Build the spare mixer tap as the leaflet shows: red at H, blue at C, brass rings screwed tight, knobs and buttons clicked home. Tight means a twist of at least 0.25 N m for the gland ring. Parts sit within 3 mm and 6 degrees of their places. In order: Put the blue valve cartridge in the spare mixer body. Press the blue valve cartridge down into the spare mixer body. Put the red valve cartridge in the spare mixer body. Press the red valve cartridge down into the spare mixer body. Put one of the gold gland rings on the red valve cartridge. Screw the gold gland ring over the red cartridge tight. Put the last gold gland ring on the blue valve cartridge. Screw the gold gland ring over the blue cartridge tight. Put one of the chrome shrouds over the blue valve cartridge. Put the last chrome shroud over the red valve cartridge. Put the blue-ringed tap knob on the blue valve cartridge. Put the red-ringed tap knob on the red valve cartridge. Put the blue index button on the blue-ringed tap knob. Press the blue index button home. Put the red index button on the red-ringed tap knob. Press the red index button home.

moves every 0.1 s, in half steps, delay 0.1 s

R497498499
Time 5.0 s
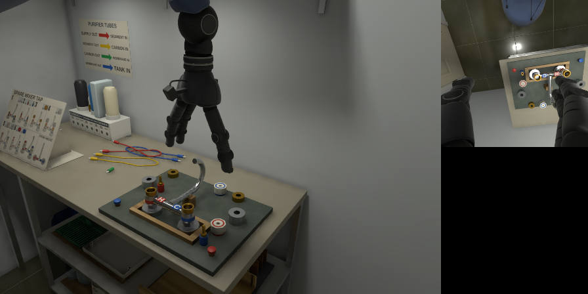C524 R490574409500600500431500573153t500408677i515590678m485590678e521456309

B503504506
B511514521
B519525537
B523531546
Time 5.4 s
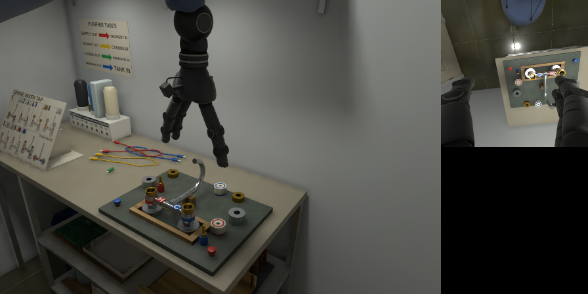C524 R483573423499600501427499568153t500408677i515590678m485590678e519457327

B522529544
B516521532
hold
hold
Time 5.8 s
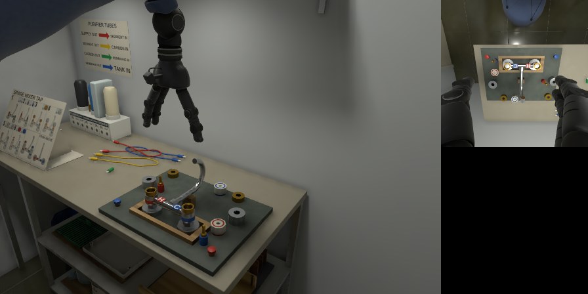C524 R469574449500600499421501561153t500408677i515590678m485590678e516456352

hold
hold
hold
hold
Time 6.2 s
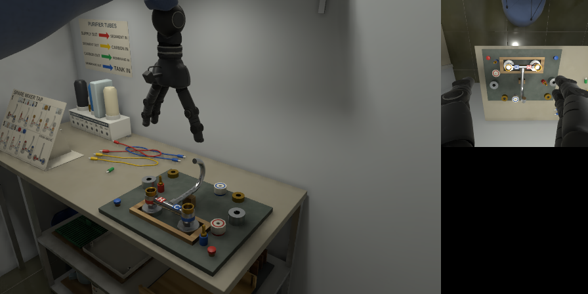C524 R470574446499600500421500561153t500408677i515590678m485590678e516457352

hold
R497494495
hold
hold
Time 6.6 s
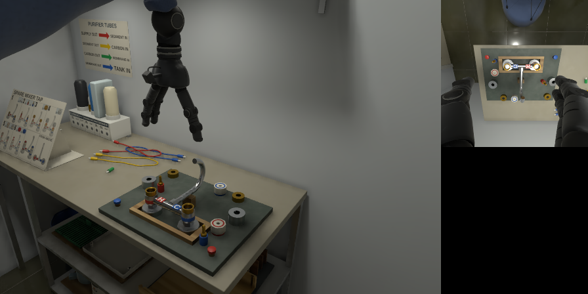C524 R470574447500600500421500561153t500408677i515590678m485590678e516456352

R502516496500494500500t500502500i500499500m500499500
R509534492500486500500t500510500i500490500m500490500
R516544488500474500500t500512500i500488500m500488500
R516546485502466499500t500511500i500489500m500489500
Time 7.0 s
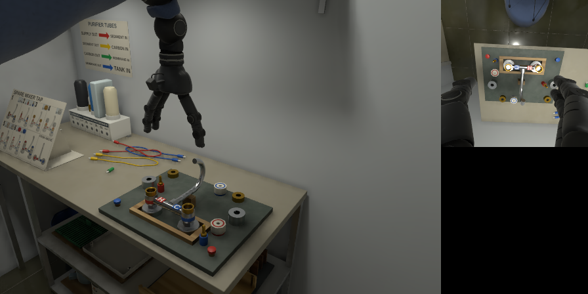C524 R472580445499600500415500553142t500417677i515581679m485581679e518460351

R515548483502458499500t500508499i500490499m500490499e513518494
R515548483499454498500t500506500i500489500m500489500
R516546485499450498500t500505500i500489500m500489500
R516548485500448500500t500506500i500488500m500488500
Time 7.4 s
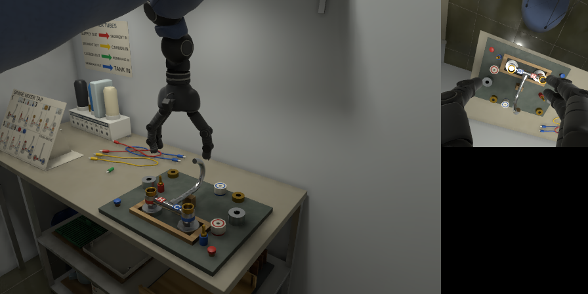C524 R476591442500600499402500522120t500426677i515568678m485568678e520463351

R518548484502446499500t500507500i500489500m500489500
R518548484502444499500t500508500i500489500m500489500e511518495
R516548485500444500500t500508500i500488500m500488500e509516496
R515546486500444500500t500509500i500488500m500488500e511518498
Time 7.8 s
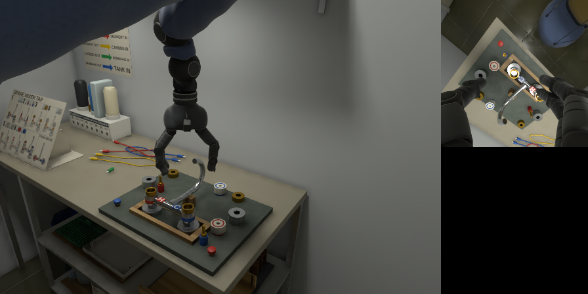C524 R481602438500600500402500481098t500435677i515555678m485555678e522467350

R515548483500442500500t500509500i500488500m500488500e523542492
R516546485502442499500t500509500i500488500m500488500e530556488
R518550484502444499500t500509500i500488500m500488500
R516548485502446499500t500509500i500488500m500488500
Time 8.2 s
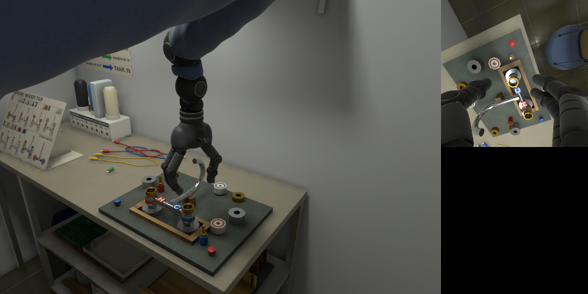C524 R485613435500600500419500442073t500446677i515541678m485541678e527475348

R516548485500448500500t500511500i500488500m500488500e516536495
R516548485500450500500t500512500i500489500m500489500e526556488
R516548485502454499500t500512500i500494500m500494500e525556487
R516548485502458499500t500512500i500496500m500496500e518544491
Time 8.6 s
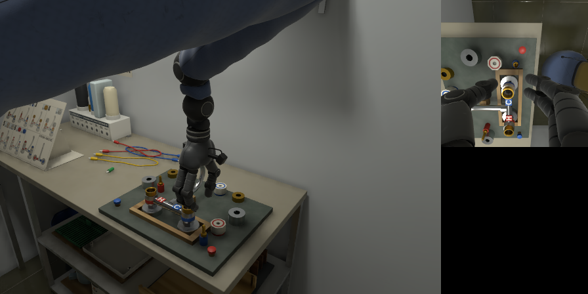C524 R489624432500600500446500416046t500459677i515528678m485528678e531484346

R516548488500466500500t500513500i500498500m500498500e518548491
R512544490500474500500t500504499i500496499m500496499e520558490
R505532492502486499500t500513496i500488497m500488497e515548490
R500516496t500505499i500497499m500497499e508528495
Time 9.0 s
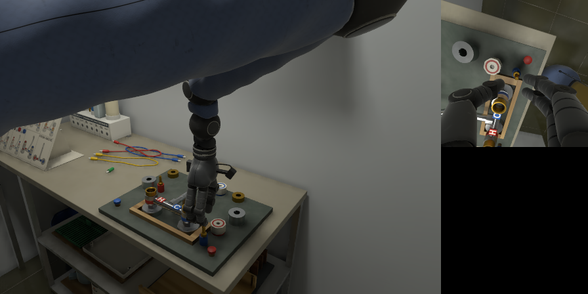C524 R492634430499600500463500407030t500470676i515523677m485523677e534494345

Rt500514496i500492497m500492497
Rt500498502i500506502m500506502
Ri500506502m500506502
hold
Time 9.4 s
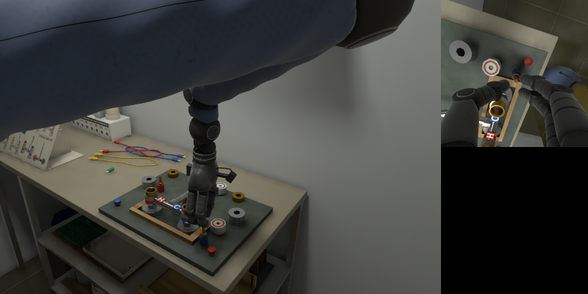C524 R492634429500600500463500407025t500476676i515523678m485523678e535495344

hold
Ri500501500m500501500
R496496500
R496494500
hold
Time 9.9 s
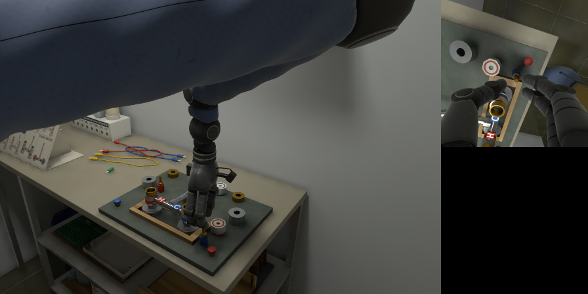C524 R492634430500600501463500407030t500473677i515525678m485525678e535494344

hold
hold
R496520498
R496542498
R499556498
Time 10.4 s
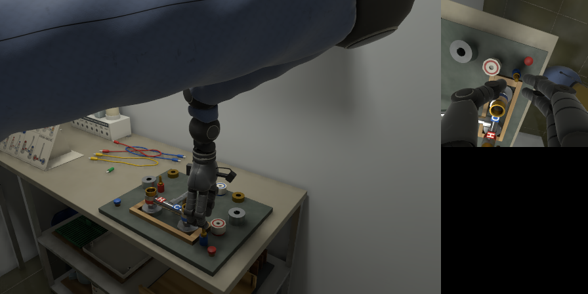C524 R492637429500600500463500407030t500473677i515525678m485525678e535498346

R500556500t500504500i500495500m500495500
R497544499t500505500e500528514
R496526498t500505500i500495500m500495500e498514511
R497510499t500505500i500495500m500495500e499512506
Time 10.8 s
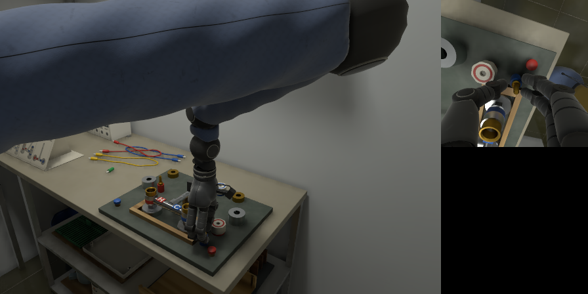C524 R492648429500600500463500407022t500477677i515522678m485522678e535503348

Rt500505500i500495500m500495500
R497496499t500505500i500495500m500495500
Rt500500499i500500499m500494500
Rt500505498i500496498m500497498
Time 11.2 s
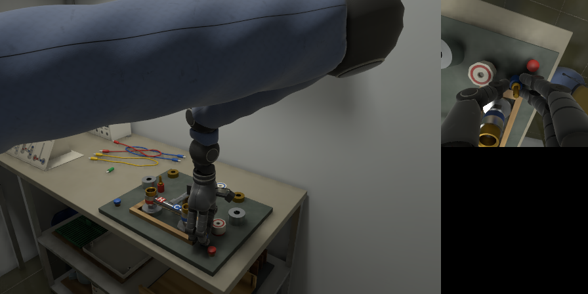C524 R492649429500600501463500407016t500480677i515519679m485517679e535504348

Rt500513495i500490496m500492496
R497496499t500516494i500488496m500491496
R497486499
R497470499
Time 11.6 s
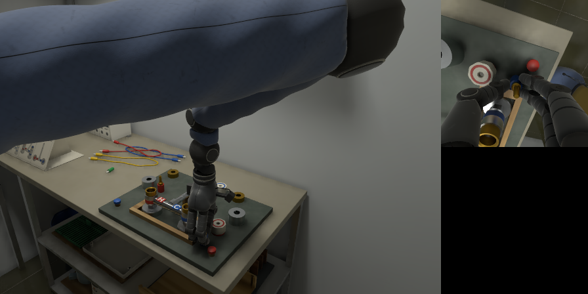C524 R492649429500600500463500407013t500482676i515518678m485516678e535503348

R497448499t500513495m500490496
R494432502
R484420512
R471414526e480450517
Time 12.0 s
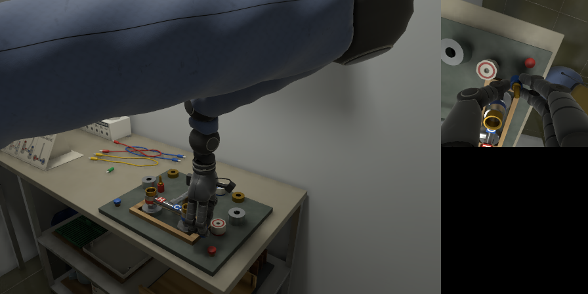C524 R492638429500600501463501407013t500482676i515518678m485516678e535496345

R452426543497500499500t500515494i500487496m500489496
R437442554t500516493i500487495m500488495
R432462560t500518493i500485495m500487495
R437474557e467490564
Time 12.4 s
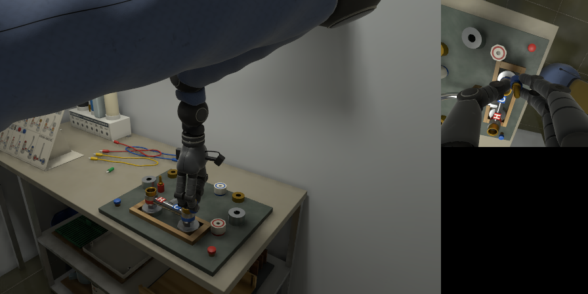C524 R481623439500600500463500407013t500482676i515518678m485516678e528488357

R448494545e473500555
R463508531t500517492i500485494
R479514516
R493510504
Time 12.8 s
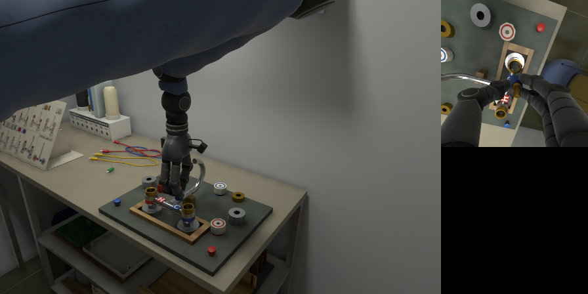C524 R472623448500600499463499407012t500482676i515518678m485516678e523489366

R497504499
hold
hold
hold
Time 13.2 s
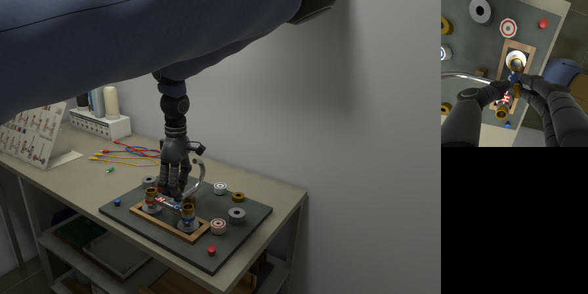C524 R472625448500600500463500407012t500482676i515518678m485516678e523489366

R515498493
R530500488
R535502485
R527502487
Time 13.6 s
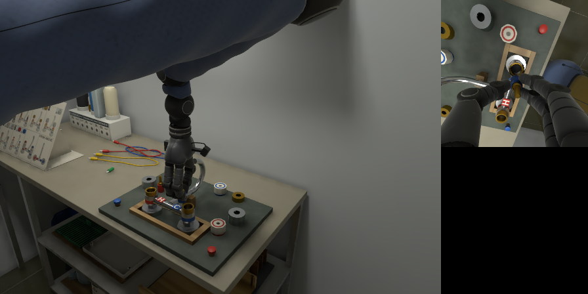C524 R477625446500600500463500407012t500482676i515518678m485516678e526490362

R515504493
R505508497
R499510498
R497512499
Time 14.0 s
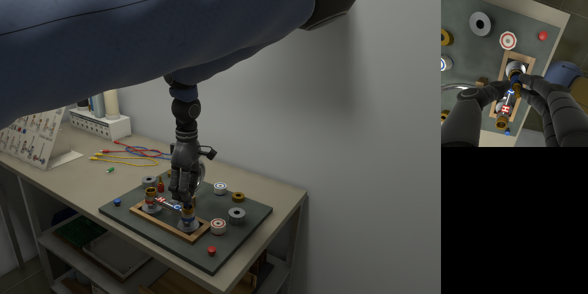C524 R480627445500600500463500407012t500482676i515518678m485516678e527491361

R497512499
R497510499e501506502
R497508499
R497508499t500513495i500489496m500490496
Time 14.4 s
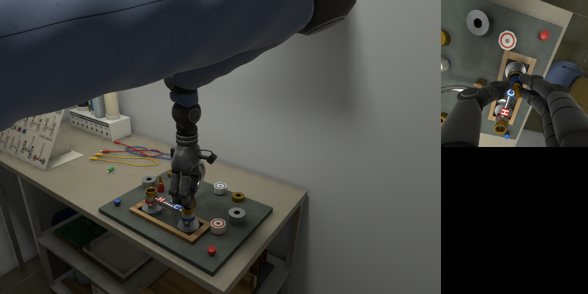C524 R480630445500600500463500407012t500482676i515518678m485516678e527492362

Rt500504499i500496499m500496499
Rt500499500i500501500m500501500
Rt500498500i500502500m500502500
Rt500497500i500503500m500503500
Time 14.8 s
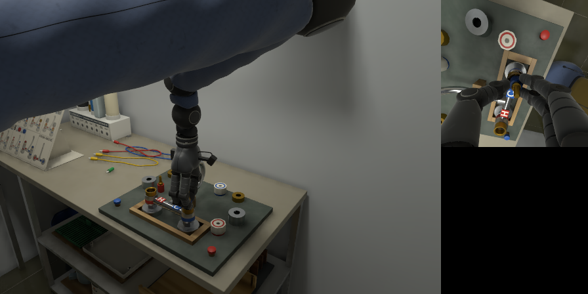C524 R480631445500600500463500407016t500480677i515519678m485518678e527493362

Rt500496500i500504500m500504500
Rt500495500i500505500m500506500
hold
Ri500502500m500503500
hold
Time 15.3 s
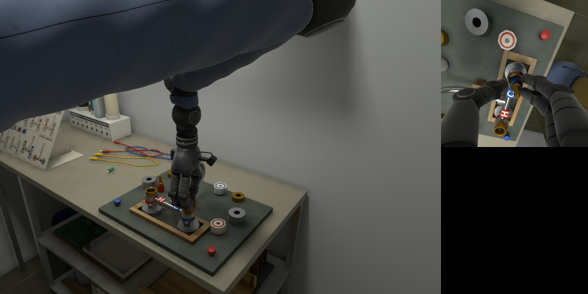C524 R480631445500600500463500407027t500475677i515524678m485524678e527493362

R497494499
R497478499
R497460499
R496440500
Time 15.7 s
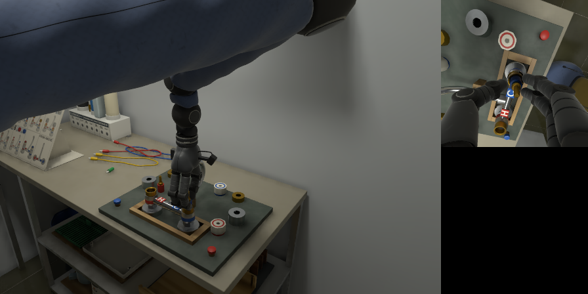C524 R480628445500600500463500407027t500475677i515524678m485524678e527491361

R496432498e496460483
R495442492
R492462484
R488484474
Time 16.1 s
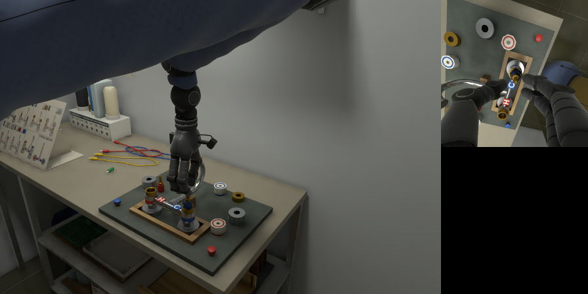C524 R479616444500600500463500407027t500475677i515524678m485524678e526483357

R486500466
R489510476
R494516490
R496520500
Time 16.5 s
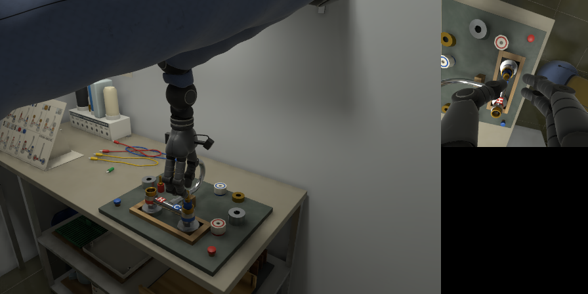C524 R477617439500600500463500407027t500475677i515524678m485524678e528485355

R496522500
R498520501
R498520501
R498514501
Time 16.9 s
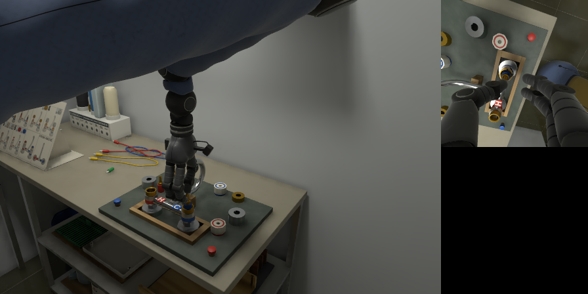C524 R477621439500600500463500407027t500475676i515524678m485524678e528488356

R497506499
Rt500497501
hold
R496502498t500497502
R497488499
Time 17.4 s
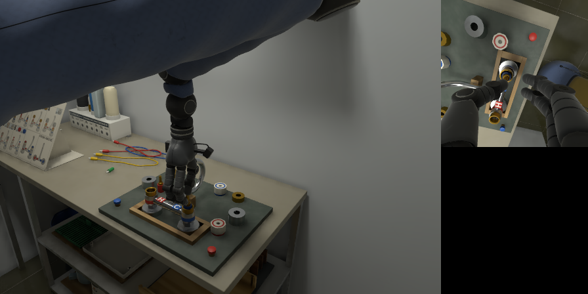C524 R477622439500600501463501407026t500476676i515524678m485524678e528488356

R496472500t500493502i500503500m500504500e497482495
R490454511e490470499
R484446527t500498499m500503500
R472460553
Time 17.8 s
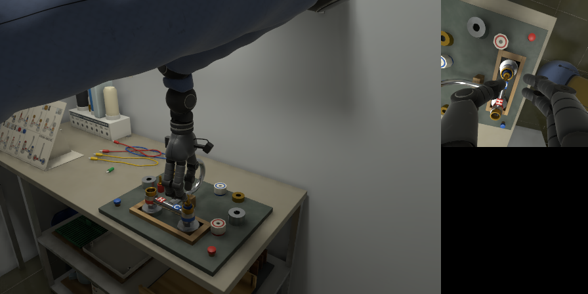C524 R477616441500600500463500407035t500470678i515527678m485527678e526482357

R460484578
R456506590
R456518590e455518586
R456522587e453520582
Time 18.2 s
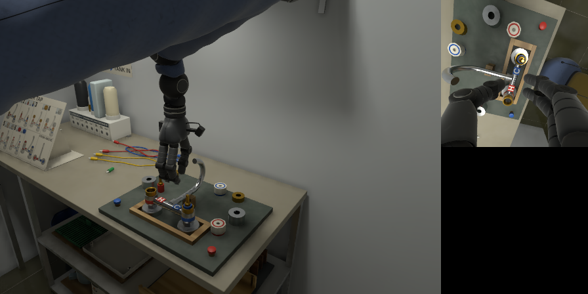C524 R469614457500600499463499407034t500471676i515527678m485528678e517484374

R453524587e452526581
R453524587e450530577
R455522588
R455524588
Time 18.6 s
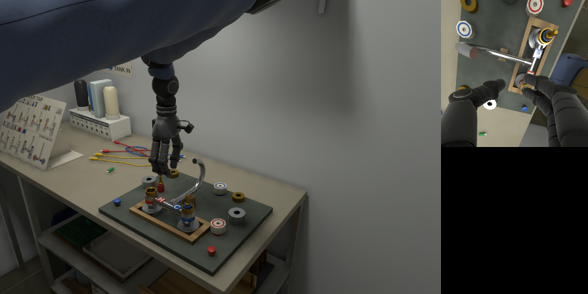C524 R460619476500600499463499407034t500471676i515527678m485528678e505489391

R456526587
R460536578
R465544568
R476546544
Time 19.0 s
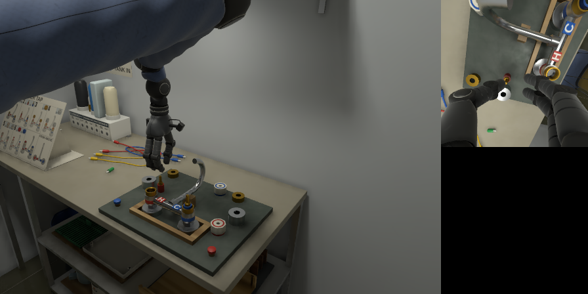C524 R451626494499600499463499407034t500471676i515527678m485528678e493497406

R488542522e480534525
R496530505e491522513
R496514500
R497504499
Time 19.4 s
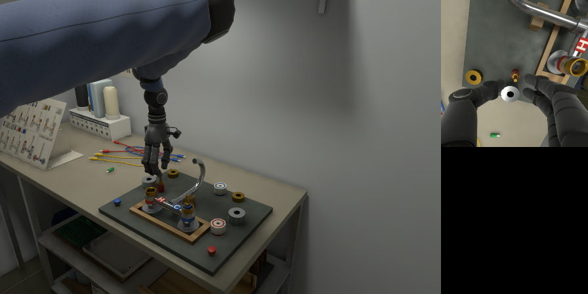C524 R449634499500600499463499407034t500471676i515527678m485528678e490501409

hold
hold
hold
R497518499
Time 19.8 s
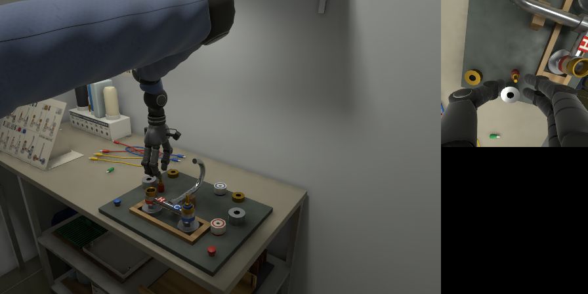C524 R449635499500600500463500407034t500471676i515527678m485528678e490501409

R499540498
R499554498
R499552498t500504500i500495500m500496500
R497540499t500505500i500494500m500495500
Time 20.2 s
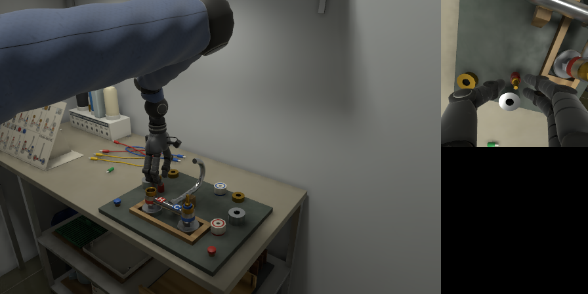C524 R449645499500600500463499407033t500471676i515527678m485527678e490509410

R497524499
R497508499t500505500i500494500m500495500
Rt500505500i500494500m500495500
R497498499i500494500m500495500
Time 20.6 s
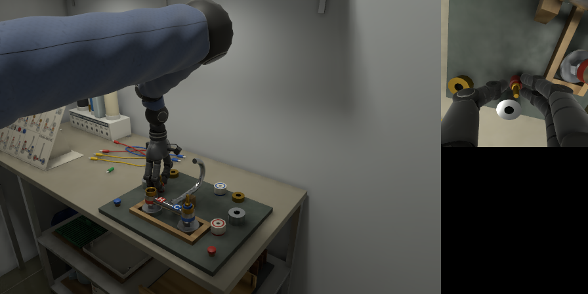C524 R449649499500600500463500407020t500478676i515519679m485521678e490511411

Rt500505500i500494499m500495500
Rt500499500i500499499m500495500
Rt500499500m500495500
R497496499t500505498i500495498m500497499
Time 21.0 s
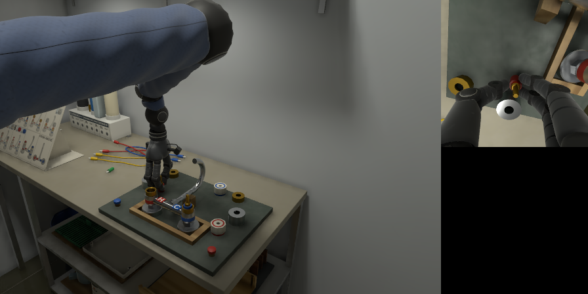C524 R449649499500600500463500407017t500478677i515518678m485516678e490511411

R498486497t500514495i500490497m500494497
R496470493t500517494i500488496m500492496
R491450479
R485436462t500513495i500488496e518452476
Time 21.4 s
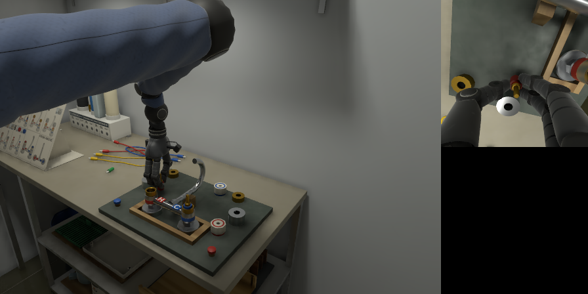C524 R449643497500600500463500407013t500481676i515517678m485516678e492507409

R478432440t500513494i500487495m500490496e524452470
R474432426e533452460
R470438420t500515494i500485495m500489496
R471446421t500517493i500484494m500488495
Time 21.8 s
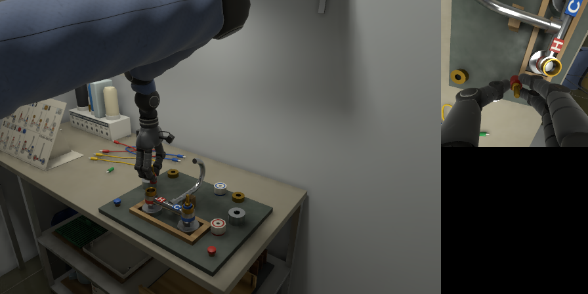C524 R444629483500600501463501407013t500481676i515517678m485516678e499496400

R475460431t500518493i500483494m500487495
R479476445
R486490466
R490500485
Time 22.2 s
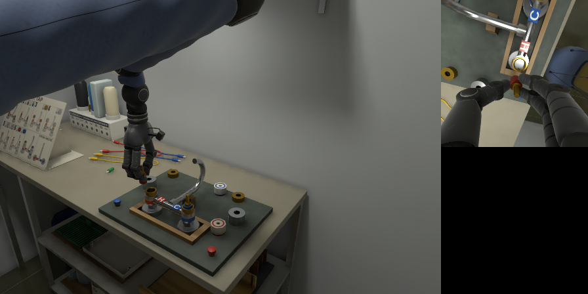C524 R440624471500600501463501407012t500482676i515517678m485516678e503492395

Rt500513495i500487495m500491496
Rt500512495i500488495
hold
hold
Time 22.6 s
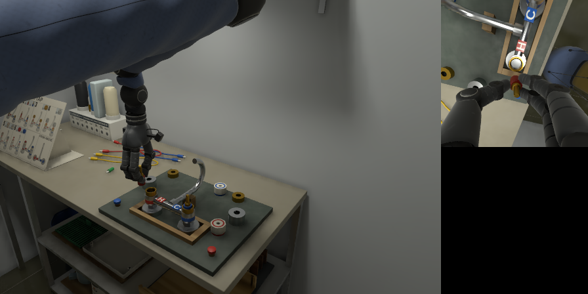C524 R440624470500600500463500407013t500481676i515517678m485516677e503492395

R515498493499500498500
R530498488496500498500
R535500487496500498500e508494490
R528504489498500497500
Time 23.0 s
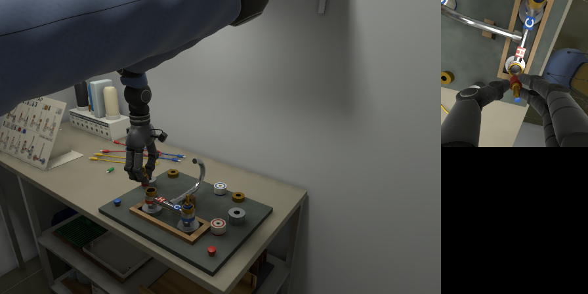C524 R445625468501600498463499407013t500481676i515517678m485516677e505491393

R515506493
R504510495499500498500
R499510498
R497512499
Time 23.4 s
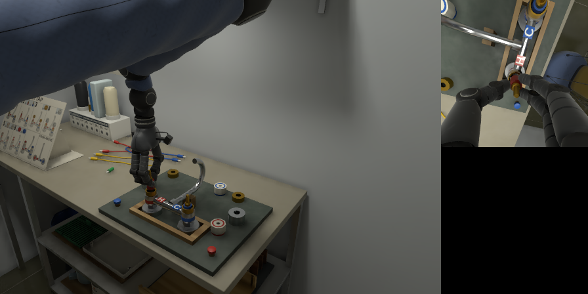C524 R447627467502600497463498407013t500481676i515517678m485516677e505492393

R497510499
R497510499
R497510499
R497512499t500509497i500491497m500494498
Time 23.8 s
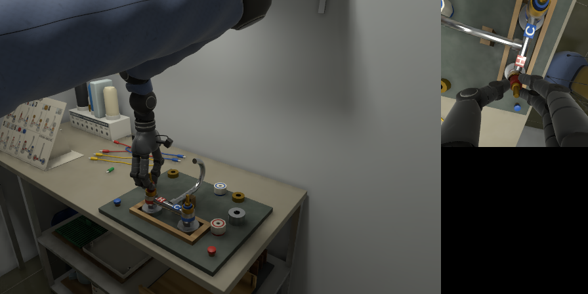C524 R447629467502600497463498407013t500481676i515517678m485516677e505494393

R497508499t500503499i500497499m500498499
Rt500499500i500501500m500501500
Rt500498500i500502500m500502500
Rt500497500i500503500m500503500
Rt500496500i500504500m500504500
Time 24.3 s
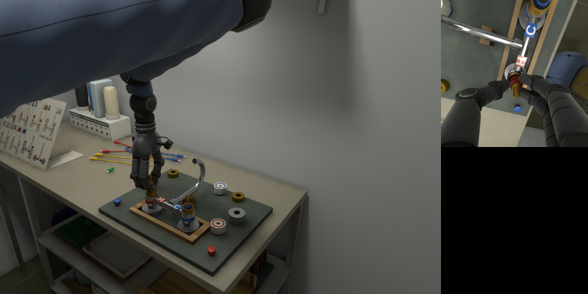C524 R448630467502600497463498407017t500479676i515519678m485518677e505494393

Rt500495500i500506500m500506500
Rt500497500i500504500m500505501
hold
R497486499
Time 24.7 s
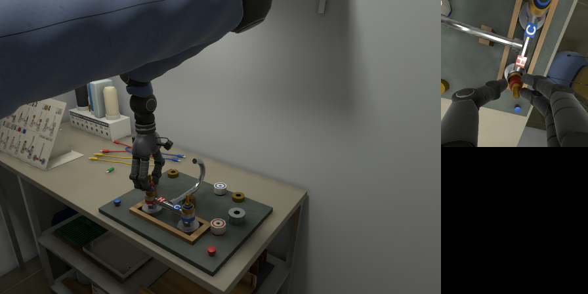C524 R447631467502600497463498407027t500475676i515524678m485523678e505494393

R497468499
R497450499501500502500
R497434499504500502500
R497434495505500504500
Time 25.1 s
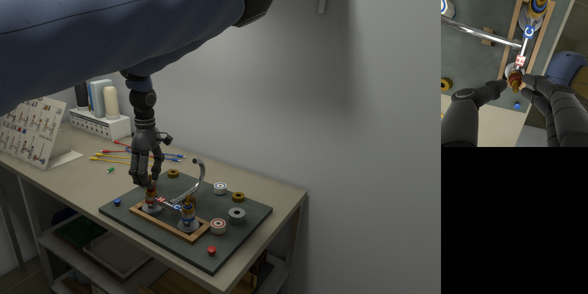C524 R447623467501600498463499407027t500475676i515524678m485524678e506489390

R494452487e508474479
R490474478
R485492469
R487504473
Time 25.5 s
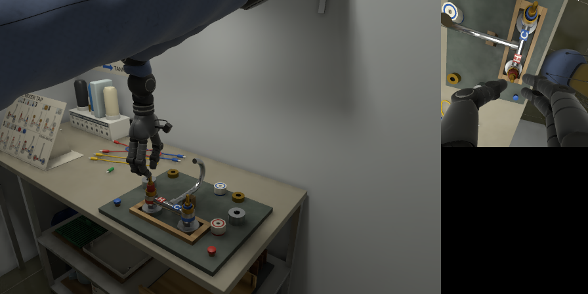C524 R446615464500600500463500407027t500475676i515524678m485524678e509485385

R492514484
R495518496
R497522499
R497522499
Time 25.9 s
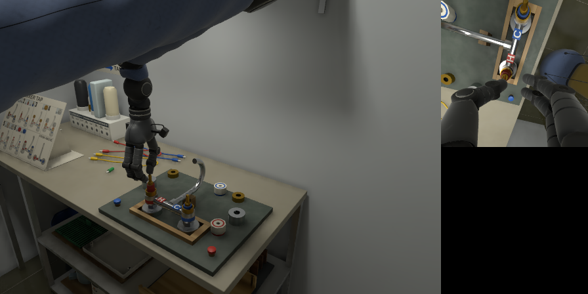C524 R445618461500600500463500407027t500475676i515524678m485524678e509487386

R497526499t500499501
R498522501
hold
Rt500497502
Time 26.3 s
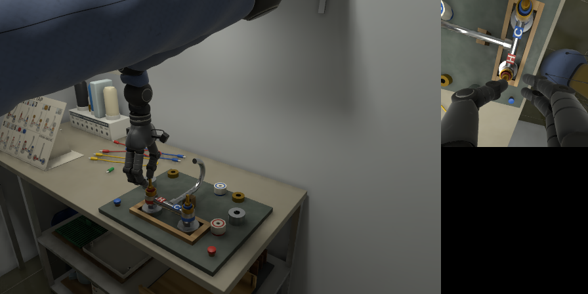C524 R445621462500600501463501407025t500477675i515524678m485524678e509489386

Rt500496502
hold
R496500498t500495502
R496486498
R500466507t500486502i500508500m500508500
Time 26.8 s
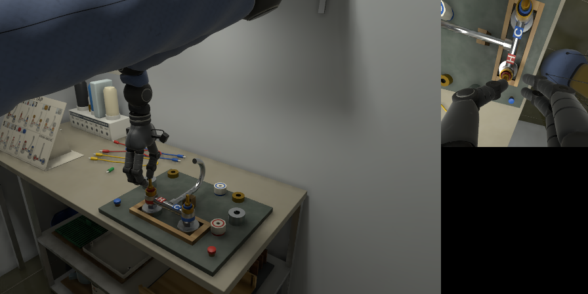C524 R445621461500600501463500407028t500473677i515524678m485524678e509489386

R501448521500496500500t500485500i500514500m500515500e487464499
R504456543499494498500t500489499e478472514
R508484571499490498500e467500538
R512512592500488500500e461518551
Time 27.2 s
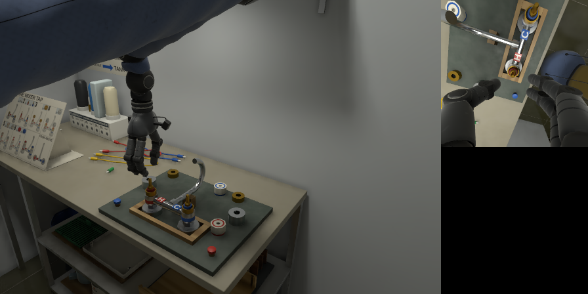C524 R447613470500600500467500406055t500460677i515537678m485538678e505484389

R512528597500486500500
R513534594502484499500
R512536592502484499500
R512536592502484499500
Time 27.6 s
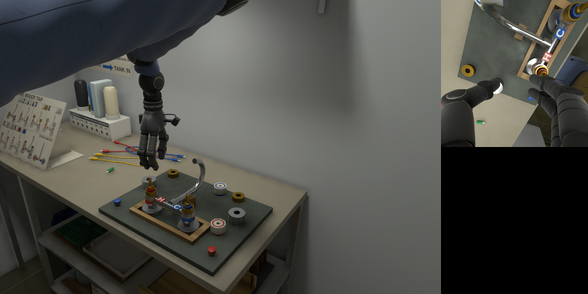C524 R450620491499600499478499402056t500460677i515538678m485539678e495490401

R512538592502484499500
R512538592503484498500
R514538593503484498500e432538558
R513538591503486498500
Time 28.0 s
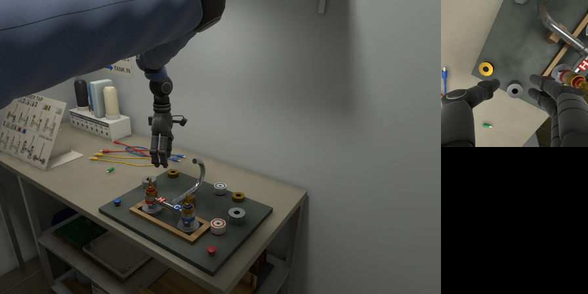C524 R453629511499600499490499401056t500460677i515538678m485539678e482498414

R511536588503488498500
R509534573502490499500
R507530555502494499500
R503524534e467550523
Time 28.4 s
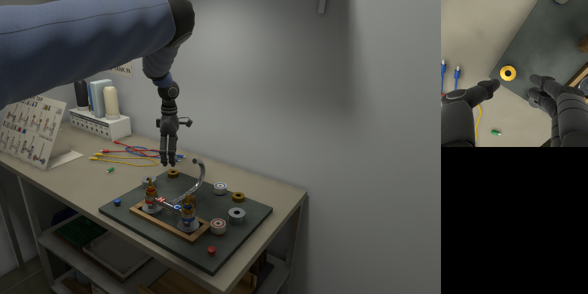C524 R456636526499600499497499400056t500460677i515538678m485539678e468507424

R501516516e490546511
R501508502e496530505
Re499518503
hold
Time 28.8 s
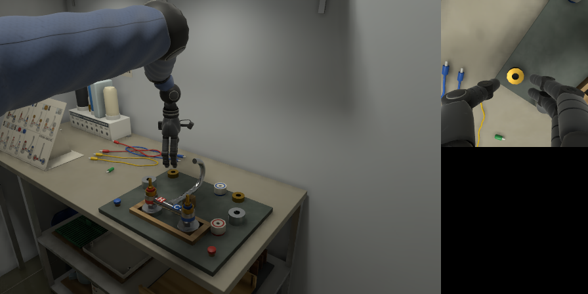C524 R456639528499600500497500400056t500460677i515538678m485539678e467513425

R498496501
hold
hold
R498518497
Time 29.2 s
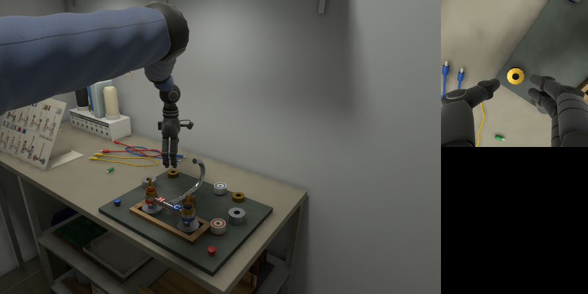C524 R456639529500600500497500400056t500460677i515538678m485539678e467513425

R498538497
R498550497
R499548498t500504500i500495500m500495500
R496538498t500505500
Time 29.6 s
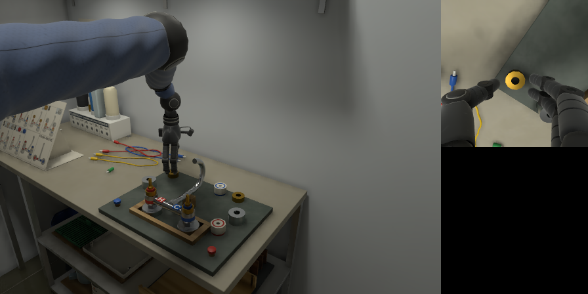C524 R456649528500600499497499400055t500460677i515537678m485538678e466519426

R497522499t500505500i500494500m500495500
R497508499t500505500i500494500m500494500
Rt500505500i500494500m500494500
Rt500505500i500494500m500495500
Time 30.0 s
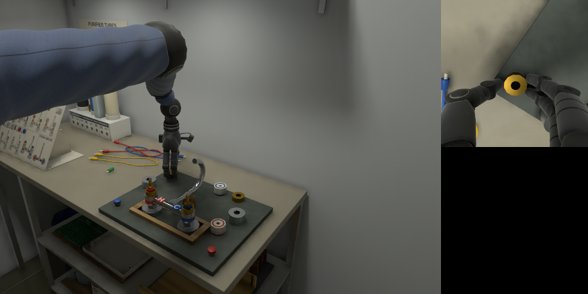C524 R456652528500600500497500400041t500467677i515530678m485531678e466522427

Rt500505500i500499500m500494500
Rt500501500m500494500
Rt500504499i500495499m500497499
R499496498t500511496i500489497m500492497
R498486497t500510497i500491498m500494498
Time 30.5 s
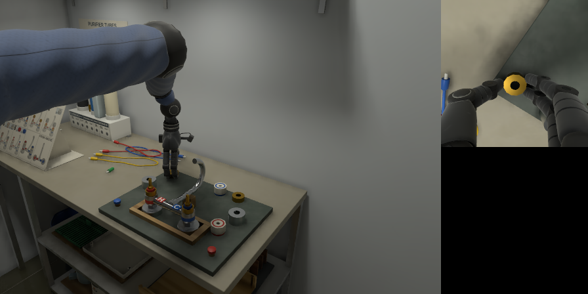C524 R456652529500600500497500400037t500469677i515528678m485528679e466522426

R497470495502496499500t500511497i500491498m500493498
R496450483502482499500t500513496i500490497m500491497
R497434469500466500500t500514496i500489497m500490497
R496430446498448501500t500516495i500487496m500489496
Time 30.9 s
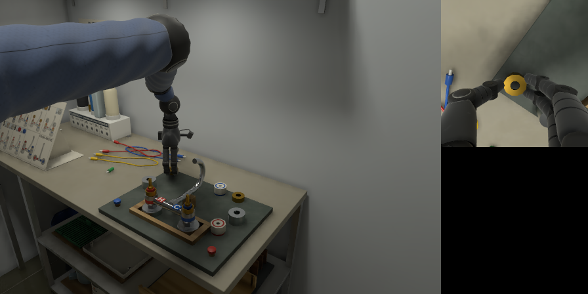C524 R456645526500600501506501400036t500470676i515528678m485528678e471512423

R493436426498436501500t500517494i500486495m500487496
R494448416498428501500t500519494i500484495m500486496e543414456
R492458417498426501500i500485495e532418458
R491464420498426501500e528436463
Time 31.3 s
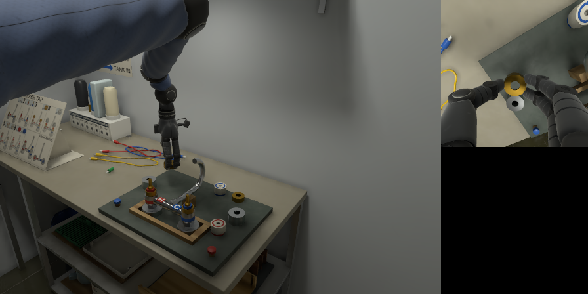C524 R455633511500600501551501414035t500470676i515527678m485527678e481493414

R491464423498428501500e537458462
R494468423498426501500e538462459
R494468423498426501500
R493466422498426501500e529460460
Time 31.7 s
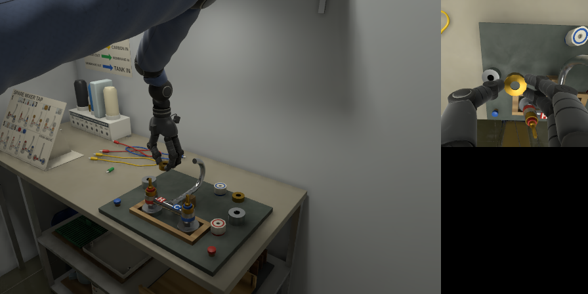C524 R454626495500600501588500453035t500470676i515527678m485527678e488481404

R491466420497426499500e536470456
R492466417497426499500
R491464416498428501500
R490464414498434501500
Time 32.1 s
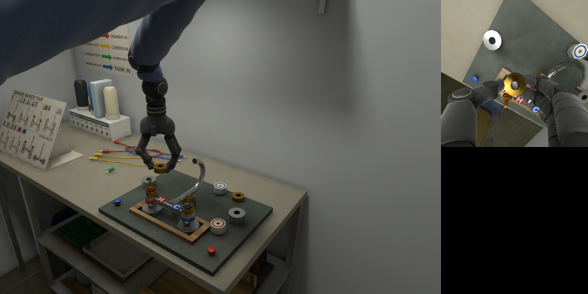C524 R453619478500600501600500506035t500470676i515527678m485527678e494470393

R490470414498440501500
R492488429497456499500
R494504449498472501500
R495512474498488501500
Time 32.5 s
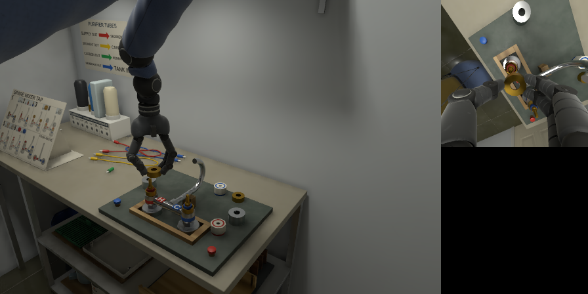C524 R451615461500600501590500544035t500470676i515527678m485527678e497463385

R498510489
hold
R496500500
hold
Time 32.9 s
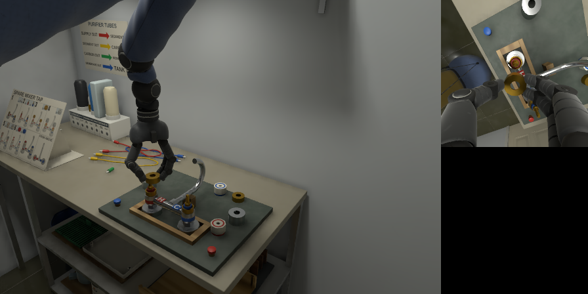C524 R451618459500600500589500546035t500470676i515527678m485527678e498464385

hold
R490498514500492500500
R483502530500484500500
R479510535499480498500
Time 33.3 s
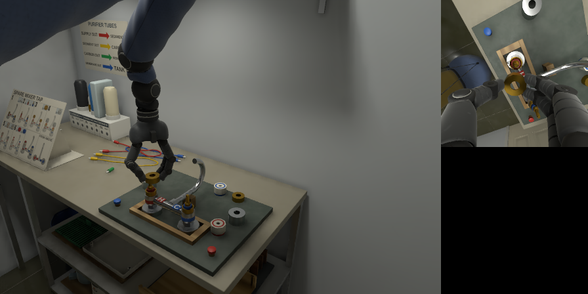C524 R450618461499600500587501550035t500470676i515527678m485527678e496464388

R482516528499482498500e474510533
R486520516502482499500e483512525
R493522507503482501500e494516516
R498524501502486499500
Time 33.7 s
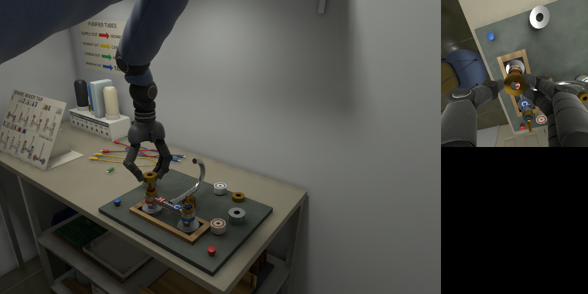C524 R447622466500600500579500561035t500470676i515527678m485527678e492466393

R499526498500490500500
R497522499500494500500
R496520500
R496516500
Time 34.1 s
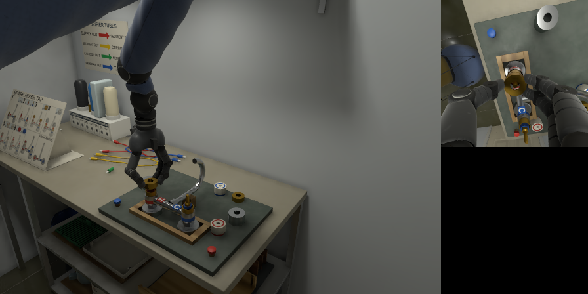C524 R447628466500600500575500566035t500470676i515527678m485527678e491470395

R497514499
R499510498
R497510499500508500500
R497506499500542500500
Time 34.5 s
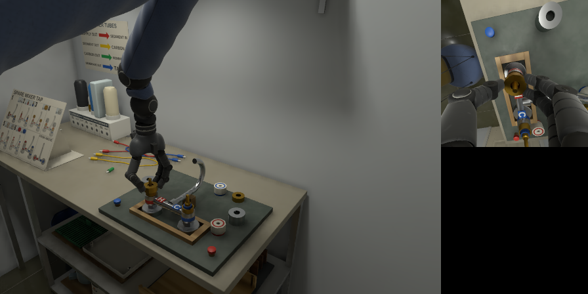C524 R447631466500600500575500566035t500470676i515527678m485527678e492472397

R496500500500578500500
R496498500500598500500
R496500500500602500500e529542493
R497498502500602500500
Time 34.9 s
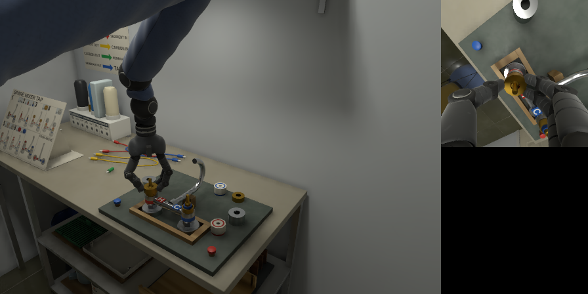C524 R447632467500600500599500515035t500470676i515527678m485527678e498479395

R497498502500600500500
R497498502500600500500
R497498502500600500500e521542496
R497498502500602500500
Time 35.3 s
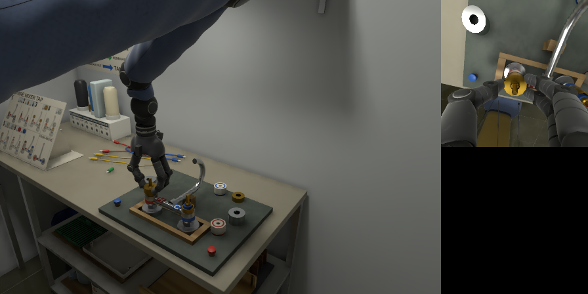C524 R447632467500600500583500444035t500470676i515527678m485527678e503488393

R498500504500600500500
R498498504500600500500e519536493
R499498503502602499500
R499498503502602499500
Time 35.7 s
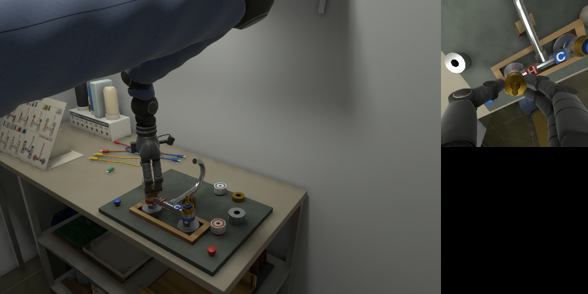C524 R447632467500600500523500403035t500471676i515528678m485528678e507495392

R499498503500602500500
R499498503500600500500e514538496
R498500501500600500500
R498498501502600499500e511534495
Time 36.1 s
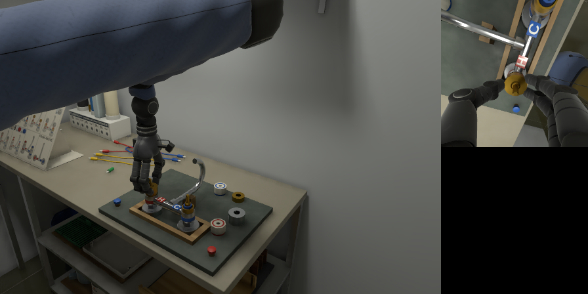C524 R448632467500600500450499413035t500471676i515528678m485528678e510503390

R498498501502602499500
R500498500502602499500e512530492
R498498501500602500500
R498498501500600500500
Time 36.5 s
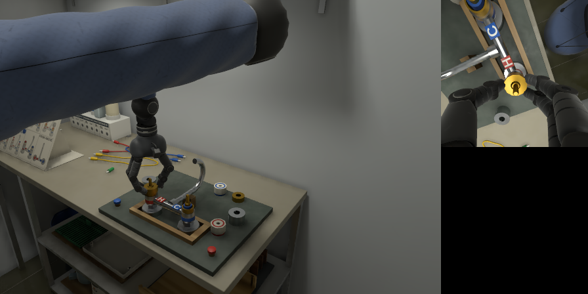C524 R448632467500600500404500470035t500471676i515528678m485528678e513510389

R498498501500600500500e510532494
R497498499500598500500
R497498499500598500500
R497498499500598500500e503528498
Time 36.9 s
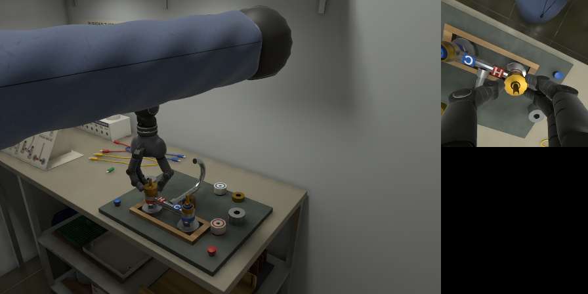C524 R448632467499600500409500542035t500471676i515528678m485528678e515516387

R497498499500598500500
R497498499499596498500
R497498499499596498500e503526498
R497498499500596500500
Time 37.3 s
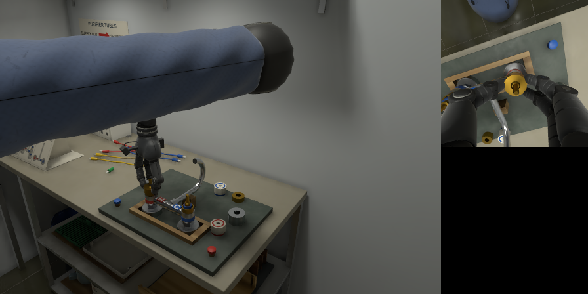C524 R448632466500600500459500591035t500471676i515528678m485528678e515521387

R497498499500592500500
R496498500500590500500t500517494i500485496e503512501
R497498502500566500500t500508497i500493498m500493498
R498498504500530500500t500499500i500501500m500501500e496470505
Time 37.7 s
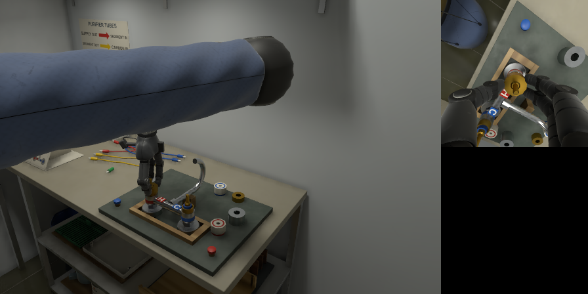C524 R448632466500600500524500597035t500470676i515528678m485527678e516524387

R497496502500498500500t500499500i500502500m500502500e489454509
R497496502502476499500t500498500i500504500m500504500e495470503
R498498501500450500500t500498500i500504500m500505500
R498494501500422500500t500495500i500507500m500508500
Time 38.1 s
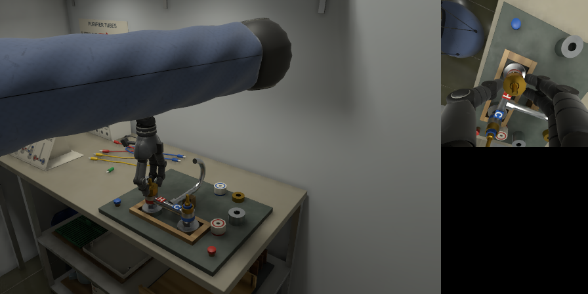C524 R447632467500600500519500598041t500467677i515530678m485530678e514518388

R497496499500406500500t500495500m500506500
R496498498499400498500t500495500
R496498498499402498500t500499500
R496498500500402500500e497476502
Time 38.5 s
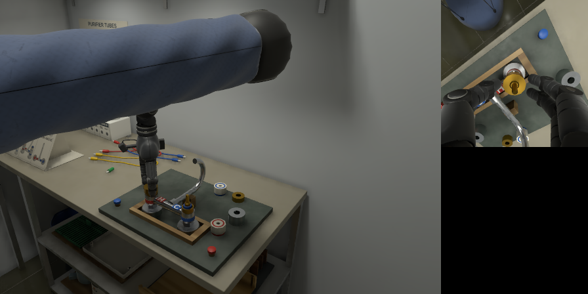C524 R447632467500600499453500588053t500461677i515536678m485536678e513513389

R497498499500402500500
R497498499500402500500e492472505
R497498499500402500500
R498496501502402499500e492470503
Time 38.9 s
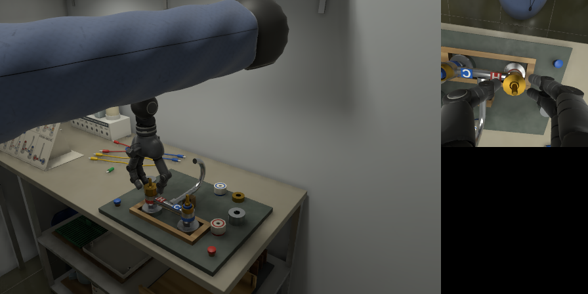C524 R447632467500600500406500534052t500462677i515536678m485537678e511507390

R499498498502402499500
R497496499500402500500
R497496499500402500500e489470505
R497498499500402500500
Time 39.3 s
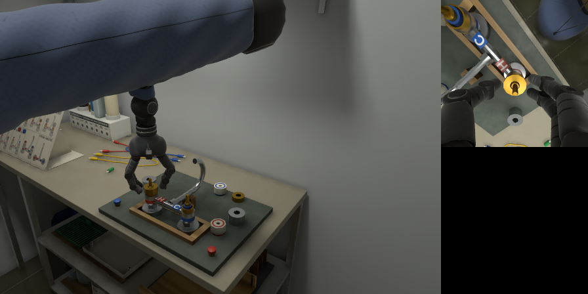C524 R447632467500600500407500463052t500462677i515536678m485537678e509500390

R497496499500402500500
R497498499500402500500e484470508
R497498499502402499500
R497498499502402499500
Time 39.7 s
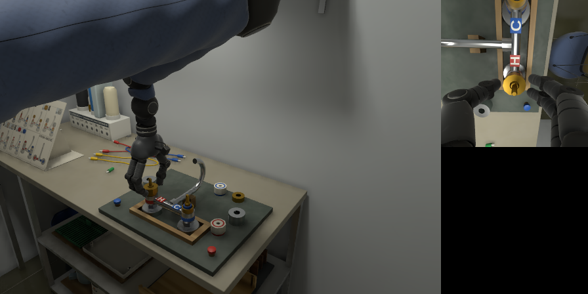C524 R448632467500600500456500410052t500462677i515536678m485537678e506493392

R497498499500400500500e483466506
R497496499500396500500
R497496499500396500500
R496498498500398500500e476468511
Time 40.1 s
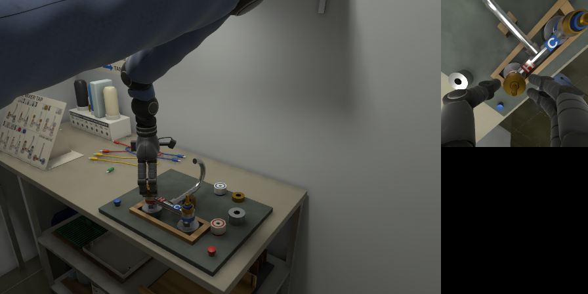C524 R448632467500600500529500404052t500462677i515536678m485537678e502485393

R497498499500398500500
R497496499500398500500
R497496499500398500500e470468512
R499498498500396500500
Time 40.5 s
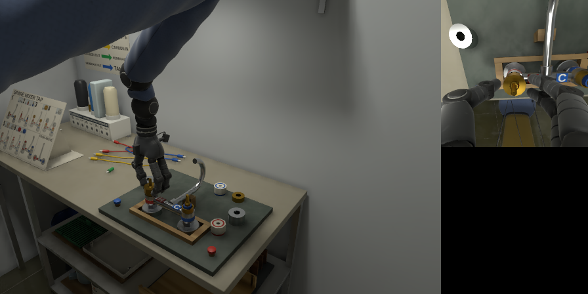C524 R447632467500600500587500450052t500462677i515536678m485537678e495477396

R499498498502396499500
R497498499500396500500e465466513
R497496499500398500500t500505500i500495500m500495500
R497496499500398500500
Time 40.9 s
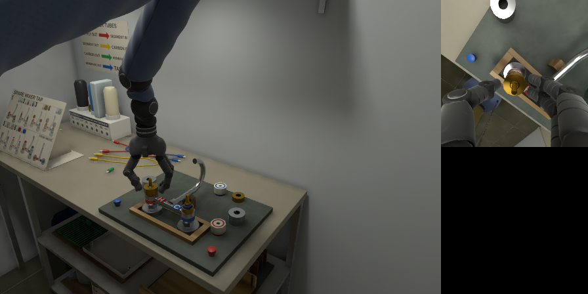C524 R448632467500600500597500524052t500462677i515536678m485537678e488469398

R499498498500416500500t500505500
R499498498500456500500t500505500i500495500m500495500
Rt500505500i500495500m500495500
Rt500502500
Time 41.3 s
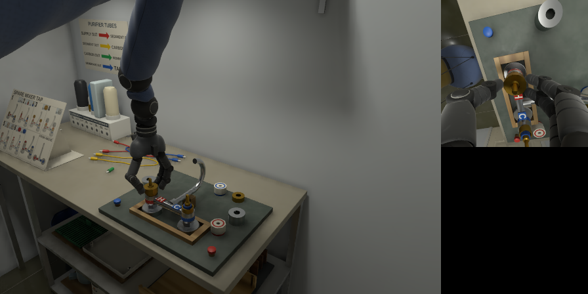C524 R447632467500600500575500567040t500468677i515530678m485530678e484465399

Rt500500499i500501500m500495500
R497498499500520500500i500501500m500495500
R497498499500560500500t500505499i500497500m500498500e537536491
R497498499500592500500t500516496i500489497m500491497
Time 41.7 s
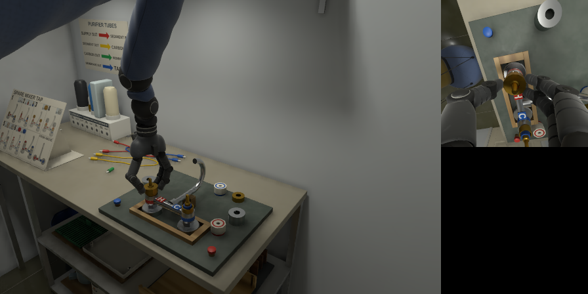C524 R448632467500600500582500558039t500467676i515530678m485527678e487468398

R497498499500602500500t500525492i500482494m500484494
R497498502500602500500t500532487i500475491m500477491
R498498501499602498500t500535484i500474490m500475490
R498496501499602498500t500534485i500474491e527538494
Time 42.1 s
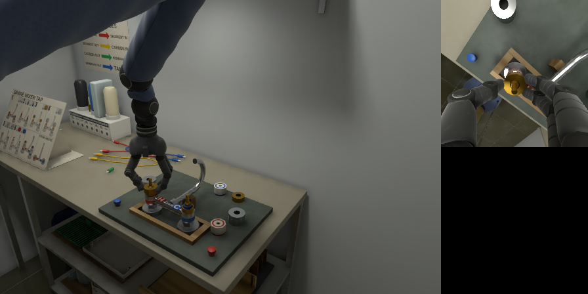C524 R447632467499600500599501487035t500470676i515528677m485526677e496477395

R498496501500602500500
R500496500502600499500
R500496500500600500500e523538492
R500496500500602500500
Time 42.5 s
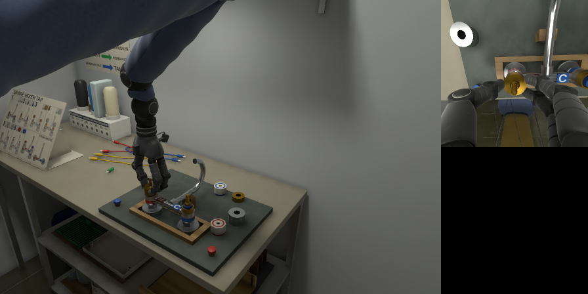C524 R447632467500600500564501423034t500470676i515527677m485526677e502485393

R499496498499602498500
R499496498499602498500
R499496498500600500500e521536491
R500496500500600500500
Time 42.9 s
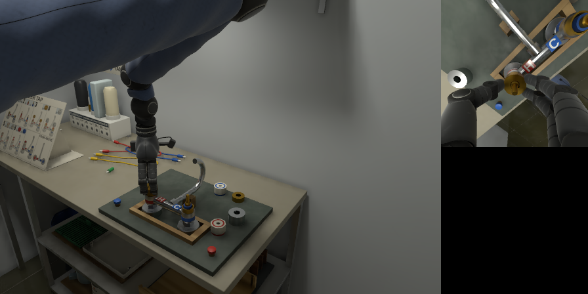C524 R447632467500600500494500400034t500470676i515527677m485526677e506493392

R499496498500602500500
R497496499500602500500e514536496
R497496499500602500500
R497496499499600498500
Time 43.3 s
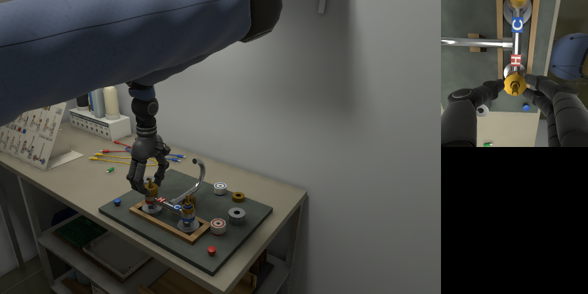C524 R447632467499600500428500431034t500470676i515528678m485526677e510500390

R497496499499600498500e511532495
R497494499500602500500
R497494499500602500500
R498494501500602500500e508532497
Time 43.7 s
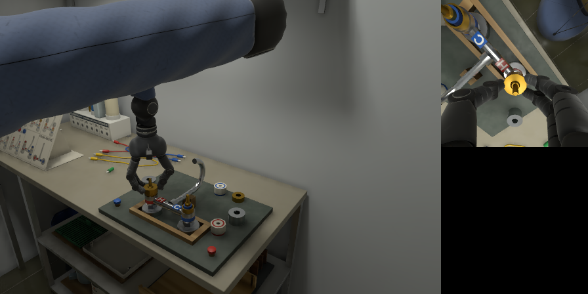C524 R448632467500600500400500499034t500470676i515528678m485526677e512508389

R497494502500602500500
R494494502502602499500
R494494499500600500500e507528496
R496494500500600500500
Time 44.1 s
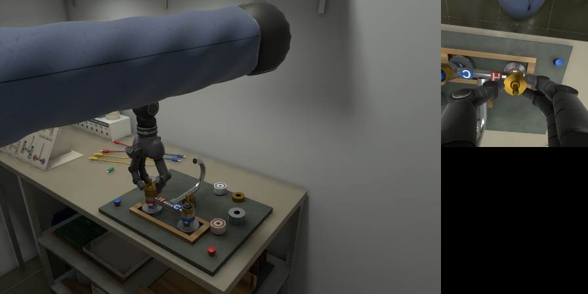C524 R448632467500600500426500567034t500470676i515527678m485526677e514514388

R494494502500598500500
R494494502500598500500e507526496
R496494500500596500500
R496494500500596500500
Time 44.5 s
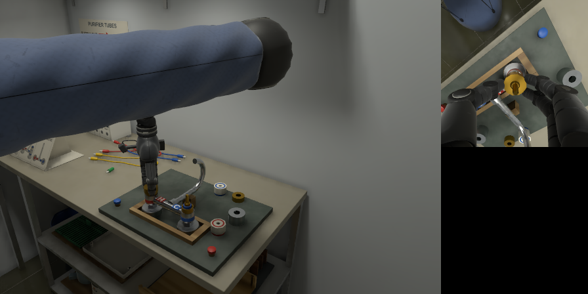C524 R448632467500600500490500599034t500470676i515528678m485526677e515519387

R497494502500576500500t500517494i500487496m500487496e503512498
R497496502500538500500t500499500i500499500m500499500
R497496502502502499500t500499500i500501500m500501500e497470502
R498496501502476499500t500498500i500503500m500503500e495474503
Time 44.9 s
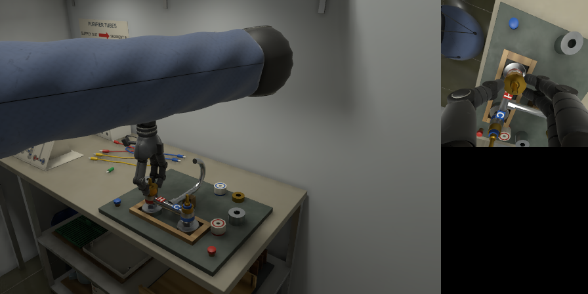C524 R448633467500600500532501595037t500468676i515528678m485527678e514519388

R498496501500450500500t500498500i500504500m500504500
R498498501500424500500t500495500i500507500m500509500
R499500498500406500500t500494500i500506500
R497498499500400500500t500495500
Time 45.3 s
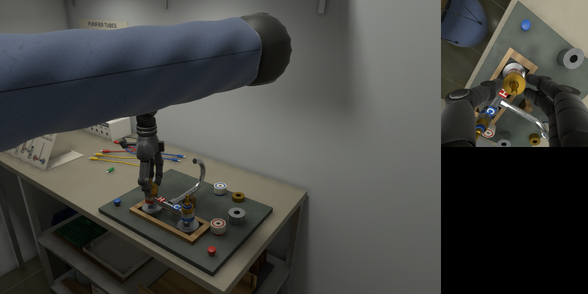C524 R448632467500600500490500599047t500464676i515533678m485533678e514515388

R496496498499400498500t500499500i500502500e495474503
R496498498501398497500t500501500
R496498500500400500500e490470506
R497498499500400500500
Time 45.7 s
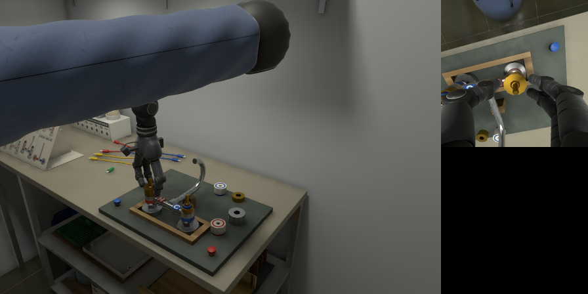C524 R448632467500600500425500566053t500461676i515536678m485536678e512509389

R498496501500400500500
R499498498500398500500e492470503
R499496498500398500500
R497496499500400500500
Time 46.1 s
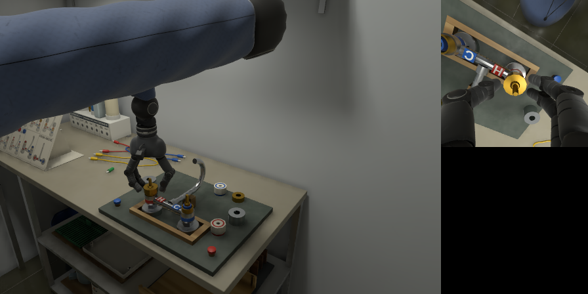C524 R448632467500600500400500497052t500462676i515536678m485536678e510502390

R497498499500400500500e487470506
R496496500502400499500
R497498499502400499500
R499498498500400500500e484470508
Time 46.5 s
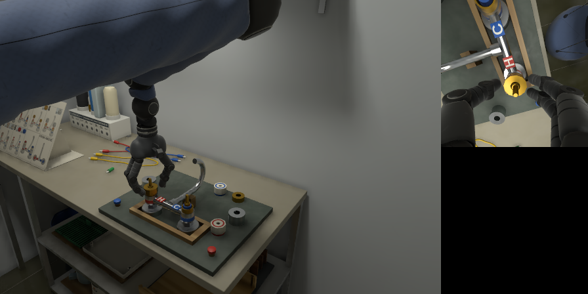C524 R448632467500600500429500430052t500462676i515536678m485536678e507495391

R497498499500400500500
R497496499500400500500
R496498498500400500500e479468509
R497496499502400499500
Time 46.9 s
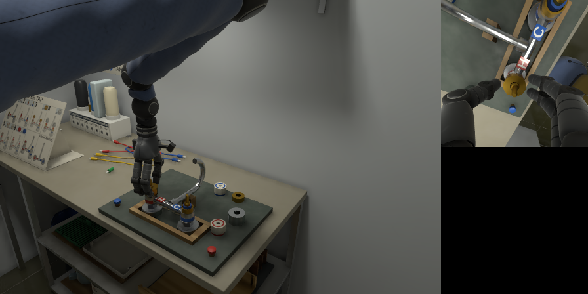C524 R448632467500600500494500400052t500462676i515536678m485536678e503487393

R497496499502400499500
R497498499500400500500e474470512
R497498499500400500500
R497496499500400500500
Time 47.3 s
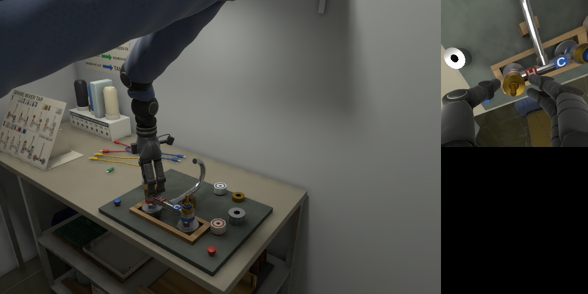C524 R448632467500600500564500423052t500462676i515536678m485536678e497479395

R499498498500398500500e468468513
R499498498500396500500
R497496499500394500500
R497496499500394500500e463466512
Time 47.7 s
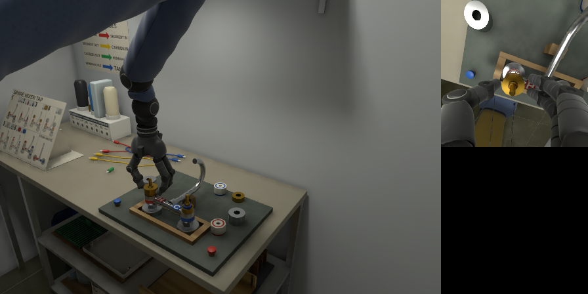C524 R448632467500600500599500488052t500462676i515536678m485536678e490471397

R497498499500396500500t500505500i500495500m500495500
R497498499500396500500
R499498498500402500500t500505500
R500496500500438500500t500505500i500495500m500496500
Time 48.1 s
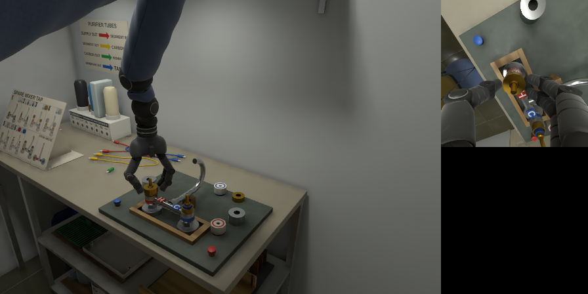C524 R448632467500600500580500561044t500466676i515532678m485532678e482464400

R497496499500478500500t500500501i500496500m500496500
Rt500499500i500496500m500496500
R499498498500500500500i500501500m500496500
R497498499i500501500m500496500
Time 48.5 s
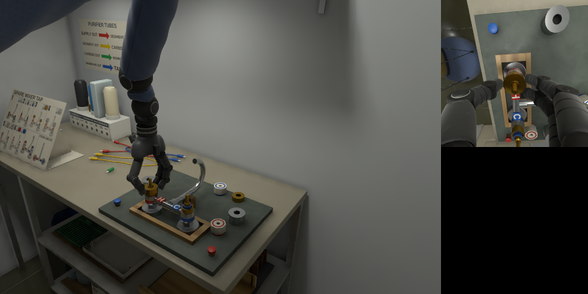C524 R448632467500600500567500574040t500466677i515529678m485528678e481463400

R497498499500508500500m500496500
R496498500500544500500m500496500e516516499
R497498499500582500500t500507498i500495499m500496499
R496498500500598500500t500519494i500486496m500487496e565560482
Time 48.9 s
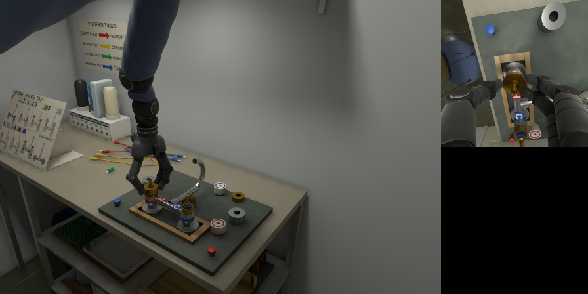C524 R448632467500600500581501558040t500466677i515530678m485526678e484465399

R497498499502600499500t500530489i500477493m500478492e570568479
R500498500500602500500t500533486i500475491m500474489
R498498501499602498500t500534486m500474490
R498496501499602498500
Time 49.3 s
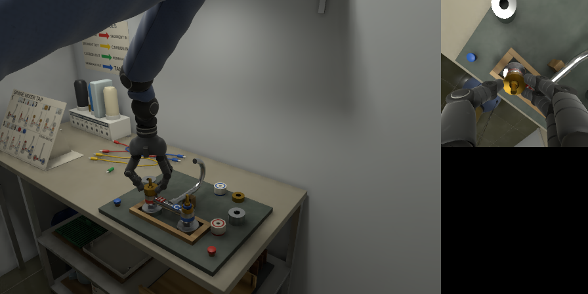C524 R448632467499600500599501488034t500468676i515526677m485524677e496477396

R498496501500600500500
R499496503500602500500e528540492
R501496502499600498500
R501496502499600498500
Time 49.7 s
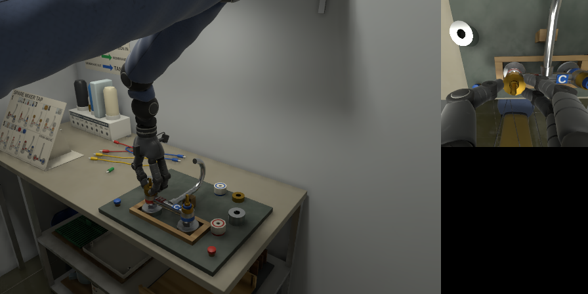C524 R447632467499600500565500424034t500469676i515526677m485524677e502485394

R501496502502600499500e522538490
R501496502502602499500
R502496499500600500500
R502498499500600500500e517534494
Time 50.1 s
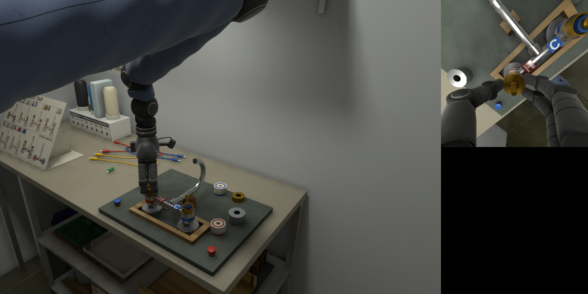C524 R447632467499600500496500400034t500469676i515526677m485524678e507494391

R500498500499602498500
R500496500499600498500
R500496500500594500500e508520497
R500496500500590500500
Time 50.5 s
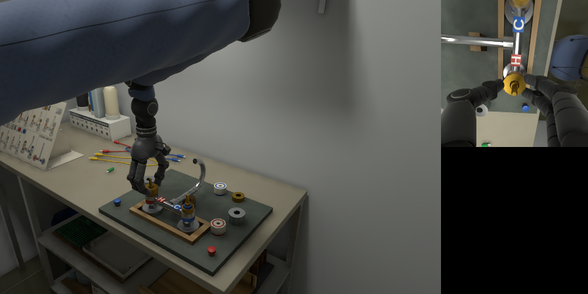C524 R447633467499600500430500429034t500469676i515526677m485524678e509499390

R499496498499592498500e506520498
R499496498499598498500
R499496498500600500500
R499496498500600500500e509532496
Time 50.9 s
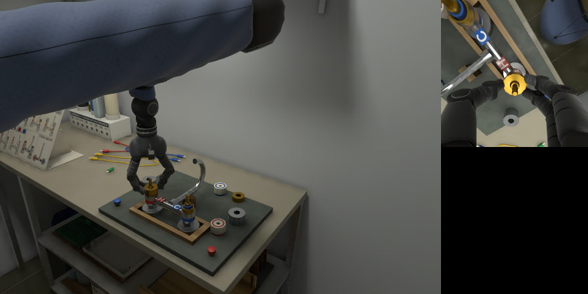C524 R448633467500600500400500491034t500470676i515527677m485525678e511506389

R497494499500600500500i500475491m500473489
R497496499499600498500
R497496499499600498500e504530500
R496494500500600500500
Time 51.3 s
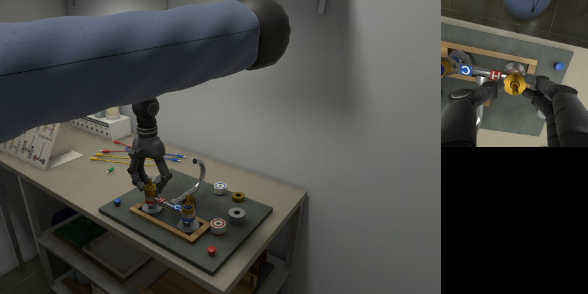C524 R448633467500600500420500561034t500470676i515527678m485525678e513512389

R496494500500600500500
R497494502500600500500e505528497
R497494502500600500500
R495494503500600500500e503524498
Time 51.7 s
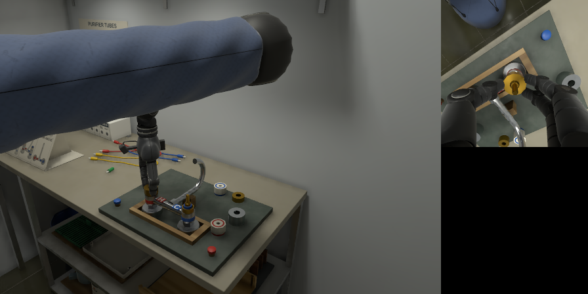C524 R448633467500600500482500598034t500469676i515527678m485524678e515518387

R496494500500586500500t500520493i500484495m500483494
R495496503500546500500t500504499i500497499m500497499e498500501
R497498502500508500500t500499500i500501500m500501500
R497496502500482500500t500498500i500503500m500503500e496482505
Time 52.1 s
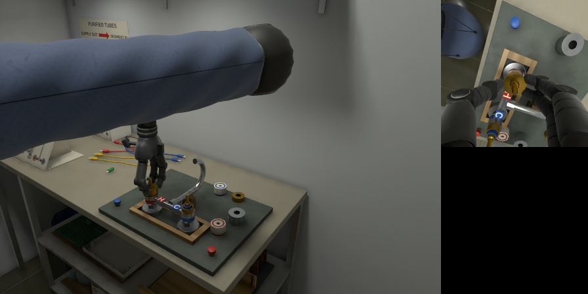C524 R448633467500600500530500595036t500467676i515527678m485525678e515519387

R497496502500458500500t500498500i500504500m500504500
R496498500502430499500t500495500i500508500m500509500
R497502499501410497500t500495500m500510500
R500496500500402500500m500507500e492474505
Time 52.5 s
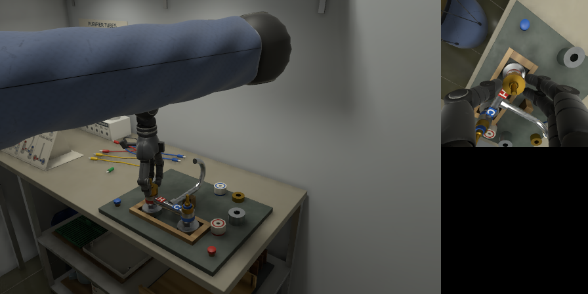C524 R448633467500600500492500600047t500463676i515533678m485531678e514514388

R497498499500402500500t500500501
R496498498500402500500t500501500e494468502
R496496498499404498500t500502500
R497496499500402500500
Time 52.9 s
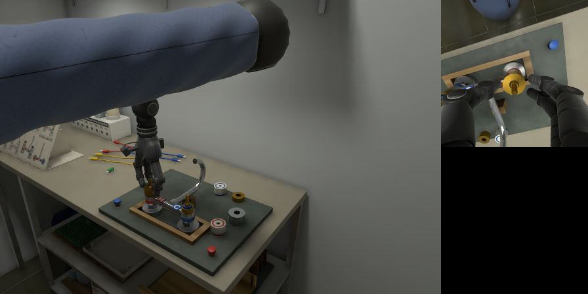C524 R448633467500600500428500570053t500461677i515536678m485536678e511507390

R497498499500400500500e494472502
R499498498500400500500
R497496499500398500500
R497498499500398500500e489468505
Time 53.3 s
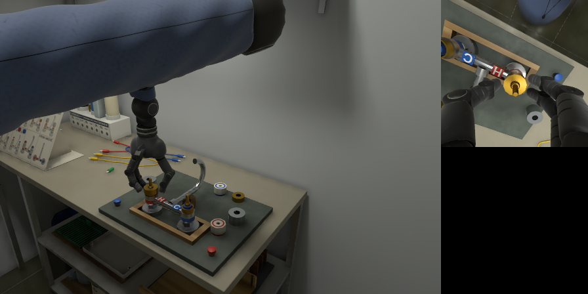C524 R448633467500600500400500503052t500462676i515536678m485536678e510501390

R497496499502398499500
R497496499502398499500
R497498499500398500500e484470508
R497498499500398500500m500499500
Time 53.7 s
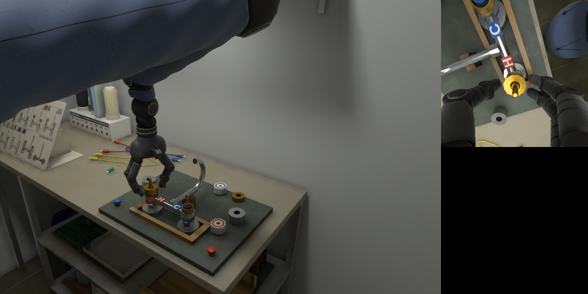C524 R448633467500600500425500434052t500462676i515536678m485536678e506493392

R497498499500398500500t500505500i500495500m500495500e481464507
R497498499500398500500
R497496499502418499500t500505500m500495500
R497496499502458499500t500505500i500496500m500495500
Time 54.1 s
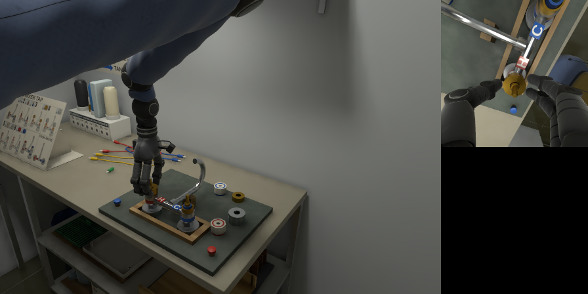C524 R448633467500600500490500400044t500466676i515532678m485532678e502486393

R499498498500488500500t500505500i500496500m500495500
Rt500499500i500496500m500495500
Rt500499500i500496500m500500499
Ri500496501
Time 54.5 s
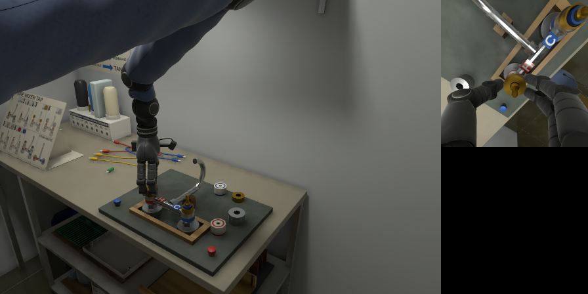C524 R448633467500600500501500400040t500466677i515528678m485529678e502486393

R496498500500520500500t500501500i500501500m500499500
R496498500500558500500t500513497i500493498m500490498e509522499
R497498499500588500500t500524492i500484494m500481495
R497498499500598500500t500527490i500480493m500479493
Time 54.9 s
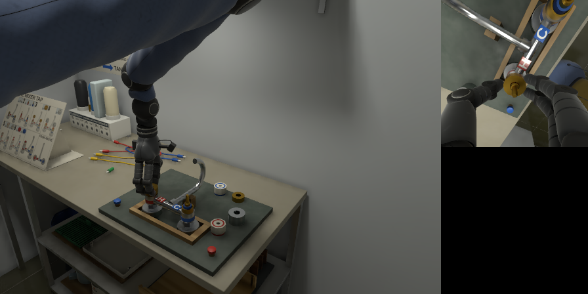C524 R448633467500600500465500406036t500469677i515527678m485528678e504489392

R497498499500598500500t500529488i500478492m500477492e518540495
R496496500499600498500t500531487i500476491m500474491
R497496502499600498500t500532486i500474490m500473490
R497496502500600500500e514540496
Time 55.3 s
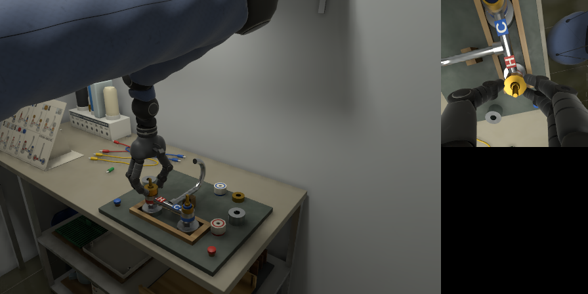C524 R448633467500600500411500454035t500470676i515526678m485527678e508497391

R498496501500600500500
R498496501500600500500e513534494
R498496501502600499500
R498496501501600497500
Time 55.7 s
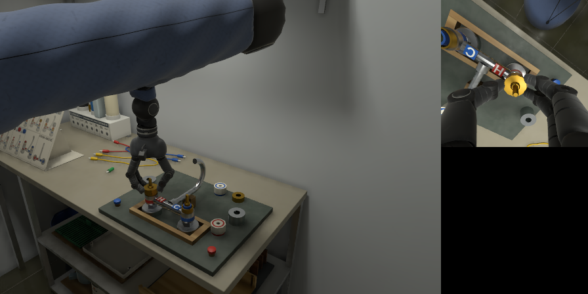C524 R448633467500600500403500526034t500470676i515526678m485527678e511504390

R499494503500600500500e508532497
R499496503500600500500
R499496503500582500500
R499494503499544498500
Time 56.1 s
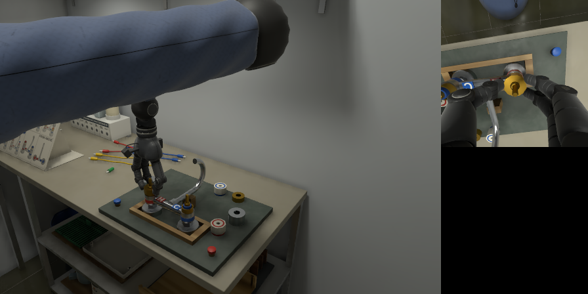C524 R448633467500600500442500581034t500470676i515526678m485527678e513511389

hold
hold
R499496503502540499500e502510499
R499496503502578499500
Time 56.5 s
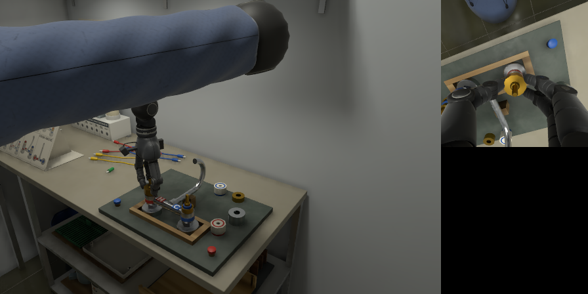C524 R447633467500600500456500590035t500470676i515526678m485527678e513512389

R499494503500562500500
R502494503500524500500
R502496503
hold
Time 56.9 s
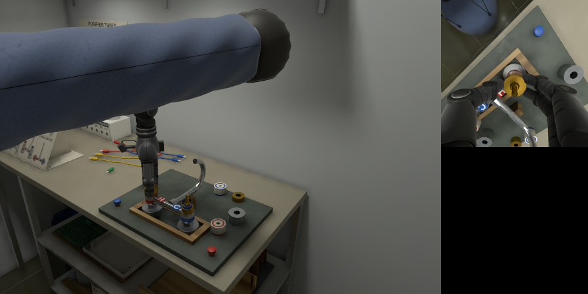C524 R447633467500600500481500598035t500469676i515525677m485527678e514515388

R502496503500504500500e497490502
R502496503500516500500e495480503
R502494503501528497500e493472504
R504494502501522497500i500477491
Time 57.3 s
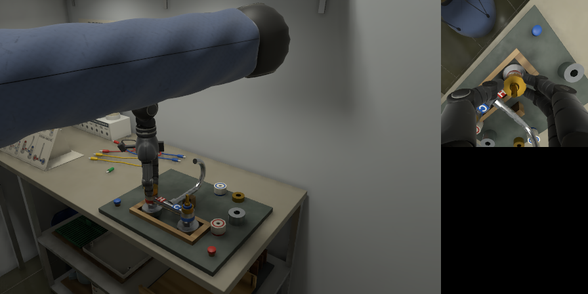C524 R447633467500600500491500600034t500469676i515524677m485527678e513511389

R506496501500510500500e501488497
Re502492496
hold
Rt500527490i500483494m500477492
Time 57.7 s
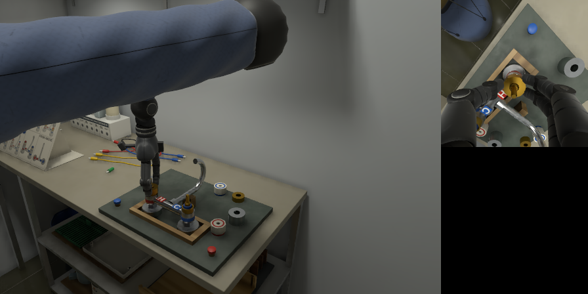C524 R447633467499600500494500600034t500469676i515523677m485528678e512510389

Rt500510497i500493498m500491498
R506498501t500499500i500501500m500501500e493484504
R504498500501488497500t500498500i500502500m500502500e487466509
R503498501501470497500t500503500i500498500m500498500e489462505
R500498500500446500500t500518495i500487496m500487496
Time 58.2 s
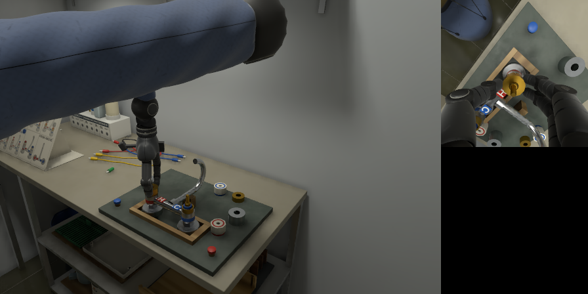C524 R448633467500600500488500599040t500466676i515527678m485529678e510504390

R497498499500428500500t500531489i500476492m500477492
R497498499500446500500t500535485i500472489m500475490e493484504
R496496500500476500500t500533486i500471489m500477492
Rt500533486
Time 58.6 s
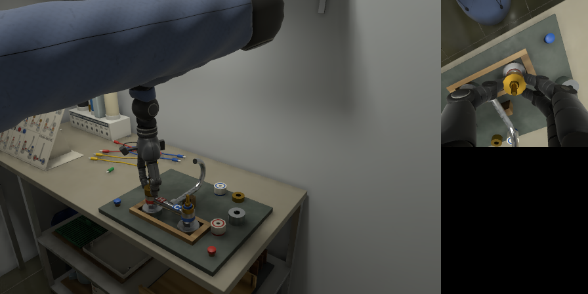C524 R448633467500600500452500588034t500469676i515526678m485524677e509500391

hold
hold
hold
hold
R498496501500500500500
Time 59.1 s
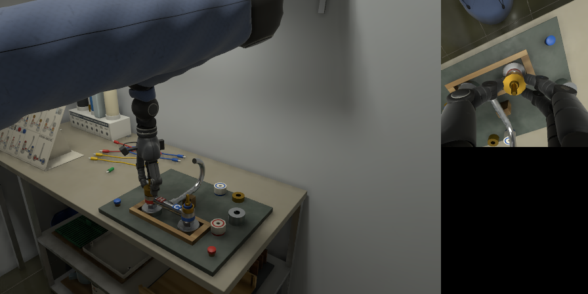C524 R448633467500600500452500588034t500469676i515526678m485524677e509500391

R498496501500512500500
R497496499499526498500
R499496498499522498500
hold
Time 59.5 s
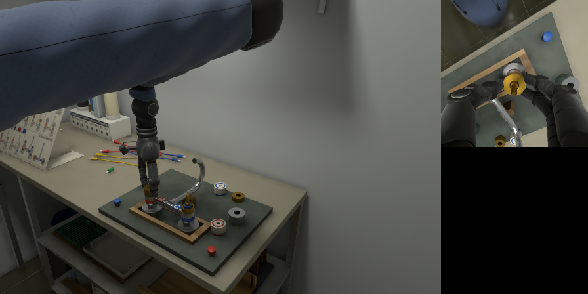C524 R448633467500600500463500593034t500469676i515526678m485525677e510502391

hold
R497496499
hold
R497496499500504500500
R497496499500516500500
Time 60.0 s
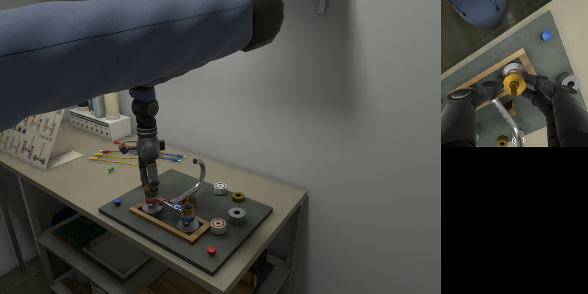C524 R448633467500600500463500593034t500469676i515526678m485524677e510502390

R497496499500528500500
R497496499500524500500
hold
hold
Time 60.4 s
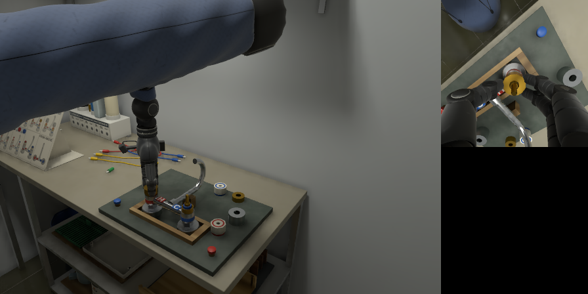C524 R448633467500600500476500597034t500469676i515526678m485525677e511504390

R497496499499504498500t500527490i500477492m500481494
R497494499t500511497i500491497m500493498
Rt500499500i500501500m500501500
Rt500498500i500502500m500502500
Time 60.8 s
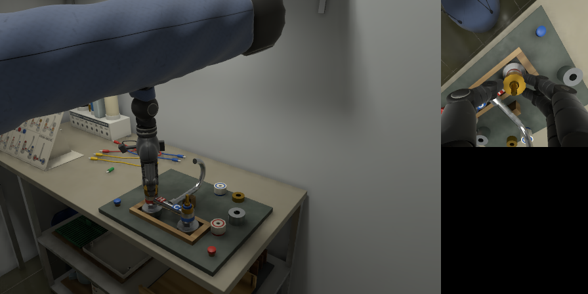C524 R448633467500600500476500597035t500468676i515526678m485526678e510503390

Rt500497500i500503500m500502500
R497494499t500497500i500503500m500503500
R497476499t500494500i500508500m500509500e501482494
R497454499500500500500t500496500m500507500
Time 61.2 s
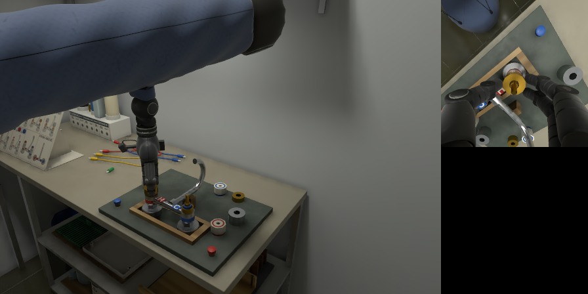C524 R448632467500600500477500597043t500464676i515530678m485529678e510502390

R500428500500492500500t500496500i500507500m500508500
R507412503500480500500t500499500
R533412510500460500500e501438476
R563426517499444498500e502438473
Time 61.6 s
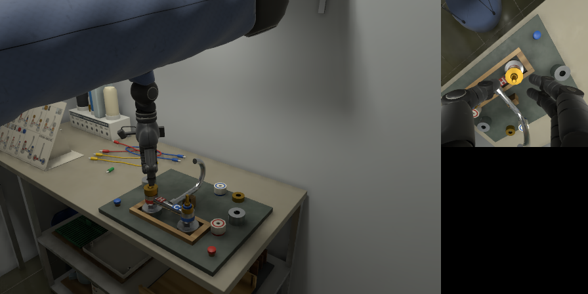C524 R449617468500600501467499594055t500460676i515538678m485537678e511490385

R587450525499434498500e504454473
R598472530498428501500e505468478
R599486529500424500500e502476485
R597490528501422497500e498478489
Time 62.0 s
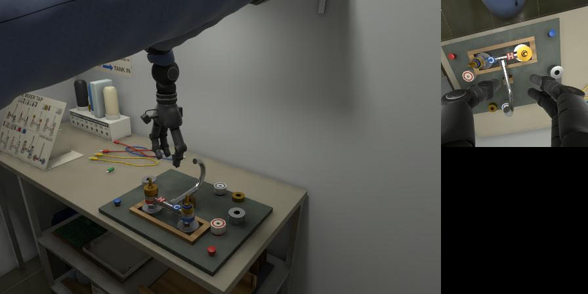C524 R469608473499600500426500567055t500460676i515538678m485538678e512481380

R591492527501422497500e493480497
R588490527501422497500e491480501
R587490525502422499500e489482505
R589490524502422499500e485484510
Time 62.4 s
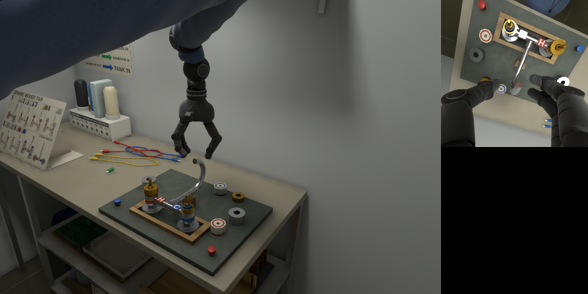C524 R489606479500600500401500515055t500460676i515538678m485538678e510476379

R590490525502422499500e481486515
R590492525501422497500
R587506525501422497500
R582526524501422497500
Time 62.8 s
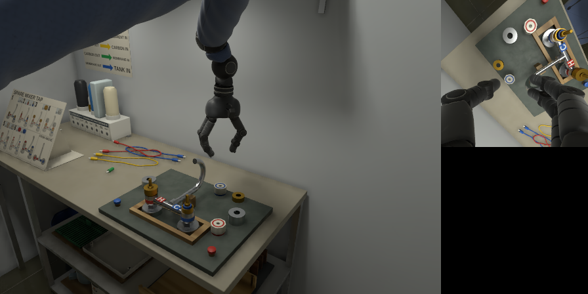C524 R509605484499600500409499459055t500460676i515538678m485538678e506473382

R558560517502424499500e502554532
R534590512502426499500e521590525
R514606503502432499500e530606517
R502604499502440499500e529610512
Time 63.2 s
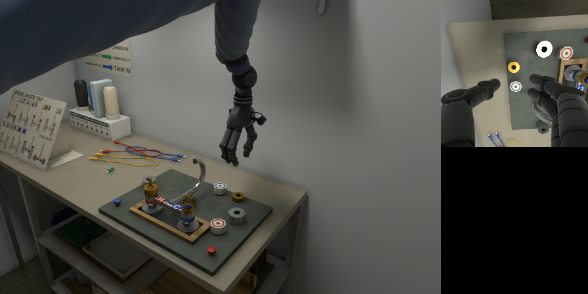C524 R521620488499600499445499417055t500460676i515538678m485538678e508487387

R494586499503456498500e526600507
R492566498501472497500e519588504
R494538499501486497500e512566504
R497518499e507544503
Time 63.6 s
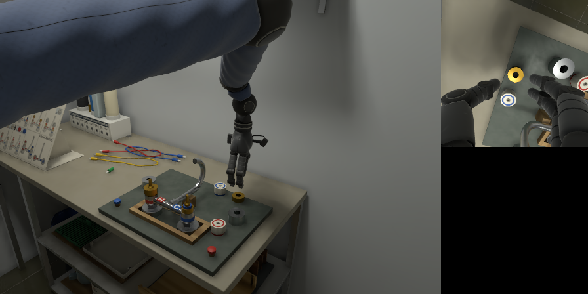C524 R521637488500600500471500404055t500460676i515538678m485538678e513504387

R497506499e502526503
Re497514507
hold
hold
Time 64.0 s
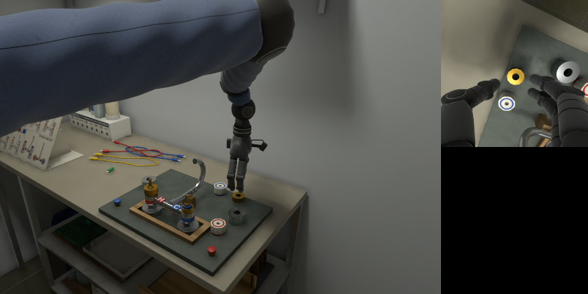C524 R521639488500600500471500404055t500460676i515538678m485538678e513506387

R497516499
R496536498
R496548498
R497546499t500504500i500496500m500496500
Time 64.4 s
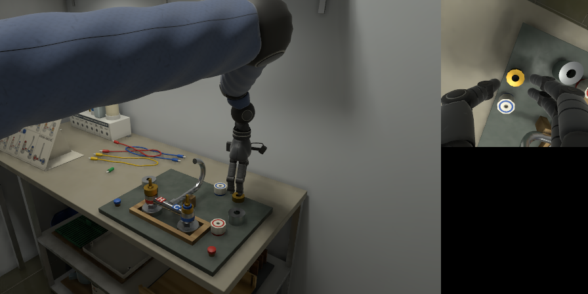C524 R521644487500600500471500404055t500460676i515538678m485538678e513510388

R496536498i500495500m500495500
R498520497t500504500i500495500m500495500
R499506498t500504500i500495500m500495500
Rt500504500i500495500m500495500
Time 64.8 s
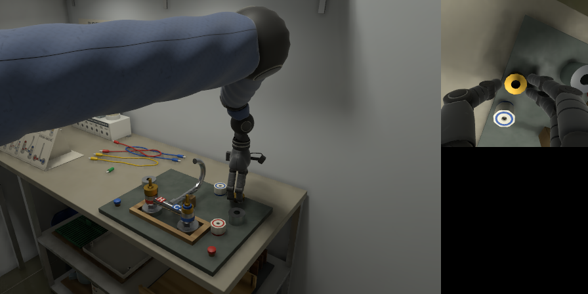C524 R521652487500600500471500404047t500464676i515534678m485533678e513514389

Rt500504500i500495500m500495500
Rt500504500i500495500m500495500
Rt500499500i500499500m500499500
Rt500506499i500495499m500496499
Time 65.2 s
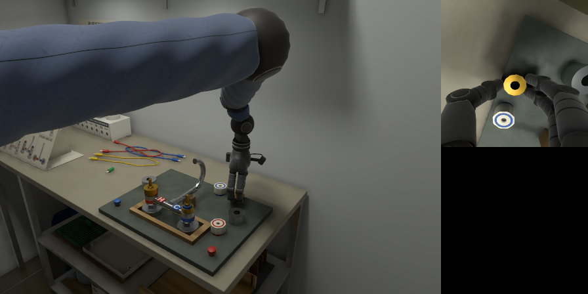C524 R521652487500600500471500404039t500468676i515529678m485529678e513514389

R497496499t500514496i500490497m500490497
R496484498t500520493i500485495m500486495
R495468496500496500500m500486496
R487448487500478500500t500519494i500484495m500485496e511480484
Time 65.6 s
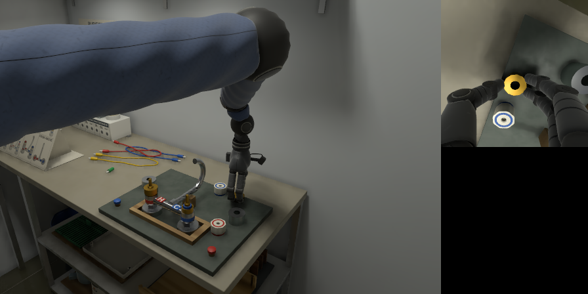C524 R521650487500600500472500404036t500470676i515528678m485528677e513512388

R477432475500458500500e516464473
R470428460500442500500
R459438448500430500500
R453450442498424501500e517452460
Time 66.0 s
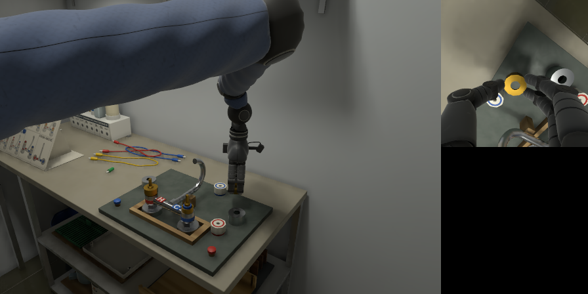C524 R516637481500600501505501400035t500470676i515528678m485528678e518500380

R453460442498424501500e520472461
R457466444498426501500e517472463
R458468446498426501500e508462471
R457468447498426501500e511472469
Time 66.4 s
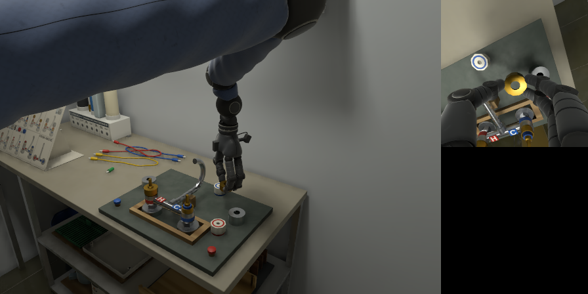C524 R507629469500600501557501418035t500470676i515528678m485528678e521491371

R455468445498426501500e516486466
R456468443498424501500e512478466
R457468444498424501500
R453466445500426500500
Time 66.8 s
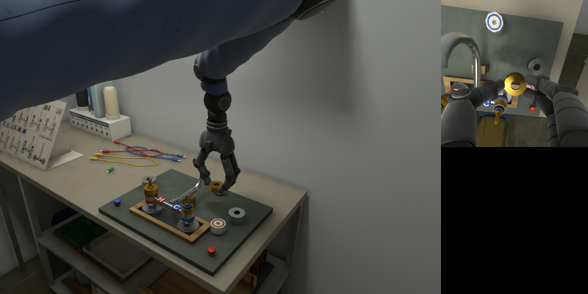C524 R498623457500600501592500461035t500470676i515528678m485528678e524484362

R452464440500426500500
R449464435498428501500
R449468435498432501500
R454484444497448499500e497472481
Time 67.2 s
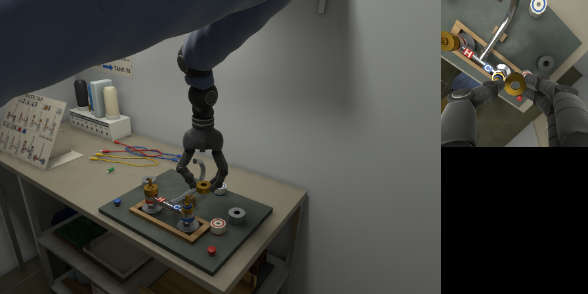C524 R488616444500600501599500514035t500470676i515528678m485528678e524475355

R465502456497466499500e499488491
R479510478498484501500e502504499
R491510494
hold
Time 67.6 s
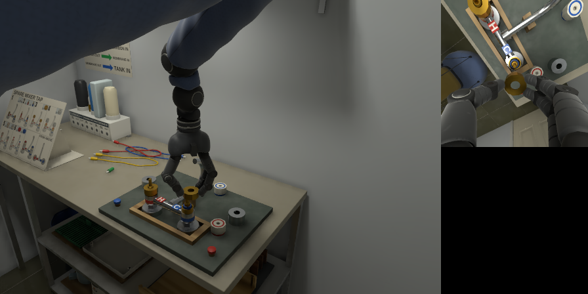C524 R482617437500600500593500536035t500470676i515528678m485528678e524473354

hold
hold
hold
hold
R491500515500492500500
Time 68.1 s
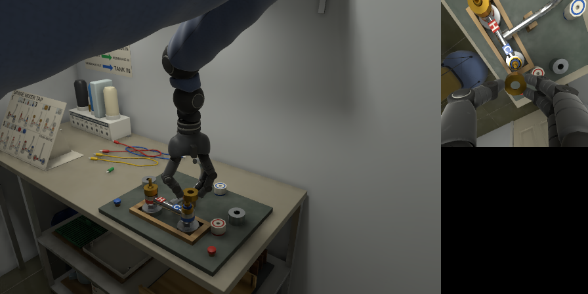C524 R482617437500600500594500535035t500470676i515528678m485528678e524473354

R485502529500484500500
R483508532500482500500
R486516526500484500500
R491522515
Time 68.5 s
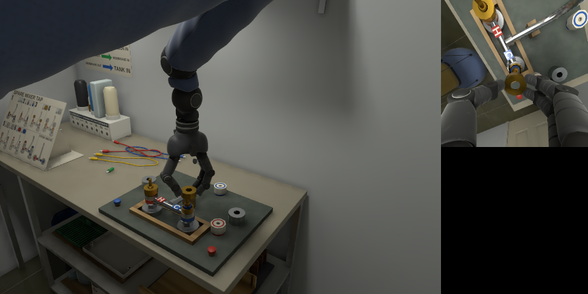C524 R480619442499600500589501545035t500470676i515528678m485528678e521475360

R495524508
R497524502
R496524500
R496520500
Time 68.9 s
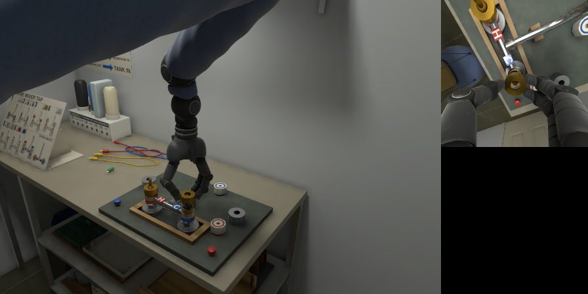C524 R479625444499600500588501547035t500470676i515528678m485528678e521479363

R497518499
R497516499
R497514499
R497512499
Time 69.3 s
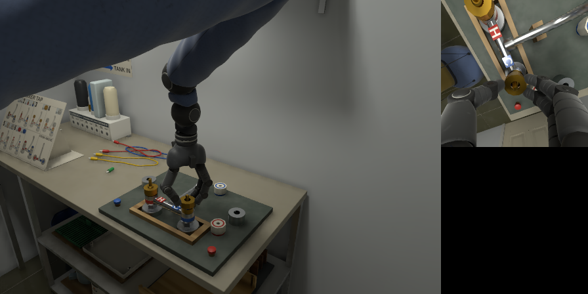C524 R479630444499600500588501547035t500470676i515528678m485528678e522482364

R497510499502506499500
R497504499500540500500e506516501
R497500499500578500500
R496500500500598500500
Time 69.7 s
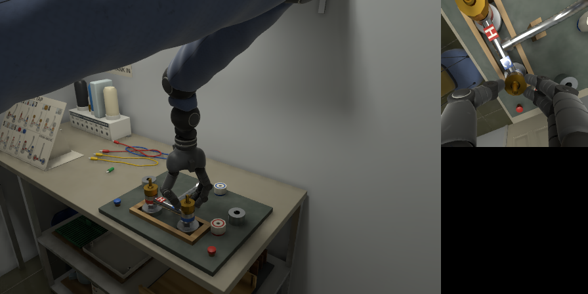C524 R479632444500600500596500529035t500470676i515528678m485528678e523484364

R496500500500602500500
R496500500500602500500e513534494
R497500502500602500500
R495500503500602500500
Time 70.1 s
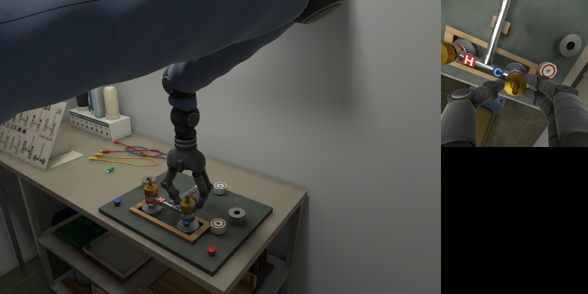C524 R479632444500600500590500457035t500470676i515528678m485528678e526491363

R497500502500602500500e513534494
R497500502501602502500
R497500502501602502500
R498498504500600500500e510530494
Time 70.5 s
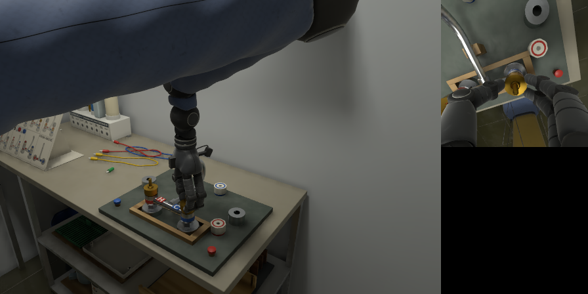C524 R479632445500600500536500407035t500470676i515528678m485528678e529498361

R498500504500600500500
R498500504500602500500e508528495
R498498504500602500500
R499498503502602499500
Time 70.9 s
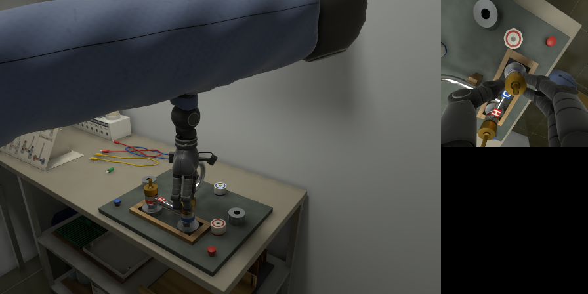C524 R479632445500600500463500407035t500471676i515528678m485528678e530503360

R499500503502600499500e509530492
R499498503500602500500
R499500503500602500500e507524493
R499500503502600499500
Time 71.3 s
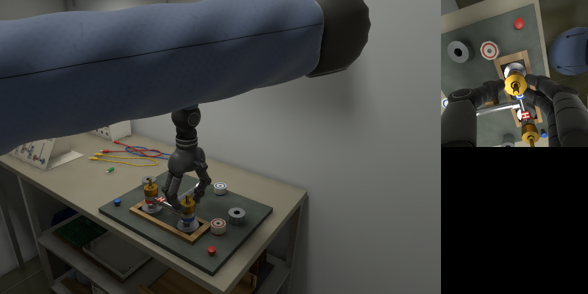C524 R480632445500600499410499457035t500471676i515528678m485528678e532508358

R499498503502598499500
R499498503502598499500
R500500500500596500500e506524494
R498498501500598500500
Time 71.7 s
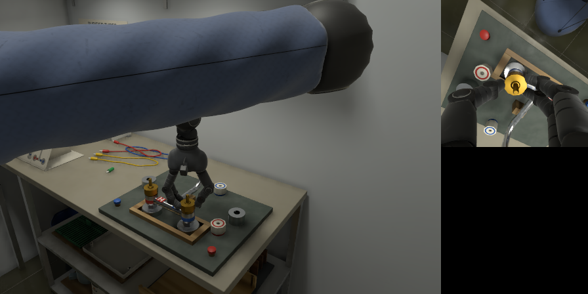C524 R480632444500600500404500527035t500471676i515528678m485528678e533513357

R498498501500596500500e504522495
R497498499500596500500
R497498499502596499500e505520492
R497500499500598500500
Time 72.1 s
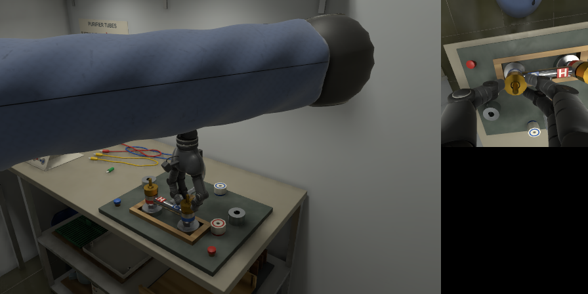C524 R480632444500600500445500584035t500470676i515528678m485528678e534517356

R497498499500598500500
R497498499500598500500e502522496
R497498499500596500500
R497498499500596500500t500517494i500486496e502518496
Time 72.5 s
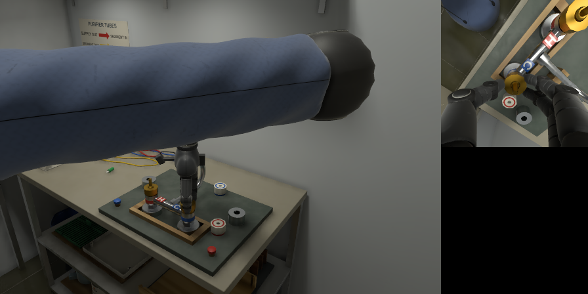C524 R480632444500600500514500599035t500470676i515528678m485527678e534521355

R496498500500572500500t500508498i500493498m500493498e500508500
R498498504500534500500t500499500i500500501m500500501e498492504
R498498504500498500500t500499500i500502500m500502500
R498496504500476500500t500498500i500503500m500503500e498486504
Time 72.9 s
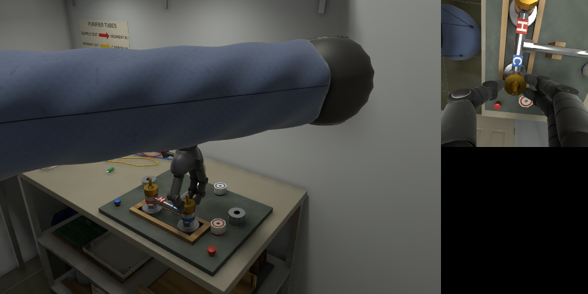C524 R480632444500600500552500585038t500468676i515529678m485528678e534521355

R497498502500450500500t500498500i500504500m500504500
R496498500502422499500t500495500i500506500m500507500
R497498499502406499500t500495500i500505500e497486502
R497496499499402498500t500495500i500504500
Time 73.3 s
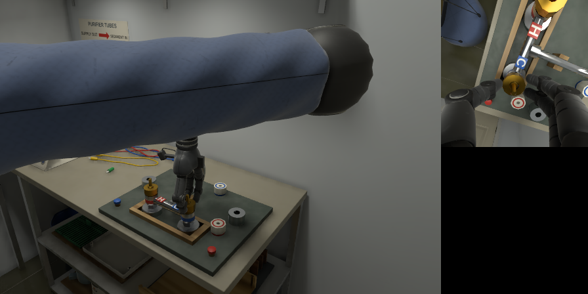C524 R479632444500600500511500599047t500464676i515533678m485533678e534517356

R497496499499402498500t500499500m500502500
R497496499500402500500e498482501
R499498498500402500500
R497496499500400500500
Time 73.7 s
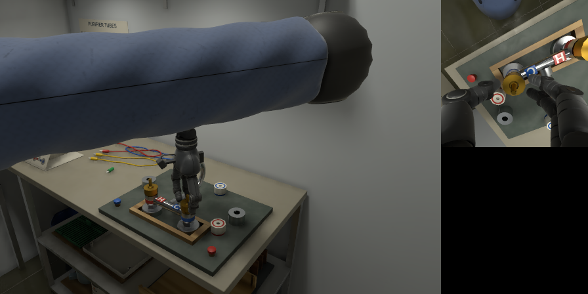C524 R480632444500600500442500581052t500461676i515536678m485536678e533513357

R496498498500400500500e497482502
R497498499500402500500
R497496499502402499500
R496496500502402499500e495476503
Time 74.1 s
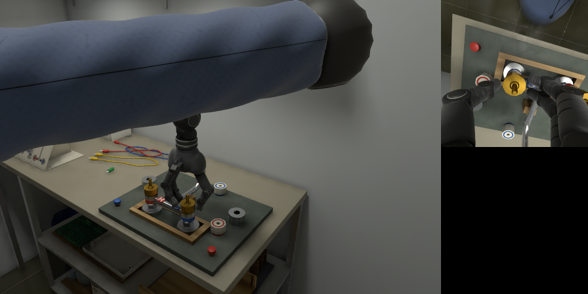C524 R480632444500600500402500522052t500462676i515536678m485536678e532509358

R497498499499402498500
R498496501499402498500
R497498499500402500500e495482503
R497498499500402500500
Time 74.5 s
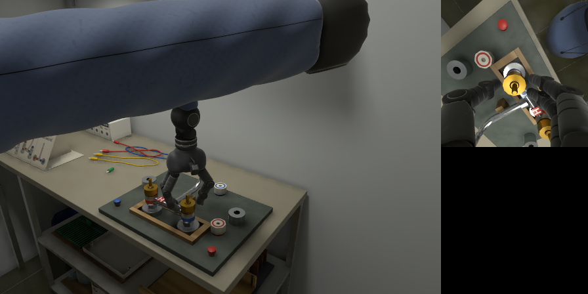C524 R479632445500600500413500451052t500462676i515536678m485536678e530503359

R497496499500402500500
R497496499500402500500e495480503
R497498499502402499500
R497498499502402499500e492474505
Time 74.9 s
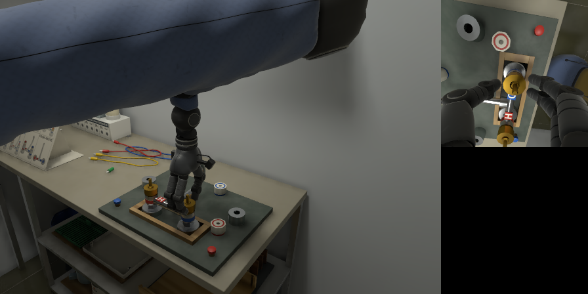C524 R480632444500600500468500405052t500462676i515536678m485536678e529498360

R496498498500402500500
R497496499500402500500
R497498499500402500500e488476510
R497496499500402500500
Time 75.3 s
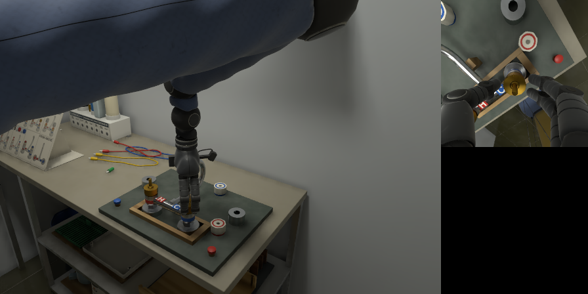C524 R479632444500600500539500408052t500462676i515536678m485536678e526492362

R497496499500400500500
R496498498500402500500
R497496499500402500500e484474512
R499496498502402499500
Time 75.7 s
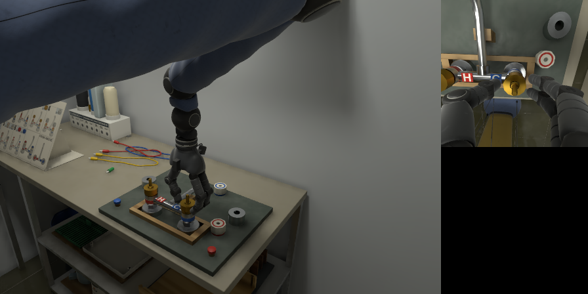C524 R479632444500600500590500457052t500462676i515536678m485536678e523486364

R497496499502400499500t500504500i500496500m500496500
R497498499500400500500t500505500i500495500m500495500e483474514
R498498501500404500500m500495500
R497496502500436500500t500505500i500495500m500495500
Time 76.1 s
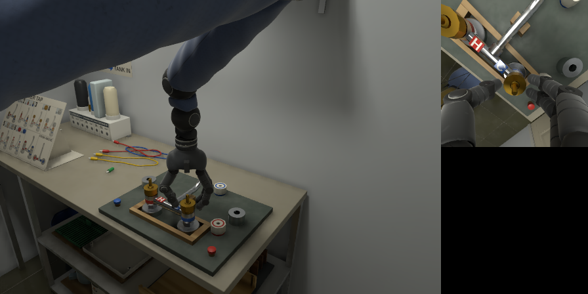C524 R479632444500600500596500529045t500465676i515533678m485533678e520479367

R497496499500474500500t500501500i500495500m500495500
Rt500499500i500495500m500495500
Ri500495500m500499500
R497498499500504500500t500507499i500497499m500496499
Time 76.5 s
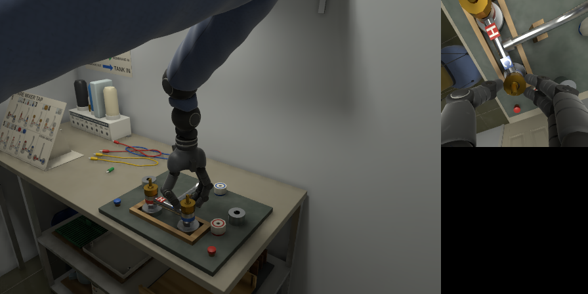C524 R480632444500600500588500547040t500466677i515528678m485528678e519479367

R496498500500534500500t500519495i500489496m500488496e523542488
R497498499500574500500t500526491i500483494m500482494
R499498498500596500500i500482494m500481494
R497496499499602498500t500526490i500480493m500479493
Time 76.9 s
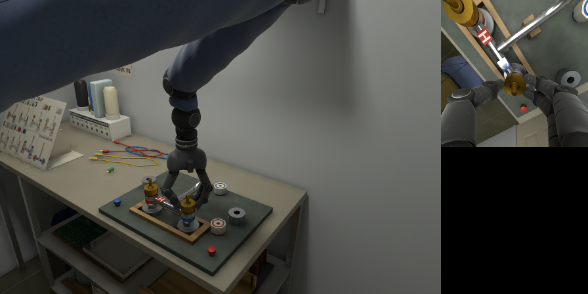C524 R479632444499600500599501514035t500469676i515527677m485527678e524486364

R497496499499602498500t500531487i500476491m500476491
R497496499500600500500t500532486i500475491m500475491
R497496499500598500500
R497496499500596500500e512530492
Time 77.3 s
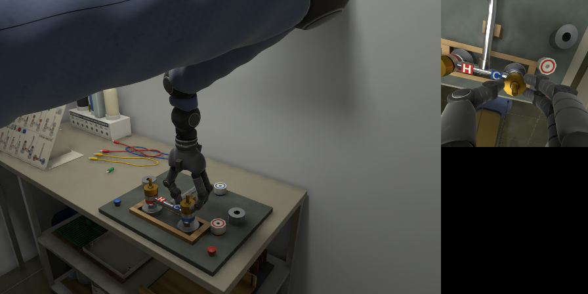C524 R479632444500600500582500443034t500470676i515526677m485526677e527494362

R497496499500596500500
R497496499500598500500
R497496499500598500500e511526491
R497496499500596500500
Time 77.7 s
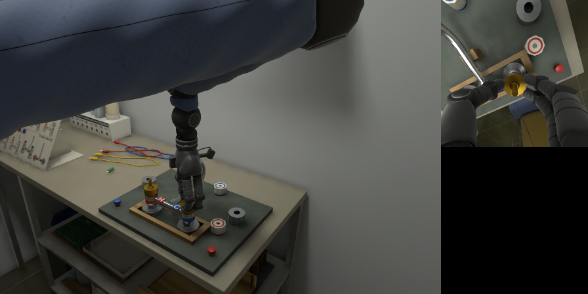C524 R480632444500600500524500403034t500470676i515526677m485526677e529499360

R497496499500592500500e503512498
R497496499500592500500e502506499
R496494500500592500500
R496496500500596500500
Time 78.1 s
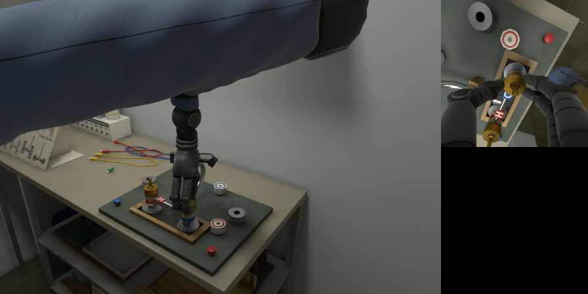C524 R480632444500600500457500410034t500470676i515526677m485526677e530501360

R497496499500598500500e509528492
R497494499500596500500
R496494500500596500500
R496496500500598500500e503522498
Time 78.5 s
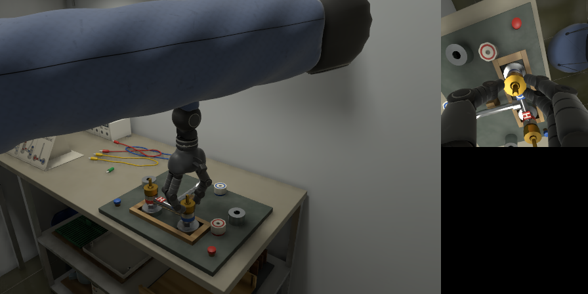C524 R480632444499600500408499460034t500470676i515526677m485527678e532507358

R497494502499598498500
R497494502499598498500
R497496502502598499500
R496494500502596499500e506524494
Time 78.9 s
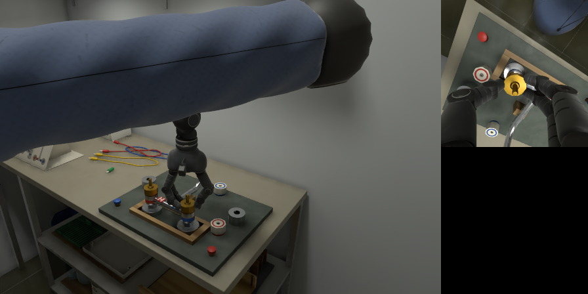C524 R480632444500600500405500530034t500470676i515526677m485526678e533512357

R496494500500598500500
R497496502500598500500e502518499
R497496502500596500500
R497494502500596500500
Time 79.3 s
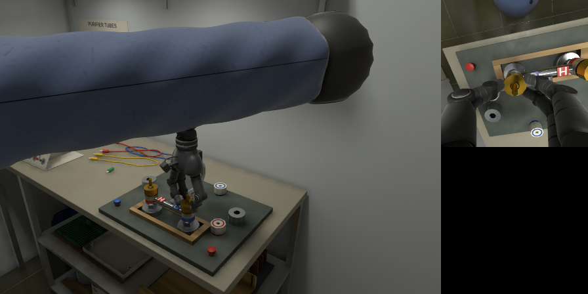C524 R480632444500600500449500586034t500470676i515526677m485526678e533516357

R496494500500598500500e504520495
R496494500500598500500
R496494500500596500500
R496494500500596500500t500530487i500477491m500476491e502518496
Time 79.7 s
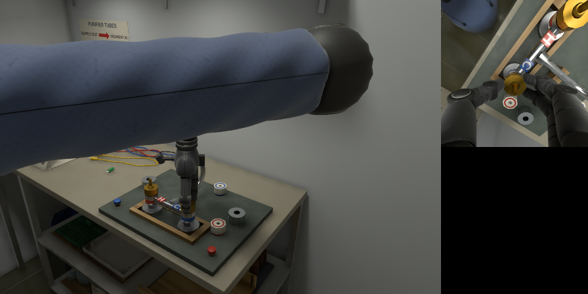C524 R480632444500600500518500598034t500470676i515526677m485527678e534520356

R497496499500572500500t500515495i500489496m500488496
R498496501502534499500t500499500i500500501m500500501e502490496
R498496501500498500500t500498500i500501500m500501500
R497496499500476500500t500498500i500503500m500503500
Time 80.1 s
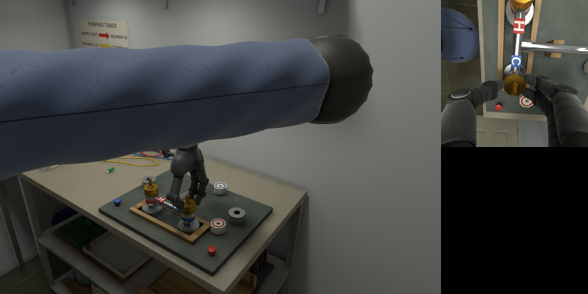C524 R480632444500600500556500583038t500467676i515527678m485527678e534519356

R497498499500450500500t500498500i500504500m500504500e498490501
R499498498500424500500t500495500i500508500m500508500
R497498499500408500500t500494500
R497498499500404500500t500495500e498484501
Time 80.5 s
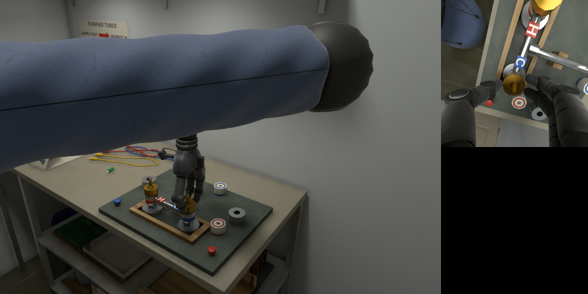C524 R480632444500600500516500599047t500464676i515533678m485533678e533517356

R497496499499404498500t500499500
R497496499501404497500i500501500
R497496499502404499500e499480498
R499498498500404500500
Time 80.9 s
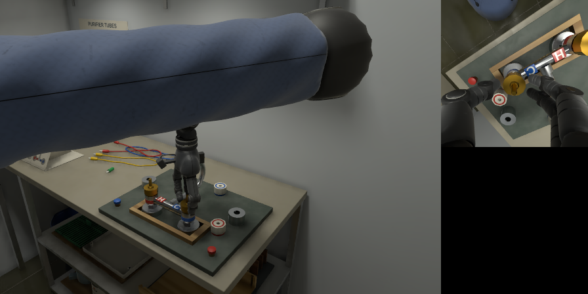C524 R480632445500600500447500585053t500461676i515536678m485536678e533512357

R497498499500404500500
R497498499499402498500e496482505
R497498499499402498500
R496496500500402500500e493476507
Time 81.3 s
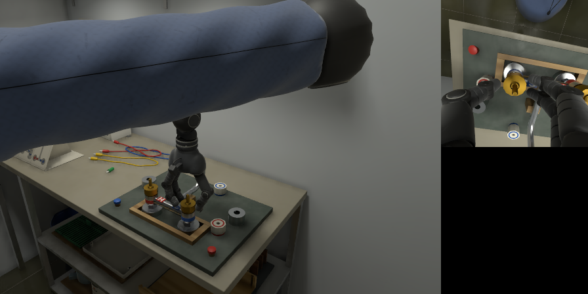C524 R480632444500600500404500529053t500461676i515536678m485536678e531507358

R497496499500400500500
R497496499500398500500
R497498499500398500500e495478503
R497496499500400500500
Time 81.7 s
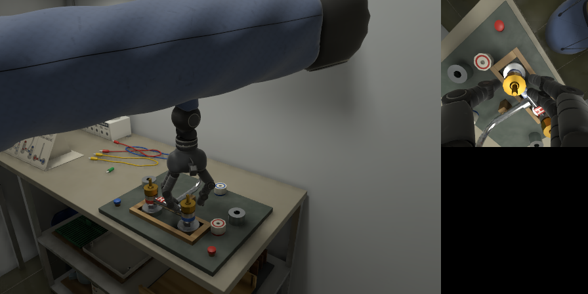C524 R480633444500600500410500456053t500461676i515536678m485536678e530502360

R497496499502400499500
R497498499502400499500e492478505
R497496499500400500500
R497496499500398500500
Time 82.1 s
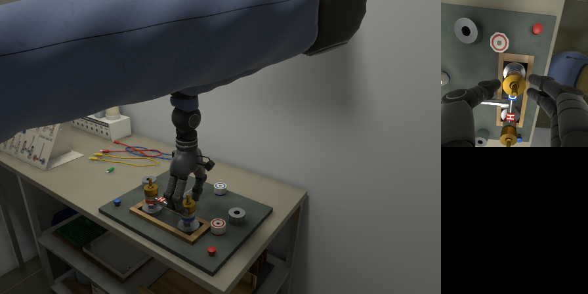C524 R480632444500600500463500407053t500461676i515536678m485536678e528496361

R497498499500400500500e489476509
R497498499500400500500
R497496499502400499500
R497496499502400499500e488474508
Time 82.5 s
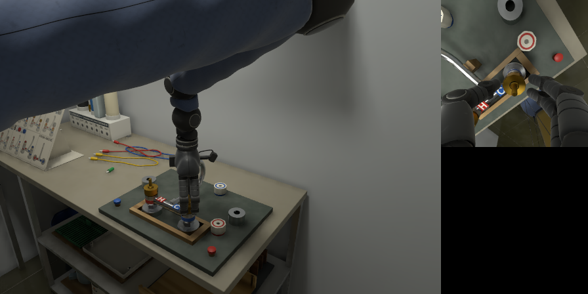C524 R480632445500600500536500407053t500461676i515536678m485536678e526491363

R498498497500400500500
R497496499500400500500
R497498499500400500500e484474512
R497498499500400500500
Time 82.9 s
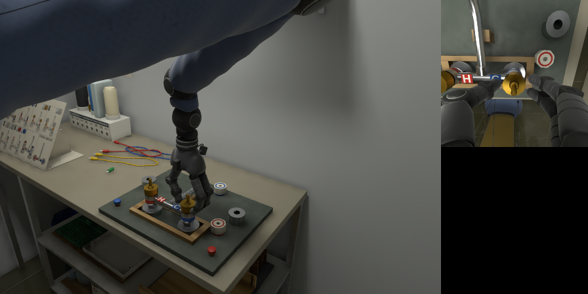C524 R480632444499600500589500455053t500461676i515536678m485536678e522484365

R496496500502398499500m500499500
R497498499500400500500t500504500i500495500m500495500e481472515
R499496498500400500500
R498496501500418500500t500504500m500495500
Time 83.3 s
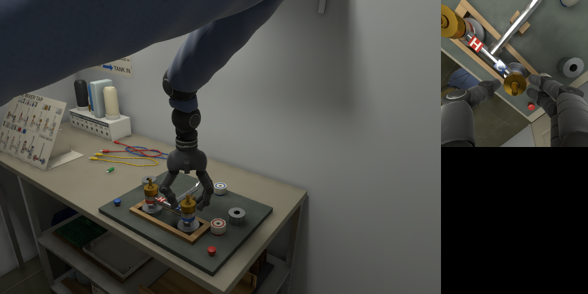C524 R480632444500600500596501528049t500463676i515534678m485534678e518477368

R497498499500458500500t500504500i500496500m500495500
Rt500504500i500496500m500495500
Rt500504500i500496500m500495500
Rt500499500i500496500m500495500
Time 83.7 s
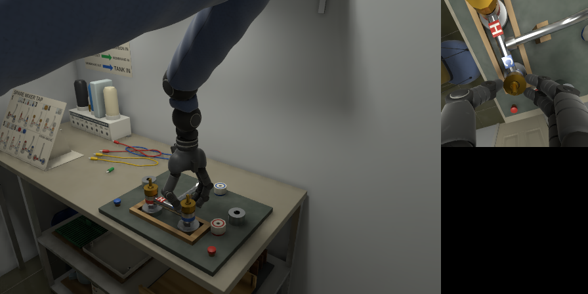C524 R480633444499600500584501554039t500467676i515529678m485528678e517476369

R496496500502518499500t500503499i500497499m500497499e516530492
R496496500502558499500t500517495i500488496m500488496e534554478
R497498499500588500500t500530489i500479493m500478492
R499498498500600500500t500533486i500475491m500473490
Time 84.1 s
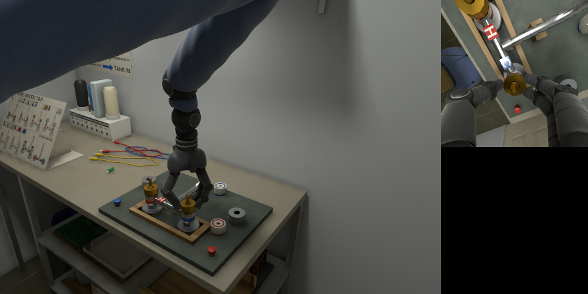C524 R480633444500600500596500529036t500469676i515527677m485527678e522483365

R497496499500602500500
R497496499500602500500t500533486i500475491m500474490
R497496499500602500500e515532490
R499496498500600500500
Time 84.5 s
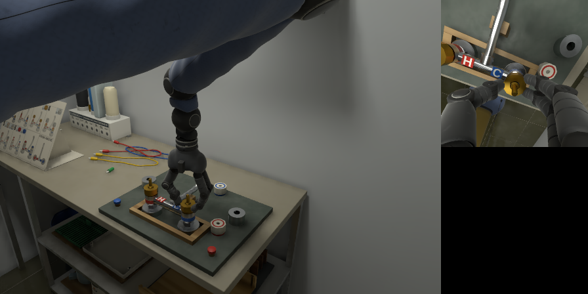C524 R480633445500600500590500456034t500470676i515526677m485526678e525490363

R497496499500600500500
R499496498500600500500e512530492
R499496498500600500500
R497496499500600500500
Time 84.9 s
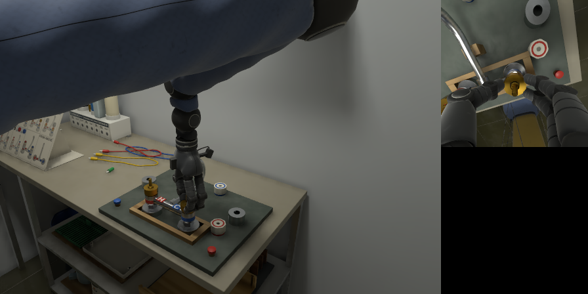C524 R480633445500600500537500407034t500470676i515526677m485526678e528496361

R499496498500600500500e511528491
R499496498500596500500
R497494499500592500500e507522496
R497494499500590500500e502506499
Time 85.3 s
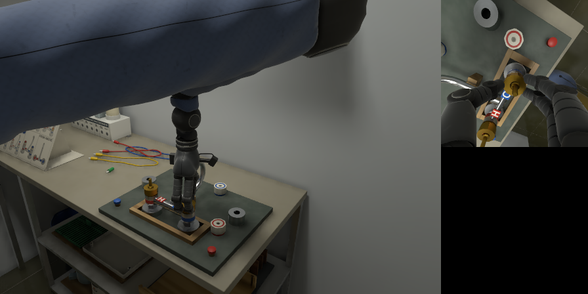C524 R480633445500600500466500406034t500470676i515526677m485526678e530501360

R496496498500594500500
R496494498500600500500e507520493
R497494499500600500500
R497494499500600500500
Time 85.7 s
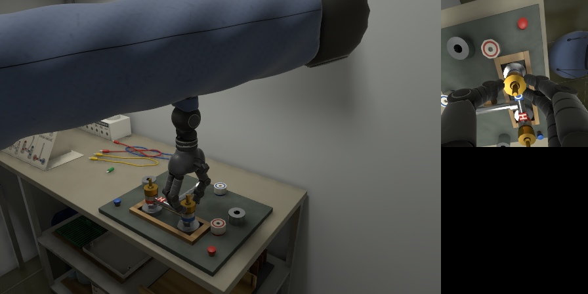C524 R480633444500600500413500451034t500470676i515526677m485526678e531504359

R497494499500600500500e507524493
R497496499500600500500
R498494501500600500500
R498494501500602500500e503522498
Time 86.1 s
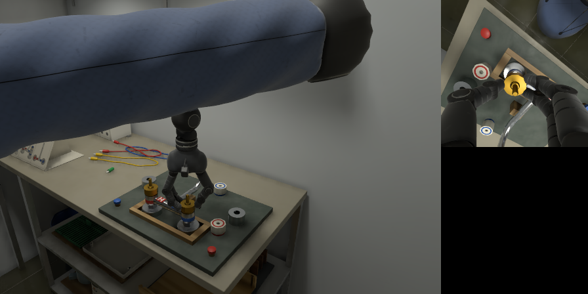C524 R480633444500600500403500523034t500470676i515526677m485526678e532510357

R498494501500600500500
R497494502500600500500
R496494500500600500500e506524494
R497494499500598500500
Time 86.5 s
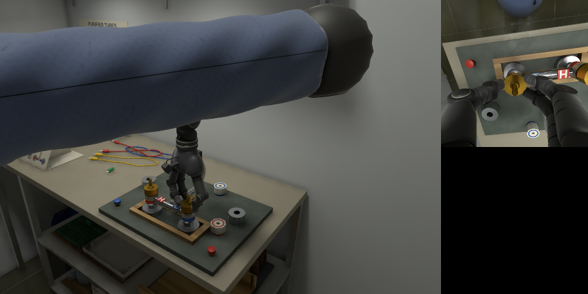C524 R480633444500600500444500583034t500470676i515526677m485526678e533514357

R496494500500596500500e504518495
R496494500500596500500
R496494500500596500500
R497494499500596500500e505518492
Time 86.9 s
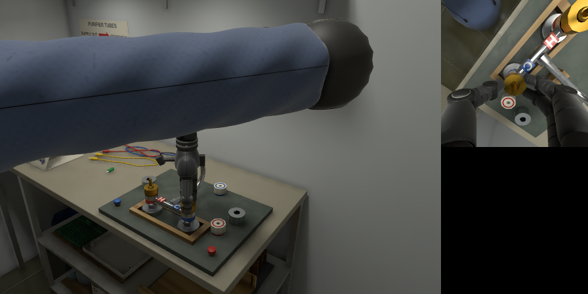C524 R480633444500600500512501599034t500470676i515526677m485526678e534519356

R498494501500582500500t500521493i500485496m500483495
R498496501500544500500t500504499i500497499m500497499e500496500
R498496501502508499500t500499500i500501500m500501500e498476501
R498496501502482499500t500498500i500502500m500503500e494462506
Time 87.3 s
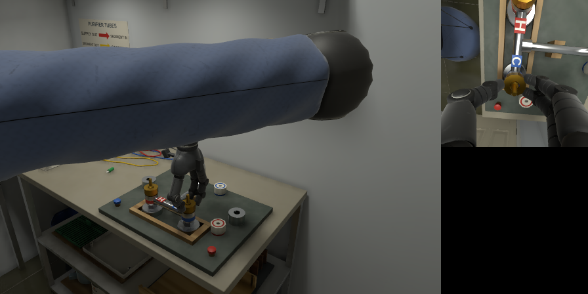C524 R480633444500600500555501584036t500468676i515527678m485527678e533517356

R497498499500458500500t500498500i500504500m500504500e489448512
R497498499500434500500t500495500i500508500m500509500e487444513
R497498499500418500500t500494500
R497496499500408500500t500495500
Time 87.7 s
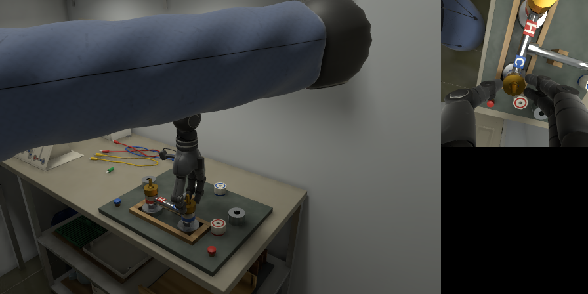C524 R480633445500600500521500598047t500464676i515532678m485533678e531507359

R499498498500404500500t500499500e497482502
R497498499500402500500t500501500i500501500
R497496499500400500500e491474508
R497496499500402500500
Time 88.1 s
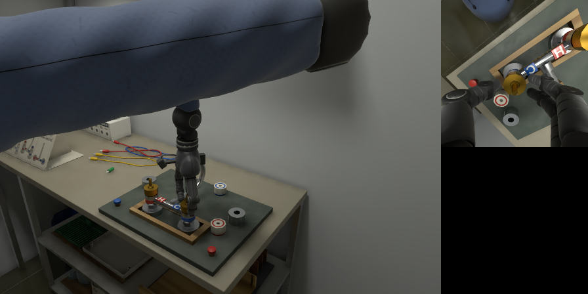C524 R480633445500600500453500588052t500461676i515536678m485536678e530502360

R497496499502406499500e498498501
R497498499502410499500
R499498498500408500500
R497498499499402498500e493478507
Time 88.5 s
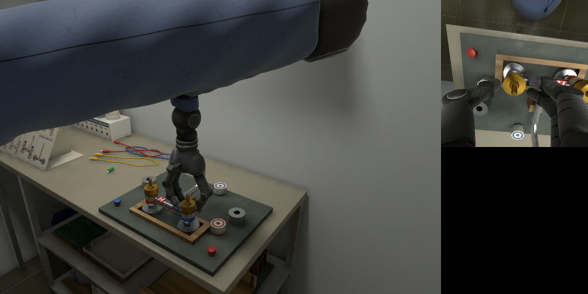C524 R480633445500600500407500537052t500462676i515536678m485536678e529500360

R496496500501400497500
R496496500500400500500e488472510
R497496499500400500500
R499496498500400500500
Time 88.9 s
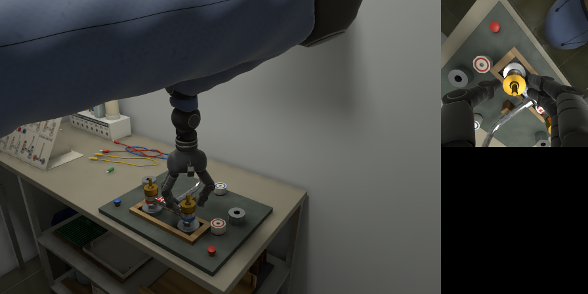C524 R480633445500600500407500465052t500462676i515536678m485537678e527493362

R498498497500400500500t500505500i500496500m500495500e488476510
R497498499502400499500
R497498499502410499500i500496500m500495500
R497498499500446500500t500504500i500496500m500495500
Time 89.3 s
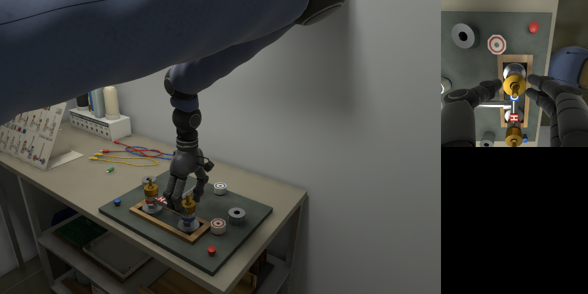C524 R480633444500600500454500411045t500466676i515533678m485533678e524488364

R497496499500480500500t500504500i500496500m500495500
Rt500499500i500496500m500495500
Ri500496500m500499500
Rt500499500i500496501m500501500
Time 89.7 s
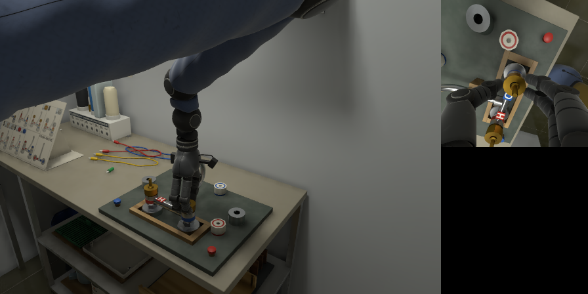C524 R480633444500600500470500405040t500466677i515529678m485529678e524487364

R497496499500510500500i500496500m500501500e498504504
R498498501500546500500t500509498i500495498m500493498e503512501
R497498502500580500500t500521494i500487495m500483495
R496498500500596500500t500526490i500481493m500478493
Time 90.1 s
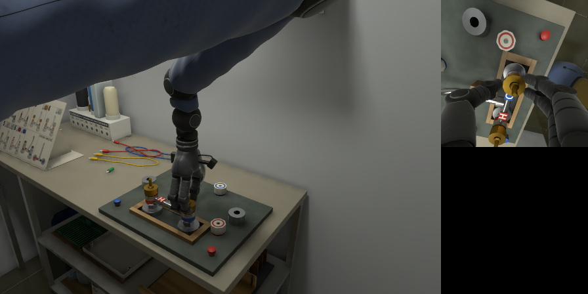C524 R480633444500600500449500414037t500468676i515526678m485528678e525489363

R497496499500598500500t500527489i500479492m500478492e513532491
R497496499500598500500t500530487i500476491m500476491
R496496500500598500500t500531487i500475491m500474491
R497496499500598500500e510530494
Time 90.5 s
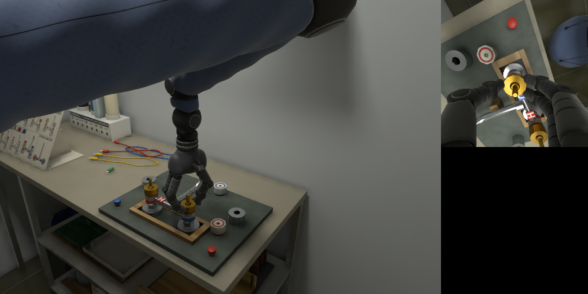C524 R480633444500600500405500469034t500470675i515526677m485527677e528496361

R498496501500598500500
R497496502500598500500e508528495
R497496502500598500500
R498496501500598500500e505524497
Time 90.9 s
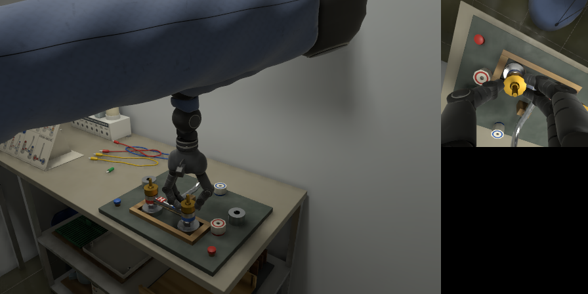C524 R480633444500600500408500539034t500470676i515525677m485526678e530501360

R498496501500598500500
R498494501500598500500
R498494501500590500500
R498496501499556498500e503516501
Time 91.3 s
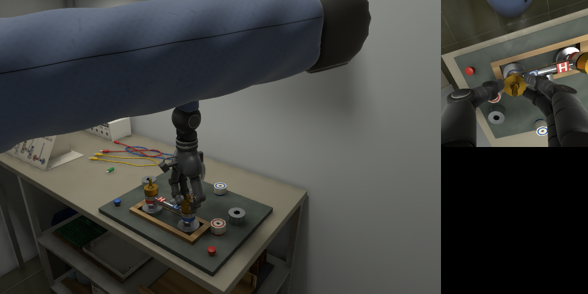C524 R480633444500600500456500590034t500470676i515525677m485526678e531507358

hold
R498494501500504500500
hold
Rt500522492i500483494m500482494
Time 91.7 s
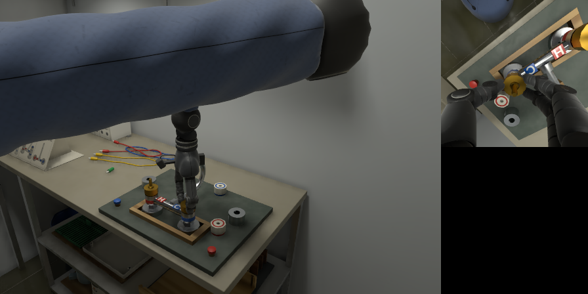C524 R480633444500600500471500596034t500470676i515525677m485526678e532507358

Rt500507499i500495499m500494499
R499492503t500499500i500501500m500501500
Rt500498500i500502500m500502500
Rt500498500i500503500m500503500
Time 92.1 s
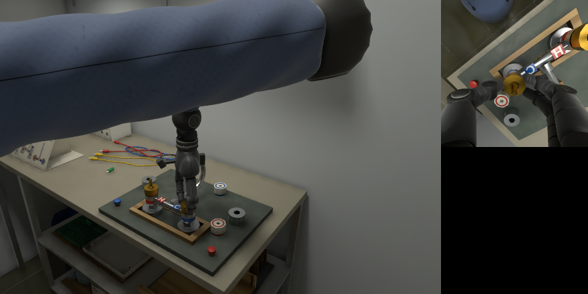C524 R480633444500600500471500596038t500467676i515527678m485527678e531507358

Rt500497500i500505500m500505500
R496492500t500494500i500509500m500508500
R496478500t500494500
R497458499m500505500
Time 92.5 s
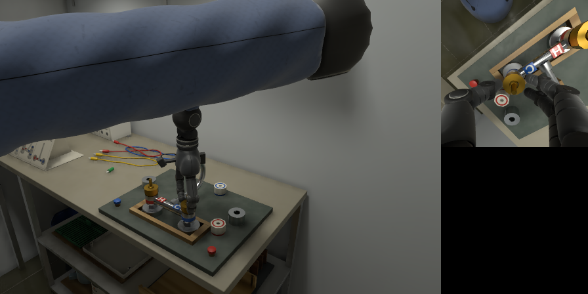C524 R480632445500600500471500596049t500462676i515534678m485533678e531506358

R498436497500504500500t500495500i500507500m500507500e495448489
R504426500499508498500m500506500e487420491
R530434509499514498500e491438489
R557464518498522501500e502478485
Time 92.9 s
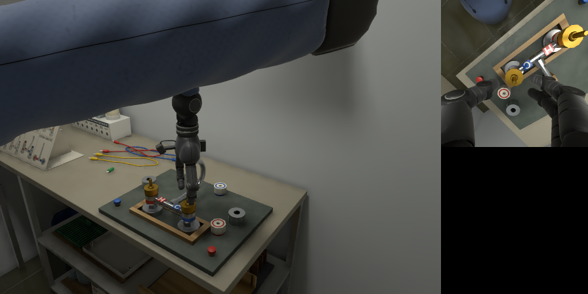C524 R481618445501600500475500597061t500457676i515541678m485540678e530493356

R577506524498530501500
R583536525500532500500m500501500
R580552525502534499500
R577554524502532499500e508544502
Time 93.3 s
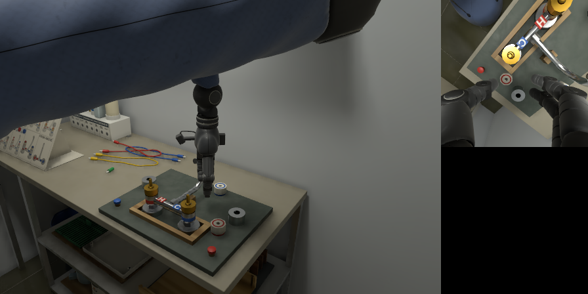C524 R498621450499600499497501600063t500457676i515542678m485542678e532498354

R573552522501530497500
R567548519501524497500
R550542515501516497500
R534534509502510499500
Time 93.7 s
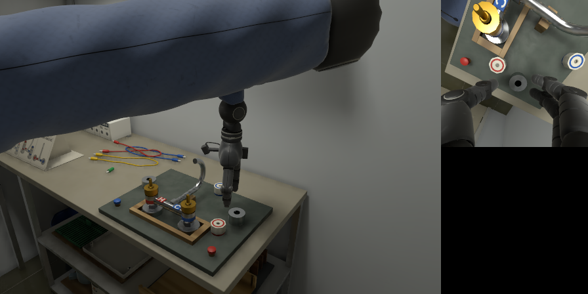C524 R513633454499600499517501599063t500457676i515542678m485542678e532506356

R518522505
R506510501
hold
R496498500
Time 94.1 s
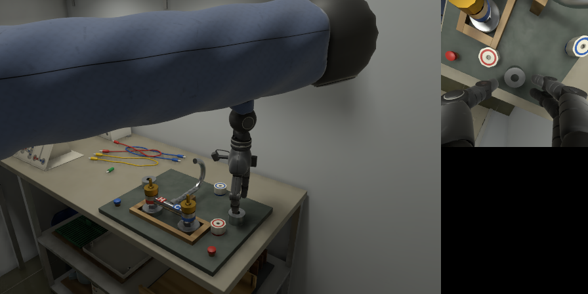C524 R517637456499600500520500598063t500457676i515542678m485542678e533508356

hold
R497498499
R497502499
R499518498
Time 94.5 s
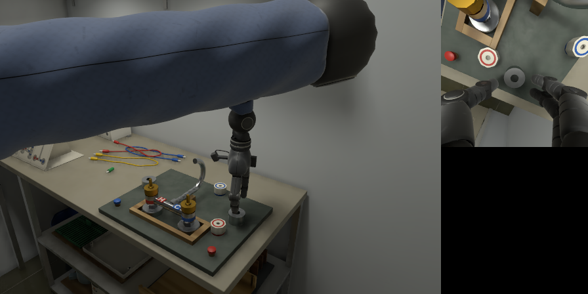C524 R517637456500600500520500598063t500457676i515542678m485542678e533509356

R499536498e498522511
R498548497e497528514
R497546499t500505500i500495500m500495500
R497534499
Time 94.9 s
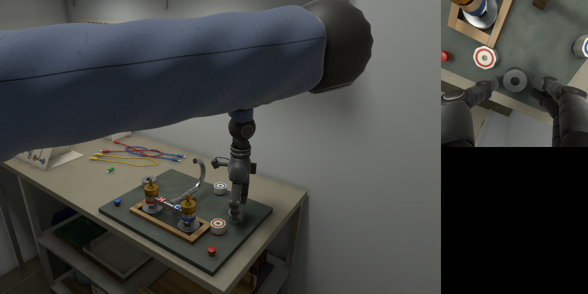C524 R517646455500600500520501598063t500457676i515542678m485542678e532514358

R497520499m500495500
R496508500t500505500i500495500m500495500
Rt500505500i500495500m500495500
R497496499i500495500m500495500
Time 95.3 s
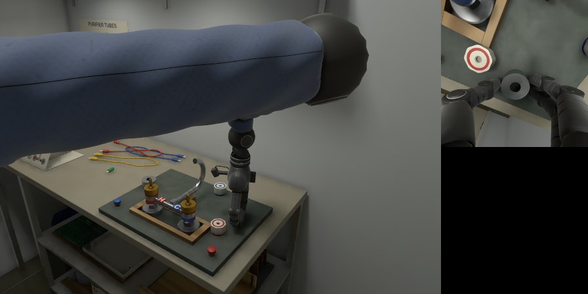C524 R517650455500600500520500598051t500463676i515536678m485536678e532516359

Rt500499500i500495500m500495500
Rt500504499i500497499m500497499
Rt500513497i500492498m500492498
R497494499t500521494i500488496m500488496
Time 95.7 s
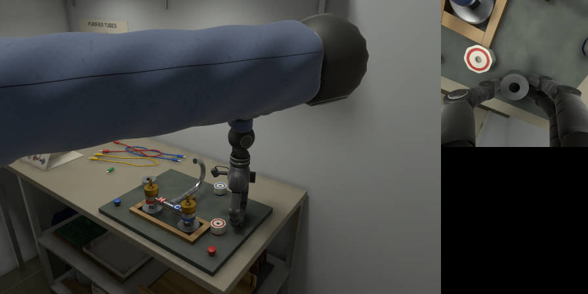C524 R517650455500600500520500598047t500463676i515533678m485533678e532516358

R496482500t500521494i500487496m500486496
R492468498t500520494i500485496m500485496
R481450493
R470438486e501466490
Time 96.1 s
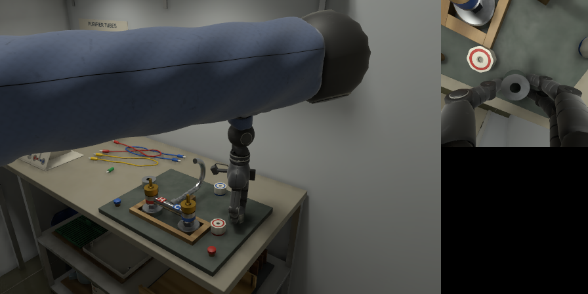C524 R517646455500600500520500598044t500466676i515533678m485533678e533513357

R453428478e500458488
R441424474e500460486
R432424468e501464483
R427428468e500468486
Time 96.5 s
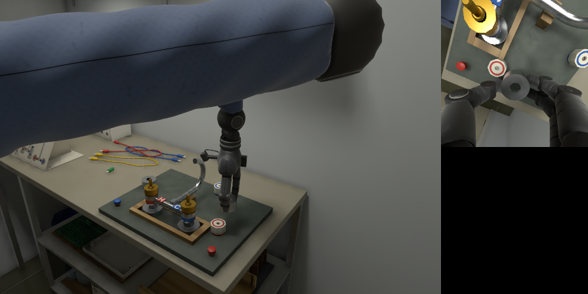C524 R506631451500600500520499598044t500466676i515533678m485533678e533503352

R428434470e498468489
R432442472
R443454475
R457470480e491468504
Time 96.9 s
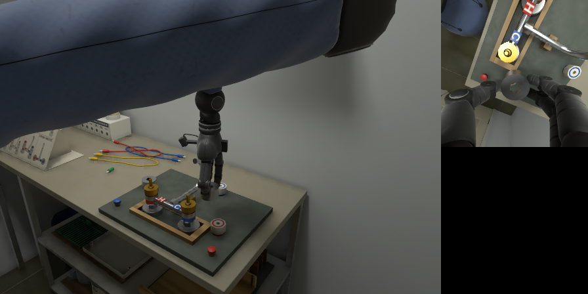C524 R492618444500600501520499598044t500466676i515533678m485533678e533496350

R472486490e488466508
R485498495e491478508
hold
hold
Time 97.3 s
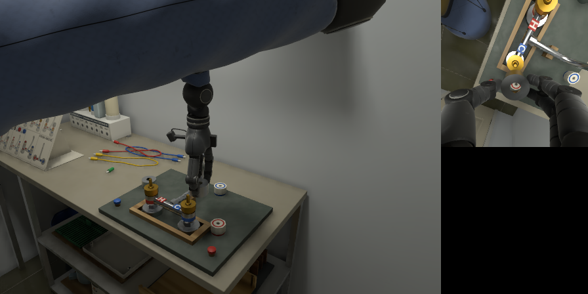C524 R488616442500600500520500598044t500466676i515533678m485533678e531490351

hold
hold
R479498501
R463500505
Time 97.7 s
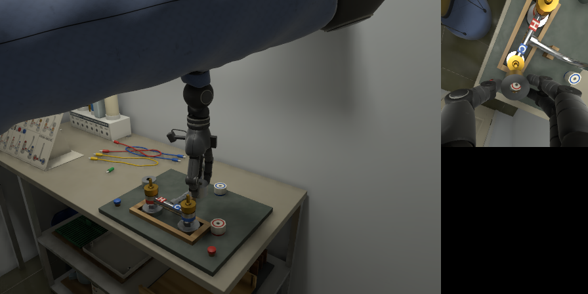C524 R488616442500600500520500598044t500466676i515533678m485533678e531491352

R461510506
R470520505
R481526503
R489528502
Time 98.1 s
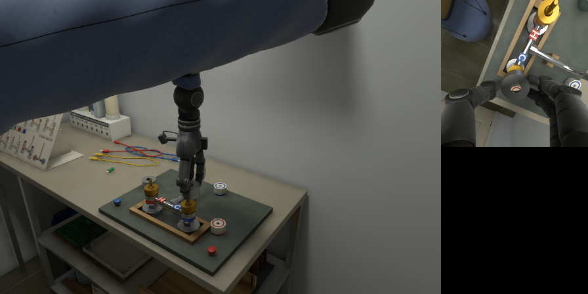C524 R480620443500600500520500598044t500466676i515533678m485533678e530494356

R494526502e499516510
R496524500
R496522500
R496524498
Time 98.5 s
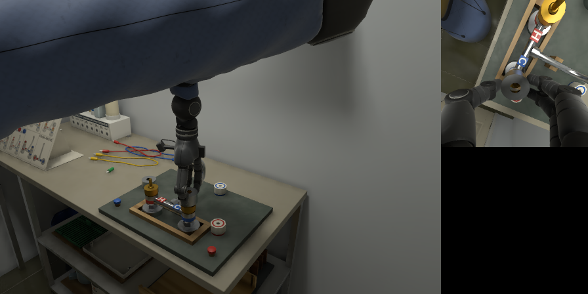C524 R480626444500600500520500598044t500466676i515533678m485533678e529497358

R499524498
R499526498
R497522499
R497518499t500515496i500489497m500488497
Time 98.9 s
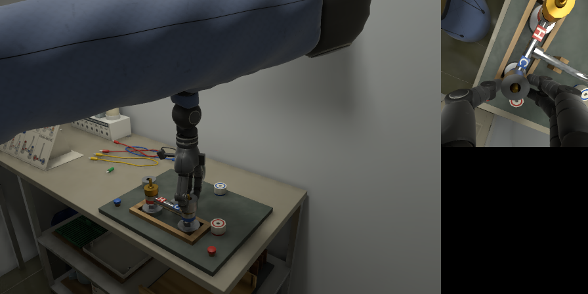C524 R480632444500600500520500598044t500466676i515533678m485533678e530501359

Rt500505499i500496499m500496499
Rt500499500i500501500m500501500
Rt500498500i500502500m500502500
Rt500497500i500503500m500503500
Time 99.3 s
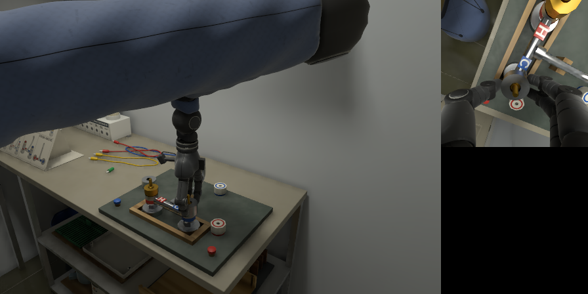C524 R480634444500600500520500598047t500464676i515534678m485534678e530502359

Rt500496500i500504500m500504500
Rt500494500i500506500m500507500
Rm500505500
hold
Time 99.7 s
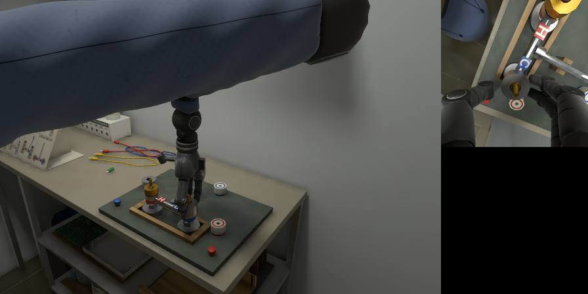C524 R480634444500600500520500598057t500459676i515539678m485539678e530502359

hold
hold
R496494500
R496478500
R497456499t500499500i500501500m500501500e497472492
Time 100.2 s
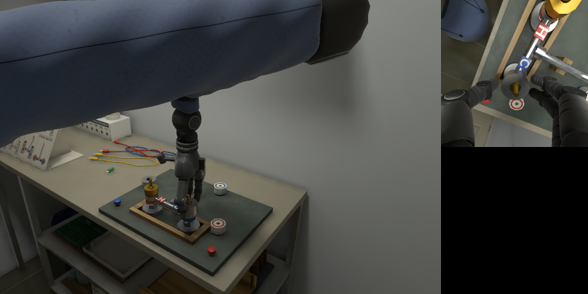C524 R480633444500600500520500598061t500458676i515541678m485541678e530501359

R497430499e494454490
R493414507
R474422533500502500500
R455442560
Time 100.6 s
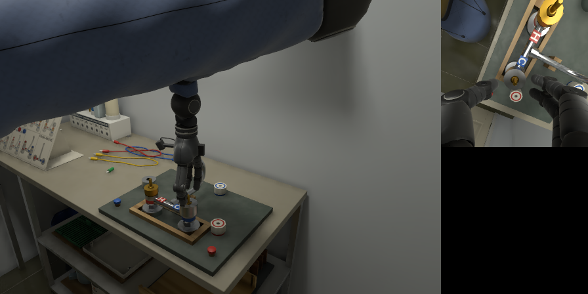C524 R479618445500600500520500598062t500457676i515541678m485541678e528491359

R444474579497502499500e455490579
R437498588499504498500e448502590
R435512587e447514591
R436514586502502499500e445520588
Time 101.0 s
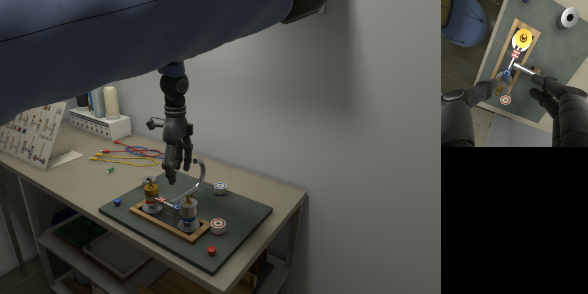C524 R467614462500600499522501597062t500457676i515541678m485541678e517490377

R436514586502504499500e442524584
R435514587e440526581
R435514587503504501500e436526579
R435516587e433526576
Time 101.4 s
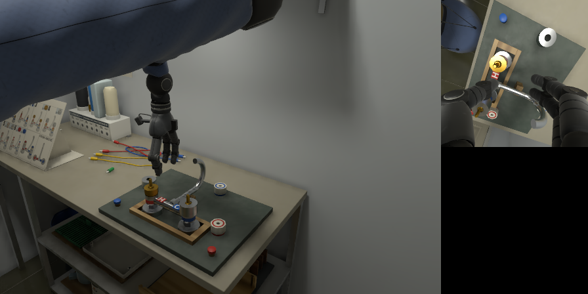C524 R454618481500600499525501597062t500457676i515541678m485541678e503495395

R438518585502504499500e429526574
R440520584
R445536573502502499500
R456556557
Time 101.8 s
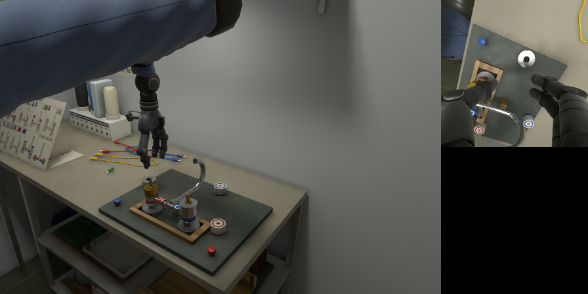C524 R441623499500600499527501596062t500457676i515542678m485542678e488501411

R474562533503502501500
R488556515e482544521
R495536503e492526510
R497518499502500499500
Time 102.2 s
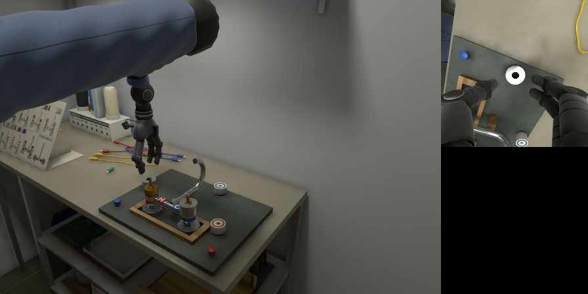C524 R436635506500600499528501596062t500457676i515542678m485542678e483509416

hold
hold
hold
hold
R497520499
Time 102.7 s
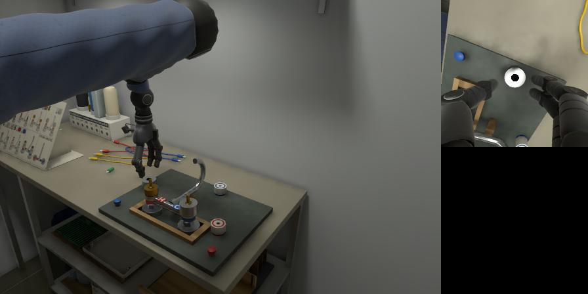C524 R436637506500600500528500596062t500457676i515542678m485542678e483509416

R497540499
R498550497
R499548498t500504500i500496500m500496500
R497538499m500495500e493526507
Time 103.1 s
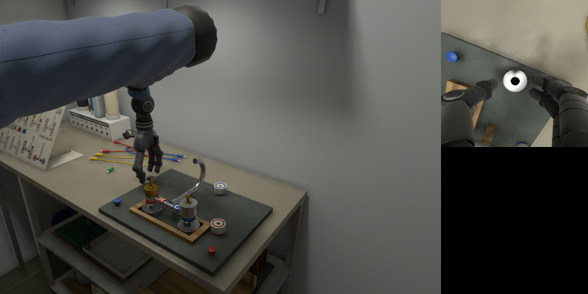C524 R437645505500600499528501596062t500457676i515541678m485541678e482516417

R497524499t500504500i500496500
R497508499t500504500i500496500m500495500
Rt500504500i500496500m500495500
Rt500504500i500496500m500495500
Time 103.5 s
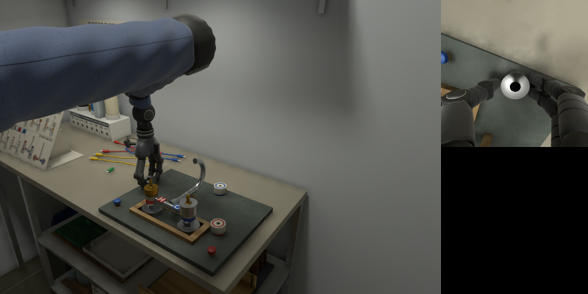C524 R437650506500600500528500596052t500462676i515537678m485536678e482518417

Rt500504500i500496500m500495500
Rt500499500i500496500m500501500
R497498499t500506499i500496499m500495499
R497496499t500514496i500491498m500490497
R497484499t500521494i500487497m500485496
R497468499
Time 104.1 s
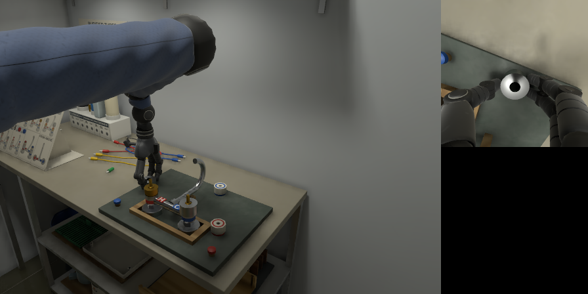C524 R437650506500600500528500596046t500465676i515534678m485533678e482517417

R500444493i500485496m500485496
R505428482t500519495e515458486
R514418463e534446468
R523418443e551444453
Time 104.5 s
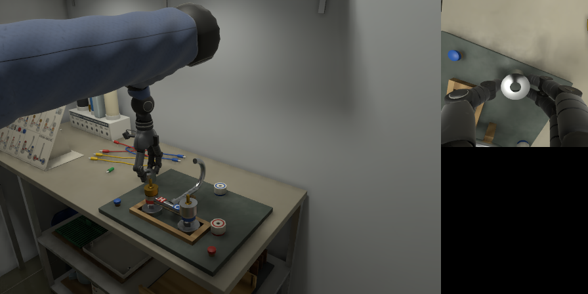C524 R438638503500600500528500596045t500466676i515534678m485532678e487508413

R532428425e560454445
R536440415e566462436
R538448411e566464432
R538450411e562464430
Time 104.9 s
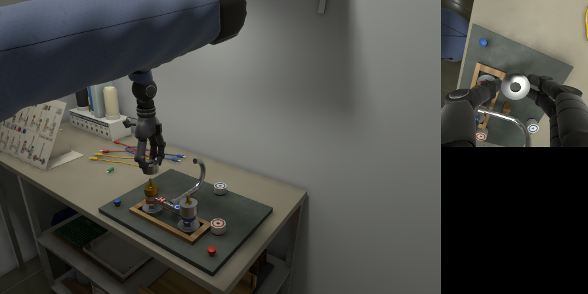C524 R445623487500600501528499596045t500466676i515534678m485532678e501497398

R537452412e557470430
R533458415e553474430
R527478428e541486445
R521496448
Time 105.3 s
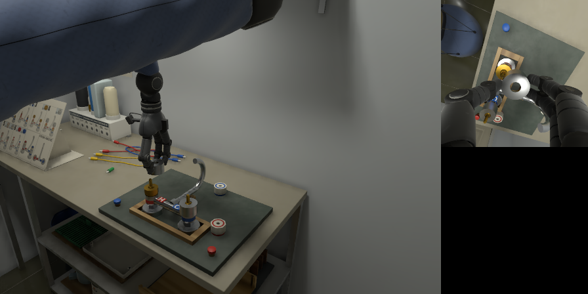C524 R453614469500600501528499596045t500466676i515534678m485532678e512491384

R510510472
R501512490
hold
hold
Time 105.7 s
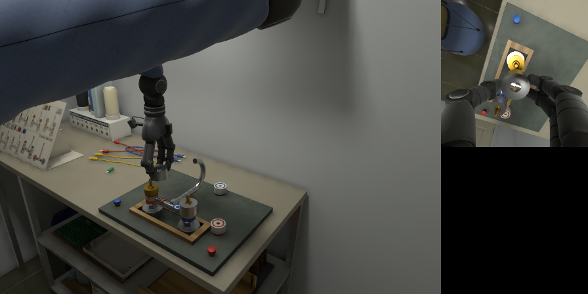C524 R455616464500600500528500596045t500466676i515534678m485532678e514492381

hold
hold
R483500504
R468504509
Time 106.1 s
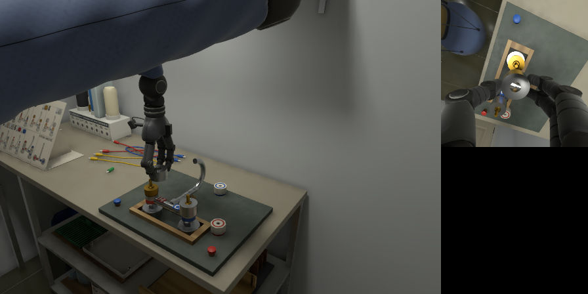C524 R455616464500600500528500596045t500466676i515534678m485532678e514493382

R464512511
R470518509
R482524505
R488528500e496520512
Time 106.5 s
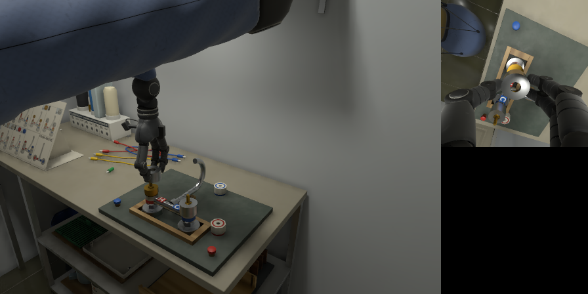C524 R449620466500600500528500596045t500466676i515534678m485532678e511496387

R494528499e498520508
R497524499e500518504
R497524499e502520503
R497524499e504520502
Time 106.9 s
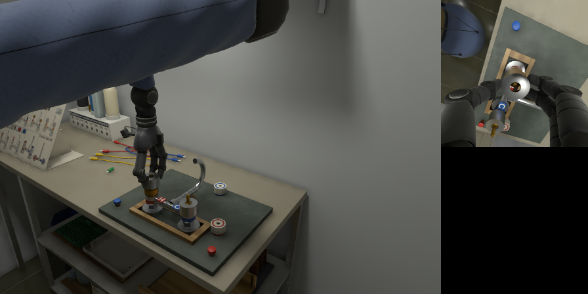C524 R448626466500600500528500596045t500466676i515534678m485532678e511499388

R497526499e504520502
R497526499
R497522499
R497518499t500514496i500488497m500488497
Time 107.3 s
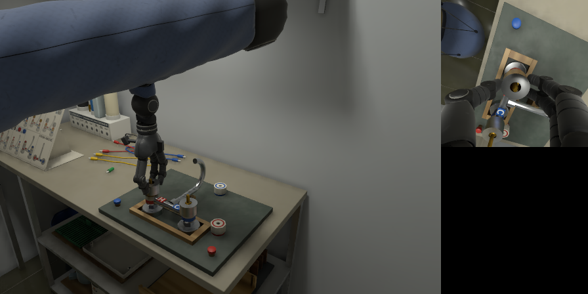C524 R448632466500600500528500596045t500466676i515533678m485532678e511503389

Rt500505499i500496499m500496499
Rt500499500i500501500m500501500
Rt500498500i500502500m500502500
Rt500497500i500503500m500503500
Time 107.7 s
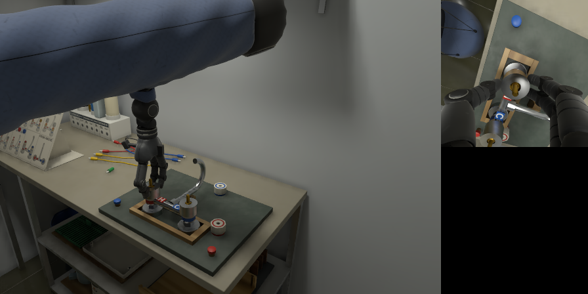C524 R448634466500600500528500596049t500463676i515535678m485534678e511504390

Rt500496500i500504500m500504500
Rt500494500i500506500m500507500
hold
hold
hold
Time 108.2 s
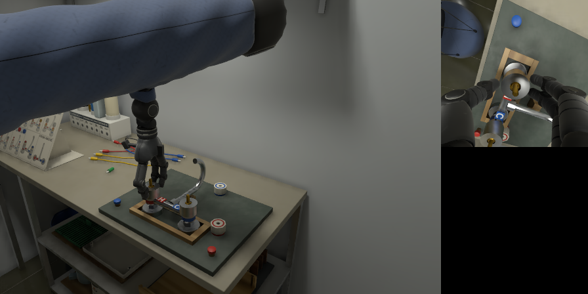C524 R448634466500600500528500596061t500458676i515541678m485541678e511504390

R497494499
R497478499
R497458499t500503500i500497500m500497500
R500432500t500505500
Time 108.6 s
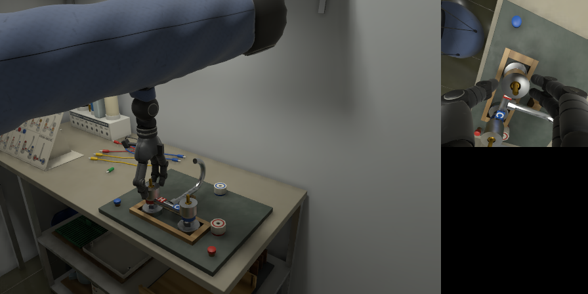C524 R448631466500600500528500596062t500457676i515541678m485541678e511501389

R505416504t500502500e501448483
R524414515t500506499i500495499m500495499e501446480
R547424529t500499500i500499500m500499500e501458483
R568444540e504472483
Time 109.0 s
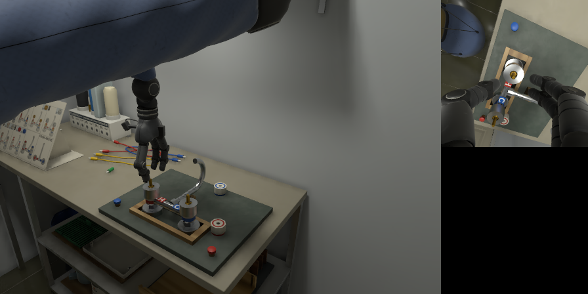C524 R452615468500600500528500596053t500462676i515537677m485537677e511491384

R582464547m500502501e502486492
R589478550e501496497
R590482552e496498505
R589484550e494500509
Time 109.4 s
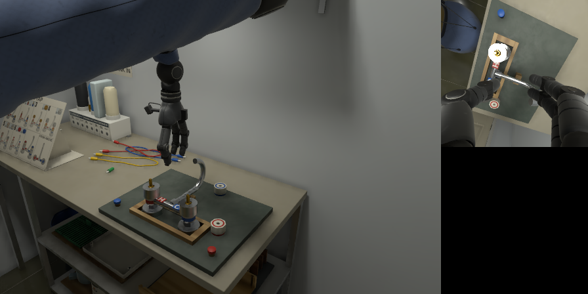C524 R470608478499600499528501596056t500460676i515538678m485538678e511488383

R587484551e491504513
R587484551e487506518
R587488551e483510525
R582508547e482520531
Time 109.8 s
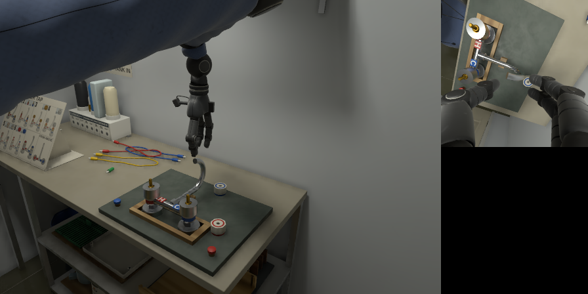C524 R490605489499600499528501596056t500460676i515538678m485539678e509488386

R574538541e484538534
R547568529e491554530
R523592514e496564527
R505600504e500570522
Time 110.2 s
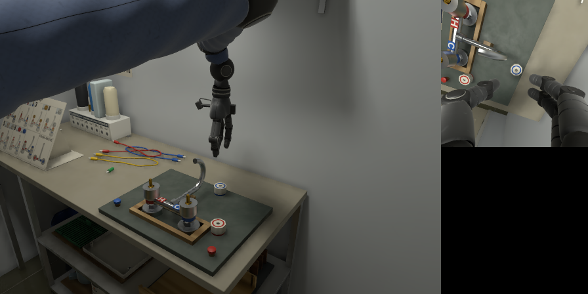C524 R504615497499600499528501596056t500460676i515538678m485539678e507497392

R497596499e501566516
R494578499
R494558499
R494534499
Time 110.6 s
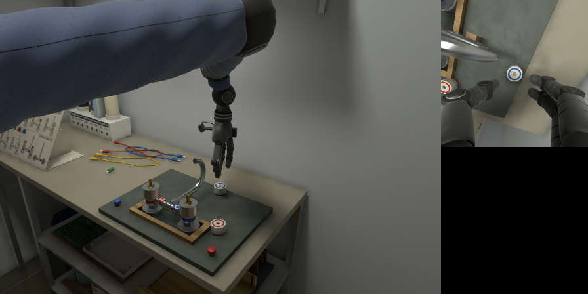C524 R504634497500600499528501596056t500460676i515538678m485539678e507508395

R497516499
R497504499
R496500498
hold
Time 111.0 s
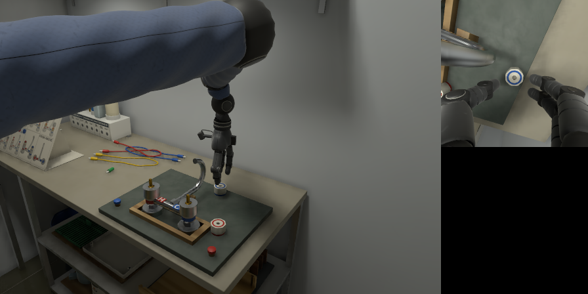C524 R504638497500600500528500596056t500460676i515538678m485539678e507510395

hold
R497516499
R497536499
R497550499
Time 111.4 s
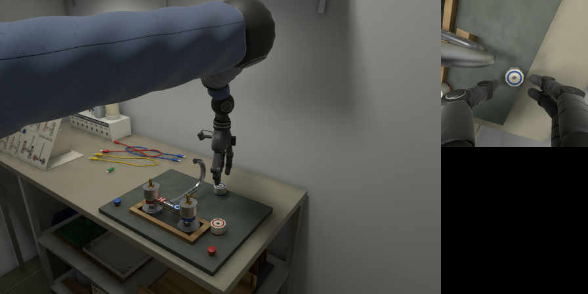C524 R504640497500600500528500596056t500460676i515538678m485539678e507512395

R497548499t500504501i500497501m500496500e493536512
R497536499i500496501m500495500e490524514
R497520499t500505500i500495500m500495500e492522510
Rt500506500i500494500m500495500e496516505
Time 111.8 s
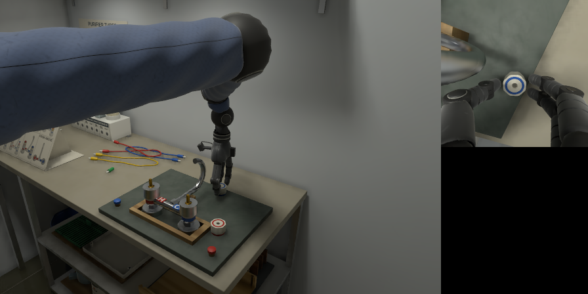C524 R504650497500600499528501596050t500463677i515535678m485535678e506517397

R496502498t500506500i500494500m500495500
Rt500505500i500495500m500495500
Rt500501500i500499500m500495500
R497498499t500505499i500497499m500497499
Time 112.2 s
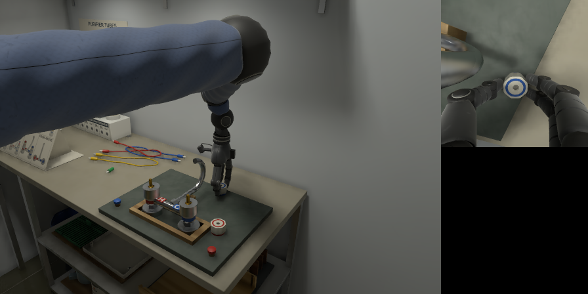C524 R504650497500600500528500596040t500468677i515530679m485531678e506518397

Rt500512496i500491497m500493497
R497496499t500516495i500489497m500491497
R496484498m500490497
R497470495i500489498
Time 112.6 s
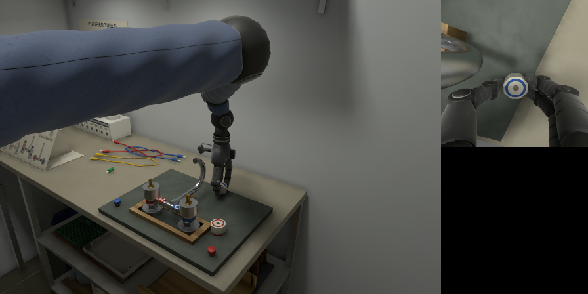C524 R504650497500600500528500596037t500470676i515529678m485530678e507517396

R494452487i500489497
R490436473
R483430451e529452460
R477434431t500514496i500489497m500489497e538450445
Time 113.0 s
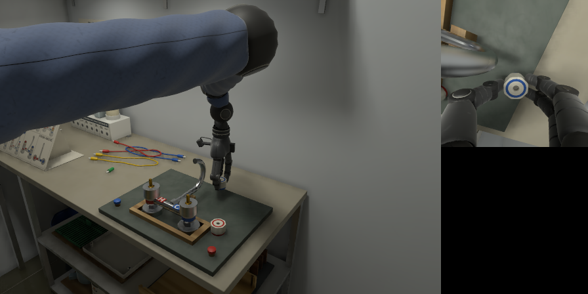C524 R503640493500600500528500596037t500470676i515529678m485530678e512509390

R473442417t500516495i500487497m500487497e541456438
R470452412t500518494i500486496m500486496e542470435
R469456408t500519494i500485496m500485496e541474434
R469458408e536472434
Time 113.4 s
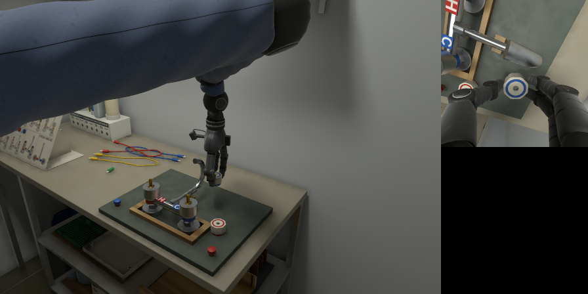C524 R498629475501600501528499596036t500471676i515528678m485529677e521499374

R469458408e532470435
R468458409e532476432
R469460411e528480437
R472466416e524484442
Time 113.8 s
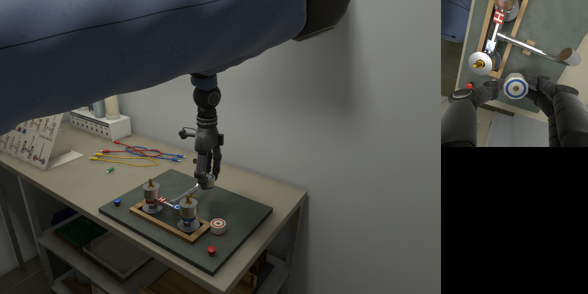C524 R492620456501600501528499596036t500471676i515528678m485529677e528493359

R476476430e517488453
R481484448
R488494470
R494502487
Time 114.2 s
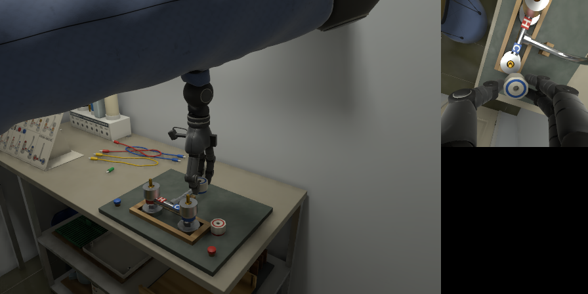C524 R487616443500600501528499596036t500471676i515528678m485529677e531490351

R495504496
hold
hold
hold
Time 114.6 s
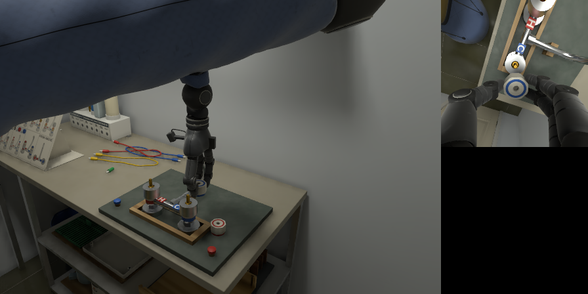C524 R487617442500600500528500596036t500471676i515528678m485529677e531491351

R481496503502500499500t500525490i500480493m500480494
R464498507505500497500t500527489i500478493m500478493
R459500507505500497500t500528489
R467502504503500498500i500478493m500477493
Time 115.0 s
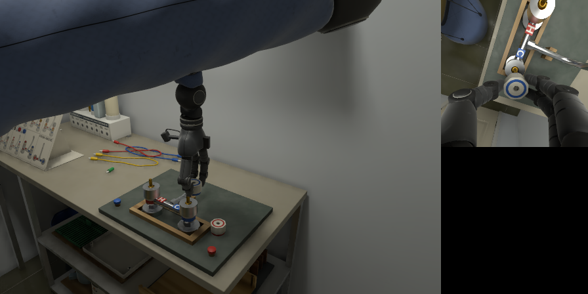C524 R482617443502600502528497596035t500472676i515528678m485529677e530491353

R479506501503500498500
R489508502
R496510500e499506506
R497512499
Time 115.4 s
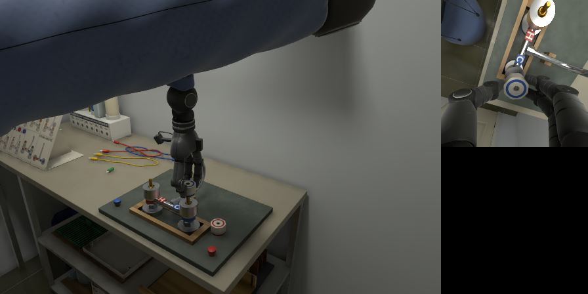C524 R479619443502600504528496596035t500472676i515528678m485529677e530492355

R496516500
R496520500
R497522499
R497524499t500525491i500479494m500479494
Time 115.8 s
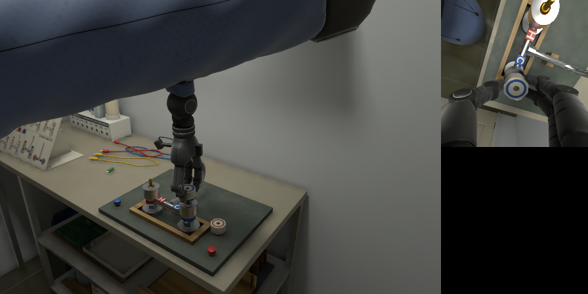C524 R479624444502600504528496596035t500472676i515528678m485529677e530495356

R497522499t500523492i500481494m500481494
R497518499
R497518499t500526490i500479493m500479493
Rt500528489i500478493m500478493
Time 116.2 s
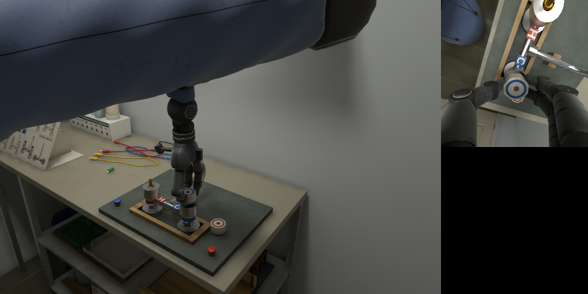C524 R479626444503600504528495596034t500472676i515528677m485529677e530497357

R497508499
R497498499e501498497
R497492499e499494498
R496486498e501494494
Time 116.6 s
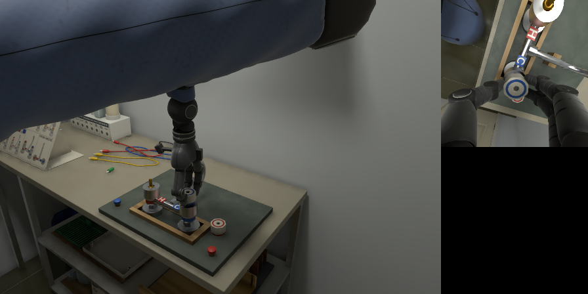C524 R479625444502600504528496596034t500472676i515528678m485529677e530496357

Rt500525490i500480493m500480494e503496493
hold
R497488499t500527489i500478492m500478493
hold
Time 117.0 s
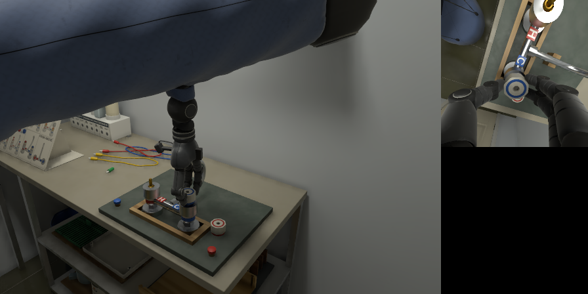C524 R479625444502600504528496596035t500472676i515528678m485529677e530496357

Rt500521493i500483495m500483495
R499494498t500507498i500494499m500494499
R499496498t500499500i500501500m500501500
Rt500498500i500502500m500502500
Rt500497500i500503500m500503500
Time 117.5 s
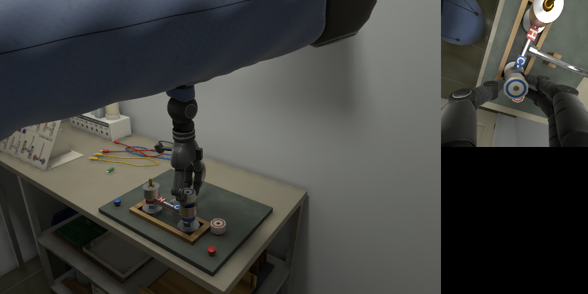C524 R479625443502600504528496596039t500469676i515530678m485531678e530496356

Rt500497500i500503500m500504500
R497494499t500493500i500507500m500507500
R497482499m500505500
R497464499500502500500t500496500i500503499m500502500
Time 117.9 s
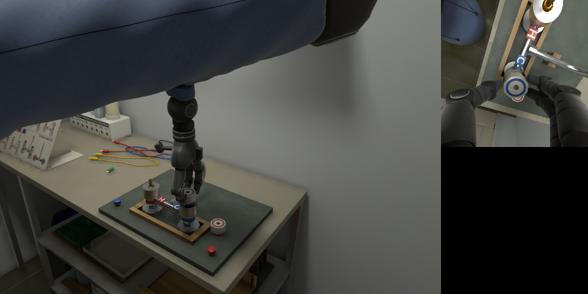C524 R479624443502600504528496596049t500464676i515535679m485536678e530495356

R502442499498506501500t500497500i500502499m500501500
R512434500497510502500i500501500m500501500e498466482
R539468498497518502500
R566514496497524502500
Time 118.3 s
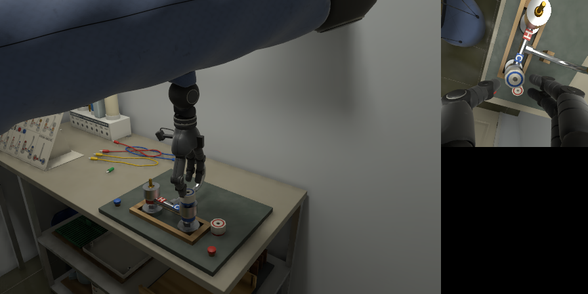C524 R482613443502600503533497594055t500460676i515538678m485538678e530489352

R575550495497528502500
R569564496497528502500e515546490
R556570498498524501500e513548494
R539568498500520500500e513550494
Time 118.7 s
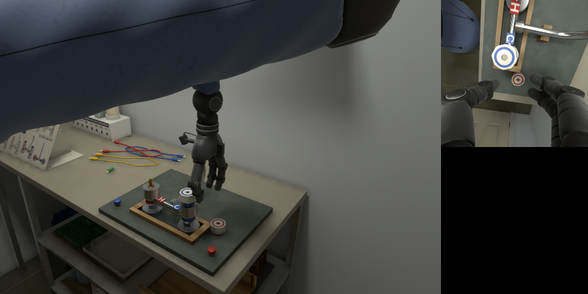C524 R497624442499600500551501586056t500460676i515538678m485538678e534498349

R522558498501514497500e509542499
R508544497501508497500e505534504
R502526499e502524506
R499514498e503516501
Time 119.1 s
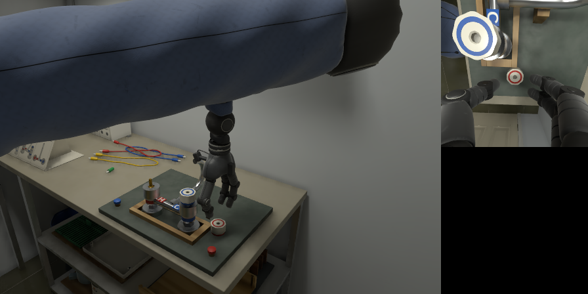C524 R502636442500600499559501581056t500460676i515538678m485538678e535505349

R498502501e502506499
hold
hold
hold
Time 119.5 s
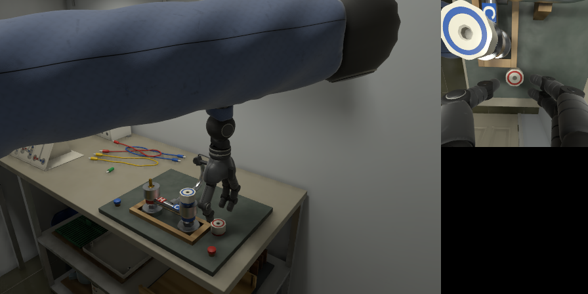C524 R502637442500600500559500581056t500460676i515538678m485538678e535505349

R497518499
R497538499
R497550499
R497546499t500504500i500495500m500496500e502532506
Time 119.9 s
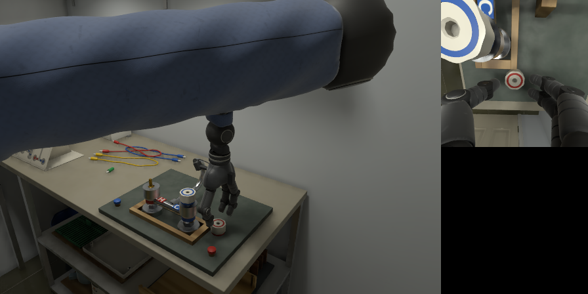C524 R502644442500600500559500581056t500460676i515538678m485538678e535510351

R497536499m500495500e500524507
R496522498t500504500i500495500m500495500e500518504
R497508499t500504500i500495500m500495500e501512502
Rt500504500i500495500m500495500e500506500
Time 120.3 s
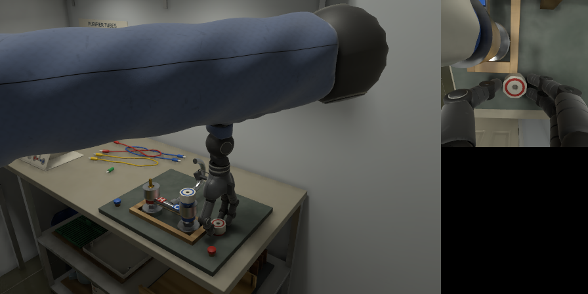C524 R502650442500600500559500581046t500464676i515533678m485533678e535513352

Rt500504500i500495500m500495500
Rt500504500i500495500m500495500
Ri500497499m500498499
Rt500510497i500493498m500493498
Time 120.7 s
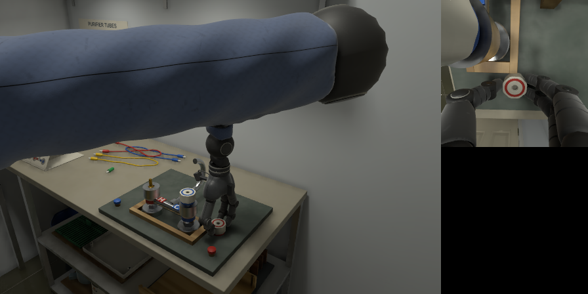C524 R502651442500600500559500581040t500467677i515529678m485529678e535513352

Rt500517494i500488496m500488496
R497494499t500520494i500486496m500486496
R497484499t500519494i500484495m500485496
R497468499
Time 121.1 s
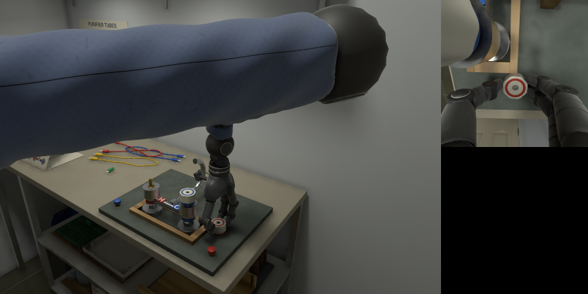C524 R502650442500600500559500581037t500469676i515529678m485529678e535513352

R497444499500498500500
R497424499500494500500e500458488
R497406499500488500500e497442485
R494396502500484500500e494438487
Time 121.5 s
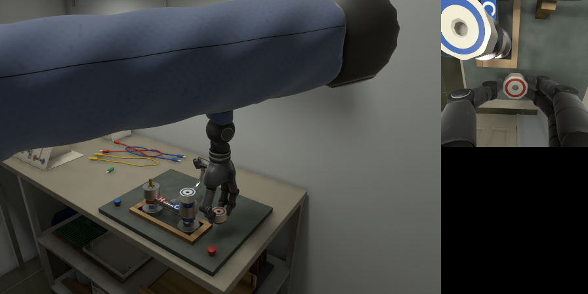C524 R502635442500600500555500583037t500469676i515529678m485528678e535503349

R478398510498484501500e491446497
R460408519498484501500e482450516
R434430530499480498500e474460541
R416452540499480498500e468472558
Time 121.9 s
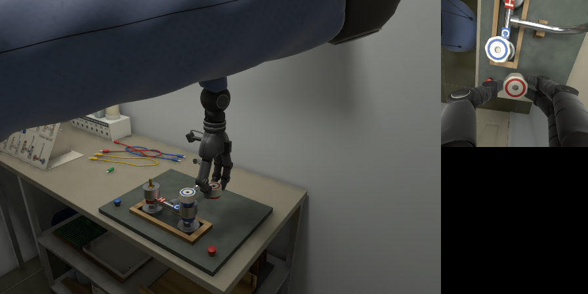C524 R495616446500600500544500590037t500469676i515529678m485528678e531492351

R403468545498480501500e465482568
R402478544498482501500e462488570
R402480544500482500500e458490572
R400480545500482500500e457492570
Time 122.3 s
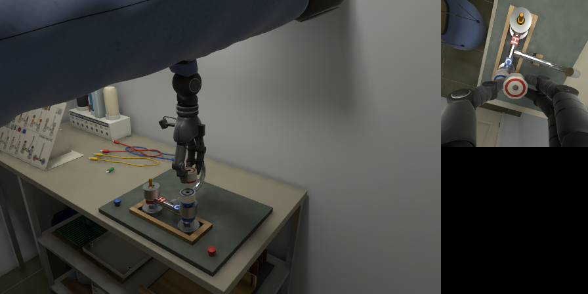C524 R475611455500600500531500595037t500469676i515529678m485528678e523487366

R404488543500484500500e457498570
R413502539500486500500e460506564
R437520528501490502500e472518549
R463534517501494502500
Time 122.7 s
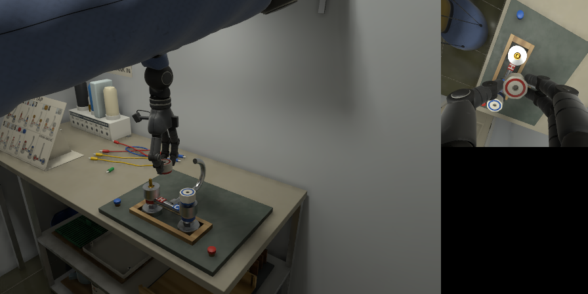C524 R457612464500600499521501598037t500469676i515529678m485528678e514488380

R484530505
R494516502
R497504499
hold
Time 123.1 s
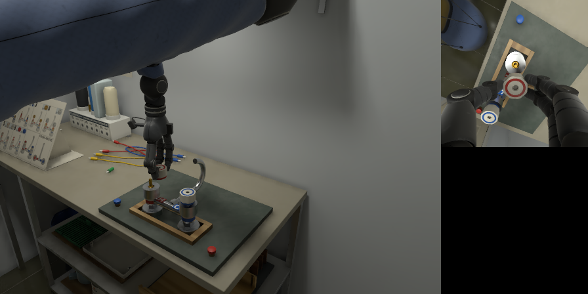C524 R455616465500600500520500598037t500469676i515529678m485528678e513491382

hold
R479498501t500522493i500482494m500483495
R464500504501500502500t500526490i500478492m500479493
R459502507t500527490i500477492m500478493
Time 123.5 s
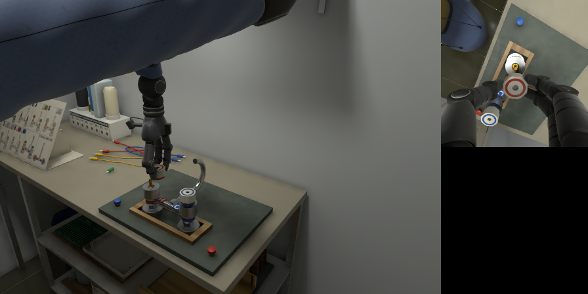C524 R452617465499600500520500598037t500469676i515528678m485528677e512491384

R467502504501500502500
R478504502501500502500t500528489
R488508500
R496510500
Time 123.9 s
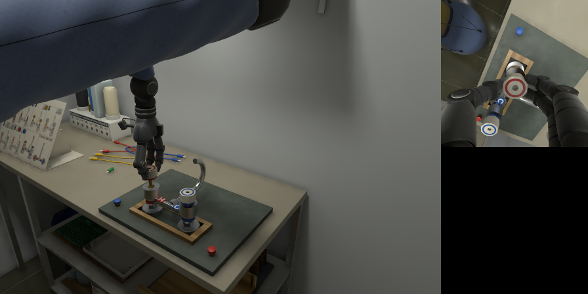C524 R447618466498600501520500598036t500469676i515528678m485528677e511493386

R497514499e501508502
R497516499
R497520499
R497522499
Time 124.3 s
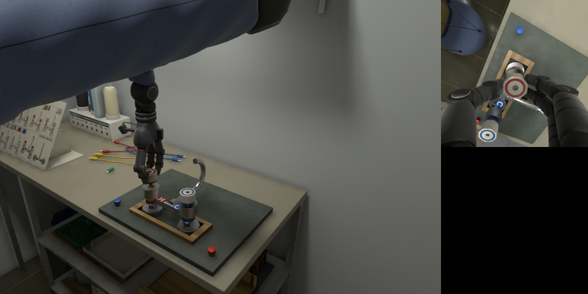C524 R447622466498600501520500598036t500470676i515528678m485528677e511495387

R497524499
R497522499
R497522499
R497524499
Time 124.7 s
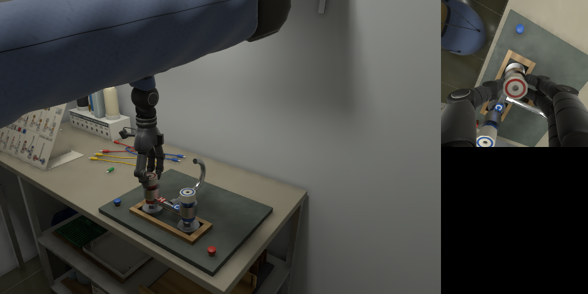C524 R447625466498600501520499598036t500470675i515528677m485528677e511498387

hold
R497512499498500501500
R496502498
R496494498
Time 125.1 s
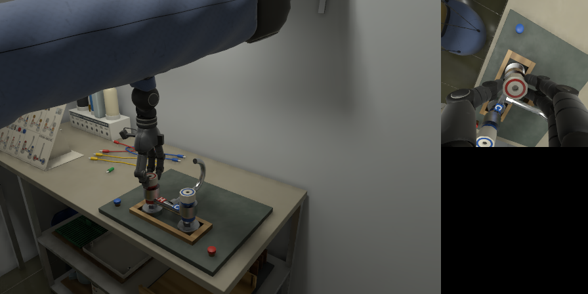C524 R447625466498600501520500598036t500470675i515528677m485528677e512498387

R496490498e499492498
hold
hold
hold
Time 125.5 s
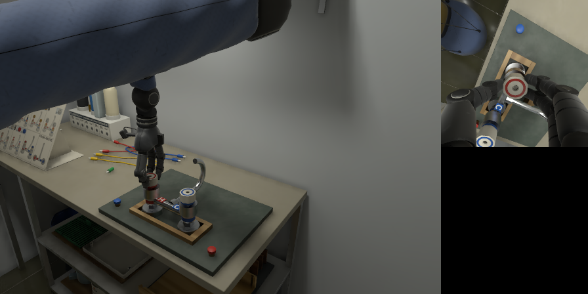C524 R447625466498600500520500598036t500470675i515528678m485528678e511497387

R497494499t500521493i500483495m500483495
R497496499t500507499i500494499m500494499
Rt500499500i500501500m500501500
R497498499t500498500i500502500m500502500
Rt500497500i500503500m500503500
R497496499t500497500i500504500m500504500
R497478499t500494500i500507500m500507500
R496458500t500503501i500496500m500496500
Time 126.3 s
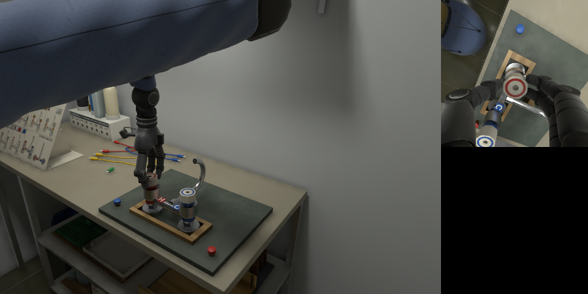C524 R447624466498600500520500598045t500465676i515533678m485533678e512496386

R485440503499498498500t500504501i500495500m500495500
R468440506499496498500t500504500i500495500m500495500e479462511
R442478513501496497500t500505500i500495500m500496500e465482534
R424528518499496498500t500504499i500497499m500497499
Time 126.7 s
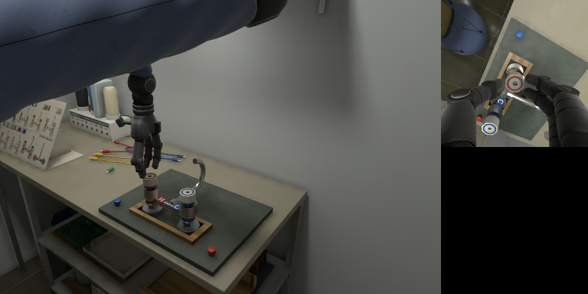C524 R443613467498600501518500598040t500468677i515530678m485530678e507489389

R416562521498494497500t500513497i500491498m500491498
R420570520499492498500t500503500i500498500m500498500
R425570517t500511497i500491498m500492498e452552559
R430566514502494499500t500495502i500503501m500503501e457550551
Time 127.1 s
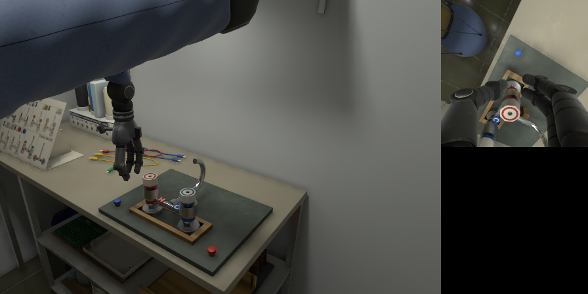C524 R427626471500600499514501599026t500476675i515524677m485524677e496499403

R443556511e462542541
R459544507t500493502
R479528504
R489514502
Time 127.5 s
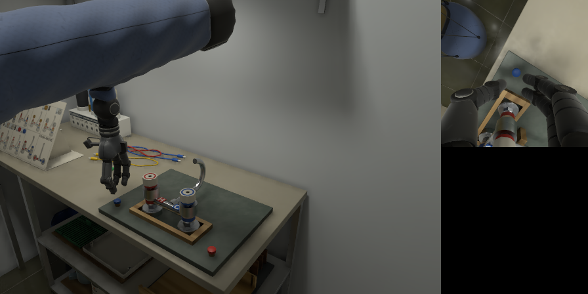C524 R416638474501600499511500599031t500472677i515526678m485526678e490506410

hold
hold
hold
R497516502
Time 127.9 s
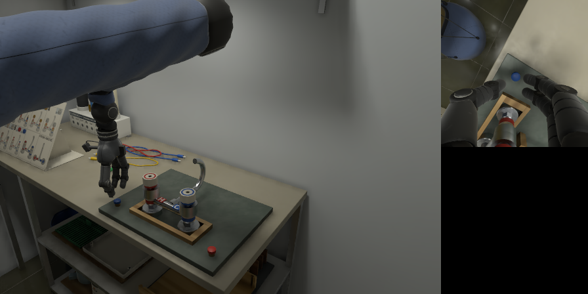C524 R416639474500600500511500599032t500472677i515526678m485526678e490507410

R497534502
R498544501
R500542500t500504500i500496500m500496500e500532504
R499532498t500505500e496520505
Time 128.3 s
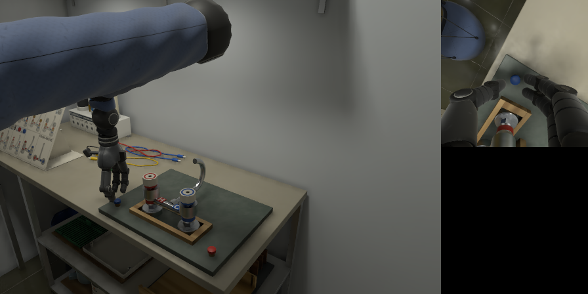C524 R416646474500600500511500599032t500472677i515526678m485526678e489513412

R497520499t500505500i500496500m500496500
R496508500t500505500i500496500m500496500
R497500499t500505500i500496500m500496500
Rt500505500i500496500m500496500
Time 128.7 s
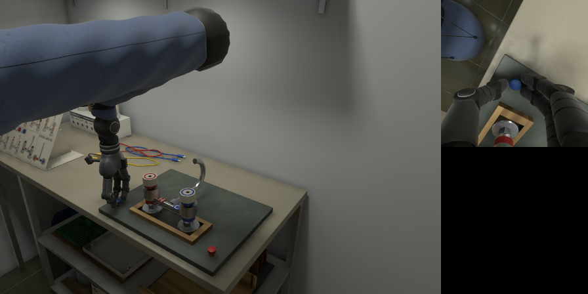C524 R416650474500600500511500599021t500478677i515521678m485521678e489515412

Rt500505500i500496500m500496500
Rt500499500i500496500m500496500
Rt500499500i500495500m500495500
R497496499t500506498i500497499m500497499
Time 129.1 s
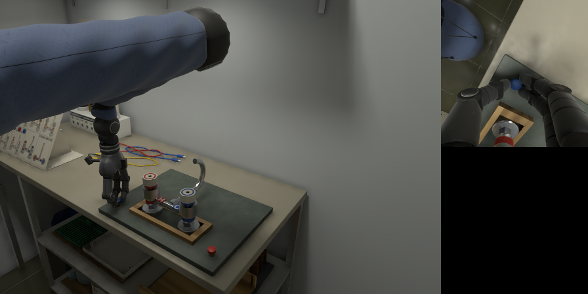C524 R416650474500600500511500599016t500480677i515518678m485518678e489515412

R497484499t500515494i500494497m500494497
R497466499t500522491i500489495m500489495
R497438499i500487494m500486494
R497416499m500485494e507450488
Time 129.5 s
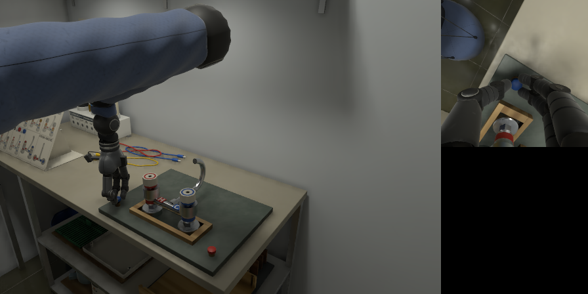C524 R416646474500600500511500599011t500484676i515517678m485518678e490510411

R499400498e506434484
R503392498i500486495e508426479
R529402486
R557416473
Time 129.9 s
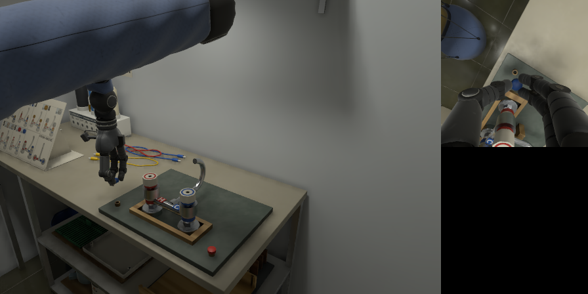C524 R417625474500600501511499599011t500484676i515517678m485518678e493495405

R583448463
R596474457e566480429
R601488454e565488427
R601492454e566490422
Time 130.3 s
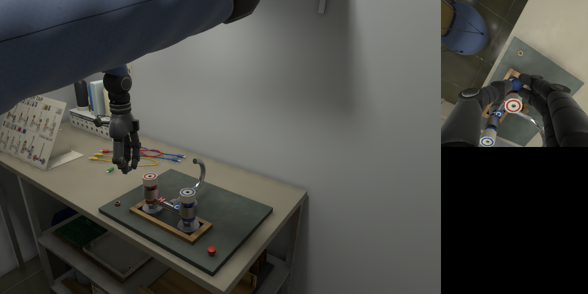C524 R435615466500600501511499599011t500484676i515517678m485518678e507490390

R600494452e562496422
R600492455e560496419
R601492454e554498421
R601494454e551500420
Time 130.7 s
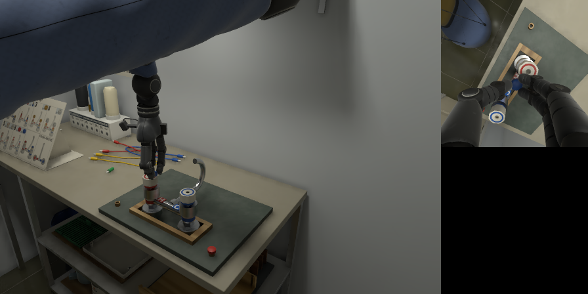C524 R458614456500600500511500599011t500484676i515517678m485518678e519488372

R600494455e546500420
R593496457e540502425
R579500464e533504436
R561504473e523506454
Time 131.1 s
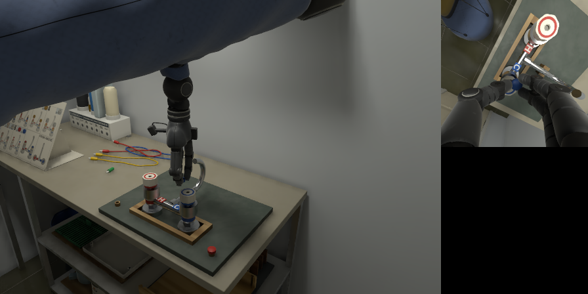C524 R479613446500600500511500599011t500484676i515517678m485518678e528488356

R535506485
R513506494
R501504497
R497500499
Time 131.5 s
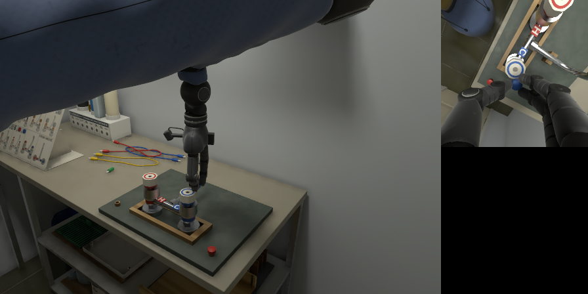C524 R486615443500600500511500599011t500484676i515517678m485518678e530489352

Rt500516493i500486494m500484493
hold
R494496499
R483498499
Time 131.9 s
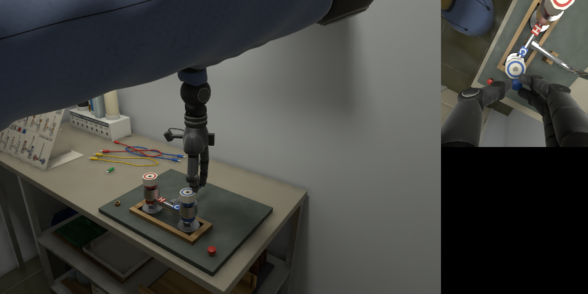C524 R486615443500600500512500599010t500484676i515516677m485517678e530489352

R471500499
R467502500
R471502499
R480504499
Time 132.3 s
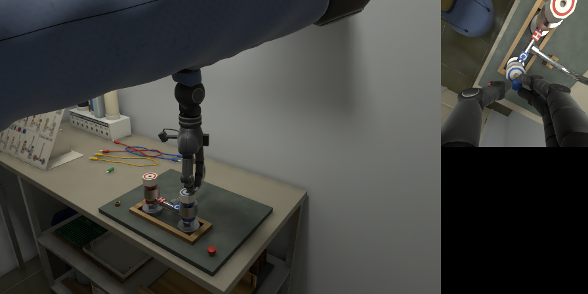C524 R481616443500600500511500599010t500484676i515516677m485517678e529489355

R490506499
R494508499
R497508499t500512495i500489496m500488495
Rt500504499i500496499m500496499
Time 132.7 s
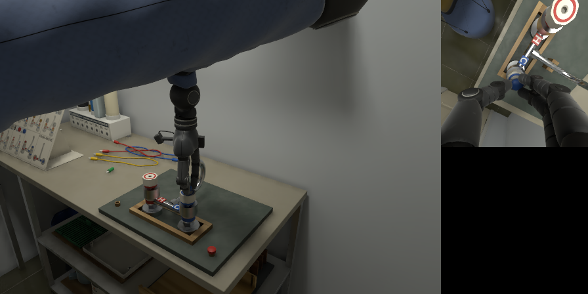C524 R479618443500600500511500599011t500484676i515516677m485517678e529491356

Rt500499500i500501500m500501500
Rt500498500i500502500m500502500
R497496499t500497500i500503500m500503500
Rt500497500i500504500m500504500
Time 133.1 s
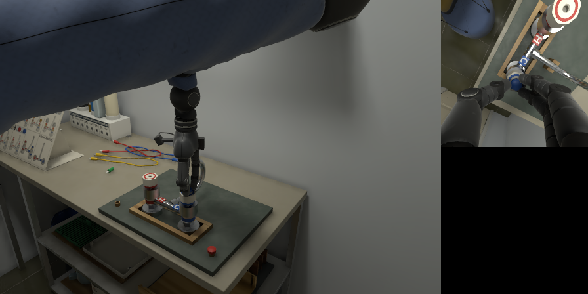C524 R480618443500600500511500599015t500481676i515518678m485519678e529491356

Rt500495500i500505500m500505500
Rm500503500
Rt500497500
R497496499t500498500
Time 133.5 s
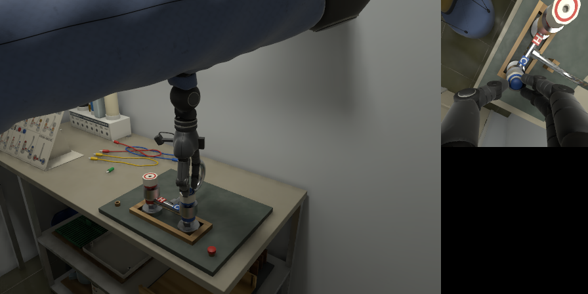C524 R480618443500600500511500599024t500476676i515523678m485524678e529491356

R497488499
R496478500
R497474507
R498478515e494488506
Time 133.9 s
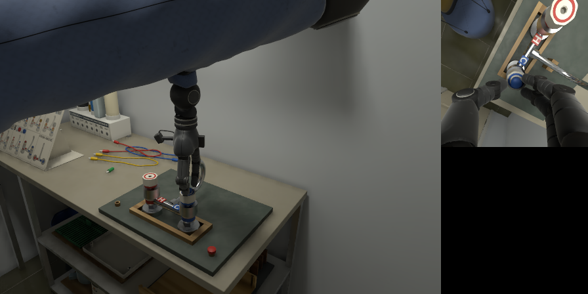C524 R480616443500600500511500599026t500475676i515523678m485524678e529489356

R501488531e488494522
R502498539e488504529
R499512529e493516523
R499520510e501518509
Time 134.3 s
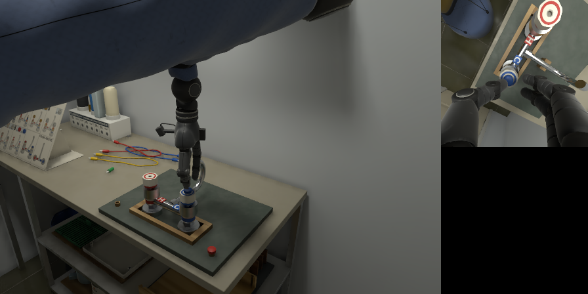C524 R480614450500600500512500599026t500475676i515524678m485524678e526489361

R497526495e504518502
R497530492
R498530497
Rt500496503
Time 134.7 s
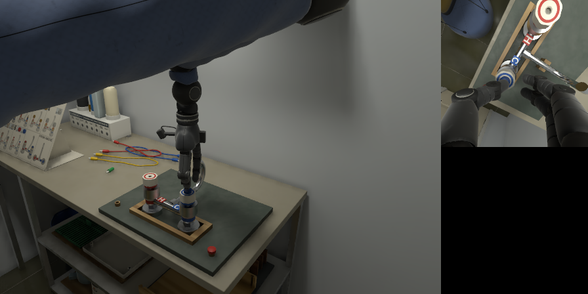C524 R480617449500600499512501599022t500479674i515524678m485524678e526490362

Rt500494504
Rt500494505
Rt500494505
R499522498t500493505
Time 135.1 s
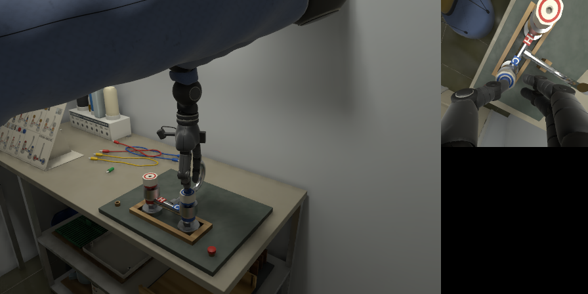C524 R480617450500600498512502599023t500478674i515524678m485524678e526490362

R499506498t500493505
R500486496t500489505i500503500m500503500
R505466482t500488503
R512454466t500492501
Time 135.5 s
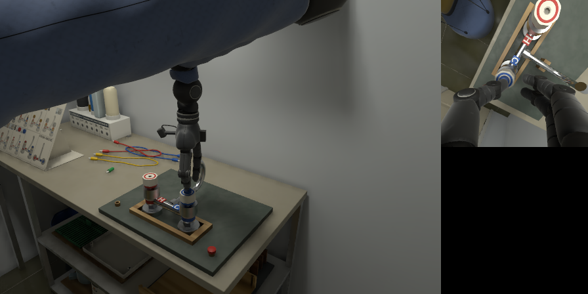C524 R481615449500600498512502599032t500471679i515525678m485525678e527488359

R524474444t500501498e526486436
R534508426t500505497e534506426
R541534419e537524424
R541546424t500503499e535532428
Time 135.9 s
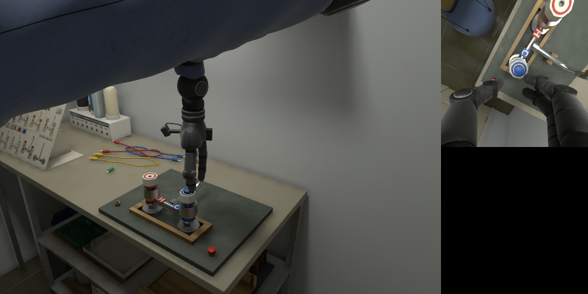C524 R487613436500600500511500599034t500470677i515526678m485526678e533488344

R539552427e531536433
R535556432e528540437
R527564445e523544454
R517572460e517548475
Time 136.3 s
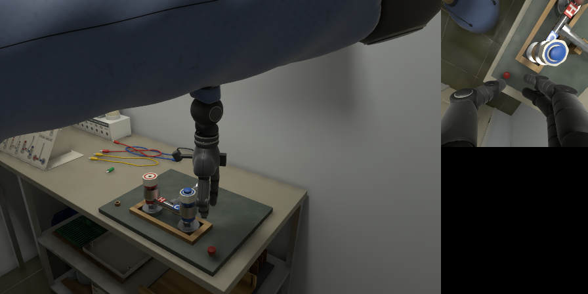C524 R496625421500600500511500599032t500472677i515526678m485526678e539496332

R509566477e510544494
R503550491e506534501
R499528498
R497512499
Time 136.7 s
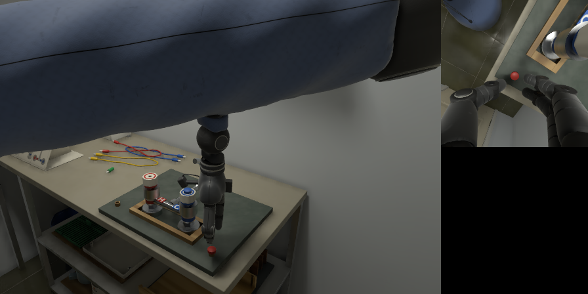C524 R498638417500600500511500599032t500472677i515526678m485526678e540502331

R496502498
R496500498
hold
hold
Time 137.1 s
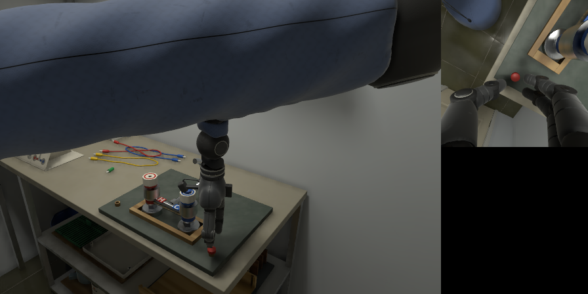C524 R498639417500600500511500599032t500472677i515526678m485526678e540503331

hold
hold
R497514499
R500534500
R500544500
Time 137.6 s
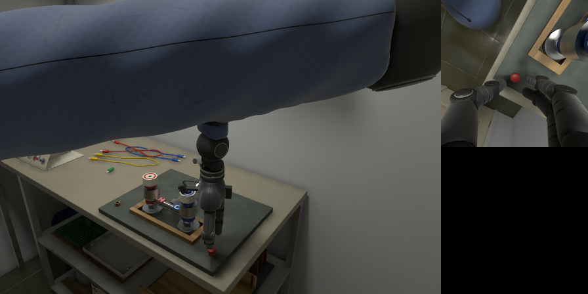C524 R498643417500600500511500599032t500472677i515526678m485526678e540506332

R498540501t500505500i500496500m500496500
R497530499m500495500e502520503
R497518499t500505500i500496500e501512502
R497508499t500505500i500496500m500495500e502508499
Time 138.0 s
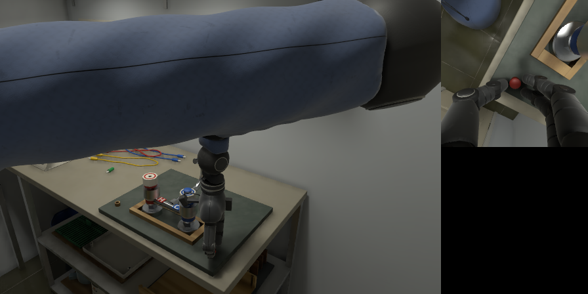C524 R498650417500600500511500599024t500477677i515523678m485522678e540510334

Rt500505500i500496500m500495500e502506496
Rt500505500i500496500m500495500
Rt500500499i500496500m500495500
Rt500499500i500496500m500495500
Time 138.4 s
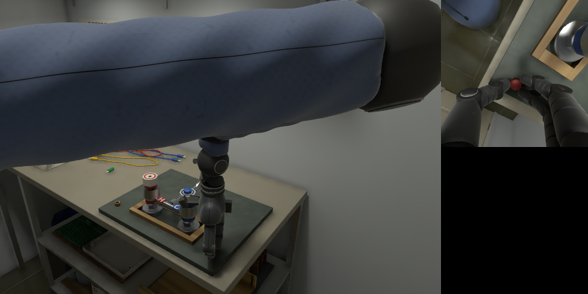C524 R498651417500600500511500599016t500480677i515519678m485518678e540510334

Ri500495500m500501500
R497494499i500495500m500501500
R497484499t500502500i500499500m500498500
R497470499t500509497i500496498m500493498
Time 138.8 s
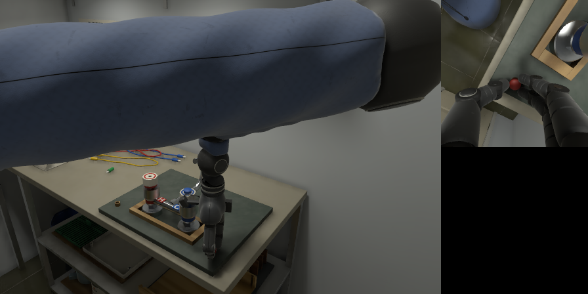C524 R498650417500600500511500599016t500478677i515516679m485517678e540509334

R497446499t500513495i500493497m500490497
R497424499t500511496m500492497e498460482
R497408499t500511496i500492497m500490496e496444479
R495398503t500512495i500491496m500488495e494442480
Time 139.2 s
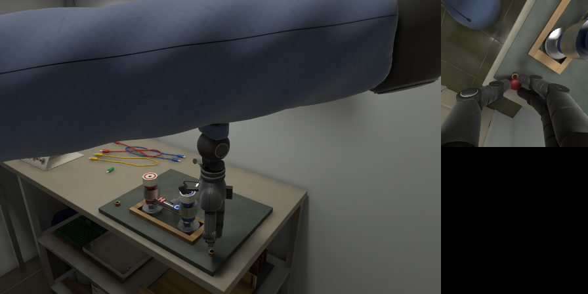C524 R498635417500600500511500599012t500481676i515515678m485516678e540501330

R484400515t500514494i500489496m500487495e491448494
R467410530t500516493i500488495m500486494e486456519
R450434551t500518492i500487495m500485494e479464552
R435456570e473474577
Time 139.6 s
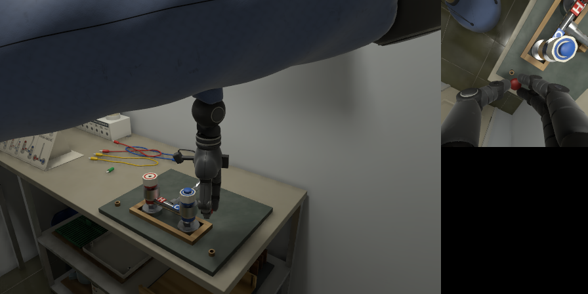C524 R492617423500600501511499599011t500482676i515515677m485515678e537490334

R428476577e468488592
R425484576e467494590
R427488575e463496590
R424488575e461498587
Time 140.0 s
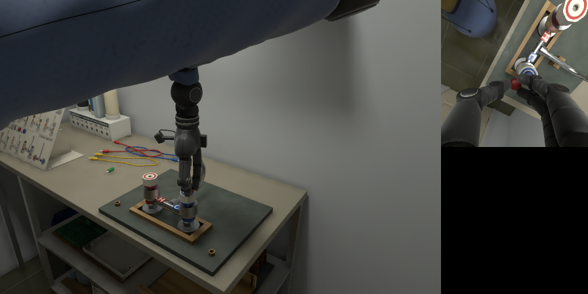C524 R478613440500600499511500599011t500482676i515515677m485515678e529487354

R425488576e456500587
R425488576e456502583
R427490575e454504580
R431496570e455508574
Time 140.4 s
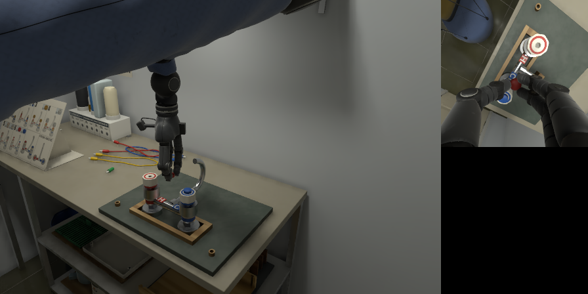C524 R462611456500600499512501599011t500482676i515515677m485515678e518486373

R447508555e466516558
R464518537e478520540
R482520516
R492512505
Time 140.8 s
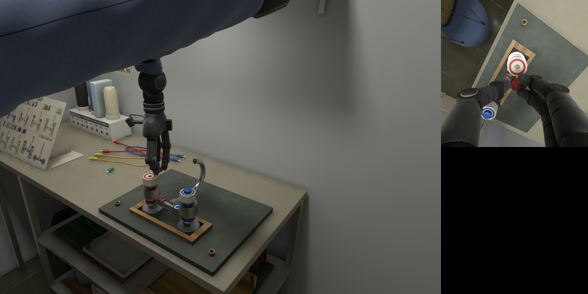C524 R454615465500600499511501599011t500482676i515515677m485515678e512489383

R497504499
hold
hold
R496498500
hold
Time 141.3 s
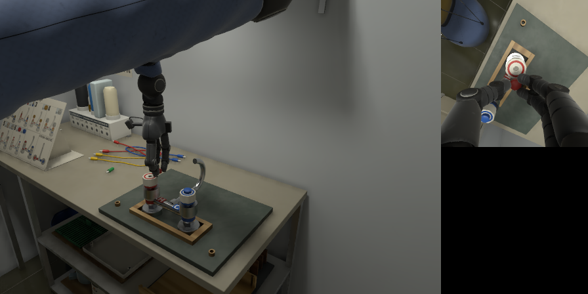C524 R454615465500600500511500599011t500482676i515515677m485515678e512490383

hold
R484500501
R469500501
R465502501
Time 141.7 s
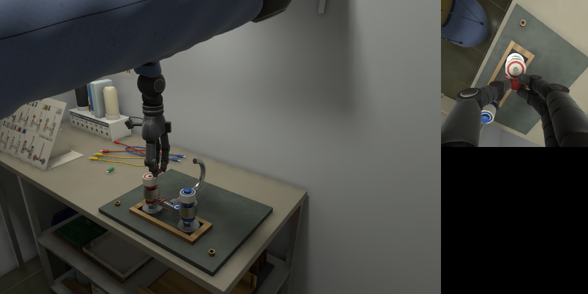C524 R452616465500600500512500599011t500482676i515515677m485515678e511490384

R472504501
R481506500
R490506499
R497506499
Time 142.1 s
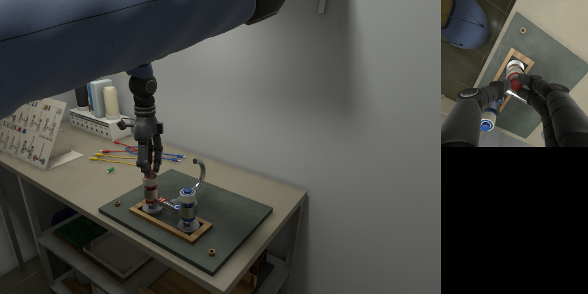C524 R448617466500600500511500599011t500482676i515515677m485515678e510491387

R497506499t500513495i500490496m500488495
R497502499t500504499i500496499m500496499
Rt500499500i500501500m500501500
Rt500498500i500502500m500502500
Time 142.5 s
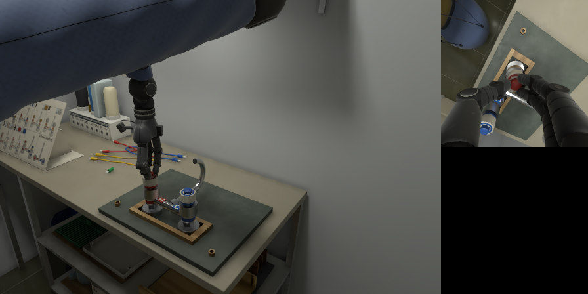C524 R448618466500600500511500599012t500481676i515515678m485516678e510492387

Rt500497500i500503500m500503500
Rt500496500i500504500m500504500
Rt500495500i500507500m500507500
Rt500498500m500505500
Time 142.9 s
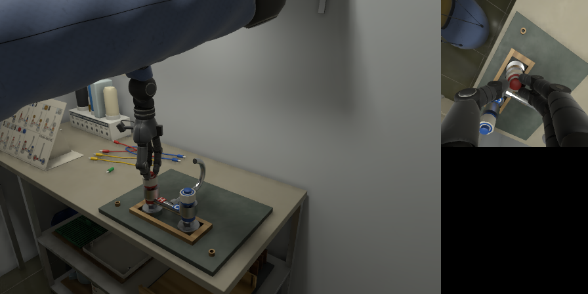C524 R448618466500600500511500599020t500477677i515519678m485520678e510492387

Rt500499500
R497494499i500501500
R497486499
R498480501
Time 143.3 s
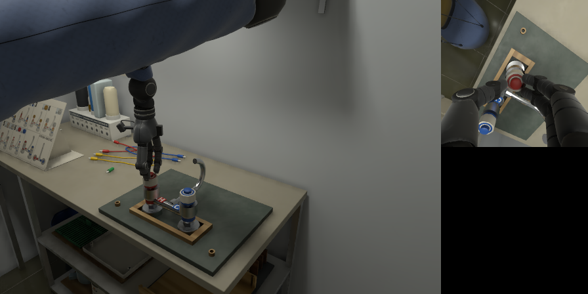C524 R448618466500600500511500599026t500475677i515523678m485524678e510492387

R497476507e496486500
R497478514e492488505
R499488529e487494513
R500500538
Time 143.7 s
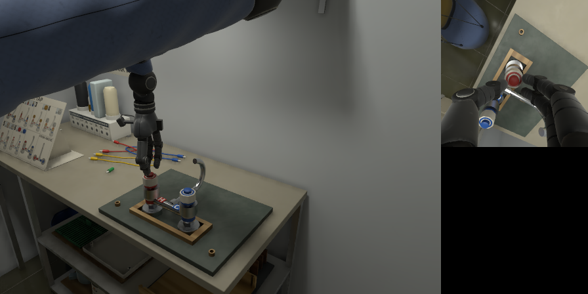C524 R448614468500600500511500599026t500475677i515523678m485524678e508489388

R498512527
R498520508
R498526497
R498530494
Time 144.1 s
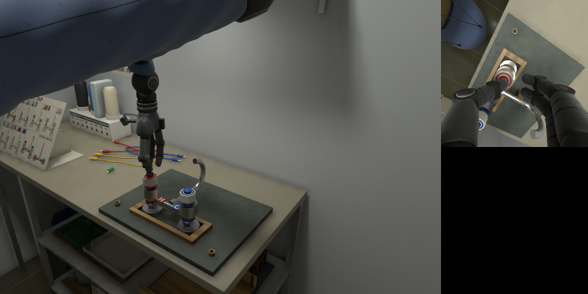C524 R448616472500600499512501599026t500476676i515523678m485524678e507491390

R498530497
Rt500496503
Rt500495504
Rt500494504
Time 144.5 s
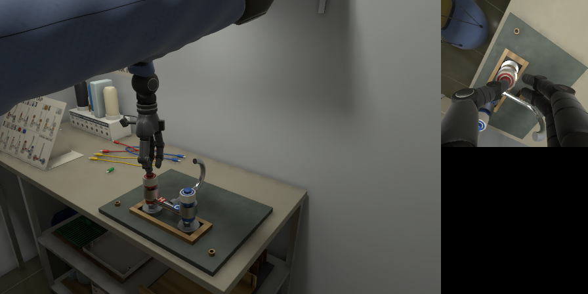C524 R448617472500600498512502599023t500478674i515523678m485524678e506492391

R497524499t500494505
R497506499t500494505
R498484497t500487505i500506500m500505500
R495456492t500476503i500514500m500514500e507474481
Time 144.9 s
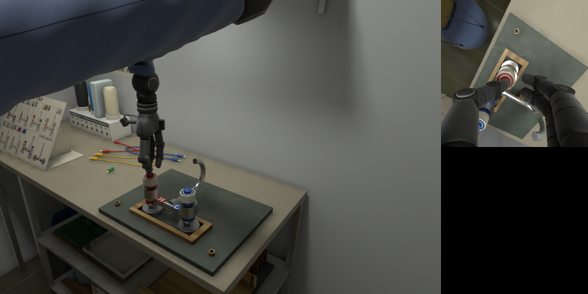C524 R448616472500600498511502599025t500476677i515523678m485524678e506491391

R488430484t500471499i500521500m500521499e505454475
R475412468t500476497i500526500m500526499e505446471
R466412455t500486498i500520500m500520500e506448468
R463420450t500495499e499444469
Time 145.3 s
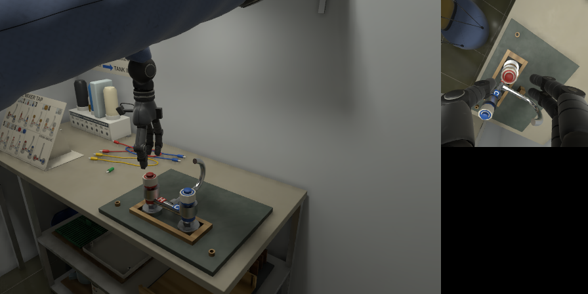C524 R445602468500600500511500599079t500445677i515547678m485547678e507479384

R464438452e488434474
R471460462e488446481
R478480474e495474489
R487494487
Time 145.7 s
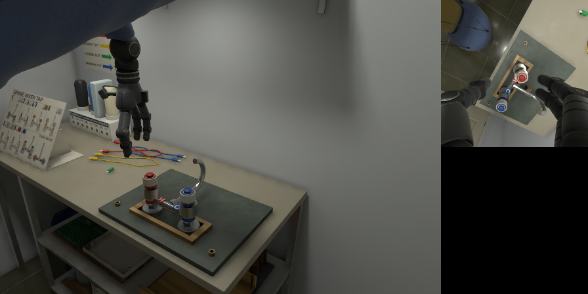C524 R439590458501600501511499599089t500443677i515555678m485555678e505468380

hold
R497498499
hold
hold
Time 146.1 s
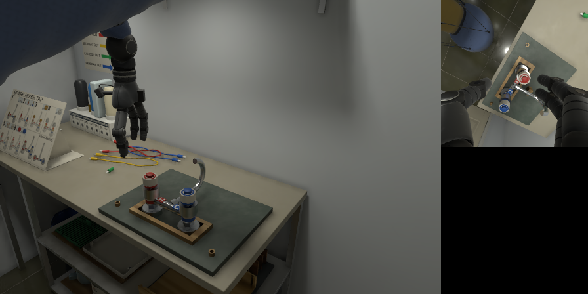C524 R438590457500600500512500599089t500443677i515555678m485555678e505468380

hold
hold
R496498500
hold
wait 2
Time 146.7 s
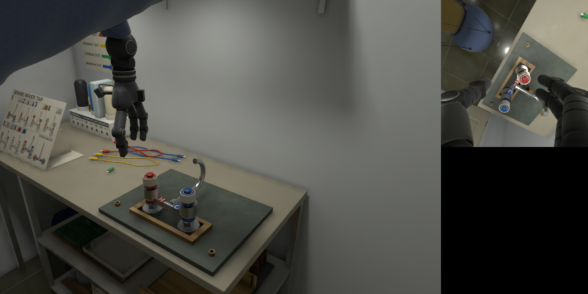C524 R438590457500600500512500599089t500443677i515555678m485555678e505468380

hold
hold
hold
hold
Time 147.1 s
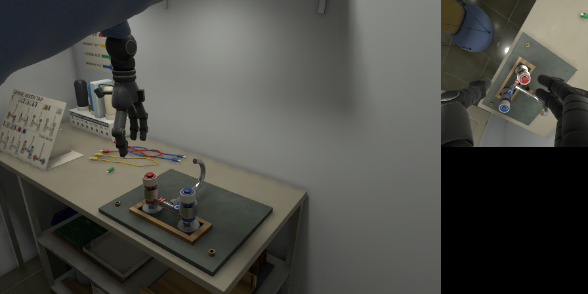C524 R438590457500600500511500599089t500443677i515555678m485555678e505468380

hold
hold
hold
hold
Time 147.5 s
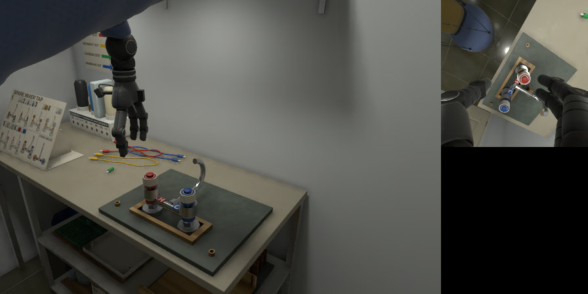C524 R438590457500600500511500599089t500443677i515555678m485555678e505468380

done
